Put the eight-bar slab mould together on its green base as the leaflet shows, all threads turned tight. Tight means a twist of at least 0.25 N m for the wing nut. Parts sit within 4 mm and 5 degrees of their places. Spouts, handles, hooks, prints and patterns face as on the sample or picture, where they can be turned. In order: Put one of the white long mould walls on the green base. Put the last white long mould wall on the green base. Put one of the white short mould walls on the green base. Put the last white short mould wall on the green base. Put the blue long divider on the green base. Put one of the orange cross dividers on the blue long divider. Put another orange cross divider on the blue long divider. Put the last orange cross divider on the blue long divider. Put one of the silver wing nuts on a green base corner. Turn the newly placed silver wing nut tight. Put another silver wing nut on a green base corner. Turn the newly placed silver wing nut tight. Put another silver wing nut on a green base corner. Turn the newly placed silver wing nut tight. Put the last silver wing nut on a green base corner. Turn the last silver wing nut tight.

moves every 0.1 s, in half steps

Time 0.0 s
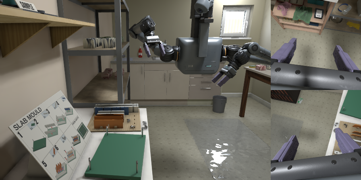C517 R533536559528580446409504458094e499499673 L630582558434575500502502600094e745551570

hold
B500500498
B501501494
B502501488
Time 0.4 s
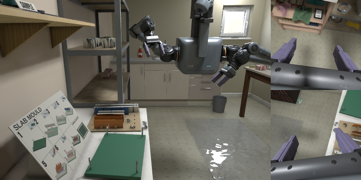C517 R533536560527580446409504460094e500499674 L629582558434575501504502600094e745551569

B503502482
B503502477
B504503471
B505504465
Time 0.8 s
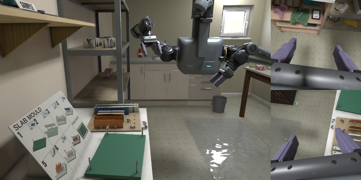C517 R528536566523580444406504467094e503499680 L623582556434575506511502599094e741551559

B506504459
B506504454
B507505450
B508506446
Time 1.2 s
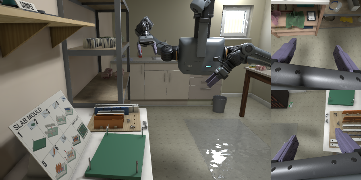C517 R520536577514580441402504481094e512499694 L613582554435575516526502597094e730551541

B509506441
B509506436
B510506432
B510506429
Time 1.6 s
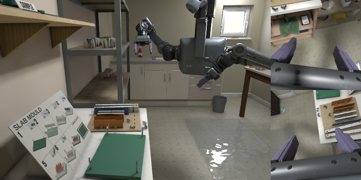C517 R513536594502580439400504501094e528499709 L599582553440575528545502589094e712551517

B511507427
B511508424
B512508422
B512507420
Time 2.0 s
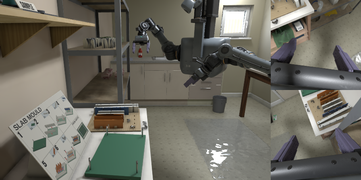C517 R509536613490579440402504522094e550499724 L585582554447575540562502578094e684551494

B512507418
B512508416
B512508416
B512508416
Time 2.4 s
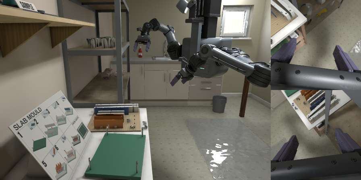C517 R509536640473579446413504549094e577499734 L566582562461575553582502557094e648551477

B513508417
B513508417
B512507418
B511507420
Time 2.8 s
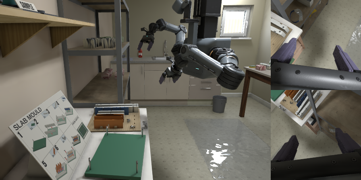C517 R516536663460579454428504569094e606499736 L551582573475575562594502535094e609551470

B511507422
B511507423
B511507426
B511507429
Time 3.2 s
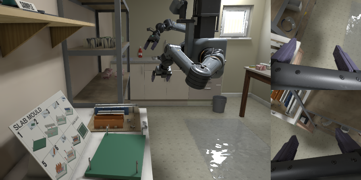C517 R528536681450579465446504584094e633499732 L541582586491575566599502512094e573551472

B510507433
B509506437
B508505441
B508505445
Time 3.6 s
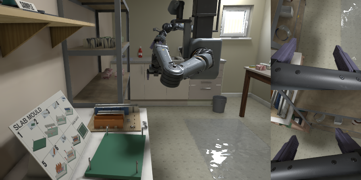C517 R540536694445579475463504593094e653499724 L535582598503575566600502493094e544551481

B508505449
B507505454
B505504460
B505503465
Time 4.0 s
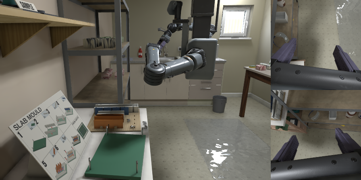C517 R551536702442580483476504597094e667499715 L532582607512575565598502479094e524551491

B504503470
B503503476
B502502482
B501501488
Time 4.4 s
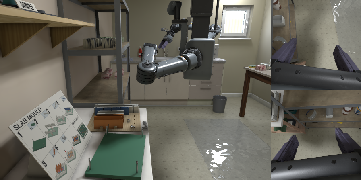C517 R556536705441580487483504598094e674499710 L531582612517575564596502472094e514551497

B500500494
hold
hold
hold
R500498500 L500498500
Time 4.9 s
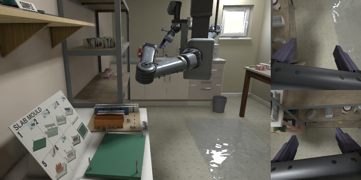C517 R557536705441580487483504599094e675499709 L531582613517575564596502472094e513551498

R500490500e500490500 L500490500e500490500
R500474500e500474500 L500474500e500474500
R500464500e500462500 L500464500e500462500
R500464500e500462500 L500464500e500462500
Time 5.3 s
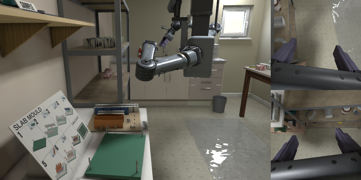C517 R557532705441580487483503599094e675494709 L531578613517575564596502472094e513546498

R500476500e500474500 L500474500e500474500
R500490500e500488500
hold
hold
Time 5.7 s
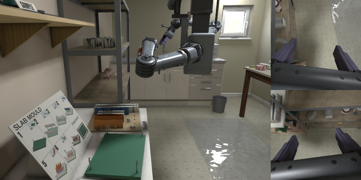C517 R557528705441580487483504599094e675490709 L531573613517575564596502472094e513543498

R481512493495492505500 L482508487499486498500
R462524487489482510500 L465516475497472497500
R449532481487474511500 L458520471495466497500
R443536480486472513500 L458520471495464497500
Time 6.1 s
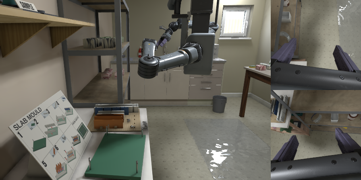C517 R550532703439575475471509595094e670494717 L525576608507576565599500489094e516543493

R440540477484472515500 L458520471495464495500
R441544473484472517500 L458520469495466495500
R440550469483472519500 L458520469495466497500
R439554463481474518500 L458520469495466497500
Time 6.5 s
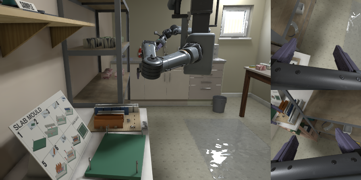C517 R536542697438563452450515585094e658504732 L516581602493578562599496516094e521543488

R439560456481476518500 L458520469497466497500
R440564450481478518500 L456522469497464497500
R446566444482480516500 L458522469495464497500
R451566441482484516500 L460520470495466497500
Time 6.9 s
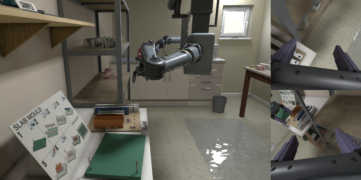C517 R523556686441546434433519572094e642521743 L506586595479581555591494542094e523543485

R456568436482486516500 L459520467495466497500
R461568431482488514500 L459520465495466495500
R466566428483490512500 L461520468495466495500
R473564425485492511500 L461520468495466497500e495492503
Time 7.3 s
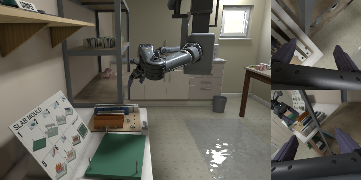C517 R514571671444530423424520562094e627542746 L497590588469584546576493564094e524543485

R478562423487494509500 L461520468495464497500e493480504
R483560418487494509500 L461518468495464497500e490480506
R488558415487494509500 L461520468495466497500e490482508
R493554412488494507500 L461522466495466497500e490484508
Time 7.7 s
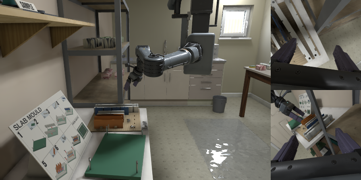C517 R510584653447518417420520556094e617562742 L488595581461586533556494582094e522539486

R499552409488496505500 L461520466495466497500e488484507
R502548408490496508500 L461520466495466497500e486482513
R506544407492496506500 L463520466495466495500e486484515
R511538406492496506500 L463520466495466495500e485482519
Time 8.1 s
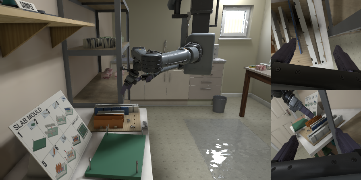C517 R510595632449508414417520552094e610578733 L480599573457588519533496594094e519536488

R517536403491496504500 L463520466495464497500e481480518
R519534404493496504500 L465520467495466497500e483482520
R522528402493496504500 L464518469495468497500e482482522
R526524401493498504500 L468518472497470497500e483480520
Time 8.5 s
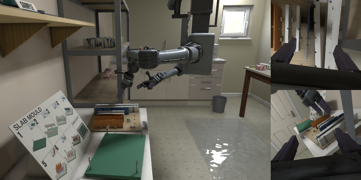C517 R514603610452501412414520548094e605592721 L472604566457590504507499600094e516532493

R530520400495498505500 L482510481499480498500
R534514401495496505500
R538512402495496505500
R540506403497496505500
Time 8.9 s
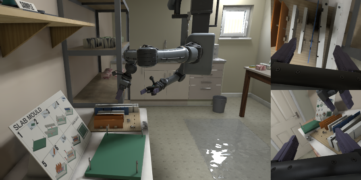C517 R522606588454495411413519545094e603602707 L469605563458591500498500600094e514530494

R540504403497496505500 L500500500
R539502407497496505500
R536502420497496503500
R527502441498498501500
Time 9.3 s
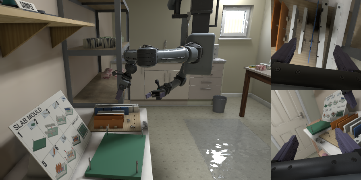C517 R530607568457491410411517542094e603609694 L469605563458591500498500600094e514530494

R514500466
hold
hold
hold
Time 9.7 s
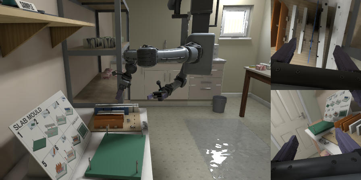C517 R532607563457491410410517541094e603611690 L469605563458591500498500600094e515530494

hold
hold
E506500
E524501
E550501
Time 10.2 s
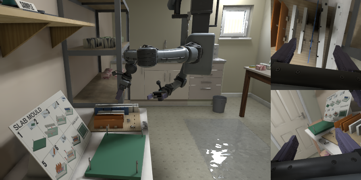C517 R532607564457491410410517541094e603611690 L469605563458591500498500600094e515530494

E581502
E609503
E633504
E650504
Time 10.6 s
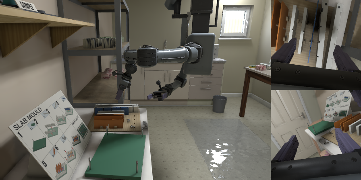C517 R532607564457491410410517541094e603611691 L469605563458591500498500600094e515530494

E659504
E661504
E654504
E639504
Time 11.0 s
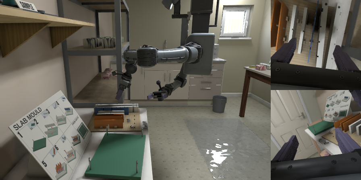C517 R532607564457491410410517541094e603611691 L469605563458591500498500600094e515530494

E617503
E590502
E558501
hold
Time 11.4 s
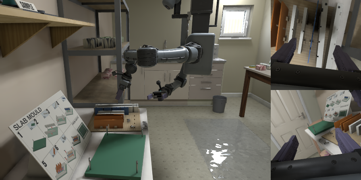C517 R532607564457491410410517541094e603611691 L469605563458591500498500600094e515530494

hold
hold
hold
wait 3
R500498500
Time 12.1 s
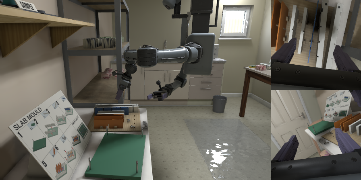C517 R532607564457491410410517541094e603611691 L469605563458591500498500600094e515530494

R500492500e500492500 L500502500e499496502
R500484500e500482500 Le497490501
R500478500e500474500 Le499486502
R500472500e500470500 Le499484502
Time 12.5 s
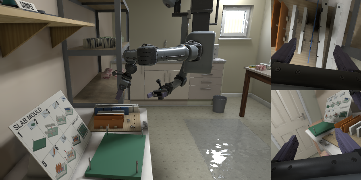C517 R532603564457491410410517541094e603607691 L469605563458591500498500600094e514528494

R500466500e500466500 Le499482502
R500464500e500462500 Le499480504
R500464500e500460500 Le499478504
R500464500e500462500 Le499478502
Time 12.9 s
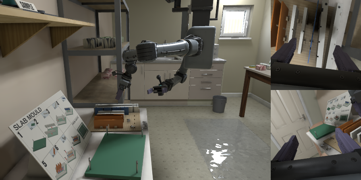C517 R532595564457491410410517541094e602599691 L469605563458591499498500600094e514524495

R500464500e500464500 L500500500e499480502
R500468500e500468500 Le499482502
R500474500e500474500 Le499486502
R500482500e500482500 L500498500e499490502
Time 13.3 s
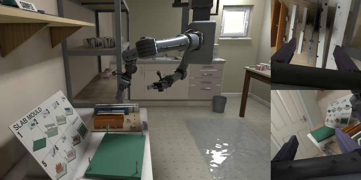C517 R532588564457491410410517541094e602592691 L469605563458591499498500600094e514520495

R500488500e500488500 Le499494502
Re500496500
L500500500
hold
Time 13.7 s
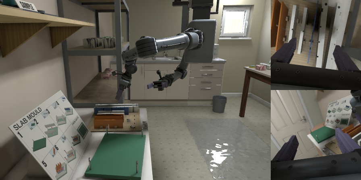C517 R532587564457491410410517541094e602591691 L469605563458591500498500600094e514519495

hold
hold
L493514508500496500460
L486530519500494500460
L483542528498492499460
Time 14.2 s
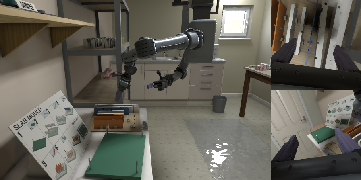C517 R532587563457491410410517541094e602591690 L468608565458591499496500600092e512521498

L481548527499492502460
L486544519499494502460
L494534506500496500469
L499518504
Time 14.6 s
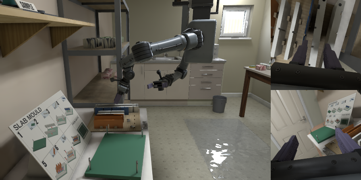C517 R532587564457491410410517541094e602591691 L465618569458591496491500600034e509526505

hold
L500500500
hold
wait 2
L500522500
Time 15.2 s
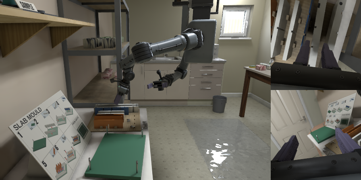C517 R532587564457491410410517541094e602591691 L465619570458591496491500600032e509526505

L498544499
L500550500
L500542500
L500526500
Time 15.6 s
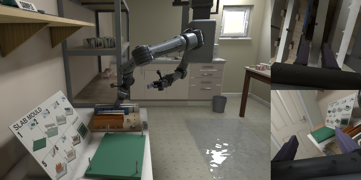C517 R532587564457491410410517541094e602591691 L464628570458591496491500600032e509531507

hold
L500500500
L500498500500500500468
hold
L500500500
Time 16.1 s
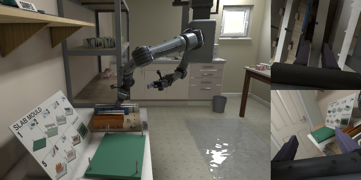C517 R532587564457491410410517541094e602591691 L465629569458591496491500600032e509531507

Le497492501
hold
hold
hold
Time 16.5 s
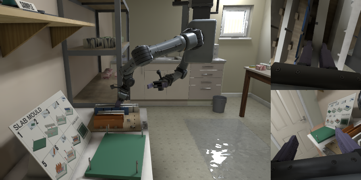C517 R532587564457491410410517541094e603590690 L464629569458591496491500600022e509530507

hold
hold
L500470500
L500438500
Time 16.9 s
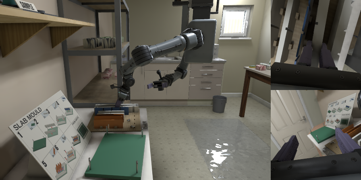C517 R532587564457491410410517541094e603590690 L465627569458591496491500600022e509530507

L497412497
L499406485500496500500
L495426450500484500500
L493456416500472500500
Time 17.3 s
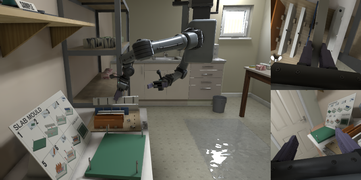C517 R532587564457491410410517541094e603590691 L464610564458591494486500599022e511522501

L492470399500466500500
L493476397500466500500e533480450
L493478397499466502500e534480452
L493480397499466502500e536486453
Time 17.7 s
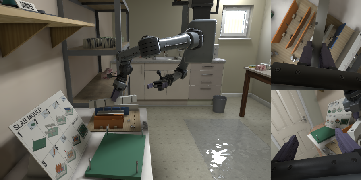C517 R532587564457491410410517541094e602590691 L463604542461591483461500592022e518518490

L495484398500466500500e537492457
L493486397500466500500e535492463
L493490395498466499500e532490466
R500500500 L495492396500466500500
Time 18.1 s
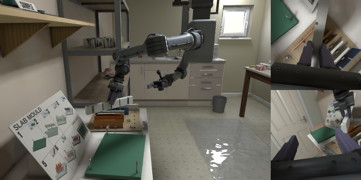C517 R532587564457491410410517541094e602590691 L462602519467591474438500578022e526516481

L493496395500466500500
L495500396498466499500
L495500398497466501500
L495502398499466502500
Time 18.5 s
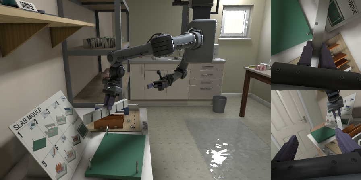C517 R532587564457491410410517541094e603590691 L461602496475591466420500559022e532516476

L495506396500466500500
L495510398500468500500
L494512400500468500500
L496514400500466500500
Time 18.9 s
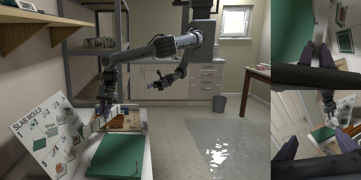C517 R532587564457491410410517541094e603590691 L460604473485591461407500537022e534517475

L494516400497466501500
L495520404497468501500e481504515
L496522425499476502500
L497520451499484502500
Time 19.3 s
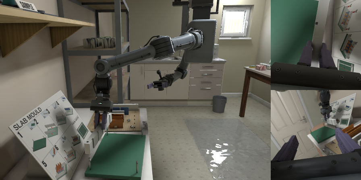C517 R532587564457491410410517541094e603590691 L459609452494591459401500514022e530518478

L499514477
hold
hold
hold
hold
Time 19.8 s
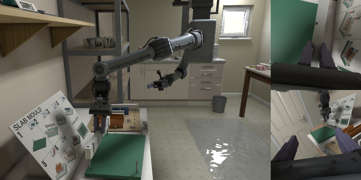C517 R532587564457491410410517541094e603590691 L459611449495591458401500511022e529519479

L499504504500498500500
L498510506
L498514506499498497500
L499516502
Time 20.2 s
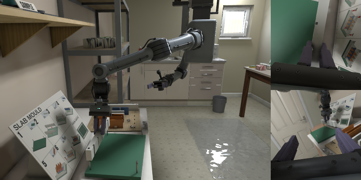C517 R532587564457491410410517541094e603590691 L458614450497591458400501510022e528520480

L500510500500500500500
hold
hold
hold
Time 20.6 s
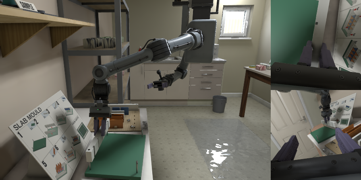C517 R532587564457491410410517541094e603590691 L459615450496591458400500510022e527521481

L500518500
L500538500
L499546502
L498542499
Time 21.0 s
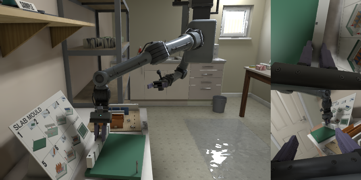C517 R532587564457491410410517541094e603590691 L459623450497591458400501510022e526524483

L498532499
L500520500
hold
hold
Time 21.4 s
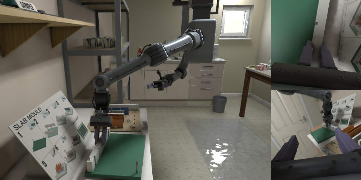C517 R532587564457491410410517541094e603590691 L458626450496591458400500510022e525527484

hold
L500504500500500500512
hold
hold
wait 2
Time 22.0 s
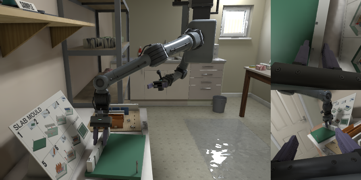C517 R532587564457491410410517541094e603590691 L459627450496591458400500510034e524527485

hold
hold
hold
L499470502
L501444511500504500500
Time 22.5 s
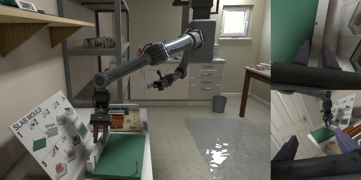C517 R532587564457491410410517541094e603590691 L458623451496591458401500510034e525526484

L501450542500514500500
L504474581500526500500
L503488602500532500500
L505490602500532500500
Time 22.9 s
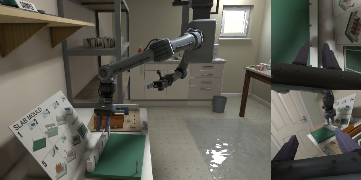C517 R532587564457491410410517541094e603590691 L459617469487590459404500530034e530521478

L503492602501532498500e501486496
L503494602501534498500
L502494606500534500500
L505496604500532500500
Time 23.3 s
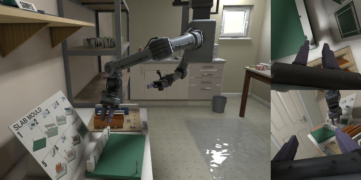C517 R532587564457491410410517541094e602591691 L460615491477590463415500553034e529519479

L505496602501532498500
L503496604503534499500
L503498604502534501500
L505500604500532500500
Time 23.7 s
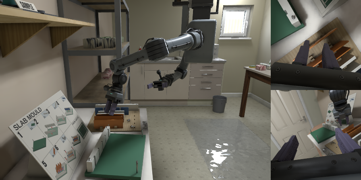C517 R532587564457491410410517541094e603591691 L461614514469591471431500573034e525520482

L507500605500532500500e468502534
L505500604500534500500e468502536
L505500604500534500500e466504540
L505502604500532500500e466506542
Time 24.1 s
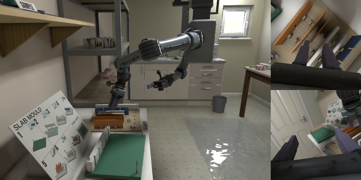C517 R532587564457491410410517541094e603591691 L462614538463590479452500588034e518521490

L504502606500532500500
L507504605501532498500
L507502605503534499500
L505504604502534501500
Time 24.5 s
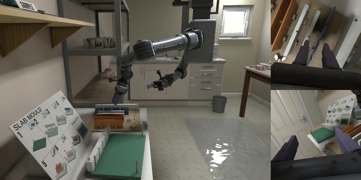C517 R532587564457491410410517541094e603590691 L463615561459591490476500597034e511523501

L505506604500532500500e470506555
L508508601500532500500e473504559
L505514577500524500500
L503522545500514500500
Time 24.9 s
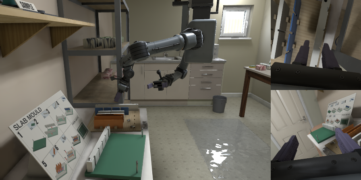C517 R532587564457491410410517541094e603590691 L464618580458591498496500600034e505525513

L502516521502508501500
hold
hold
hold
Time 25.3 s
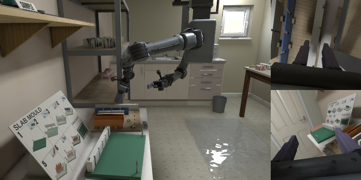C517 R532587564457491410410517541094e603590691 L464619582458591500498500600034e505527515

L500500500
L501512498
L501532496
L501544496
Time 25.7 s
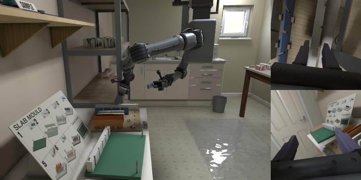C517 R532587564457491410410517541094e603590691 L465624581458591499498500600034e505528515

L499546496
L499532497
L501514498
L500502500
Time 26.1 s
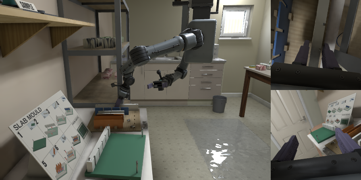C517 R532587564457491410410517541094e603590691 L464629581458591500498500600034e506532515

hold
L500500500498498499466
hold
L499500502500500500500
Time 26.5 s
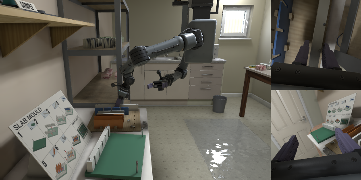C517 R532587564457491410410517541094e603590691 L464629581458591499497500600034e506532516

hold
hold
hold
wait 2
L500468500
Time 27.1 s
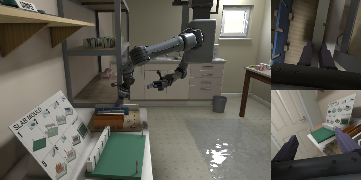C517 R532587564457491410410517541094e603590691 L464629581458591499498500600022e506532516

L501434498
L499410491500498500500
L505408477500492500500e501452477
L516436444500482500500e511464457
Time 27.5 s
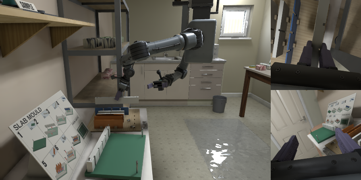C517 R532587564457491410410517541094e603590691 L465615580458591498497500600022e506524512

L523472409500472500500e526480439
L530490392500468500500e534484433
L529490394500468500500e534474438
L527492395500468500500e538476439
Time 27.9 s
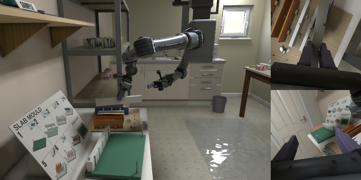C517 R532587564457491410410517541094e603590691 L471608557460591489473500596022e512519498

L528492393498468499500e542484440
L530494392498468499500e550492436
L531494395500468500500e557494440
L531494395500468500500e561494440
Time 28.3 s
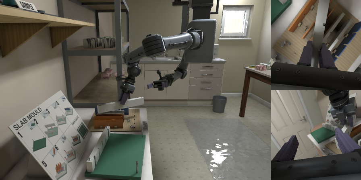C517 R532587564457491410410517541094e602590691 L478607533464591479450500587022e524516484

L529496394500468500500e564492445
L529496396500468500500
L531496396500468500500
L531498395498468499500
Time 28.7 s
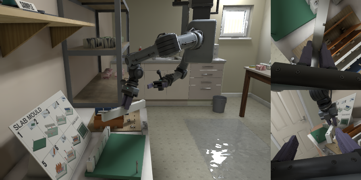C517 R532587564457491410410517541094e602590691 L485606510470591471430500572022e539515472

L531500395498468499500
L531500395499468502500
L531500395499468502500
L531500395500468500500
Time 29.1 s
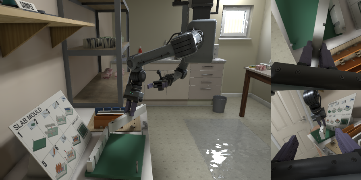C517 R532587564457491410410517541094e602590691 L492607486478591464415500552022e554514464

L531500396498468499500
L531502396498468499500
L533504397500468500500
L533504397500468500500
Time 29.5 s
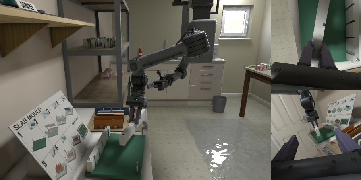C517 R532587564457491410410517541094e603590691 L499608463488591460404500529022e566513461

L530504400500470500500
L523510421499476502500
L517514447497484501500
L508510475498492499500
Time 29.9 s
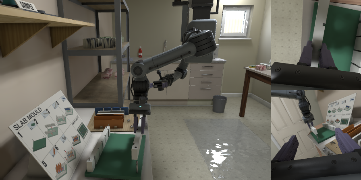C517 R532587564457491410410517541094e603591691 L505610446495591458401500511022e570512460

L500502494
L500498500
hold
hold
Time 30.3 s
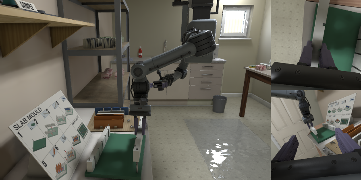C517 R532587564457491410410517541094e603591691 L505611445496591458401500510022e570512460

L499502504
L498508508497498501500
L498514506
L499516502500500500500
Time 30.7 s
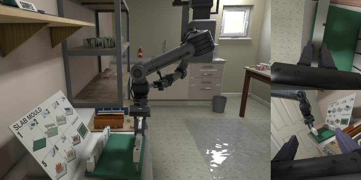C517 R532587564457491410410517541094e603591691 L505613446496590457400500509022e569513460

hold
L500502500
hold
hold
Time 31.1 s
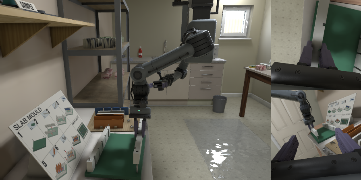C517 R532587564457491410410517541094e603591691 L505614446496590457400500510022e568513460

L500518500
L500540500
L500546500
L500540500
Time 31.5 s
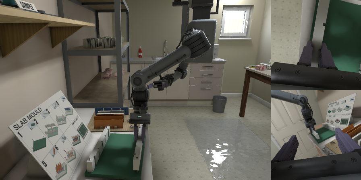C517 R532587564457491410410517541094e603591691 L505622446496590457400500510022e565514461

L500530500
L499520502
L500510500
hold
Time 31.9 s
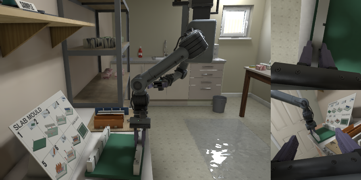C517 R532587564457491410410517541094e603590691 L505626446496590458400500510022e562514462

hold
L504498514
L511498526
L515498538
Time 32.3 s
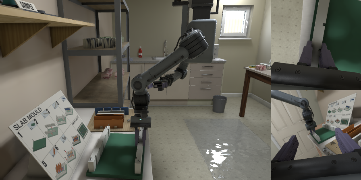C517 R532587563457491410410517541094e602591691 L506626448496590457400499508022e562514462

L516500543
L510500528
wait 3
L503502509503506499512
hold
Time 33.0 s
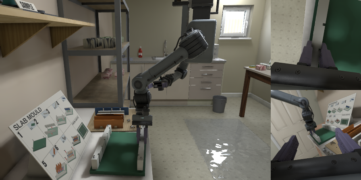C517 R532587563457491410410517541094e603590691 L507626452496590457400499507022e562514462

hold
hold
L501500503
hold
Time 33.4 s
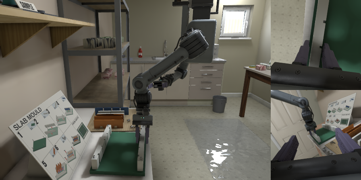C517 R532587564457491410410517541094e603590691 L508626453496590457400500509034e562514462

hold
hold
L499470502e520500496
L496442507500496500492e527498494
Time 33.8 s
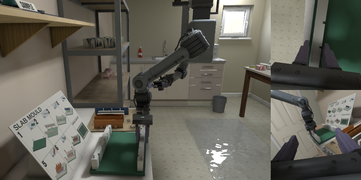C517 R532587564457491410410517541094e603591691 L508625453496590458400500510034e564514461

L485452529504482499500
L473476552508470501500
L467488565508466501500
L469494566508464501500
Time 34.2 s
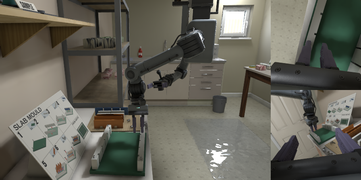C517 R532587564457491410410517541094e603590691 L503616463503592462400499491026e557515463

L467496565508464501500
L467496565508466501500
L467496565510466503500
L467496563510464503500
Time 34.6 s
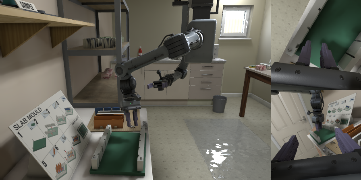C517 R532587564457491410410517541094e603590691 L495615477511595470407499464026e544516468

L467498563510464503500
L465498564509466505500
L467498565507466504500
L467500565506466506500
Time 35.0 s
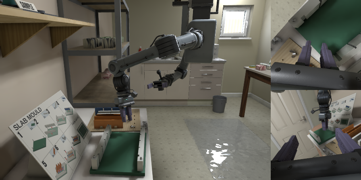C517 R532587564457491410410517541094e603590691 L488615491515597480420500441026e535517474

L465500564506466506500e462496528
L466500563506466506500e464488528
L463500564506464508500e468490528
L465502564506464508500e468496528
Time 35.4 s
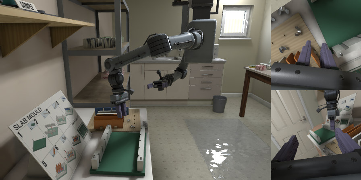C517 R532587564457491410410517541094e603590691 L480615506514598488438499421026e527516481

L465504564506466508500e470496528
L464504562506466508500e470500528
L462502561506466508500e472502529
L464504562504466508500
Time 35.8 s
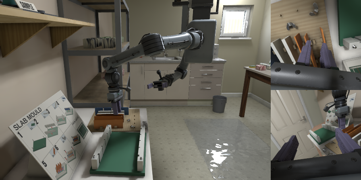C517 R532587564457491410410517541094e603591691 L472616520510599495461499408026e520515487

L463506564503466509500
L464508562503466509500
L464506562503466509500
L465508558501466509500
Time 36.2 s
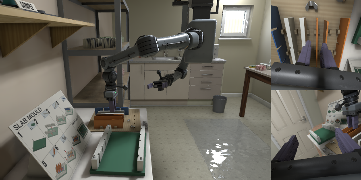C517 R532587564457491410410517541094e603590691 L464617533504600499487500401026e515518495

L471516545499474508500
L482522530501484504500
L493516515501492503500
L497506503
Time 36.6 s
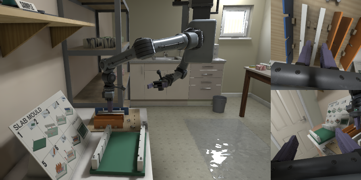C517 R532587564457491410410517541094e603590691 L459621541500600500502500400026e511521500

hold
hold
L500520500
L501542498
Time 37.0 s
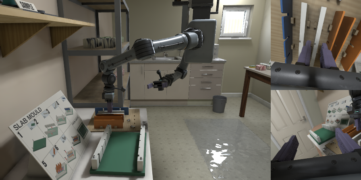C517 R532587564457491410410517541094e603590691 L459624541500600500501500400026e511522500

L501550498
L499542497
L498524499
L500508500
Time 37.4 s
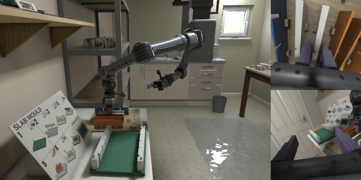C517 R532587564457491410410517541094e603590691 L459631541500600500501500400026e511526503

hold
L500500500500498500474
hold
hold
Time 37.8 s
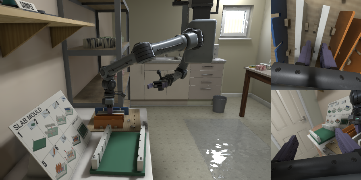C517 R532587564457491410410517541094e603590691 L459631541500600500502500400026e511526503

hold
hold
hold
hold
hold
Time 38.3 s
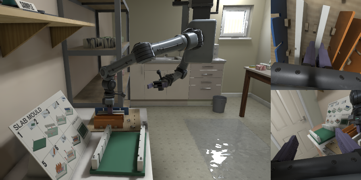C517 R532587564457491410410517541094e603590691 L459631541500600500502500400010e511526503

L500466500e501476492
L500434500
L499414496500506500500
L504416493500512500500
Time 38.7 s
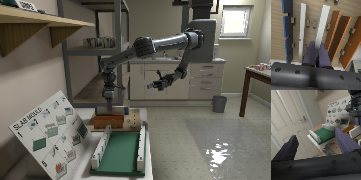C517 R532587564457491410410517541094e603590691 L459617540500600500499500400010e512520499

L508442488500522500500
L510476480498532499500
L512494476498536499500
L511496478500536500500
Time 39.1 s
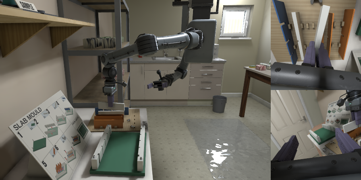C517 R532587564457491410410517541094e603590691 L462612536500600499475499403010e515516494

L509494478500536500500
L509496478501536498500e513486485
L510496476501536498500
L510496476500536500500
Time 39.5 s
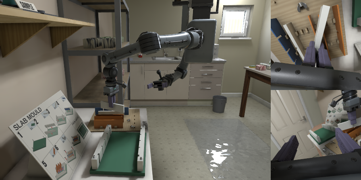C517 R532587564457491410410517541094e603590691 L464610531500600500449500414010e517514491

L511498478500538500500
L511496478500536500500
L509496478500536500500
L510496476500536500500
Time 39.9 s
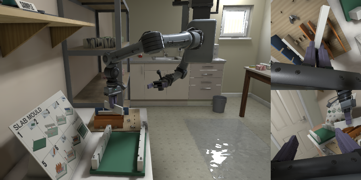C517 R532587564457491410410517541094e603590691 L466610526500600500427500432010e521513487

L511496478500536500500
L511498478500536500500
L511498478500538500500
L512498476500536500500
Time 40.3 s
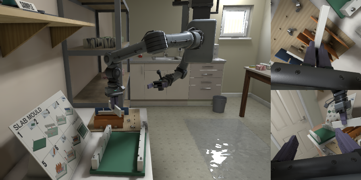C517 R532587564457491410410517541094e603590691 L469609521500600500411500455010e524512483

L510498476500536500500
L509498478500536500500
L509498478500536500500
L511498478498534499500
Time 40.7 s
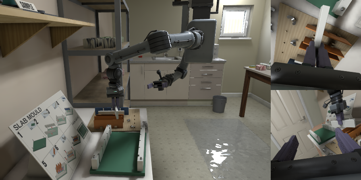C517 R532587564457491410410517541094e603590691 L471609516500600500402500481010e528512480

L506498487498522499500
L501500496e501494498
Le498494499
hold
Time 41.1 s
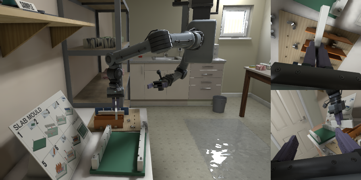C517 R532587564457491410410517541094e603591691 L471609515500600499401500488010e528511479

hold
L505498491500516500500
L508498482500532500500
L510500476500536500500
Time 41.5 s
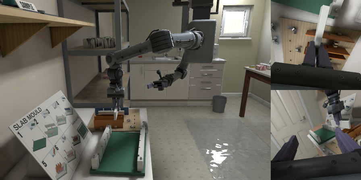C517 R532587564457491410410517541094e602591691 L473609512500600499400500503010e530511478

L512500476500536500500
L511500478500536500500
L512500476500536500500
L510500476500536500500
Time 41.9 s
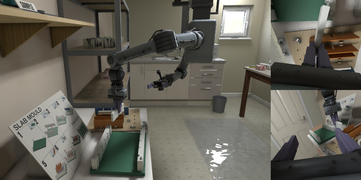C517 R532587564457491410410517541094e602591691 L475609507500600500405500531010e534512475

L510500476500536500500
L511500478500536500500
L511500478500538500500
L509500478500538500500
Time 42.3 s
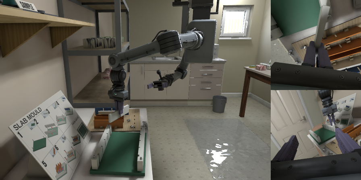C517 R532587564457491410410517541094e602591691 L478609502500600500418500557010e538512472

L509500478500536500500
L511500478500536500500
L511502478500536500500
L510502476500536500500
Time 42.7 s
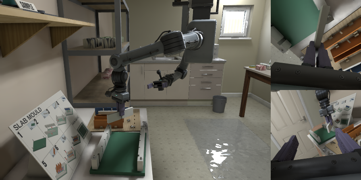C517 R532587564457491410410517541094e602591691 L480609497500600500436500577010e541513470

L510502476500536500500
L511502478500536500500
L511502478500538500500
L509502478500538500500
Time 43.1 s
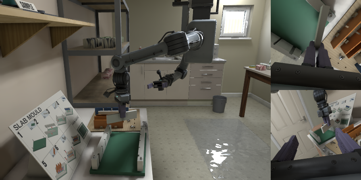C517 R532587564457491410410517541094e602591691 L482610492500600500461500592010e545513468

L510502476500536500500
L512504476500536500500
L512504476500536500500
L509504478500536500500
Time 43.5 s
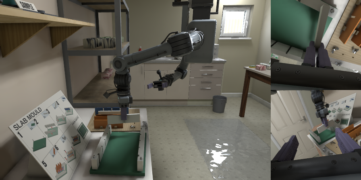C517 R532587564457491410410517541094e602591691 L485611487500600500488500599010e549514466

L509506480500534500500
L507518483498528499500
L506526487498518499500
L504518495500508500500
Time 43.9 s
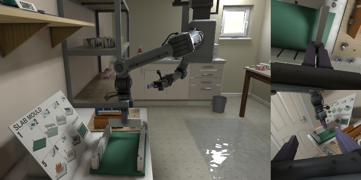C517 R532587564457491410410517541094e603591691 L486615483500600499506501600010e550514466

L501506498
hold
hold
L499504502
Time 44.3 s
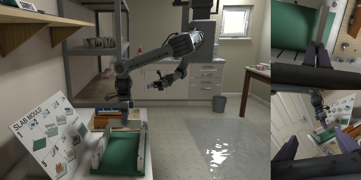C517 R532587564457491410410517541094e603591691 L486615483500600500506500600010e550515466

L501510503501500503500
L501516503
L502516501
L498510499
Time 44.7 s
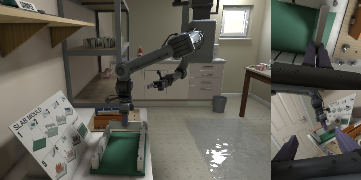C517 R532587564457491410410517541094e603591691 L486619484499600500506500600010e550515466

hold
hold
hold
L500516500
L502534501
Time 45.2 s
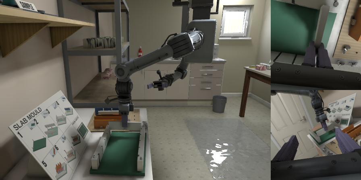C517 R532587564457491410410517541094e603591691 L486620483499600500506500600010e549515466

L502540501
L500534500
L500526500
L500518500
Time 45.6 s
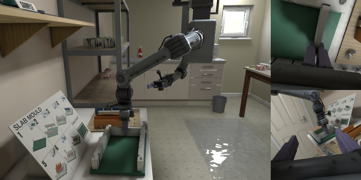C517 R532587564457491410410517541094e603591691 L486628484499600500506500600010e546516468

L500508500
hold
hold
L500504500499500502517
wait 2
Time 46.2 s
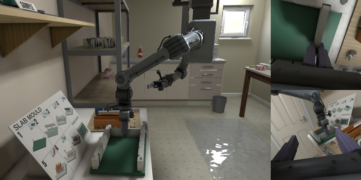C517 R532587564457491410410517541094e603591691 L486629484500600500506500600010e545517468

hold
hold
L500500500
hold
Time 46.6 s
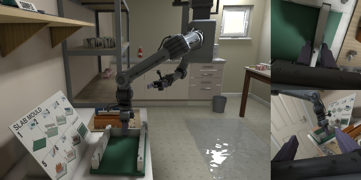C517 R532587564457491410410517541094e603591691 L486629484499600500506500600027e545517468

hold
hold
L499470502
L497442510
L483448541500500506500
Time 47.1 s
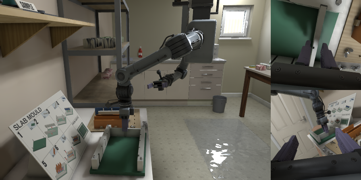C517 R532587564457491410410517541094e602591691 L486623484498600500506500600027e548516467

L468466574502498513500
L460478592501496517500
L460484594501496517500
L462486595501498517500
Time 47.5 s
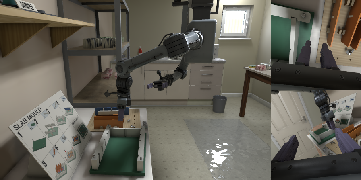C517 R532587564457491410410517541094e603591691 L478617503487599500504500600027e544515469

L462490595501498517500
L459492596501496517500e446492531
L459494596501496517500e444494539
L457494596501496517500e442500543
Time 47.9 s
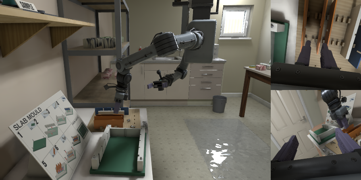C517 R532587564457491410410517541094e603591691 L469615524474596500502500600027e533514476

L462500595501496517500
L462502595500498519500
L463506589501498517500
L470516568500498513500
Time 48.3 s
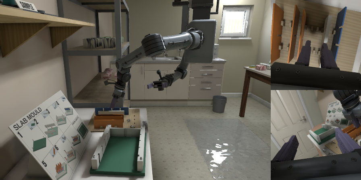C517 R532587564457491410410517541094e603591691 L461615545461592500499500600027e520516487

L482524543499498508500
L494516519
L499504504
hold
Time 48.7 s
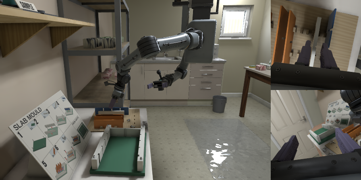C517 R532587564457491410410517541094e603591691 L458619551458591499498500600027e516518492

hold
L500522500
L498544499
L500550500
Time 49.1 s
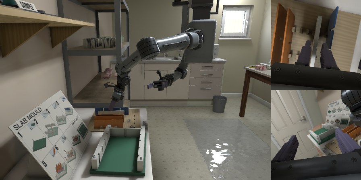C517 R532587564457491410410517541094e603591691 L458623550458591499498500600027e516521493

L501542498e493510510
L499524497e495506509
L498506499
hold
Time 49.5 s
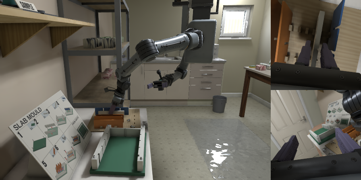C517 R532587564457491410410517541094e602591691 L458629550458591499498500600027e515523495

L500500500499500502473
hold
hold
hold
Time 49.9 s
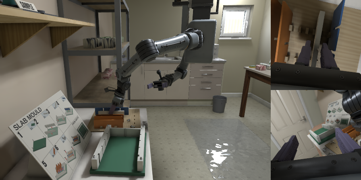C517 R532587564457491410410517541094e603591691 L458629550457590499498500600025e515523495

hold
hold
hold
hold
L500470500
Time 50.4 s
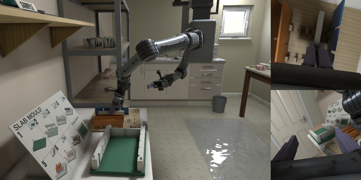C517 R532587564457491410410517541094e603591691 L458629550457590499498500600010e515523495

L500438500
L499414496
L503412484
L509440451
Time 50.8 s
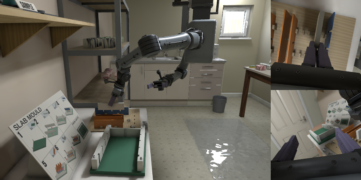C517 R532587564457491410410517541094e603591691 L458612549457590499498500600010e518516489

L516472417501502498500
L519490401
L519492401500502500500
L519494401
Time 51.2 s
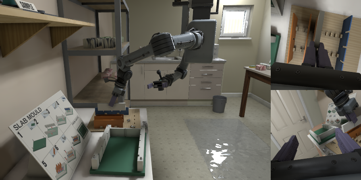C517 R532587564457491410410517541094e602591691 L462608529458591500500500600010e533515475

L519494399500502500500
L519494399
L517494400500502500500
L516496402
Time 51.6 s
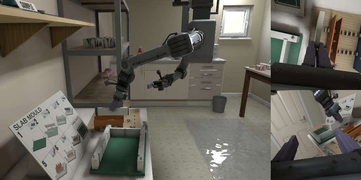C517 R532587564457491410410517541094e602591691 L466607507458591501501500600010e551515465

L519498401500502500500
L519498401e567504481
L517498399e559508485
L517498400500502500500
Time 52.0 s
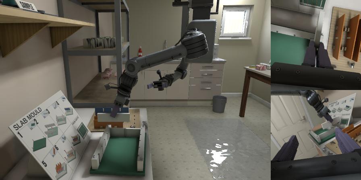C517 R532587564457491410410517541094e602591691 L470606485458591501502500600010e565516461

L519500401
L519502401
L517502400500502500500
L517502400e521504498
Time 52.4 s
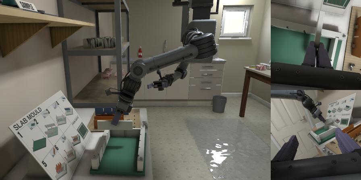C517 R532587564457491410410517541094e602591691 L474607463458591502504499600010e572515460

L519502399
L519504401498502499500
L516504402
L516506402
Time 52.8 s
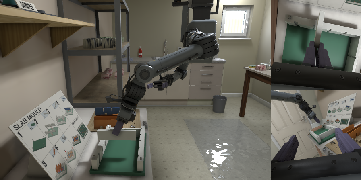C517 R532587564457491410410517541094e603591691 L478608440459591503505500600010e573515459

L517508407499502502500
L513520433
L508528463
L503520484
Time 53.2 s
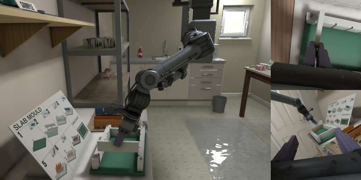C517 R532587564457491410410517541094e603591691 L481612425458591503507500600010e568515460

hold
hold
L500500500
L500502500
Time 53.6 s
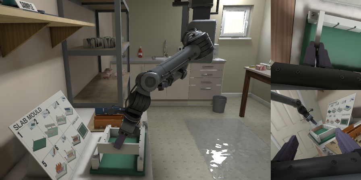C517 R532587564457491410410517541094e602591691 L481612425458591503506500600010e568515460

L499506502
L499512502
L499518502
L499518502
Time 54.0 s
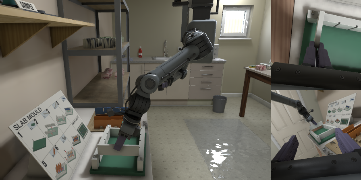C517 R532587564457491410410517541094e602591691 L481615425458591503506500600010e567516461

L500512500
hold
hold
hold
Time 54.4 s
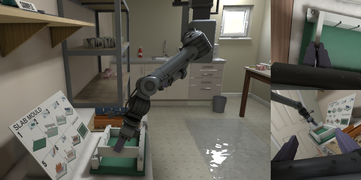C517 R532587564457491410410517541094e602591691 L481617425458591503506500600010e566516461

L500516500
L500534500
L498538499
L498534499
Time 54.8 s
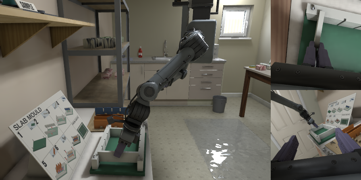C517 R532587564457491410410517541094e602591691 L481623425458591503506500600010e562517462

L500526500
L502518501
L502510501
hold
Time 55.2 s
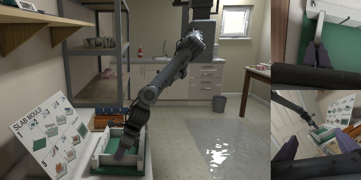C517 R532587563457491410410517541094e602591691 L481626425457590503506500600010e560517462

hold
L502506501501500498517
hold
hold
hold
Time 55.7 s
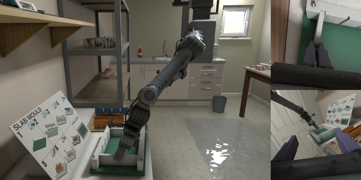C517 R532587563457491410410517541094e602591691 L481626425457590503506500600014e559517462

hold
hold
hold
hold
hold
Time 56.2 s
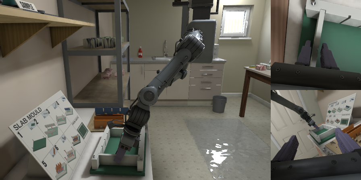C517 R532587564457491410410517541094e602591691 L481627425458591503506500600027e559518463

L499470502
L497444510500500500492
L494450540500498500500e543482489
L486470577
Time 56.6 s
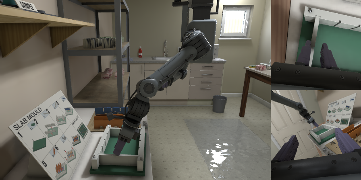C517 R532587563457491410410517541094e602591691 L480618429458591502506500600027e566515461

L484484598
L481490599502498501500
L484492598
L483492600
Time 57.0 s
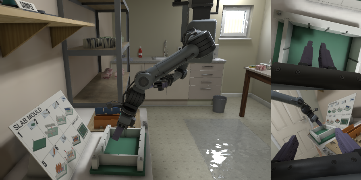C517 R532587564457491410410517541094e602591691 L477616448458591502504500600019e570514460

L483492600500498500500
L484492598
L484494598
L483494600500498500500
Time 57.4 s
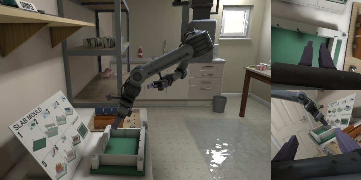C517 R532587564457491410410517541094e603591691 L473614472458591501503500600019e567513460

L481494599
L483496600
L482496597502498501500
L484498598
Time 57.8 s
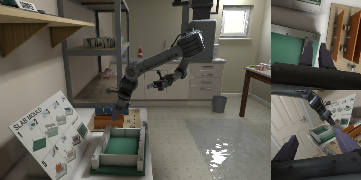C517 R532587564457491410410517541094e603591691 L469613494457590501502500600019e558515463

L483498600
L483498600501498498500
L483498600e426504535
L481500599500498500500e424500541
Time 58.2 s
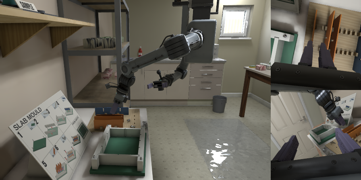C517 R532587564457491410410517541094e603591691 L466612516458591501500499600019e543516469

L480498596
L486502598
L483502600500498500500
L481502599
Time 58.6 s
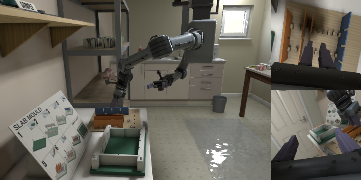C517 R532587564457491410410517541094e603591691 L462612538457590500499499600019e527518480

L484502598500498500500
L485506594e437504574
L488514572
L492520544
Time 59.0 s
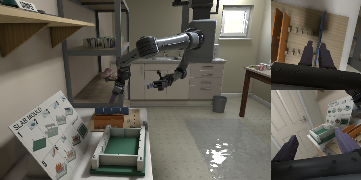C517 R532587564457491410410517541094e603591691 L458614558457590500498499600019e514519495

L499518516
L499506504
L500500500
hold
L500502500
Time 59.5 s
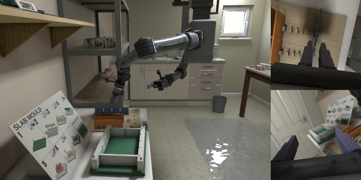C517 R532587564457491410410517541094e603591691 L458616560457590500498499600019e513520498

L500520500
L500540500
L502548501
L500542500
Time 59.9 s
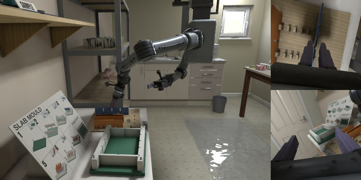C517 R532587564457491410410517541094e603591691 L458623560458591500498500600019e512524499

L500524500
L500508500
L500500500500498500500
L500500500500498500481
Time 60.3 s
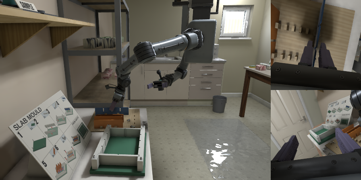C517 R532587564457491410410517541094e603591691 L458627560457591499498500600019e512526500

L500500500500500500500
hold
hold
hold
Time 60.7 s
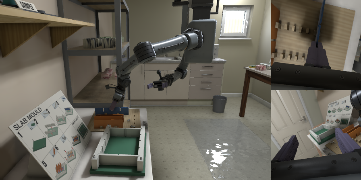C517 R532587564457491410410517541094e603591691 L458627560458591499498500600003e512526500

hold
hold
hold
L500466500
L500434500
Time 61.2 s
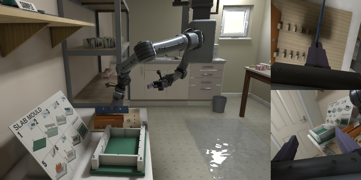C517 R532587564457491410410517541094e603591691 L458621560457590500498499600003e512524499

L501414492500498500500
L504414480500492500500e509454478
L512442449499480497500e516466469
L517474419499468497500
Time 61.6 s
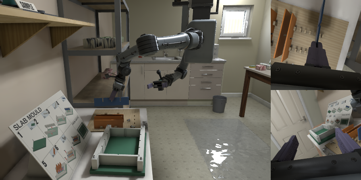C517 R532587564457491410410517541094e603591691 L460607552458591495487499599003e515516494

L521490406500464500500
L521492406500464500500
L521494408498462499500
L521494408498462499500
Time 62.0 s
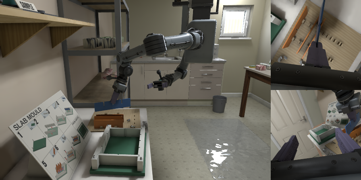C517 R532587564457491410410517541094e602591691 L464605531461591483460500591003e523516484

L521496408500464500500
L521496406500464500500
L523496407498464499500
L523498409498464499500
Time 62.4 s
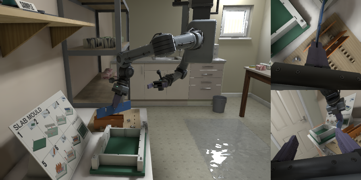C517 R532587564457491410410517541094e602591691 L469604513467591474439500579003e532515476

L523500409500464500500
L523500409500464500500
L523500409498462499500
L523502409498462499500
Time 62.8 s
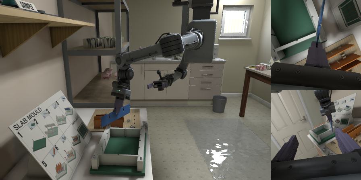C517 R532587564457491410410517541094e602591691 L474604490477591465417500555003e541515471

L523502409500464500500
L525502409500464500500
L524504411500464500500
L524506411500464500500
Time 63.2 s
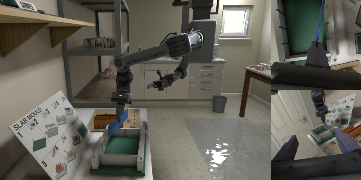C517 R532587564457491410410517541094e602591691 L480605470487591460405500530003e547515467

L525506409498464499500
L523508415498466499500
L516520438500474500500
L510530463500484500500
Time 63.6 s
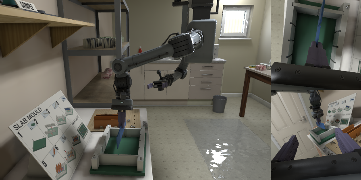C517 R532587563457491410410517541094e603591691 L484607455497591458400500509003e550515466

L503520484
L501506496
hold
L500500500
hold
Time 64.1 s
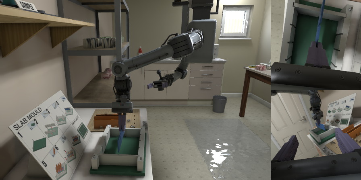C517 R532587564457491410410517541094e603591691 L484610453498591458400500507003e549515466

L500506500
L497512501
L497518501
L499518502501500503500
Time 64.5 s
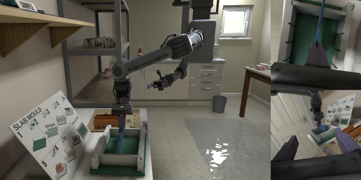C517 R532587564457491410410517541094e603591691 L484613453497591458400500507003e548516467

L502512501
L502504501500500500500
hold
hold
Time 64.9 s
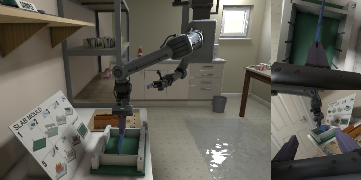C517 R532587564457491410410517541094e603591691 L484614453497591458400500507003e548516466

L498518499
L499534497
L501538498
L500534500
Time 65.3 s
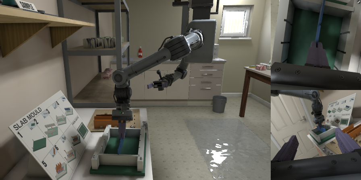C517 R532587564457491410410517541094e603591691 L484621453497591458400500507003e546518468

L500526500
L500518500
L500510500
hold
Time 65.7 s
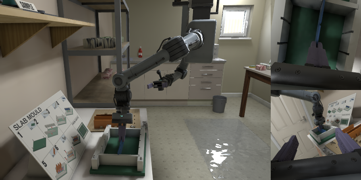C517 R532587563457491410410517541094e603591691 L484624453497590458400500507003e545519469

hold
L502504501500500500517
hold
hold
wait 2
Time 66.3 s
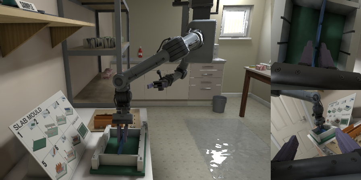C517 R532587564457491410410517541094e603591691 L484625453497591458400500507020e545519469

hold
hold
hold
L499468504500502500500
L495440509500506500500
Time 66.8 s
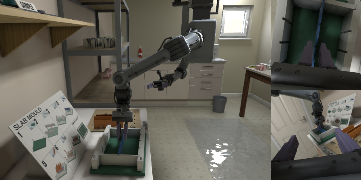C517 R532587564457491410410517541094e602591691 L484620454496590458400500508020e546518468

L485450522500518500500
L475474538500530500500
L470486547500536500500
L470490549500536500500
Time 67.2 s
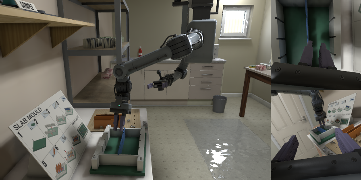C517 R532587564457491410410517541094e602591691 L478614462487590459405500530020e548516467

L470492549500536500500
L470492549500536500500
L472494550500536500500
L470494549500538500500
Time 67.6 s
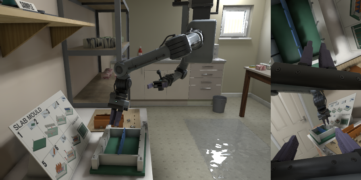C517 R532587564457491410410517541094e603591691 L472612473476590464417500555020e547516467

L472496550500538500500
L472496550500536500500
L472498550500536500500
L472498550502536501500
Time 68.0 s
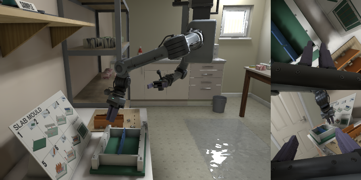C517 R532587564457491410410517541094e603591691 L465611484467590472436500577020e545517468

L472500550502536501500
L472500550500536500500
L471500552500536500500
L471502552500536500500
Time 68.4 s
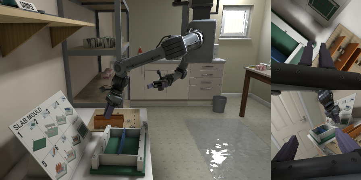C517 R532587564457491410410517541094e603591691 L459611495461591483459500591020e543517469

L472504550500536500500e480498510
L474504550500538500500
L474504550500538500500
L477508547500534500500
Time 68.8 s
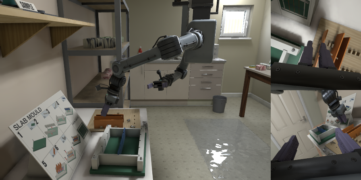C517 R532587564457491410410517541094e603591691 L453613506458591494487501599020e539518472

L480516538502526501500
L486522525500518500500
L496518513500510500500
hold
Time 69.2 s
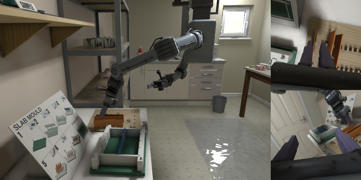C517 R532587564457491410410517541094e603591691 L451616511458591499498500600020e535519474

L501500498
hold
hold
hold
L500520500
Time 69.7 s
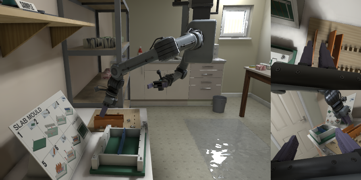C517 R532587564457491410410517541094e603591691 L450616511457590499498500600020e535519474

L501542498
L503548499
L503542499
L501524498
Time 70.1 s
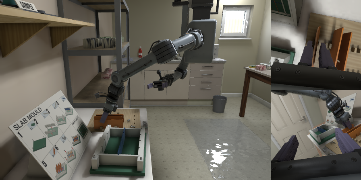C517 R532587564457491410410517541094e603591691 L451626511458591499498500600020e533522476

L500508500
hold
L500500500500500500480
hold
hold
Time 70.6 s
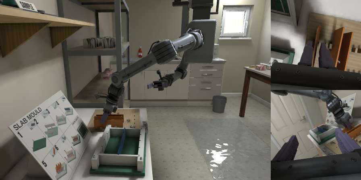C517 R532587564457491410410517541094e603591691 L451626511457591499498500600016e533523476

hold
hold
hold
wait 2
L500470500
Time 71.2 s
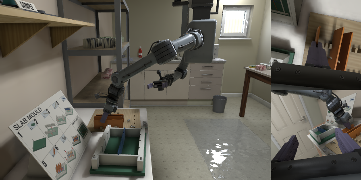C517 R532587564457491410410517541094e603591691 L451626511457591499498500600002e533523476

L500438500
L501416496
L508412488
L523434461
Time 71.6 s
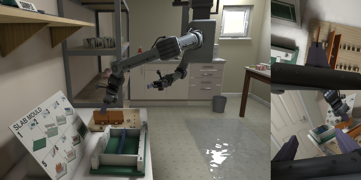C517 R532587564457491410410517541094e602591691 L452610510457590499498500600002e538518472

L540464433500504500500
L551482418
L550488415500504500500
L549494417500506500500
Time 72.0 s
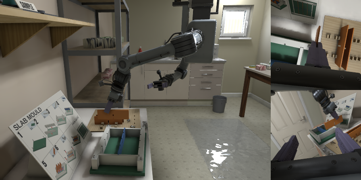C517 R532587564457491410410517541094e602591691 L462604493457590500501500600002e554514464

L551500413500506500500
Re500500500 L552506414500504500500e571496483
L549512419502504501500
L536518438502504501500
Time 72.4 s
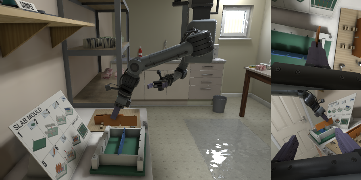C517 R532587564457491410410517541094e602591691 L473605475457590502505500600002e570512460

L526522458
L510512480
L504504493
hold
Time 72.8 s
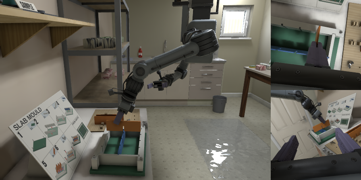C517 R532587564457491410410517541094e602591691 L476608469457590503506500600002e573512459

hold
L497506501499502497500
L496512501
L497516501
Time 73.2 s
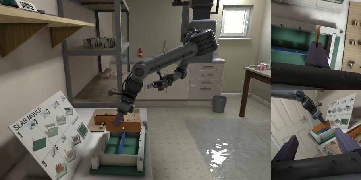C517 R532587564457491410410517541094e602591691 L476609469458591503507500600002e571512460

L499518502
L500520500
L500518500
hold
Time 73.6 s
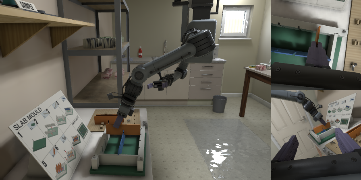C517 R532587564457491410410517541094e602591691 L476613469458591503507500600002e569512460

L500502500
hold
hold
L500518500
L500536500
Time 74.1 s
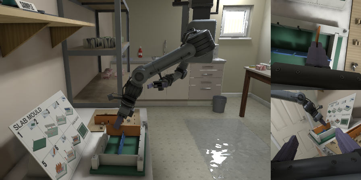C517 R532587564457491410410517541094e602591691 L476614469458591503507500600002e568513460

L500540500
L500536500
L500528500
L500518500
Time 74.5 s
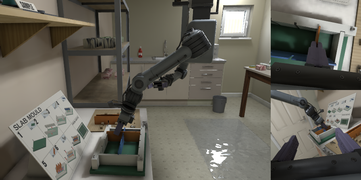C517 R532587564457491410410517541094e602591691 L476623469458591503507500600002e564514461

L500508500
L502504501
hold
hold
L502504501499500497517
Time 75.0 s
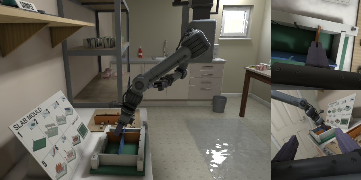C517 R532587564457491410410517541094e602591691 L475624469458591503506500600002e564514461

hold
hold
hold
L500500500500500500500
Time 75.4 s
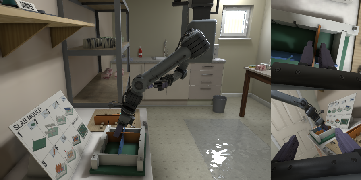C517 R532587564457491410410517541094e602591691 L476624469459591502507501600019e563514461

hold
L500500500
hold
hold
hold
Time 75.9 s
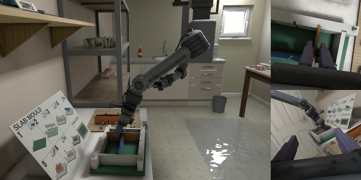C517 R532587564457491410410517541094e602591691 L476624469458591502506501600019e563514461

L499470502
L495442509500500500493
L479446540
L464466573500498500500
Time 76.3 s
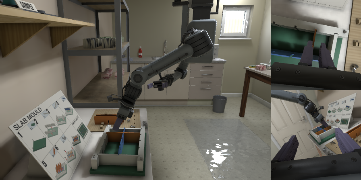C517 R532587563457491410410517541094e602591691 L474615472458591502506501600019e566513461

L456480593
L456486593500496500500
L456490593
L454494592502498501500
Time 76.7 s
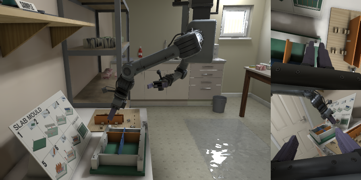C517 R532587564457491410410517541094e602591691 L464612493458591501504501600012e554515464

L453498594502498501500
L456502593500496500500e421504538
L456506593e420504546
L456506587500498500500
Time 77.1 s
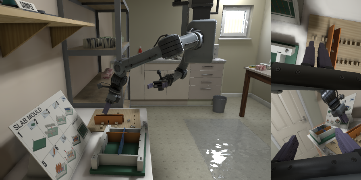C517 R532587564457491410410517541094e603591691 L454612514458591501502500600012e537517473

L469520566
L480526542500498500500
L492520518
L498506506
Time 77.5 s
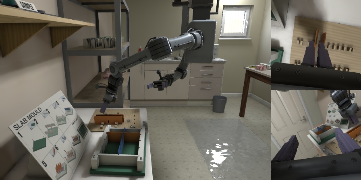C517 R532587564457491410410517541094e602591691 L449616524458591500501500600012e528519480

hold
hold
L500520500
L500542500
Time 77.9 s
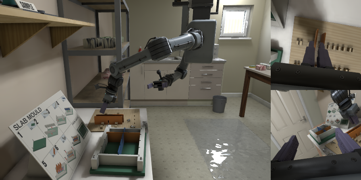C517 R532587564457491410410517541094e602591691 L449618524458591500501500600012e528520480

L500550500
L500542500501498503500
L500524500
hold
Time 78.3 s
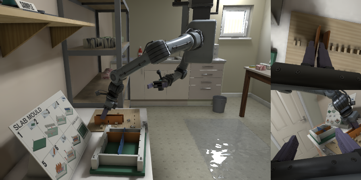C517 R532587564457491410410517541094e602591691 L449626524457590500500499600012e526523482

hold
L500500500500502500488
L500500500
hold
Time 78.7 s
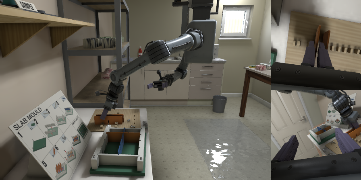C517 R532587564457491410410517541094e602591691 L449627524457590501501499600012e526523482

hold
hold
hold
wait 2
L500470500
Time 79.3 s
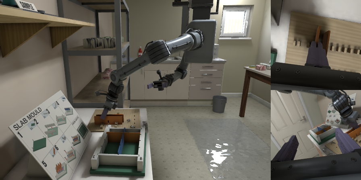C517 R532587564457491410410517541094e602591691 L449626524457590501501499600002e526523482

L500436500
L500414494
L505412485
L519438454
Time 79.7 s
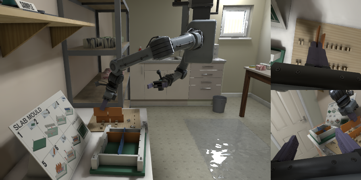C517 R532587564457491410410517541094e602591691 L449610523457590501501499600002e531518477

L531470422
L537486405500502500500
L535490404
L535492404500502500500
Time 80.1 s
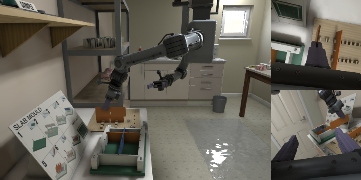C517 R532587564457491410410517541094e602591691 L457605504457590501502500600002e546515467

L535494404499502497500
L537498403499502497500
L537500405500502500500
L537502405500502500500
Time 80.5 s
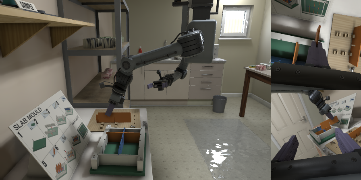C517 R532587564457491410410517541094e602591691 L465604482458591502503500600002e561513462

Re500498500 L535504404500502500500e552500487
L535506404
L533510410499502502500
L527516427498502499500
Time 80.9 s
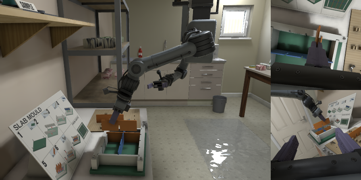C517 R532587564457491410410517541094e602591691 L472605461458591502505500600002e571513460

L518518451
L507512477
hold
hold
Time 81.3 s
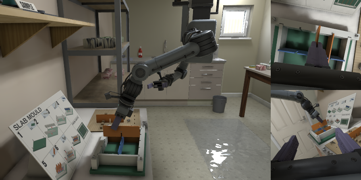C517 R532587564457491410410517541094e602591691 L475608455458591502505500600002e572513460

hold
L502506501500502500500
L502512501
L502516501502502501500
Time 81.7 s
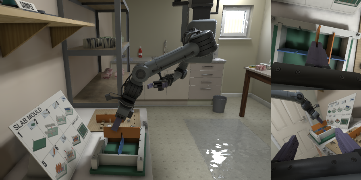C517 R532587564457491410410517541094e602591691 L475610455458591502506500600002e571513460

L500518500
L500520500
L500518500
L501510498
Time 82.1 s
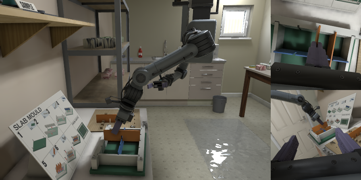C517 R532587564457491410410517541094e602591691 L475613455458591503507500600002e570513460

hold
hold
hold
L500518500
L500536500
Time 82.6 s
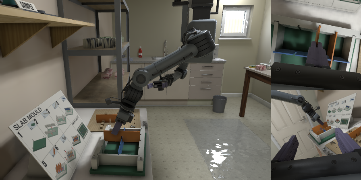C517 R532587564457491410410517541094e602591691 L475615455458591503507500600002e569513460

L499540502
L500536500
L500528500
L500518500
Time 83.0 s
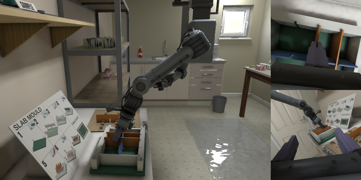C517 R532587564457491410410517541094e602591691 L475623455458591503507500600002e564514461

hold
hold
hold
L502504501498500499517
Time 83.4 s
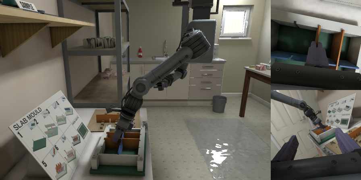C517 R532587564457491410410517541094e602591691 L475624455457590503507500600002e564514461

hold
hold
hold
hold
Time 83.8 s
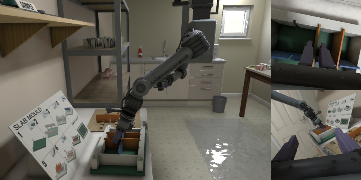C517 R532587564457491410410517541094e602591691 L475624455458591502507500600019e564515461

hold
hold
hold
hold
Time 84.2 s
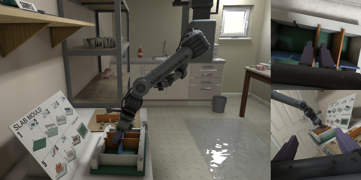C517 R532587564457491410410517541094e602591691 L475624455458591502507500600019e564515461

L500472500
L498446508
L486448538
L475466574502498501500e497508503
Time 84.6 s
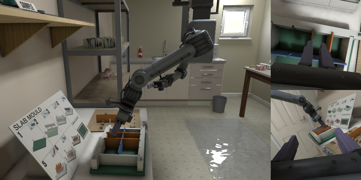C517 R532587563457491410410517541094e602591691 L473615460457590502506500600019e567513460

L468480593502496501500
L470486593
L471492592501498498500
L470494593501496498500
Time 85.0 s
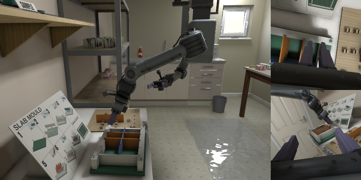C517 R532587564457491410410517541094e602590691 L466612481458591502504500600019e561514462

L470494595
L470496593500498500500
L470498593500498500500
L468500593500496500500
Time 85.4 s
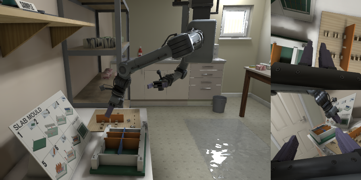C517 R532587564457491410410517541094e602590691 L460611502458591501502500600019e549515466

L470502593
L468504593500498500500
L470506593500498500500
L472508588500498500500e431502552
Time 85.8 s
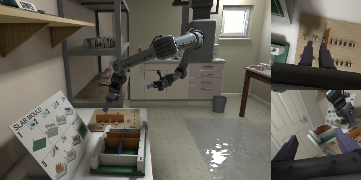C517 R532587564457491410410517541094e602590691 L453613523458591500500500600019e534517475

L479518567500498500500e447504542
L485522539500498500500
L496518518
hold
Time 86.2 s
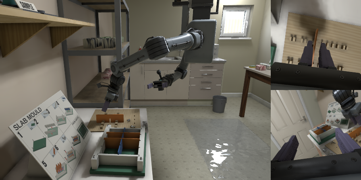C517 R532587564457491410410517541094e602591691 L451616531458591500499500600019e525519482

hold
hold
L500522500
L498542499
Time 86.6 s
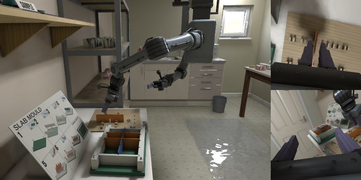C517 R532587564457491410410517541094e602591691 L451619530458591500499500600019e525519482

L500548500
L500542500
L500526500
L500508500
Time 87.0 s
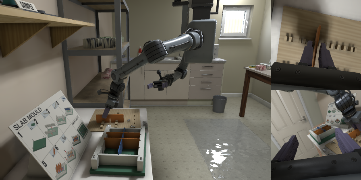C517 R532587564457491410410517541094e602591691 L451627531458591500499500600019e524523485

hold
L500500500502498501481
L500500500
L500500500500500500500
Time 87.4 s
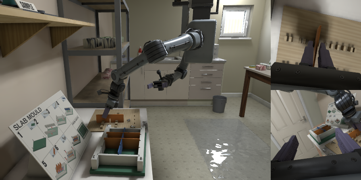C517 R532587564457491410410517541094e602591691 L451627530458591500498499600010e524523484

hold
hold
hold
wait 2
L500470500
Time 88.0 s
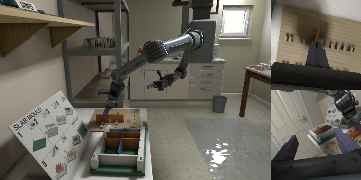C517 R532587564457491410410517541094e602591691 L451626530458591500498499600002e524523484

L500438500
L499416496
L504414487
L512438456
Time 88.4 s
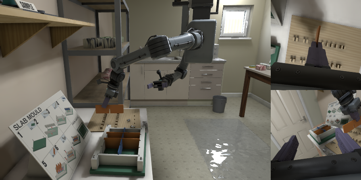C517 R532587564457491410410517541094e602591691 L451608528457590500498499600002e528517480

L520468423500502500500
L526486405500504500500
L526490403
L524492405500502500500
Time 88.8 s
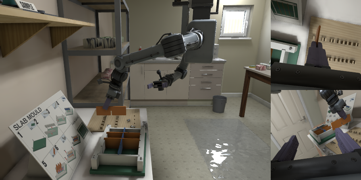C517 R532587564457491410410517541094e602591691 L457605508458591501500499600002e542515470

L524494405
L524496405498502499500
L524496403
L526498405500502500500
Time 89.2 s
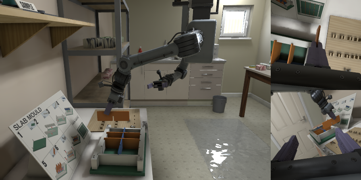C517 R532587564457491410410517541094e602591691 L462604486458591501501500600002e555514464

L526500405499504502500e553500485
L524500405e547502490
L524502403500502500500e538502493
L524502405500502500500e532500493
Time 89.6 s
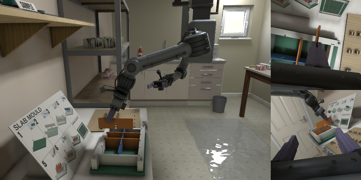C517 R532587564457491410410517541094e602591691 L468604465457590502504500600002e566514461

L526504405
L526508403498502499500
L523508409
L518512430500502500500
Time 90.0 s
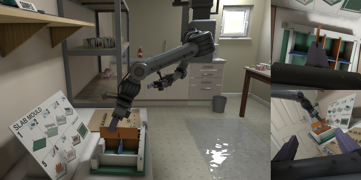C517 R532587564457491410410517541094e602591691 L473606445457590502505500600002e570514460

L513516454
L505512477
hold
L500502500
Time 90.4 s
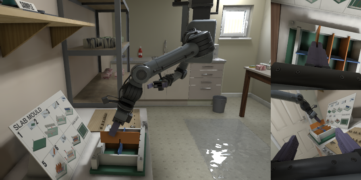C517 R532587564457491410410517541094e602591691 L474608440457590502506500600002e569514460

hold
hold
L499506502
L499512502500502500500
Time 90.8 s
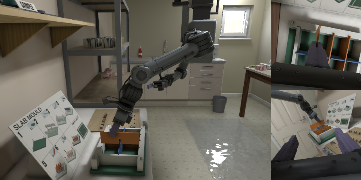C517 R532587564457491410410517541094e602591691 L474609441458591502506500600002e569514460

L500516500
L501518498
L500520500
L502518501
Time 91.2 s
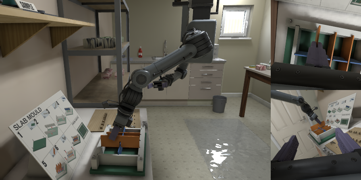C517 R532587564457491410410517541094e602591691 L474613441458591503507500600002e567514460

L500510500
hold
hold
hold
L499518502
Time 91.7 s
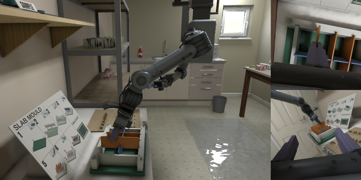C517 R532587564457491410410517541094e602591691 L474614440458591503507500600002e566514461

L500536500
L500540500
L500536500
L500528500
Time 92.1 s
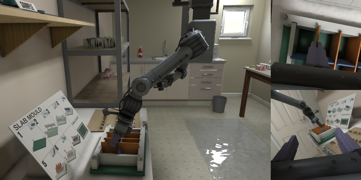C517 R532587564457491410410517541094e602591691 L474622441458591503507500600002e562515462

L500518500
L500508500
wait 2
L502504501500500500517
hold
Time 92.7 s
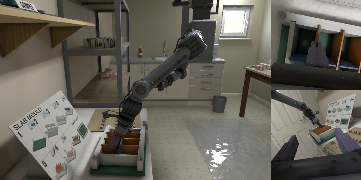C517 R532587563457491410410517541094e602591691 L474624441458591503507500600002e560516462

hold
hold
hold
hold
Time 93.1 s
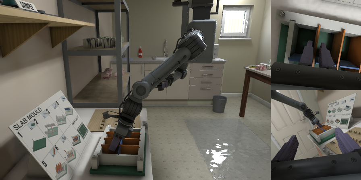C517 R532587564457491410410517541094e602591691 L474624441458591503507500600019e560516462

hold
hold
L499470502
L504444508499500496528
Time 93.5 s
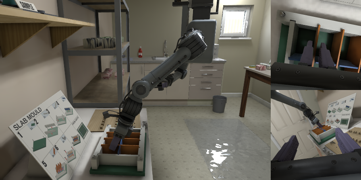C517 R532587564457491410410517541094e602591691 L474622441458591503507500600019e562515462

L518450531499504485500
L532470558498508472500
L538484573498508468500
L540490573496508465500
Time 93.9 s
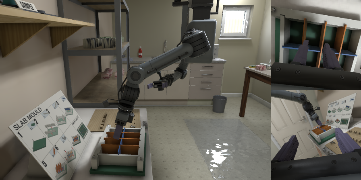C517 R532587564457491410410517541094e602591691 L480614451473596503511500599045e564513461

L542496574495510463500
L540498573494510465500
L540502573494508465500
L542506572494508465500
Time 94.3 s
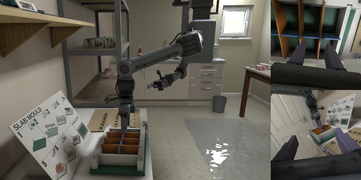C517 R532587564457491410410517541094e602591691 L489613467499600499518501598047e556514463

L542508574494510465500
Re501500498 L540510572494510467500e437506528
L539512569493508468500
L536512566493508468500e429498538
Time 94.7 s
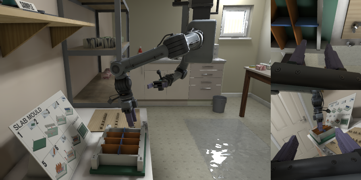C517 R532587564457491410410517541094e603591691 L497615483523597494525500597047e543516469

L540518567492508466500e417490551
L535518568491508468500e414490561
L537522568489508467500e416500572
L540526567489508467500e416512580
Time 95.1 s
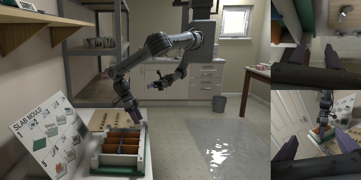C517 R532587564457491410410517541094e603591691 L506619498546587485531500595047e525515482

L539530569489508467500e420518592
L537532568489508469500e429532597
L529534555491506476500e444532589
L520534536495504484500e464530568
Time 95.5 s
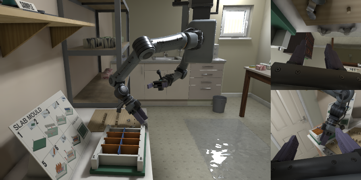C517 R532587564457491410410517541094e603591691 L514626512563573475536501593047e510520502

L509522518499502491500
hold
hold
L500500500
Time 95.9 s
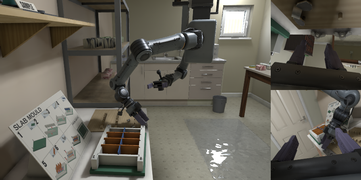C517 R532587564457491410410517541094e603591691 L515629514566571474537500593047e508523507

hold
L500514500500502500500
L501532498
L503534499
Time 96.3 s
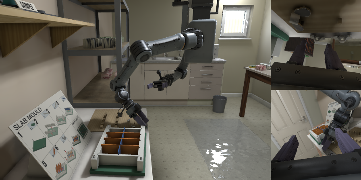C517 R532587564457491410410517541094e603591691 L515633514566571473538500592047e507525509

L502526501
L498514499499500502500
hold
hold
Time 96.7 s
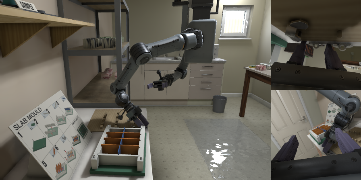C517 R532587564457491410410517541094e603591691 L515636514565571473538500592047e507528510

L500500500500500500497
hold
hold
L500500500500500500497
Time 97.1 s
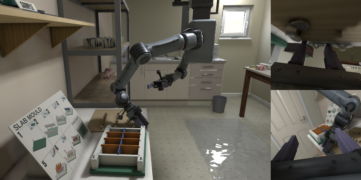C517 R532587564457491410410517541094e603591691 L515636514565571473538500592044e507528510

hold
L500500500500500500497
hold
L500500500500500500497
hold
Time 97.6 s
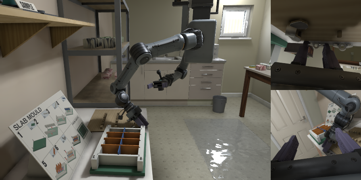C517 R532587564457491410410517541094e603591691 L515636514565571473538500592037e507528510

L500500500500500500497
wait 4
L500470500
L498440499501500503500
L489434496503494509500
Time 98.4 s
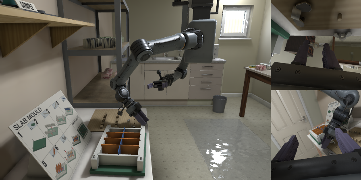C517 R532587564457491410410517541094e603591691 L515628514564572474538500593037e508523506

L483442495503488516500
L475464492506482521500
L469484492507480525500
L468492490506480527500
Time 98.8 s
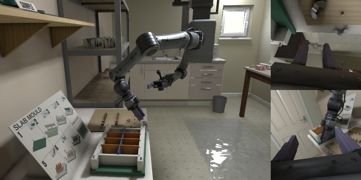C517 R532587564457491410410517541094e603591691 L509621512553583485524502597037e515515493

L468492490506480527500
L467494492506478527500
L468494490505478529500
L466494489503480530500
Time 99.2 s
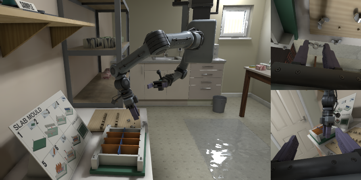C517 R532587564457491410410517541094e603591691 L501620510535594496508501600037e526512482

L466494487501480530500
L464492489502478528500
L464494489500478527500
L464494487497480529500
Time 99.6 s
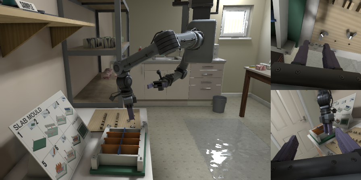C517 R532587564457491410410517541094e603591691 L493618507514599500491501600037e535512474

L464494487497480530500
L467494485497480530500
L467494483495480528500
L465494485493478527500
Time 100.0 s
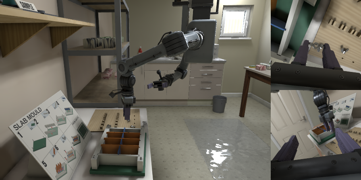C517 R532587564457491410410517541094e603591691 L486617504492600497476501597037e544513469

L465494485491478529500
L466496483491480529500
L466496483492480527500
L466494483490480526500
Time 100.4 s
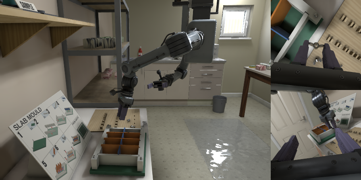C517 R532587564457491410410517541094e603591691 L478616500473595488460501592037e547514467

L468494481487480527500
L469496480485478527500
L468496481486478525500
L466494483484480524500
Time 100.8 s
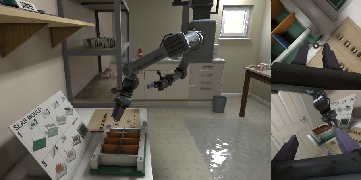C517 R532587564457491410410517541094e603591691 L471614496458586472445501584037e545515468

L469496480484480524500
L471496480482480524500
L473500481483480522500e459512523
L477510486488484517500
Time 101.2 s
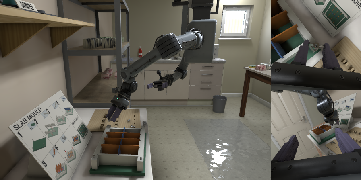C517 R532587564457491410410517541094e603591691 L464614492450574455433500575037e537516473

L487520489492490512500
L493514496494496506500
L498504499497498501500
hold
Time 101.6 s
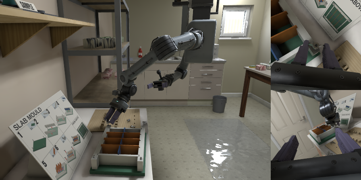C517 R532587564457491410410517541094e603591691 L463617491449570451431500572037e533518476

hold
L500506500
L500510500
L500512500
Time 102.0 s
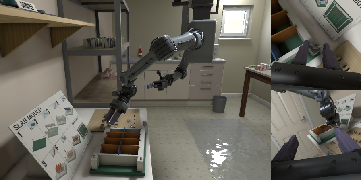C517 R532587564457491410410517541094e603591691 L463618491449570451431500572037e533518476

L500510500
L502508501
L502510501
hold
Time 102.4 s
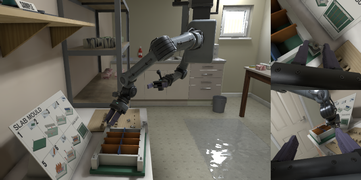C517 R532587563457491410410517541094e603591691 L463619491449570451431500572037e532519476

hold
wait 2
L500502500500500500519
hold
hold
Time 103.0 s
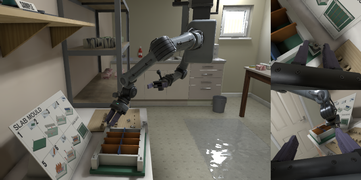C517 R532587564457491410410517541094e603591691 L463620491448570451431500572042e532519477

hold
hold
hold
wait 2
L502500501512500489500
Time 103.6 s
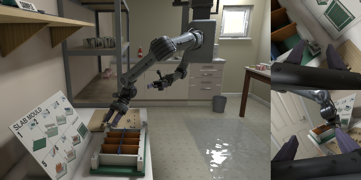C517 R532587564457491410410517541094e603591691 L463620491449571452431500572056e532519477

L505498504522502478500
L505494504523502474500
L505496506522500476500
L506498508524500476500
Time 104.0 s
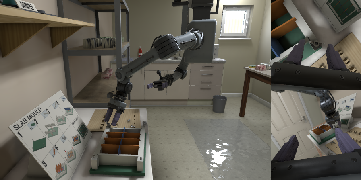C517 R532587564457491410410517541094e603591691 L464620492464587466431500573056e535517474

L508496509525500474500
L508496507523500474500
L508496507522500476500
L508498507524500476500
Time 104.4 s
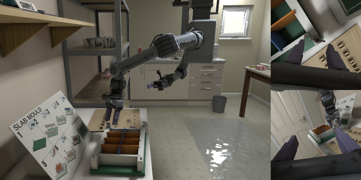C517 R532587564457491410410517541094e603591691 L466619494482597483431500573056e535516474

L506498506525500474500
L505496506523500474500
L500496506522500478500
L488498513512500487500
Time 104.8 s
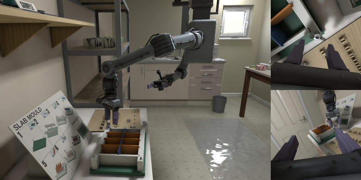C517 R532587564457491410410517541094e603591691 L467618495498600499431499573056e531515477

L470500514504500495500e468496530
L456500488e463498532
L447500456e468502534
L448500465
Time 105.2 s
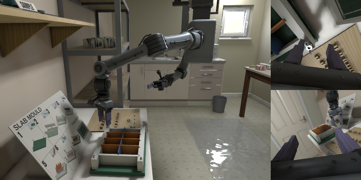C517 R532587564457491410410517541094e603590691 L457618491500600501431500572056e523515484

L454498500
L468500530
L484502543
L515502551
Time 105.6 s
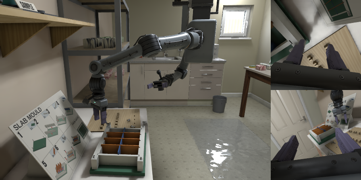C517 R532587563457491410410517541094e603590691 L452618497500600500431500573056e518517490

L546502552
L556502528
L549500499
L532500470
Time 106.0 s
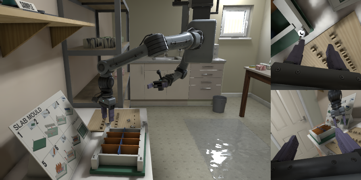C517 R532587564457491410410517541094e603590691 L462618501500600500432499573055e524516483

L516500457
L486502445
L456502446
L445500470
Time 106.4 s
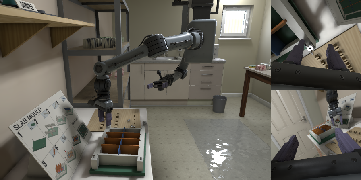C517 R532587564457491410410517541094e603590691 L457619491500600501431500573056e524516483

L451498503
L468500530
L481500540e483494522
L501500542
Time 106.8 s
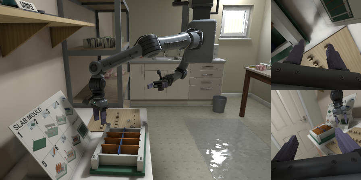C517 R532587563457491410410517541094e603591691 L451619496500600500431500573056e517517491

L521498538
L535500528500498500500
L541502523
L539502508
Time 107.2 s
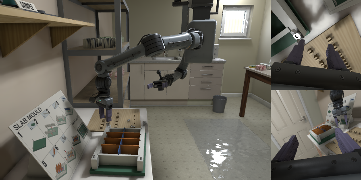C517 R532587564457491410410517541094e603591691 L459619503500600500431500572056e521516486

L536500493
L526500479
L516502469
L515502467
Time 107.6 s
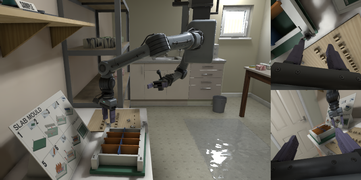C517 R532587564457491410410517541094e603591691 L463619498500600500431500572056e526516481

L517502467
L502504467
L487506469
L486504483
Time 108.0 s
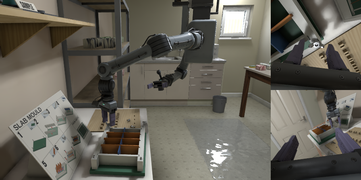C517 R532587564457491410410517541094e603591691 L463620491500600500431500572056e528516480

hold
L501500498
hold
L498500499500496500500
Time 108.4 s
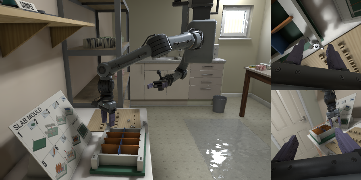C517 R532587564457491410410517541094e603591691 L463620490500600500431500572056e527516480

L498500499500484500500
L498500499500472500500
L497500497500466500500
L497498495500464500500
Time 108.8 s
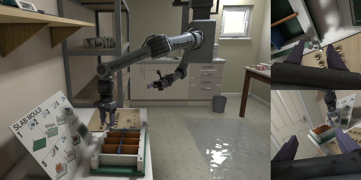C517 R532587564457491410410517541094e603591691 L462620490500600500417500555056e527517480

L499498496500464500500
L499500496500464500500
L499500496500464500500
L499498496500466500500
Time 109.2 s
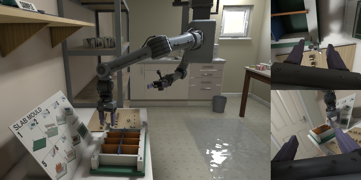C517 R532587564457491410410517541094e603591691 L462619489500600500405500530056e528518480

L500498494500466500500
L502500494500464500500e503494499
L503500497500464500500
L503498497500466500500
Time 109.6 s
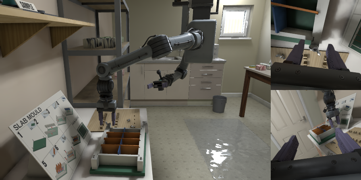C517 R532587564457491410410517541094e603591691 L463619488500600500400500504056e528517480

L504500495500466500500
L503500497500466500500
L503500497500464500500
L505500497500464500500
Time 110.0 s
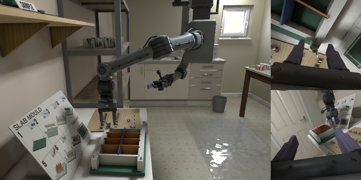C517 R532587564457491410410517541094e603591691 L463619487500600500403500476056e529518479

L506500495500466500500
L506500495500466500500
L507498498500466500500
L508498501500466500500
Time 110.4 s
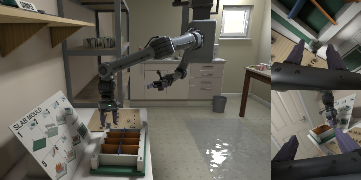C517 R532587564457491410410517541094e603591691 L465619487499600500412500452056e531518477

L508500501500464500500
L506500500500464500500
L506500500500466500500
L508500501500466500500
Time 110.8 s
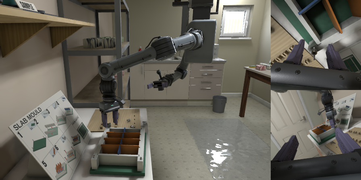C517 R532587564457491410410517541094e603591691 L466619487499600500429499430056e532519476

L508498502500464500500
L510498503500466500500
L518500508500480500500
L526500510
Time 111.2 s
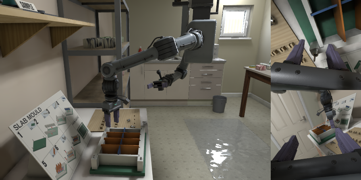C517 R532587564457491410410517541094e603591691 L470619488499600500444499417056e535519475

L518500508
hold
hold
hold
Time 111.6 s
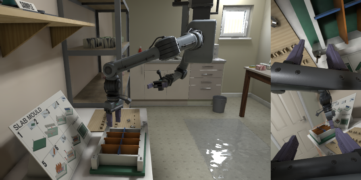C517 R532587564457491410410517541094e603591691 L471619489499600500444499417056e536518473

L517502512
L531502527
L530500539
L512500548
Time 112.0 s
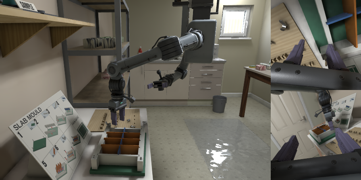C517 R532587564457491410410517541094e603591691 L477619495499600499444499417056e539518472

L479500546e473498519
L458500535
L475498511500492500500
L510500488501484498500
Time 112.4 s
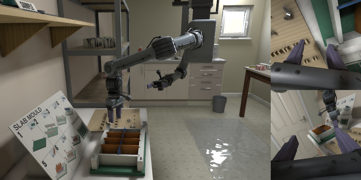C517 R532587564457491410410517541094e603590691 L472619500500600500447499415056e533518476

L516500469500482500500
L499500462502482501500
L479500466502482501500
L464500476500482500500
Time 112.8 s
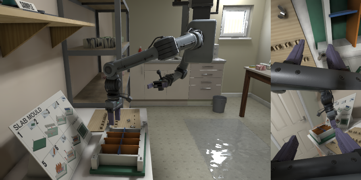C517 R532587564457491410410517541094e603590691 L470619493500600501460500409055e535518474

L444500499498482499500
L430500522498482499500
L444498537499484502500
L474500542499484502500
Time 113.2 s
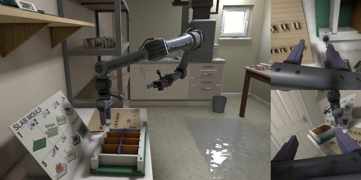C517 R532587564457491410410517541094e603591691 L458619498500600500472500404056e525521483

L502502539500482500500
L518500537500482500500
L527500521500482500500
L535502501500482500500
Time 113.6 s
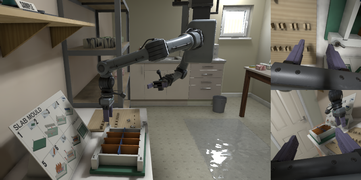C517 R532587564457491410410517541094e603590691 L462619504499600500486499401056e525521482

L539502489500482500500
L538502487503482499500
L527500481502482501500
L515500473500482500500
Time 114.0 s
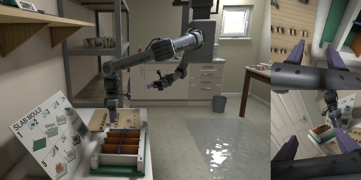C517 R532587564457491410410517541094e603590691 L469619500499600500499500400055e532520477

L499500470501482498500e503492497
L487500469501482498500
L485500468498482499500
L491500468498484499500
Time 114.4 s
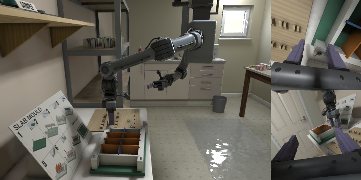C517 R532587564457491410410517541094e603591691 L467619494500600500513500401056e532520477

L481504475499490502500
L470506482
L479504493500500500500
hold
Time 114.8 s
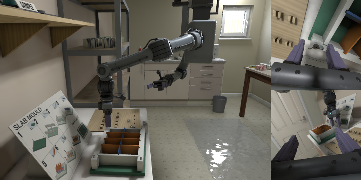C517 R532587564457491410410517541094e603591691 L463620491500600500516500401056e529521479

hold
L498500499500492500489
L498502499500484500500
L498502499498482499500
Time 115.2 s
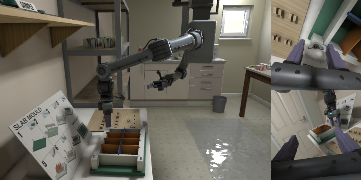C517 R532587564457491410410517541094e603591691 L463620490500600500524500403056e529521479

L500502500498484499500
L500500500500490500500
hold
hold
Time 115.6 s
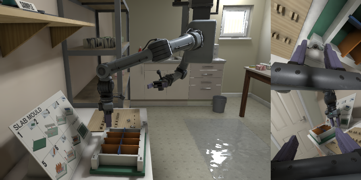C517 R532587564457491410410517541094e603591691 L463620490500600499530499404045e529521479

L499500502500500500460
L499500502500500500460
L501500498500500500490
L501500498500500500490
L501500498500508500490
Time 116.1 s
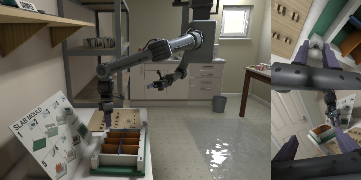C517 R532587564457491410410517541094e603591691 L463620491500600500530500404036e529521479

L501500498500542500500
L500500500500578500500
L501500498500594500500
L501500498500596500500e493486502
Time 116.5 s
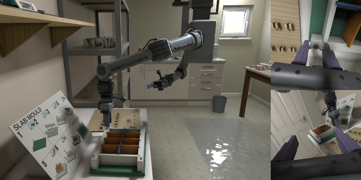C517 R532587564457491410410517541094e603591691 L463620491500600500490500401036e529521479

L501500498500598500500
L501500498500598500500
L501500498500598500500
L501500498500596500500
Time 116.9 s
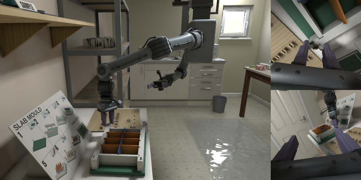C517 R532587564457491410410517541094e603590691 L463620491500600500419500441036e528519480

L499500497498596499500
L499500497498598499500
L499500497500598500500
L499500497500598500500
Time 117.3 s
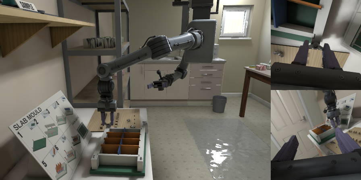C517 R532587564457491410410517541094e603590691 L463620491500600500400500502036e528518480

L499500497498598499500e494488505
L499500497498598499500
L499500497498598499500
L499500497498596499500
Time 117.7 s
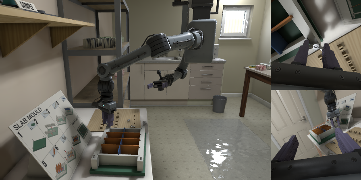C517 R532587564457491410410517541094e603591691 L463620491500600500428500570036e527516480

L499500497498596499500
L499500497498592499500e492486506
L499500497498558499500
hold
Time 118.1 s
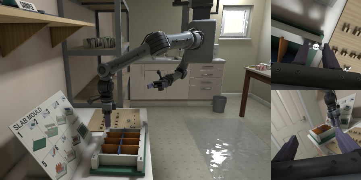C517 R532587564457491410410517541094e603591691 L463620491500600500491500600036e526514481

hold
hold
L499500497499528502500
L499500497499556502500e503502497
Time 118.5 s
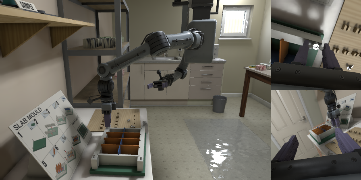C517 R532587564457491410410517541094e603591691 L463620491500600500500500600036e526513481

L499500497498564499500
L499500497498562499500
L499500497500540500500
hold
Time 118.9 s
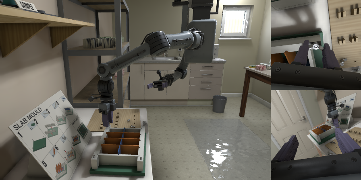C517 R532587564457491410410517541094e603591691 L463620491500600500538500592036e526513481

hold
L498500499499504502514
hold
hold
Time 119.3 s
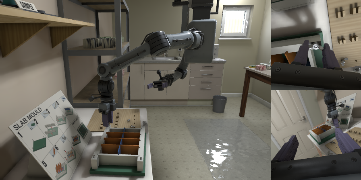C517 R532587564457491410410517541094e603591691 L463620491500600500539500592036e526513481

hold
L500500500
hold
hold
hold
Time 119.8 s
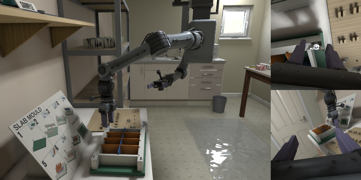C517 R532587564457491410410517541094e603591691 L463620490499600500540500591050e526513481

R500510527 L506474508499498496500
R501520555 L512452521496492492497
R500526571 L523458545494486486500
R501528576 L537474562494480479500
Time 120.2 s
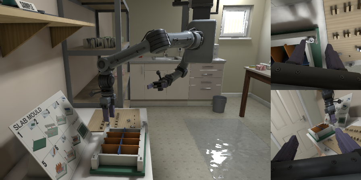C517 R532590571457491410410517541094e606588698 L464614493503600498536501593050e526511482

R501528578 L543486570493476477500
R501528576 L544496573493474475500
R502528574 L542506572495474475500
R501528576 L542514572497476476500e463502545
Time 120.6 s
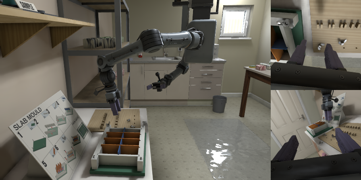C517 R533597591457491410410517541094e611582710 L475612511523597496516500599047e518511489

R501528576 L544526573498476474500e458506552
R500528573 L542534572498476474500e460520554
R499526569 L542544572500476475500
R501522557 L539550569501476477500
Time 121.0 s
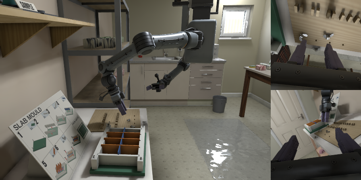C517 R533603607457491410410517541094e615576718 L484619527542591500498501600047e510515501

R500512532 L529550553501482484500
R499504510 L519542533501490490500
L508524513
L501506503501498498500
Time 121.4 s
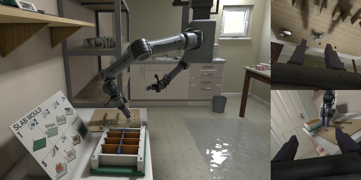C517 R533605611457491410410517541094e616575720 L489628535550586505489501599047e508523507

hold
hold
L501520498501500503500
L501536498
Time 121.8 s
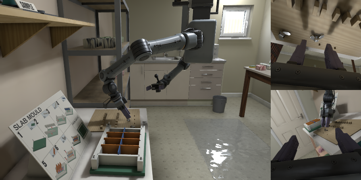C517 R533604611457491410410517541094e616575720 L489630535550587506488500599047e508524507

L503536499
L499524502
R500500500 L498512499502502501500
L498504499
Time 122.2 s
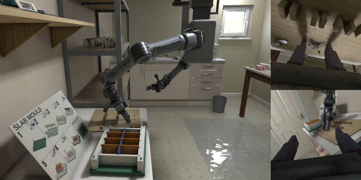C517 R533604611457491410410517541094e616575720 L489635535550587506489499599047e507527509

L500502500499500502500
L500502500499500502497
L500500500500500500500
hold
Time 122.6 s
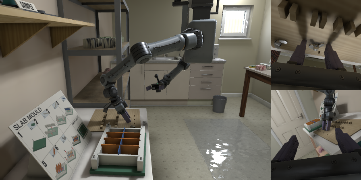C517 R533605611457491410410517541094e616575720 L489635535549587506489500599047e507527509

hold
L501500498500500500497
hold
L500500500500500500497
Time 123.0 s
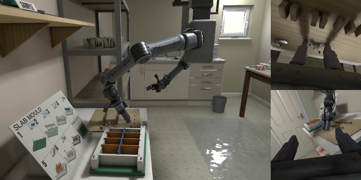C517 R533604611457491410410517541094e616575720 L489635535549587506489500599041e507527509

hold
L500500500500500500497
hold
L500500500500500500497
hold
L500500500500500500497
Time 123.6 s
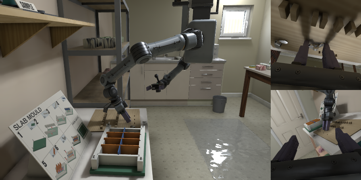C517 R533604611457491410410517541094e616575720 L489635535549587506489500599036e507527509

hold
hold
L500470500
L501438498499498502500
L500430481498494508500
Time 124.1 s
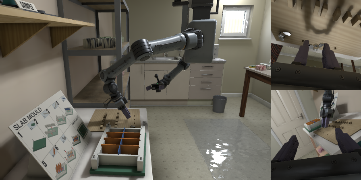C517 R533604611457491410410517541094e616575720 L489627535548588506488500599036e508523505

L504440461496486513500
L506458447496480520500
L507474439494478525500
L506482435492476525500
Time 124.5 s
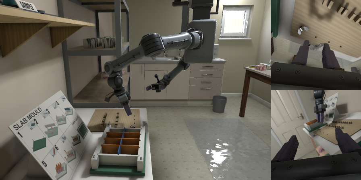C517 R533604611457491410410517541094e616575720 L490618522532595508473501596036e521516487

L506484435492476525500
L507486433490476524500
L507488433490476524500
L505488432488476524500
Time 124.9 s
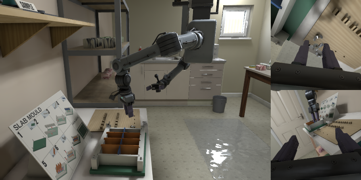C517 R533604611457491410410517541094e616575720 L491615507512599505455501589036e538514472

L505488430486476523500
L505488430486476523500
L507490431485476522500
L508492429483476522500
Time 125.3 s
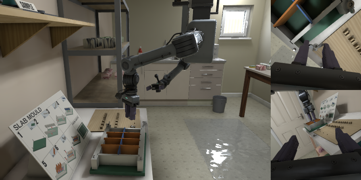C517 R533605611457491410410517541094e616575720 L493612492494600494439501579036e554515464

L508492429483476522500
L508494429481474521500e559510485
L510494428481474519500
L508494429480476517500
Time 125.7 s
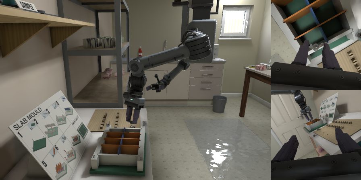C517 R533605611457491410410517541094e616575720 L495611476482596478424501566036e567516461

L510496428478476516500
L510498428478476516500
L512500428476476516500
L510500428477476514500
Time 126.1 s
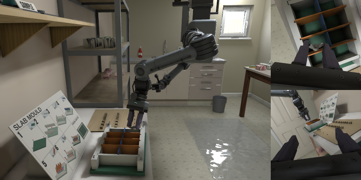C517 R533605611457491410410517541094e616575720 L497611460477588458414501550036e573516460

L511500426477476514500e510504501
L513500426475476513500e504506501
L514502429474476511500
L514504429474476509500
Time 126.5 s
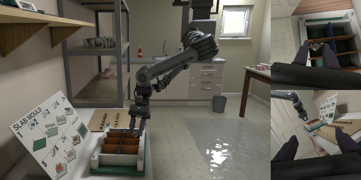C517 R533605611457491410410517541094e616575720 L500611444479576438406501533036e573517460

L515504427474476509500
L517504428473476506500
L516506430473476506500
L516508430473474504500
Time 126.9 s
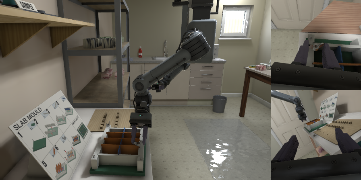C517 R533604611457491410410517541094e616575720 L504612427489561421401501514036e564516461

L517510434474476502500
L509516451480482504500
L508526469487488502500e449516522
L505520485494494500500
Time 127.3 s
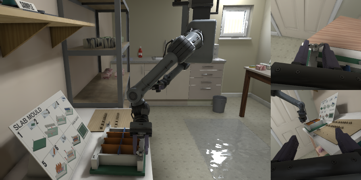C517 R533604611457491410410517541094e616575720 L506617418498550413400500502036e550519466

hold
hold
hold
L499504502
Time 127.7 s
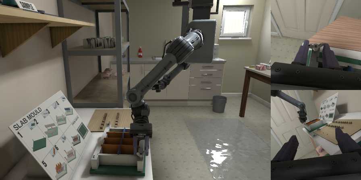C517 R533604611457491410410517541094e616575720 L506617417498549413400500502036e549520467

L497508501501498498500
L497510501
L498508499
L503508499
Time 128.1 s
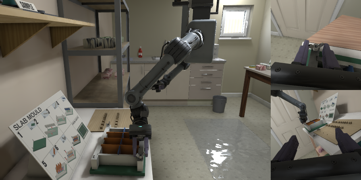C517 R533604611457491410410517541094e616575720 L505618417499549413400501501036e546521468

L502510501
hold
hold
L500502500500500500497
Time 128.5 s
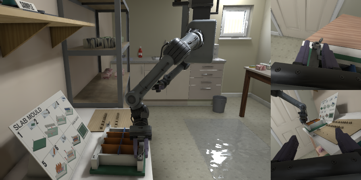C517 R533605611457491410410517541094e616575720 L506620418500550413400501501033e546521468

hold
L500500500
hold
L500500500500500500497
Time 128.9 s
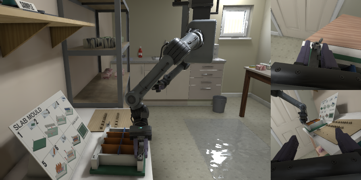C517 R533604611457491410410517541094e616575720 L506620418499549413400501501027e546521468

hold
L500500500500500500497
L500500500
L500500500500500500497
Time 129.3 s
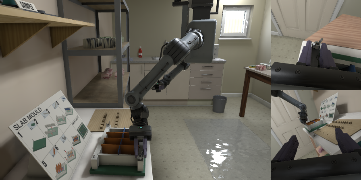C517 R533604611457491410410517541094e616575720 L505620418499549413400501501022e546521468

hold
L502500501500500500507
hold
hold
hold
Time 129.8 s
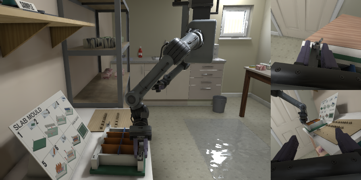C517 R533604611457491410410517541094e616575720 L506620418499549413400501501029e546521468

hold
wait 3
L500500500500500500527
hold
hold
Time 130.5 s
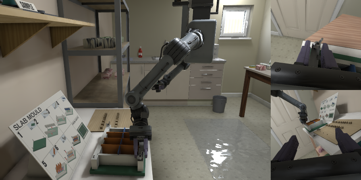C517 R533604611457491410410517541094e616575720 L506620418499549413400501501032e546521468

hold
hold
hold
L501498498504496501500
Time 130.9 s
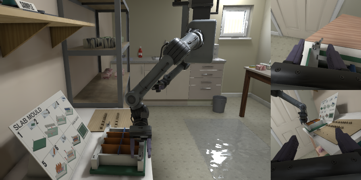C517 R533604611457491410410517541094e616575720 L506620418500550413400501501056e546521468

L499492497511490504500
L499490496517484505500
L499494496523480507500
L499500497527478508500
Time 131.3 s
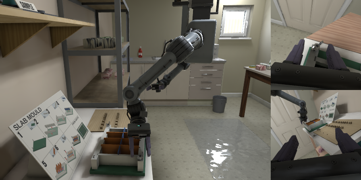C517 R533604611457491410410517541094e616575720 L505618417508562422401497488056e549519467

L499500496527478508500
L499498496527476508500
L499498497527476508500
L499500497527478508500
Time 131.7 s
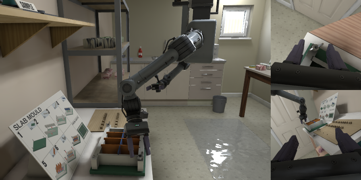C517 R533604611457491410410517541094e616575720 L505618416516577439405495469056e550518466

L501500496527478508500
L501498498527476508500
L498498499527476508500
L498500499527476508500
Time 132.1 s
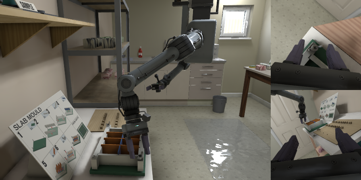C517 R533604611457491410410517541094e616575720 L505618416520589459412497452056e550517466

L500502500527478508500
L499502502522480509500
L499502502517484507500
L499502502513488504500
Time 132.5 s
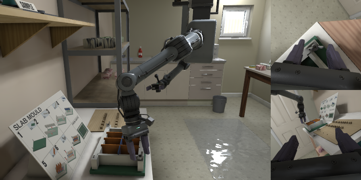C517 R533605611457491410410517541094e616575720 L505618416519595476420501440056e547518467

L499500502513488504500
L499500502513488504497
L500500500513488504500
L500502500513490504500
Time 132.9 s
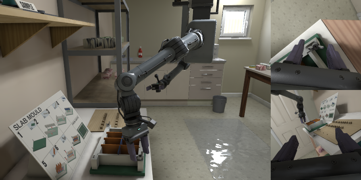C517 R533605611457491410410517541094e616575720 L505619416517598488426505433056e544520469

L500500500513490504500
L502500501511490504497
L502502501510490503500
L502502501510492503497
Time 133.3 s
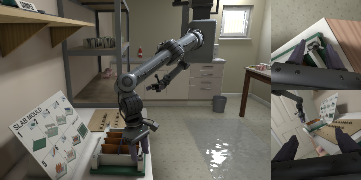C517 R533605611457491410410517541094e616575720 L505619416515599498431509428048e540523472

L499500502510492503500e480518517
L499500502508492502500
L498502499508492502500
L498502499511490504500
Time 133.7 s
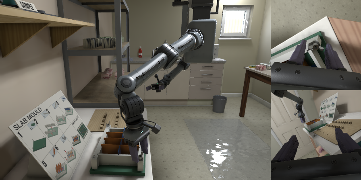C517 R533605611457491410410517541094e616575720 L505619416513599506435512425048e535528476

L497500501513488504500
L500498500511490504500
hold
hold
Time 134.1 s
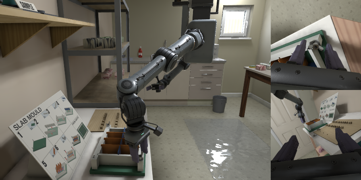C517 R533604611457491410410517541094e616575720 L505619417510599513439516422048e535531477

L499502502
hold
hold
L500500500500500500496
hold
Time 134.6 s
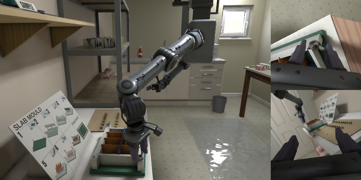C517 R533604611457491410410517541094e616575720 L505619417510599513439516422048e535531477

hold
hold
L500500500500500500496
hold
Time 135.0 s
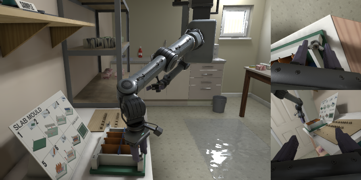C517 R533604611457491410410517541094e616575720 L505619417510599513439516422040e535531477

L500500500500500500496
hold
L500500500500500500496
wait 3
L498496499497500501500
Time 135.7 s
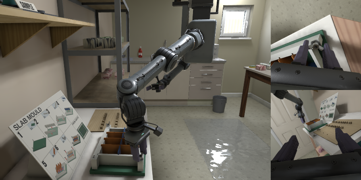C517 R533605611457491410410517541094e616575720 L505619417510599512439516422037e535531477

L498494499497500503500
L500496500497500503500
L504498501497500503500
L504500501495500503500e521478479
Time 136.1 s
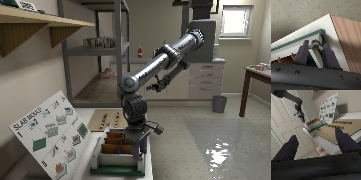C517 R533604611457491410410517541094e616575720 L505618417507599509439512422037e536528475

Le524474478
L502500501497500501500
L499500502497500503500
L499498502496500505500
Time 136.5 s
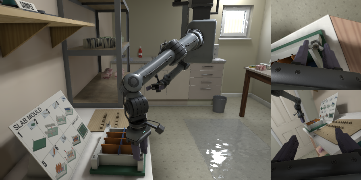C517 R533604611457491410410517541094e616575720 L505618417506600507439509421037e542523470

L499498502497500503500
L500500500495500503500
L499500502494500505500
L502498501496500505500
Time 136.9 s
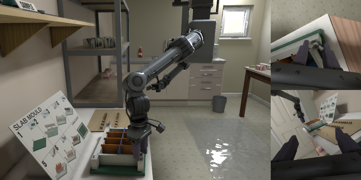C517 R533604611457491410410517541094e616575720 L505618417503600503438504421037e549519466

L500498500497500503500
L499500502495500503500
L499500502494500505500
L502500501494500505500
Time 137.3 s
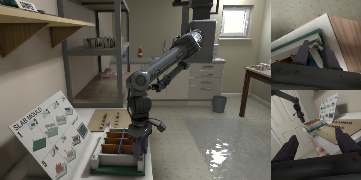C517 R533605611457491410410517541094e616575720 L505618418500600499438499421037e555516464

L502500501494500505500
L500498500494500506500
L501498503494500505500
L502500501497500503500
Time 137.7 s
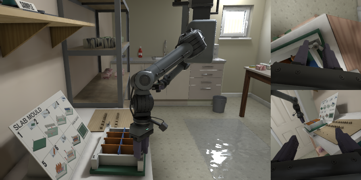C517 R533605611457491410410517541094e616575720 L506618418496600495439494421037e560514462

hold
hold
hold
L500504500
L498508499499500497500
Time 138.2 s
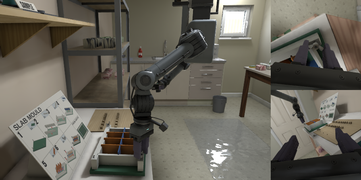C517 R533604611457491410410517541094e616575720 L505618418496600495439493421037e561514462

L500510500
L500510500
hold
hold
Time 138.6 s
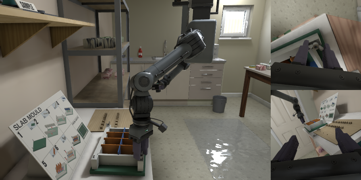C517 R533605611457491410410517541094e616575720 L505619418497600495438494421037e559515462

hold
hold
L500502500500500500519
hold
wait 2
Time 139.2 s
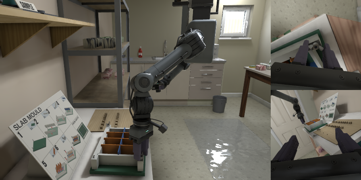C517 R533604611457491410410517541094e616575720 L505620418497600494439494421039e559515462

hold
L500500500
hold
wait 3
L492496506506500495500
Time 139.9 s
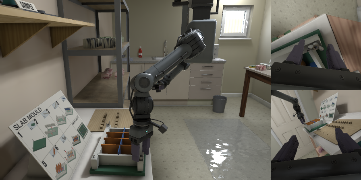C517 R533604611457491410410517541094e616575720 L505620418497600494438494421056e559515462

L485492514511500493500
L479490519509500497500
L484492516
L502496520
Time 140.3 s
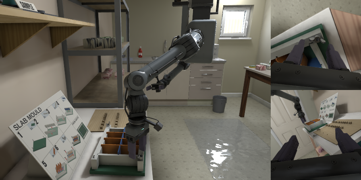C517 R533604611457491410410517541094e616575720 L502618421500600500439500421056e554516464

L518500529
L521500534500502500500
L514500536
L522500530500502500500
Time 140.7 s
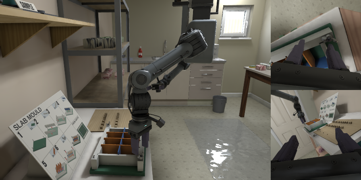C517 R533605611457491410410517541094e616575720 L505618427500600500438500422056e562513462

L539500517500504500500
L555500486
L558502457500502500500
L538500447501502498500
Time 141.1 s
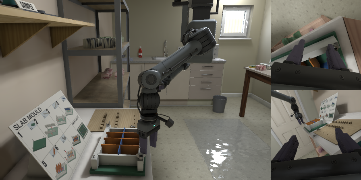C517 R533604611457491410410517541094e616575720 L515618426500600500436499423056e570510460

L505500451500502500500
L474500464500504500500
L460500479
L446500510500502500500
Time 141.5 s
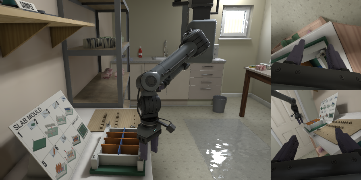C517 R533605611457491410410517541094e616575720 L513618418500600501434500425055e562513461

L443500541
L462500555499504502500
L499500550
L527500534500504500500
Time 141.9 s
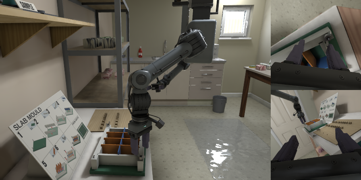C517 R533604611457491410410517541094e616575720 L506618427500600500433500426056e562513462

L543502518
L555502486500502500500
L558502455500502500500
L535500444501502498500
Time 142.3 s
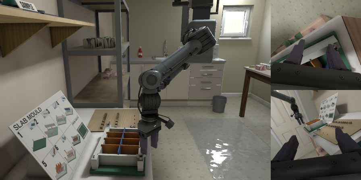C517 R533604611457491410410517541094e616575720 L516619425500600500431500428056e570509460

L502498448500502500500
L473500466500504500500
L463500478
L472500489
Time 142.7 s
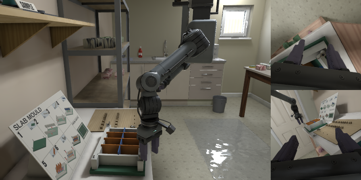C517 R533605611457491410410517541094e616575720 L513619417500600501429500430056e562513462

L489500496
hold
hold
L473500525500502500500
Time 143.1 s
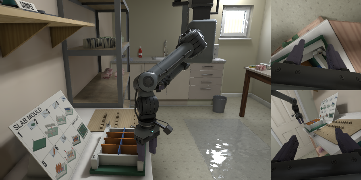C517 R533605611457491410410517541094e616575720 L512619417500600500429500429056e560514462

L455500551
L466500561501504503500
L501500549
L530500531500504500500
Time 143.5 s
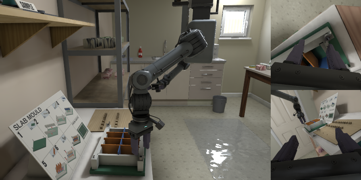C517 R533604611457491410410517541094e616575720 L506619427499600500428499431056e562512461

L543500516
L554502483501502498500
L556502450501502498500
L531500441500502500500
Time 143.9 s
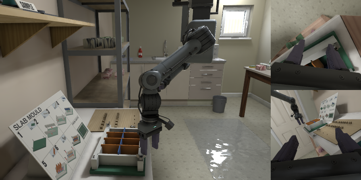C517 R533604611457491410410517541094e616575720 L516619425500600500426500433056e569509460

L499500449500502500500
L470500468500504500500
L456500486
L448500517500502500500
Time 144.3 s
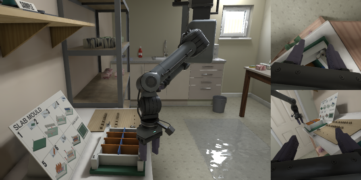C517 R533605611457491410410517541094e616575720 L513619417500600500425500434055e561513462

L449500549500502500500
L469500557499504502500
L503500549
L533500529500502500500
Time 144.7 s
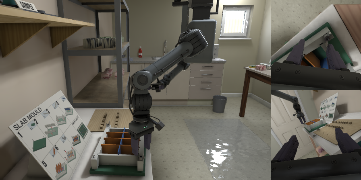C517 R533604611457491410410517541094e616575720 L507619427500600500423499436056e562512461

L543502516500504500500e542486492
L542502492e533494496
L536500474503502499500
L527500460501504498500
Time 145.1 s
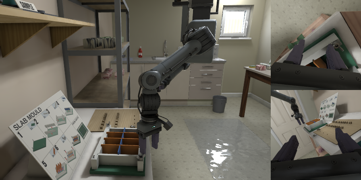C517 R533604611457491410410517541094e616575720 L514619428499600500422499437056e569510460

L521500454
L507500458500502500500
L490500465
L476500478500502500500
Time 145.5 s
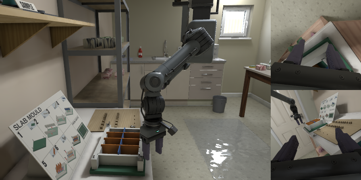C517 R533605611457491410410517541094e616575720 L517619418500600501420500440055e565511461

L466500487498504499500
L464500489
L464500489499502502500
L465504504
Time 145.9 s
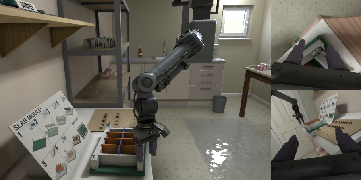C517 R533604611457491410410517541094e616575720 L511619415500600500419500441056e557515463

L471506518
L483504515
hold
hold
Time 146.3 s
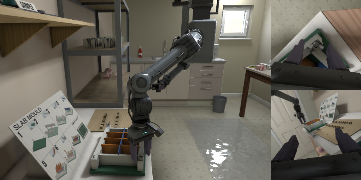C517 R533604611457491410410517541094e616575720 L506620418500600500419500441056e555517464

hold
L500502500500492500489
L500502500500486500500
L502502501501484498500
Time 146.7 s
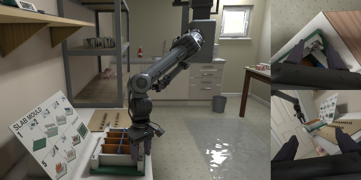C517 R533604611457491410410517541094e616575720 L506620418500600500422500437056e555517464

L502500501501486498500
L500500500500492500500
hold
hold
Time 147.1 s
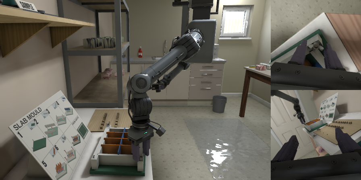C517 R533604611457491410410517541094e616575720 L506620418500600500427500432045e554517464

L500500500500500500460
L500500500500500500460
L500500500500500500490
L500500500500500500490
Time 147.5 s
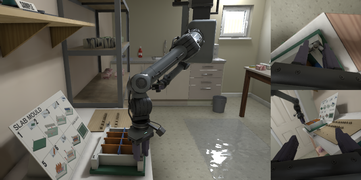C517 R533604611457491410410517541094e616575720 L506620418500600500427500432036e554517464

L500500500500506500490
L500500500500540500500
L500500500500576500500
L500500500500592500500
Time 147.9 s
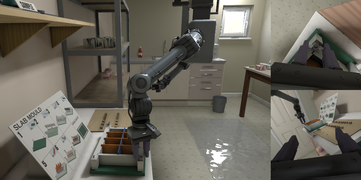C517 R533604611457491410410517541094e616575720 L506620418500600500406500465036e554517464

L500500500500594500500
L500500500500594500500
L500500500500588500500
L500500500500558500500
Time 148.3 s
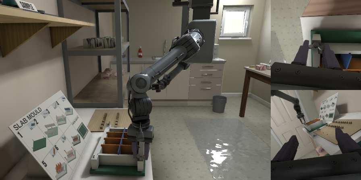C517 R533604611457491410410517541094e616575720 L506620418500600500404500528036e554517464

hold
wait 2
L500500500500504500514
hold
hold
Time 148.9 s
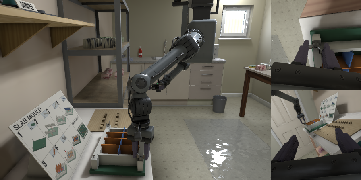C517 R533604611457491410410517541094e616575720 L506620418500600500405500532036e554517464

hold
hold
hold
hold
hold
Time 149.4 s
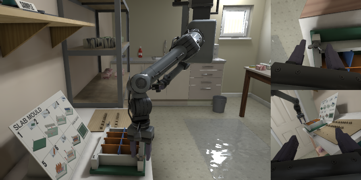C517 R533604611457491410410517541094e616575720 L506620418500600500406500533050e554517464

L501476515503504499500
L502456534505510497497
L505462564512518495500
L505480596518524491500
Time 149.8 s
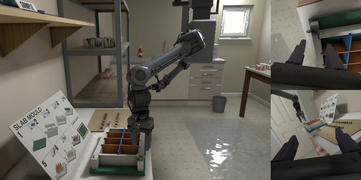C517 R533605611457491410410517541094e616575720 L506613428503600506409500542047e559513462

L507490611520528490500
L509492612521530488500
L509496610519530487500
L507500609519528487500
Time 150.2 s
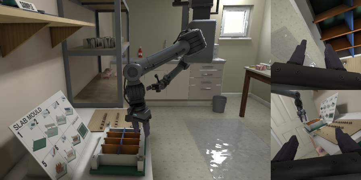C517 R533604611457491410410517541094e616575720 L508612453515597518421501562047e560511462

L509502610517528485500
L509504610517530485500
L510508608516530484500
L509510604514528483500
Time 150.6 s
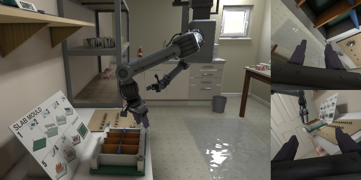C517 R533604611457491410410517541094e616575720 L510613477531592524437501578047e554515464

Re500500500 L508512595513524485500e452516520
L507514584511522485500e448506524
L506514592512526483500e437506534
L507518603510528482500e426506542
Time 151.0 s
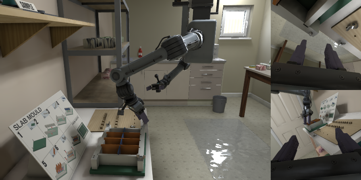C517 R533605611457491410410517541094e616575720 L511616493543587524450501587047e543517469

L510526602510528482500e419504552
L512528596508528482500e413508563
L510528595506528481500e413512575
L507530597506526481500e414522586
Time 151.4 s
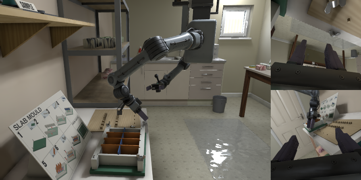C517 R533604611457491410410517541094e616575719 L514622518562577517473501596047e524519483

L507532584505522483500e427526586
L506536561504516487500e452532571
L504528535502510492500e473528546
L502514513e490512520
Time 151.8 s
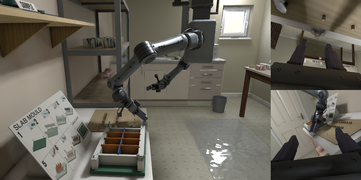C517 R533605611457491410410517541094e616575720 L515629530570570511484500599047e513525499

hold
hold
L500500500
L500508500
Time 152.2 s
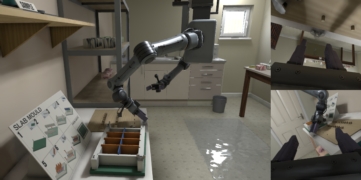C517 R533605611457491410410517541094e616575719 L515629530570571511483500599047e512526499

L499526497502500501500
L501536498
L502532501
L500522500
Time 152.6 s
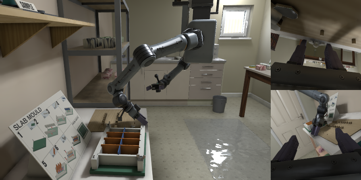C517 R533604611457491410410517541094e616575719 L515636529570571512483500599047e512530502

L498510499
hold
hold
L500502500499500502497
hold
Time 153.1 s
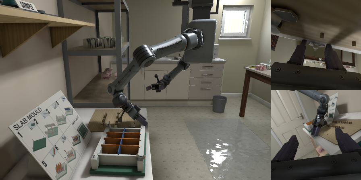C517 R533605611457491410410517541094e616574719 L515636529570571512483500599047e512530502

hold
hold
hold
L500502500502500501497
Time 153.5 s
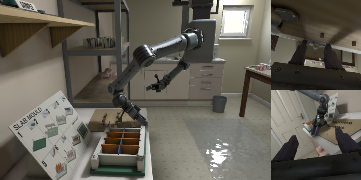C517 R533605611457491410410517541094e616575719 L515636529570571512483500599041e512530502

hold
L499502502500500500497
hold
L499502504501500503497
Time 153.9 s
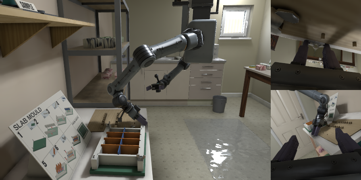C517 R533605611457491410410517541094e616575719 L515636529570571512483500599037e512530502

hold
L499502502502500501497
hold
hold
hold
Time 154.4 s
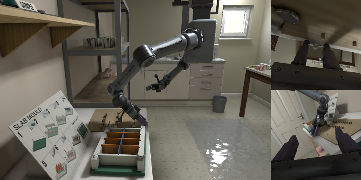C517 R533605611457491410410517541094e616575719 L515636529570571512483500599037e512530502

L499470504
L498440499499500502500
L489430482498496508497
L480438464495490515500
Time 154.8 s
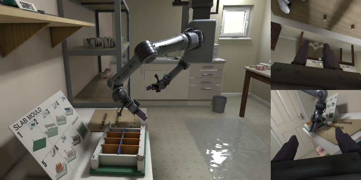C517 R533604611457491410410517541094e616574720 L514626528568573513482500598037e515524495

L471456451493484521500
L464472440494480525500
L462480435492478527500
L462484435491480529500
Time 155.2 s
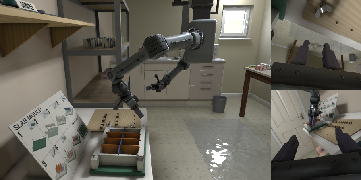C517 R533604611457491410410517541094e616574720 L506618515551585517468501595037e526516481

L462484435489480528500
L462484435488480525500
L460486433488480525500
L460488433488480525500
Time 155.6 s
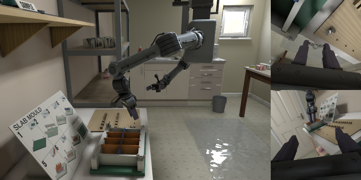C517 R533604611457491410410517541094e616574719 L498615501530594515454500589037e539514472

L462490434486478525500
L460490433484478524500
L461490431482480524500
L464492430482480524500
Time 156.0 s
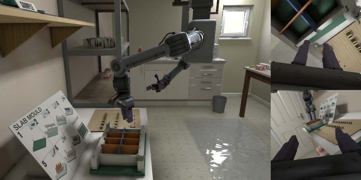C517 R533604611457491410410517541094e616574719 L489613485510599507440500580037e547514467

L461494431480480523500
L464496430480480523500
L464496430480480523500
L464496430479480521500
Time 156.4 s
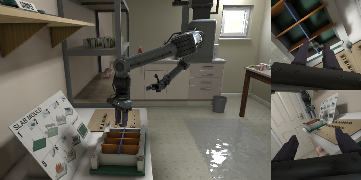C517 R533604611457491410410517541094e616574719 L481612470492599492428500569037e553514464

L462498429477480518500
L464500430477480518500
L466500428476478517500
L466502428474478517500
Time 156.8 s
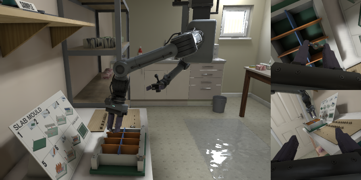C517 R533605611457491410410517541094e616574719 L473611454482595473418500557037e552515465

L466504428474480517500
L466504428474480515500
L469504427474480515500e461502517
L466506428473480512500
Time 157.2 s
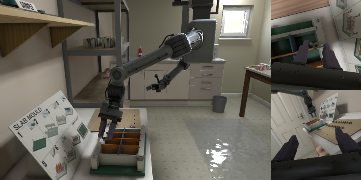C517 R533604611457491410410517541094e616574719 L466612438477585452410500543037e546515468

L466506428473480512500
L471510434474482511500
L478520449479486508500
L486528470487490507500
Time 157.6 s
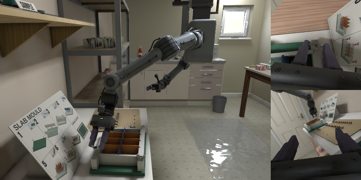C517 R533604611457491410410517541094e616574719 L460614424479574436405500531037e534519475

L493520487
hold
L501500498498500499500
hold
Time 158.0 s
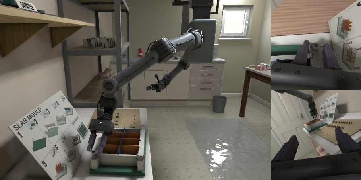C517 R533604611457491410410517541094e616574719 L458617421479571432404499528037e532521477

hold
L500506500501500498500
L501510498503500499500
L500510500
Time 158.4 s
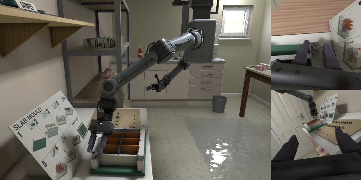C517 R533604611457491410410517541094e616574719 L458618421480571433404499528037e531522478

L501508498
L498508499
L500508500
hold
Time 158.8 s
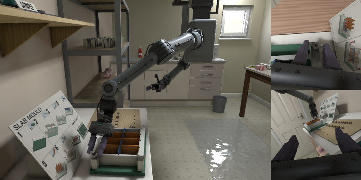C517 R533604611457491410410517541094e616574719 L458620421480571433404499528037e530523479

hold
L500504500501500498519
hold
hold
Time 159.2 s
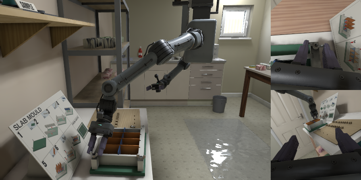C517 R533604611457491410410517541094e616574719 L458620421480571433404500528037e530523479

hold
L500500500
hold
hold
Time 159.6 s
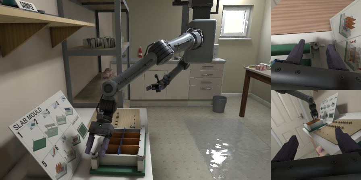C517 R533604611457491410410517541094e616574719 L458620421480571433404500528056e530523479

hold
L502498507513498498500
L504496514527498494500
L504494514532500491500
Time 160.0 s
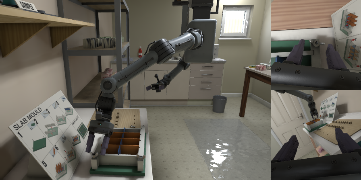C517 R533604611457491410410517541094e616574719 L459620423483580443404499527056e531522478

L508496515530500491500
L521498507519500493500
L533498494
L539500496500502500500
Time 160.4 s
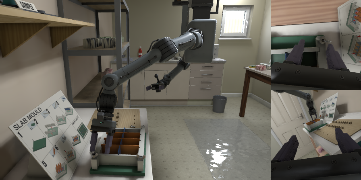C517 R533604611457491410410517541094e616574719 L464619424486587452404500528056e534520475

L537500501
L535502490500504500500
L529502469
L508500442500504500500
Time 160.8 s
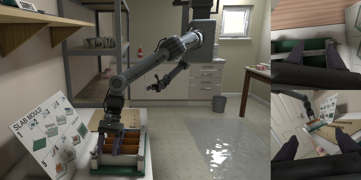C517 R533605611457491410410517541094e615574719 L471619419485587453405500530056e541518470

L481500427
L466500443500502500500
L454500481500504500500
L457500511
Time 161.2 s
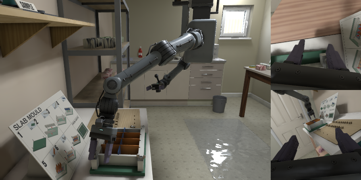C517 R533604611457491410410517541094e616574719 L463619410484587453406500533055e532524477

L467500531499502502500
L491502556500504500500
L516502574500504500500
L534502559500504500500
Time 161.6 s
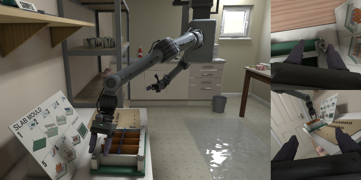C517 R533604611457491410410517541094e615574719 L463619423482587454406499535056e535521475

L544500520500504500500
L542500486
L534500467500502500500
L509502440500504500500
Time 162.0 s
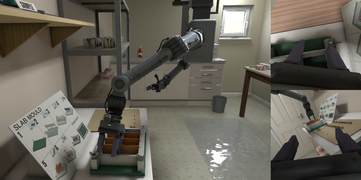C517 R533604611457491410410517541094e616574719 L471620419481587454407499537056e544518469

L478502424
L456498446500502500500
L452498485500504500500
L458500514500504500500
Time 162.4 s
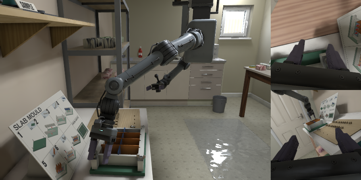C517 R533604611457491410410517541094e616574719 L463620410480587455408500540055e534524476

L466500527
L476500524499502502500
hold
hold
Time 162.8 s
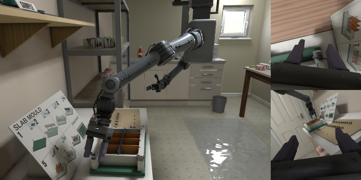C517 R533605611457491410410517541094e616574719 L459619413479587455409499541056e531524478

hold
L518502537
L533502567501502498500
L544502554501504498500
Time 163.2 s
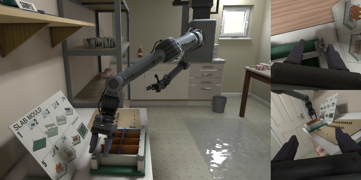C517 R533605611457491410410517541094e615574719 L463620422479587455409500542056e537520473

L545500516500504500500
L541500484500504500500
L531502462500504500500
L503502438
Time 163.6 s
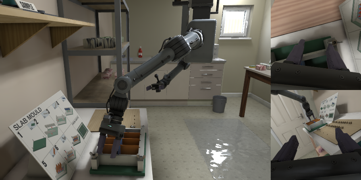C517 R533604611457491410410517541094e616574719 L471620418477587455410499545056e546518468

L473500426500502500500
L452498451500504500500
L452498487500504500500
L459500518500504500500
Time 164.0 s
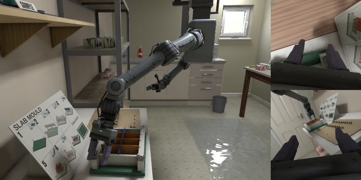C517 R533605611457491410410517541094e616574719 L462620410477587456412500547055e535524475

L470500535
L496500558499504502500
L528502572
L547504551500504500500
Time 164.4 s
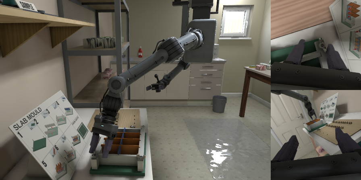C517 R533605611457491410410517541094e615574719 L463620422475587457413499549056e540520471

L546502513500504500500
L540500481
L529500463501504498500
L510500455
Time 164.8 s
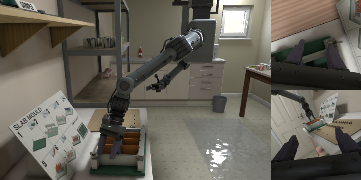C517 R533604611457491410410517541094e616574719 L471620417474587457414500552056e548518467

L489500455500502500500
L470500461499502502500
L465500464500502500500e448516532
L460500481500504500500
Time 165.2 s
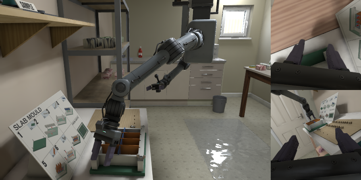C517 R533605611457491410410517541094e616575719 L465620409473587458415500553055e540521472

L459496497497504501500
L470500514
L477500526500504500500
L475500532
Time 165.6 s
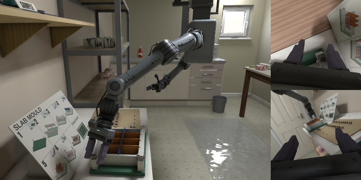C517 R533605611457491410410517541094e616575720 L458620412472587459417500556055e534523475

L476502530500502500500
L489502534
L508498534
L512496521
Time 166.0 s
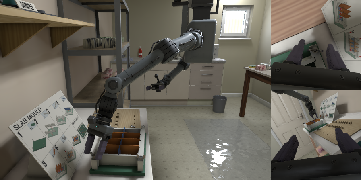C517 R533605611457491410410517541094e616575720 L457620419472586459417500556056e535521475

hold
hold
L500502500500502500500
hold
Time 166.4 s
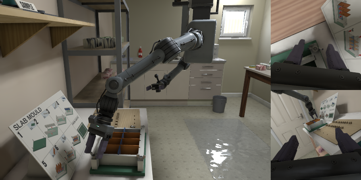C517 R533604611457491410410517541094e616575720 L457620420471586459418500557056e536521474

L500500500
hold
hold
L501500498500490500489
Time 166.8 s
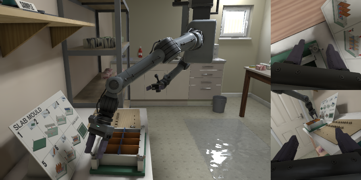C517 R533604611457491410410517541094e616575720 L457620419472587459417500556056e536521474

L501498498500482500500
L500498500500482500500
L503498499500484500500
L500500500500490500500
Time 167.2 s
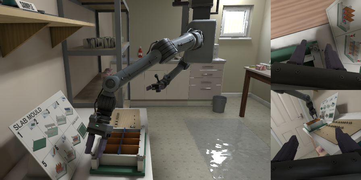C517 R533605611457491410410517541094e616575720 L457619419477586455411500545045e533522476

L500500500
hold
L500500500500500500460
L500500500500500500460
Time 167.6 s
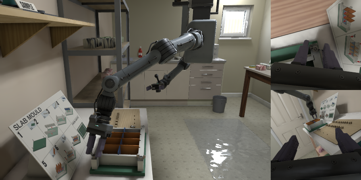C517 R533605611457491410410517541094e616575720 L458619419478587455410500544036e533522476

L500500500500500500490
L500500500500500500490
L500500500500502500490
L499500502500516500500
L497500501500530500500
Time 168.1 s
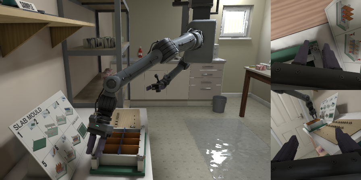C517 R533604611457491410410517541094e616575720 L457619419474587457414500551036e534521475

L497500501500534500500
L497500501500536500500
L497500501500536500500
L497500501500536500500
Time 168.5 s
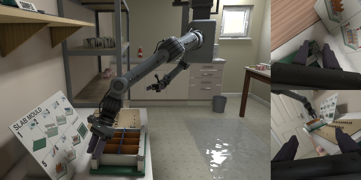C517 R533605611457491410410517541094e616575720 L457619420463587466431500573036e540520471

L497500501500536500500
L499500502500536500500
L499500502500536500500
L499500502500536500500
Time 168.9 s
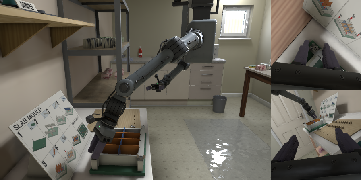C517 R533605611457491410410517541094e616575720 L457619420456587477454500589036e544520469

L499500502500536500500
L499500502500536500500
L499500502500538500500
L499500502500538500500
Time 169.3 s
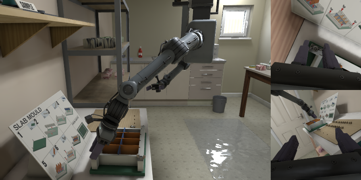C517 R533604611457491410410517541094e616575720 L457619420451587490479500598036e544521469

L499500504500538500500
L499500504500536500500
L499500502500524500500
hold
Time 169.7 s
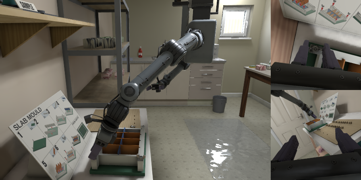C517 R533604611457491410410517541094e616575720 L457619421450587499497499600036e542523470

hold
L499500502500504500514
hold
hold
hold
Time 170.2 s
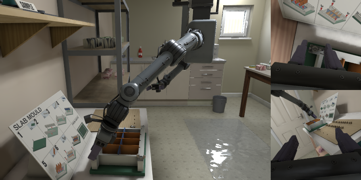C517 R533605611457491410410517541094e616575720 L456619421450587500499499600050e542523471

hold
hold
L501500498
L500496500
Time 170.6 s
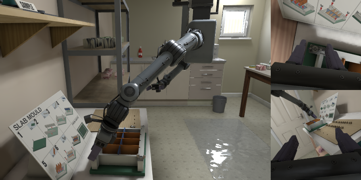C517 R533604611457491410410517541094e616575720 L457619421450587500499499600050e542523471

L504478508499504497497
L508462515498512493500
L514468530497522489500
L520486544497528484500
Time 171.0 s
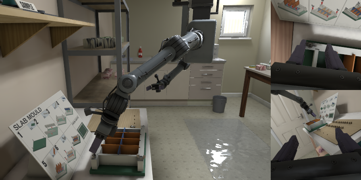C517 R533604611457491410410517541094e616575720 L459613426456589504511501599047e544518469

L524494552497530482500
L524494550498532480500
L523494547495532482500
L521496546493532481500
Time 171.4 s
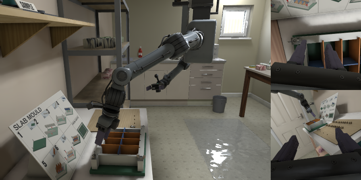C517 R533604611457491410410517541094e616575720 L463612435468594509532502595047e544516468

L523498547493532481500
L521498546493532483500e492500504
L523498545490532484500e499502502
L524498543490532484500
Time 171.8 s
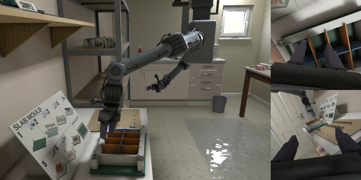C517 R533604611457491410410517541094e616575720 L469611447484598509557502582047e544515469

L522500543490530484500
L522500545490530486500
L522500545488532486500
L522502543487532488500
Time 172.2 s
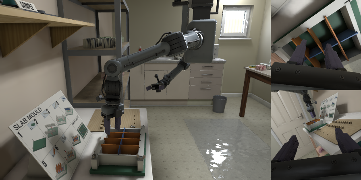C517 R533605611457491410410517541094e616575720 L474612456496600502575501566047e543514469

L520502544487532489500
L521502540485530489500
L518504541485530489500
L518504541484532491500
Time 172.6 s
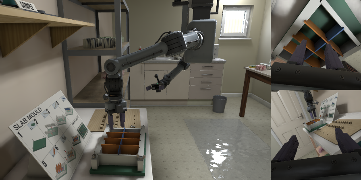C517 R533604611457491410410517541094e616575720 L478612466503599490589502546047e543513469

L521506540483532493500
L519506540483530493500
L518508541483530493500
L516508543485532495500
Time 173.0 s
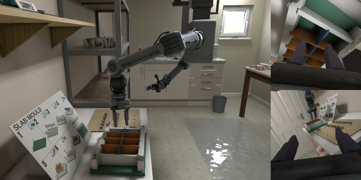C517 R533604611457491410410517541094e616575720 L482614475504597476597502523047e541513470

L516508541482532496500
L517508539482530498500
L516510541484530499500e480496510
L516510543484532499500
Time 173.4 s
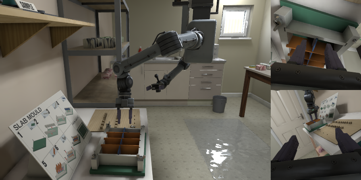C517 R533604611457491410410517541094e616575720 L486616484498593463600502499047e538513472

L512510542483532501500
L515512540480532502500
L514512542482532503500
L513514544484530503500
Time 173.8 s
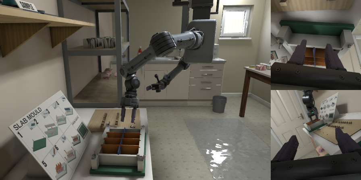C517 R533605611457491410410517541094e616575719 L489618493486587453596502474047e532514476

L511514543484530505500
L511514543483532507500
L513516544483532507500e454514546
L513516544483530507500e447516555
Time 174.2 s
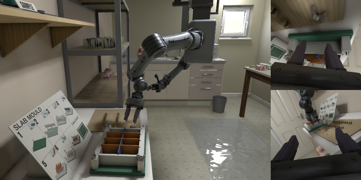C517 R533605611457491410410517541094e616575720 L492621503469579447587502451047e523517485

L511516545484530510500e449524561
L511518543484530510500e443522574
L510522535487524507500e448518578
L505524525492516504500e462514566
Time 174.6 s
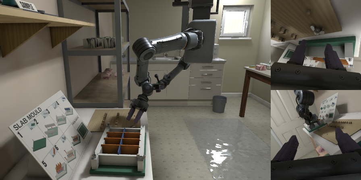C517 R533605611457491410410517541094e616575720 L494626512454572448576501435047e511521500

L503516509495508503500
hold
hold
hold
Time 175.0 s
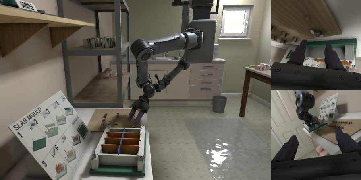C517 R533605611457491410410517541094e616575719 L494627512452570447574500433047e508523505

L497518501501498498500
L497536501
L499534502501498498500
L499524502
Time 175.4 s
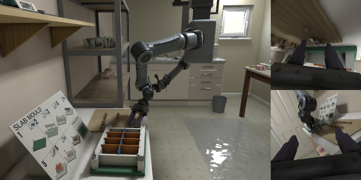C517 R533605611457491410410517541094e616575720 L494633512454571447575500434047e508526507

L500514500
L500504500
hold
L500500500502500501497
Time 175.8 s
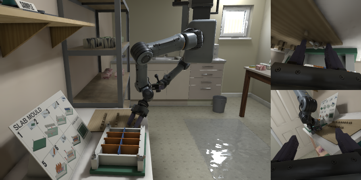C517 R533604611457491410410517541094e616575720 L494634512454571447575500434047e508527507

hold
hold
L500500500498500499497
hold
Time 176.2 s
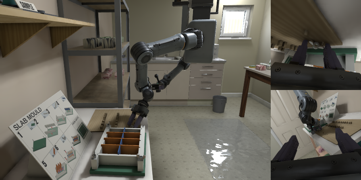C517 R533605611457491410410517541094e616575720 L494634512454571447575500434042e508527507

L500500500500500500497
L500500500
L500500500500500500497
hold
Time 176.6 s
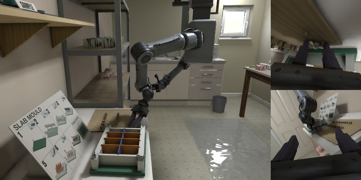C517 R533604611457491410410517541094e616575720 L494634512454571447575500434036e508527507

L500500500500500500497
hold
L500500500500500500497
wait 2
L500470500
L501440498503498499500
L502434492508494496500
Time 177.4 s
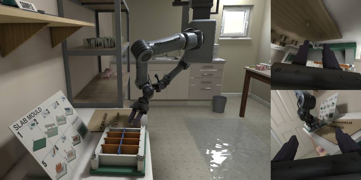C517 R533604611457491410410517541094e616575720 L494628512454572448575500434036e509522504

L509444486512492489500
L512466483519488485500
L514486481524484483500
L516496482524484483500e583496411
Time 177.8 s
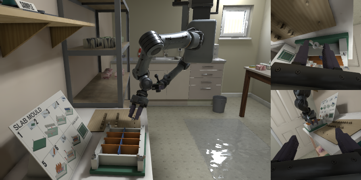C517 R533605611457491410410517541094e616575720 L496620509467583454581501442036e521513486

L514496483526486483500e591506420
L515496480526486483500e589508432
L512494481528484484500
L514494481528484486500
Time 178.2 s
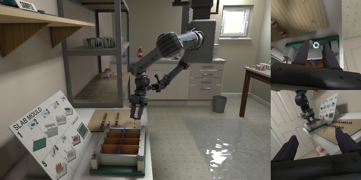C517 R533604611457491410410517541094e616575720 L500619505483594470588500452036e540515471

L514494483528486486500
L514496483528484486500
L511496485529484488500
L512496483530484491500
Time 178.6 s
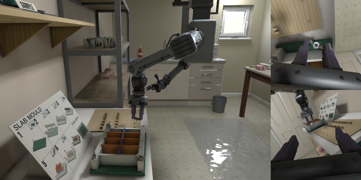C517 R533604611457491410410517541094e616575720 L502618501495599489593501462036e554515464

L514494483530484491500
L511494485528486490500
L509496484530486491500
L511496485530484491500
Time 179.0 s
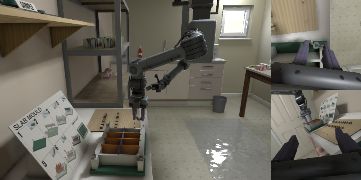C517 R533604611457491410410517541094e616575720 L505616498502599512596501474036e564516461

L512496483530484493500
L509496484529486495500
L509496486529486495500e514488494
L509498486529486495500e505474497
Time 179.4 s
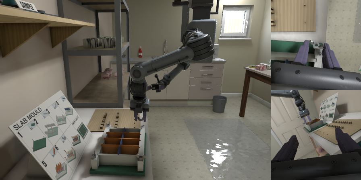C517 R533605611457491410410517541094e616575720 L507615494504594535599501485036e569516460

L509498484530486497500e506472500
L507496483530484497500e504480499
L507496483530484497500
L505494483532484500500
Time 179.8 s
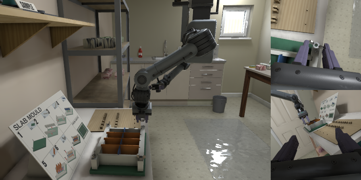C517 R533605611457491410410517541094e616575720 L509615491501583556600500497036e570512460

L507498483531484501500
L507508485525488500500
L503518490517492499500
L501516496508496501500
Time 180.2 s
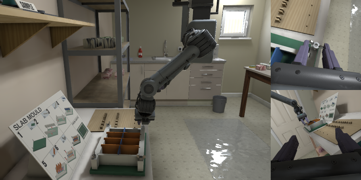C517 R533604611457491410410517541094e616575720 L510616487495571570600500507036e569513460

hold
hold
hold
L501506498
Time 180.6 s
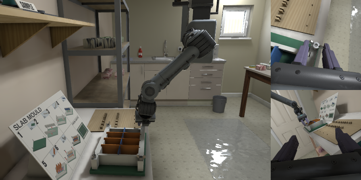C517 R533604611457491410410517541094e616575720 L510617487495570571600500507036e569513460

L501510498499500497500
L501510498
L500508500
L500508500
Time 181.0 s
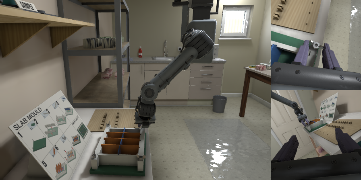C517 R533604611457491410410517541094e616575720 L510619487496571571600499507036e567514460

L500508500
hold
L500502500
hold
hold
L500502500500500500521
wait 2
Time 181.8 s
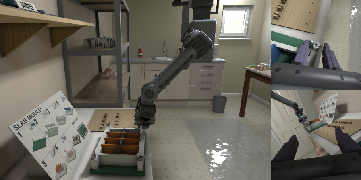C517 R533605611457491410410517541094e616575720 L510620487496570571600499507035e567514460

hold
hold
hold
hold
hold
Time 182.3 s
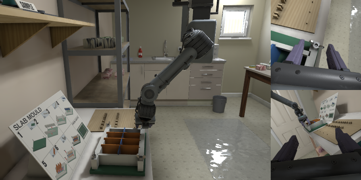C517 R533604611457491410410517541094e616575720 L510620487496570571600499507056e567514460

L499498497485500500500
L500498494470498501500
L501496492466498500500
L502496492467500498500
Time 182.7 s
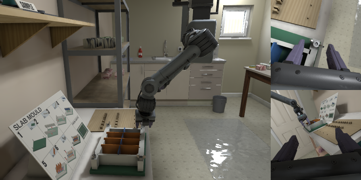C517 R533604611457491410410517541094e616575720 L510620486495580560600501508056e571512460

L501496492465500497500
L499498489465500497500
L502498488466500495500
L501496490468500496500
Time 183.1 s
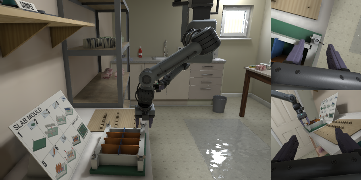C517 R533605611457491410410517541094e616575720 L510619483497594534600500508056e574510459

L501496492467500498500
L501498492465500497500
L500498494465500497500
L503498497469500499500
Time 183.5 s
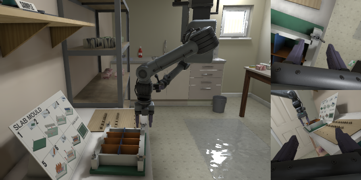C517 R533604611457491410410517541094e616575720 L510618482499600509600501508056e572509460

L518500502480500498500
L529500513492498498500
L515500545500490500500
L496500572502480501500
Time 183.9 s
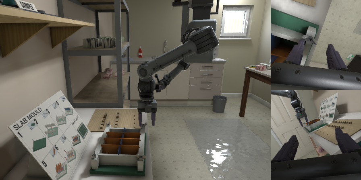C517 R533605611457491410410517541094e616575720 L515618486500600500599501511056e571509460

L499500569502476501500
L520500544500476500500
L536502518501476498500e516502495
L540502500501476498500
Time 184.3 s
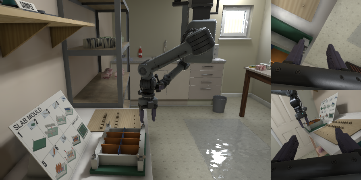C517 R533604611457491410410517541094e616575720 L517618496499600500596501529057e569511460

L536502472500476500500
L530500446500474500500
L509500446501474498500
L482500463500476500500
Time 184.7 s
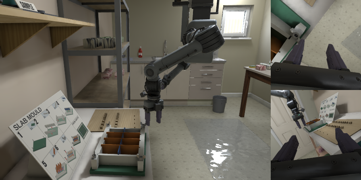C517 R533605611457491410410517541094e616575720 L523618488500600500588500547056e577508459

L463500484500476500500
L456500499500474500500
L449500528500474500500
L447500555500476500500
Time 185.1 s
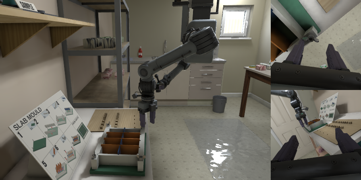C517 R533605611457491410410517541094e616575720 L514619488500600500577500563056e570510460

L466500561499476502500
L497500549499476502500
L521500534500476500500
L533500523501476498500
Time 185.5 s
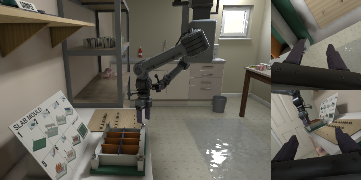C517 R533605611457491410410517541094e616575720 L511618498499600500564501577057e563512461

L547502498503476499500
L555502473500478500500e559488487
L539500475500486500500
L513500492
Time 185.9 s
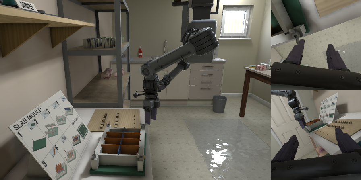C517 R533605611457491410410517541094e616575720 L521619496499600500552500585056e572510460

hold
hold
L497500482500490500500
L491500468500478500500
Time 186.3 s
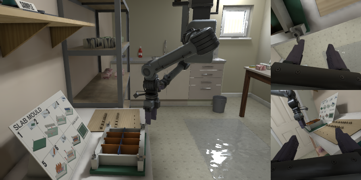C517 R533604611457491410410517541094e616575720 L521619495499600500549500587056e573510459

L477500466500474500500
L464500474498476499500
L440500496500476500500
L427500519500476500500
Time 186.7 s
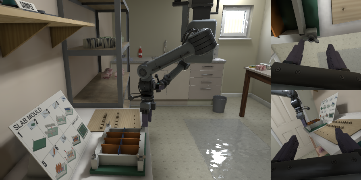C517 R533605611457491410410517541094e616575720 L513619490500600500532500595056e568511460

L441498534500476500500
L470500541500476500500
L498502539500476500500
L514500536499476502500
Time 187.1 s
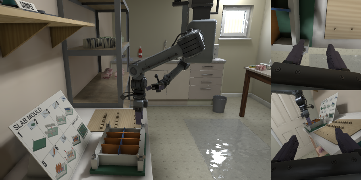C517 R533605611457491410410517541094e616575720 L505619498500600500513500599057e559514462

L541500522500474500500
L561502505500474500500
L554502483500476500500
L527500469500476500500
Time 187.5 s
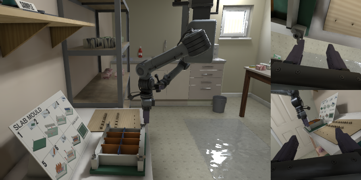C517 R533605611457491410410517541094e616575720 L515619499499600500494500600056e566512461

L500500460501476498500e523498493
L482500459501476498500e505504497
L453500464500474500500e479508506
L428500477500474500500e455512511
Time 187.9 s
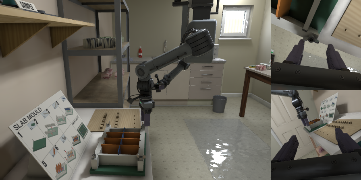C517 R533605611457491410410517541094e616575720 L511619491500600501475499597056e567512460

L432500497500476500500
L455500517498476499500
L475500532497476501500
L490500537499476502500
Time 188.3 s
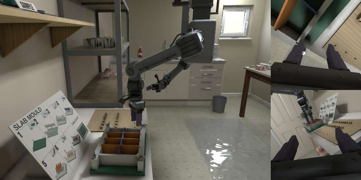C517 R533605611457491410410517541094e616575720 L500619493500600500457500590057e557514463

L507500532502476501500
L522500522500476500500
L531502514500476500500
L536502513500476500500
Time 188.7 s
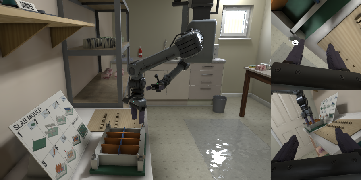C517 R533604611457491410410517541094e616575720 L504619499499600500441500581056e558514463

L533500502500474500500
L525500489500476500500
L515500478501476498500
L512502470501476498500
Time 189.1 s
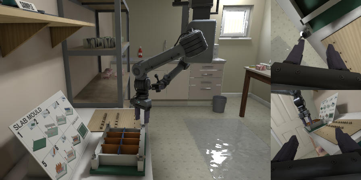C517 R533604611457491410410517541094e616575720 L509619497499600500427500569056e562513461

L513502466500474500500
L516502469500476500500
L504504468500486500500
L491506468
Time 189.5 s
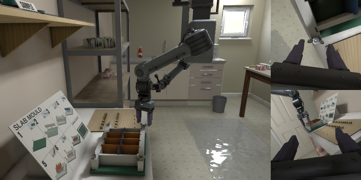C517 R533605611457491410410517541094e616575720 L511620490499600500417500556056e567512460

L492504479
L496500492
hold
hold
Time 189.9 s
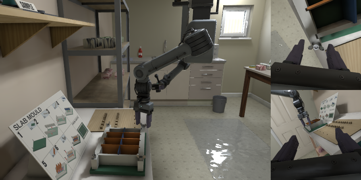C517 R533605611457491410410517541094e616575720 L510620487500600500417500556056e567512460

L500500500500494500488
L499498502500490500500
L499498502501488498500
L500498500501490498500
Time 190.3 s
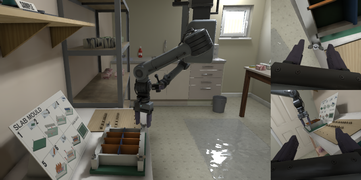C517 R533605611457491410410517541094e616575720 L510620487500600500414500551051e566512460

L500498500500494500500
hold
hold
L500500500500500500460
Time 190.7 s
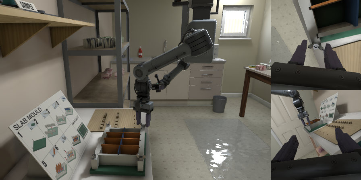C517 R533604611457491410410517541094e616575720 L510620487500600500412500548044e567512460

L500500500500500500460
L500500500500500500490
L500500500500500500490
L500500500500508500490
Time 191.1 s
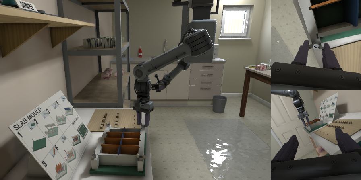C517 R533604611457491410410517541094e616575720 L510620487500600500413500549036e567512460

L500500500502540501500
L500500500502572501500e503504499
L500500500500588500500
L500500500499592502500
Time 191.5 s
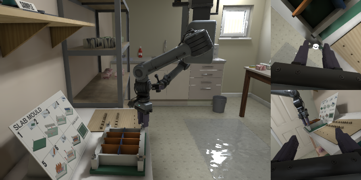C517 R533604611457491410410517541094e616575720 L510620487500600500451500587036e567512460

L500500500501592503500
L500500500502586501500
L500500500500556500500
hold
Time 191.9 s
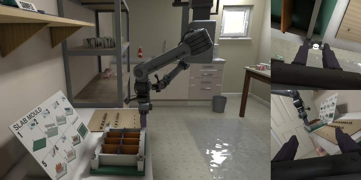C517 R533604611457491410410517541094e616575720 L510620487500600500496500600036e566511461

hold
hold
L500500500500504500514
hold
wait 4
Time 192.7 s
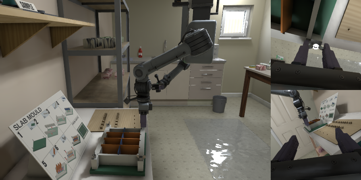C517 R533604611457491410410517541094e616575720 L510620487500600500497500600036e566511461

hold
hold
hold
hold
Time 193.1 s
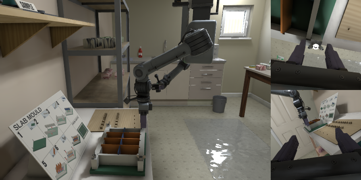C517 R533604611457491410410517541094e616575720 L510620487500600500498500600050e566511461

L502474501
L505446504501500503540e534494492
L514430515501500511540e562492490
L528426532500500519540
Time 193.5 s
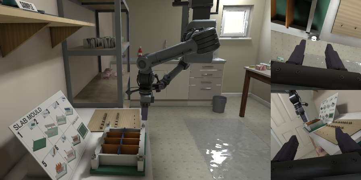C517 R533604611457491410410517541094e616575720 L512608490494600501498499600054e574510459

L537428541499500523540
L537432541498500525533
L531444535499500523500
L524458529501500517500
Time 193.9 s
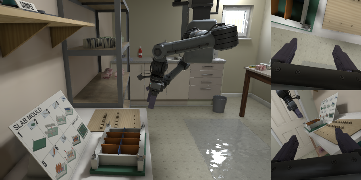C517 R533605611457491410410517541094e616575720 L520594498477597499499500600090e593506459

L514478517501500509500e539502504
hold
L500500500500500500500
L500500500
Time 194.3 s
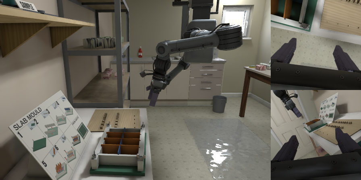C517 R533604611457491410410517541094e616574719 L521592500474597500498500600094e598507460

hold
hold
hold
hold
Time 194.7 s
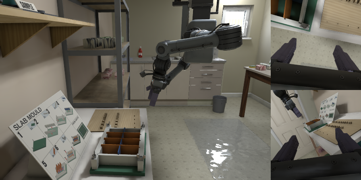C517 R533604611457491410410517541094e616574719 L521592500474597500498500600094e597507460

hold
hold
hold
hold
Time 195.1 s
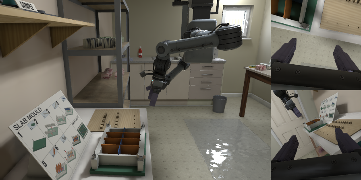C517 R533604611457491410410517541094e616574719 L521592500474597500498500600094e597507460

done
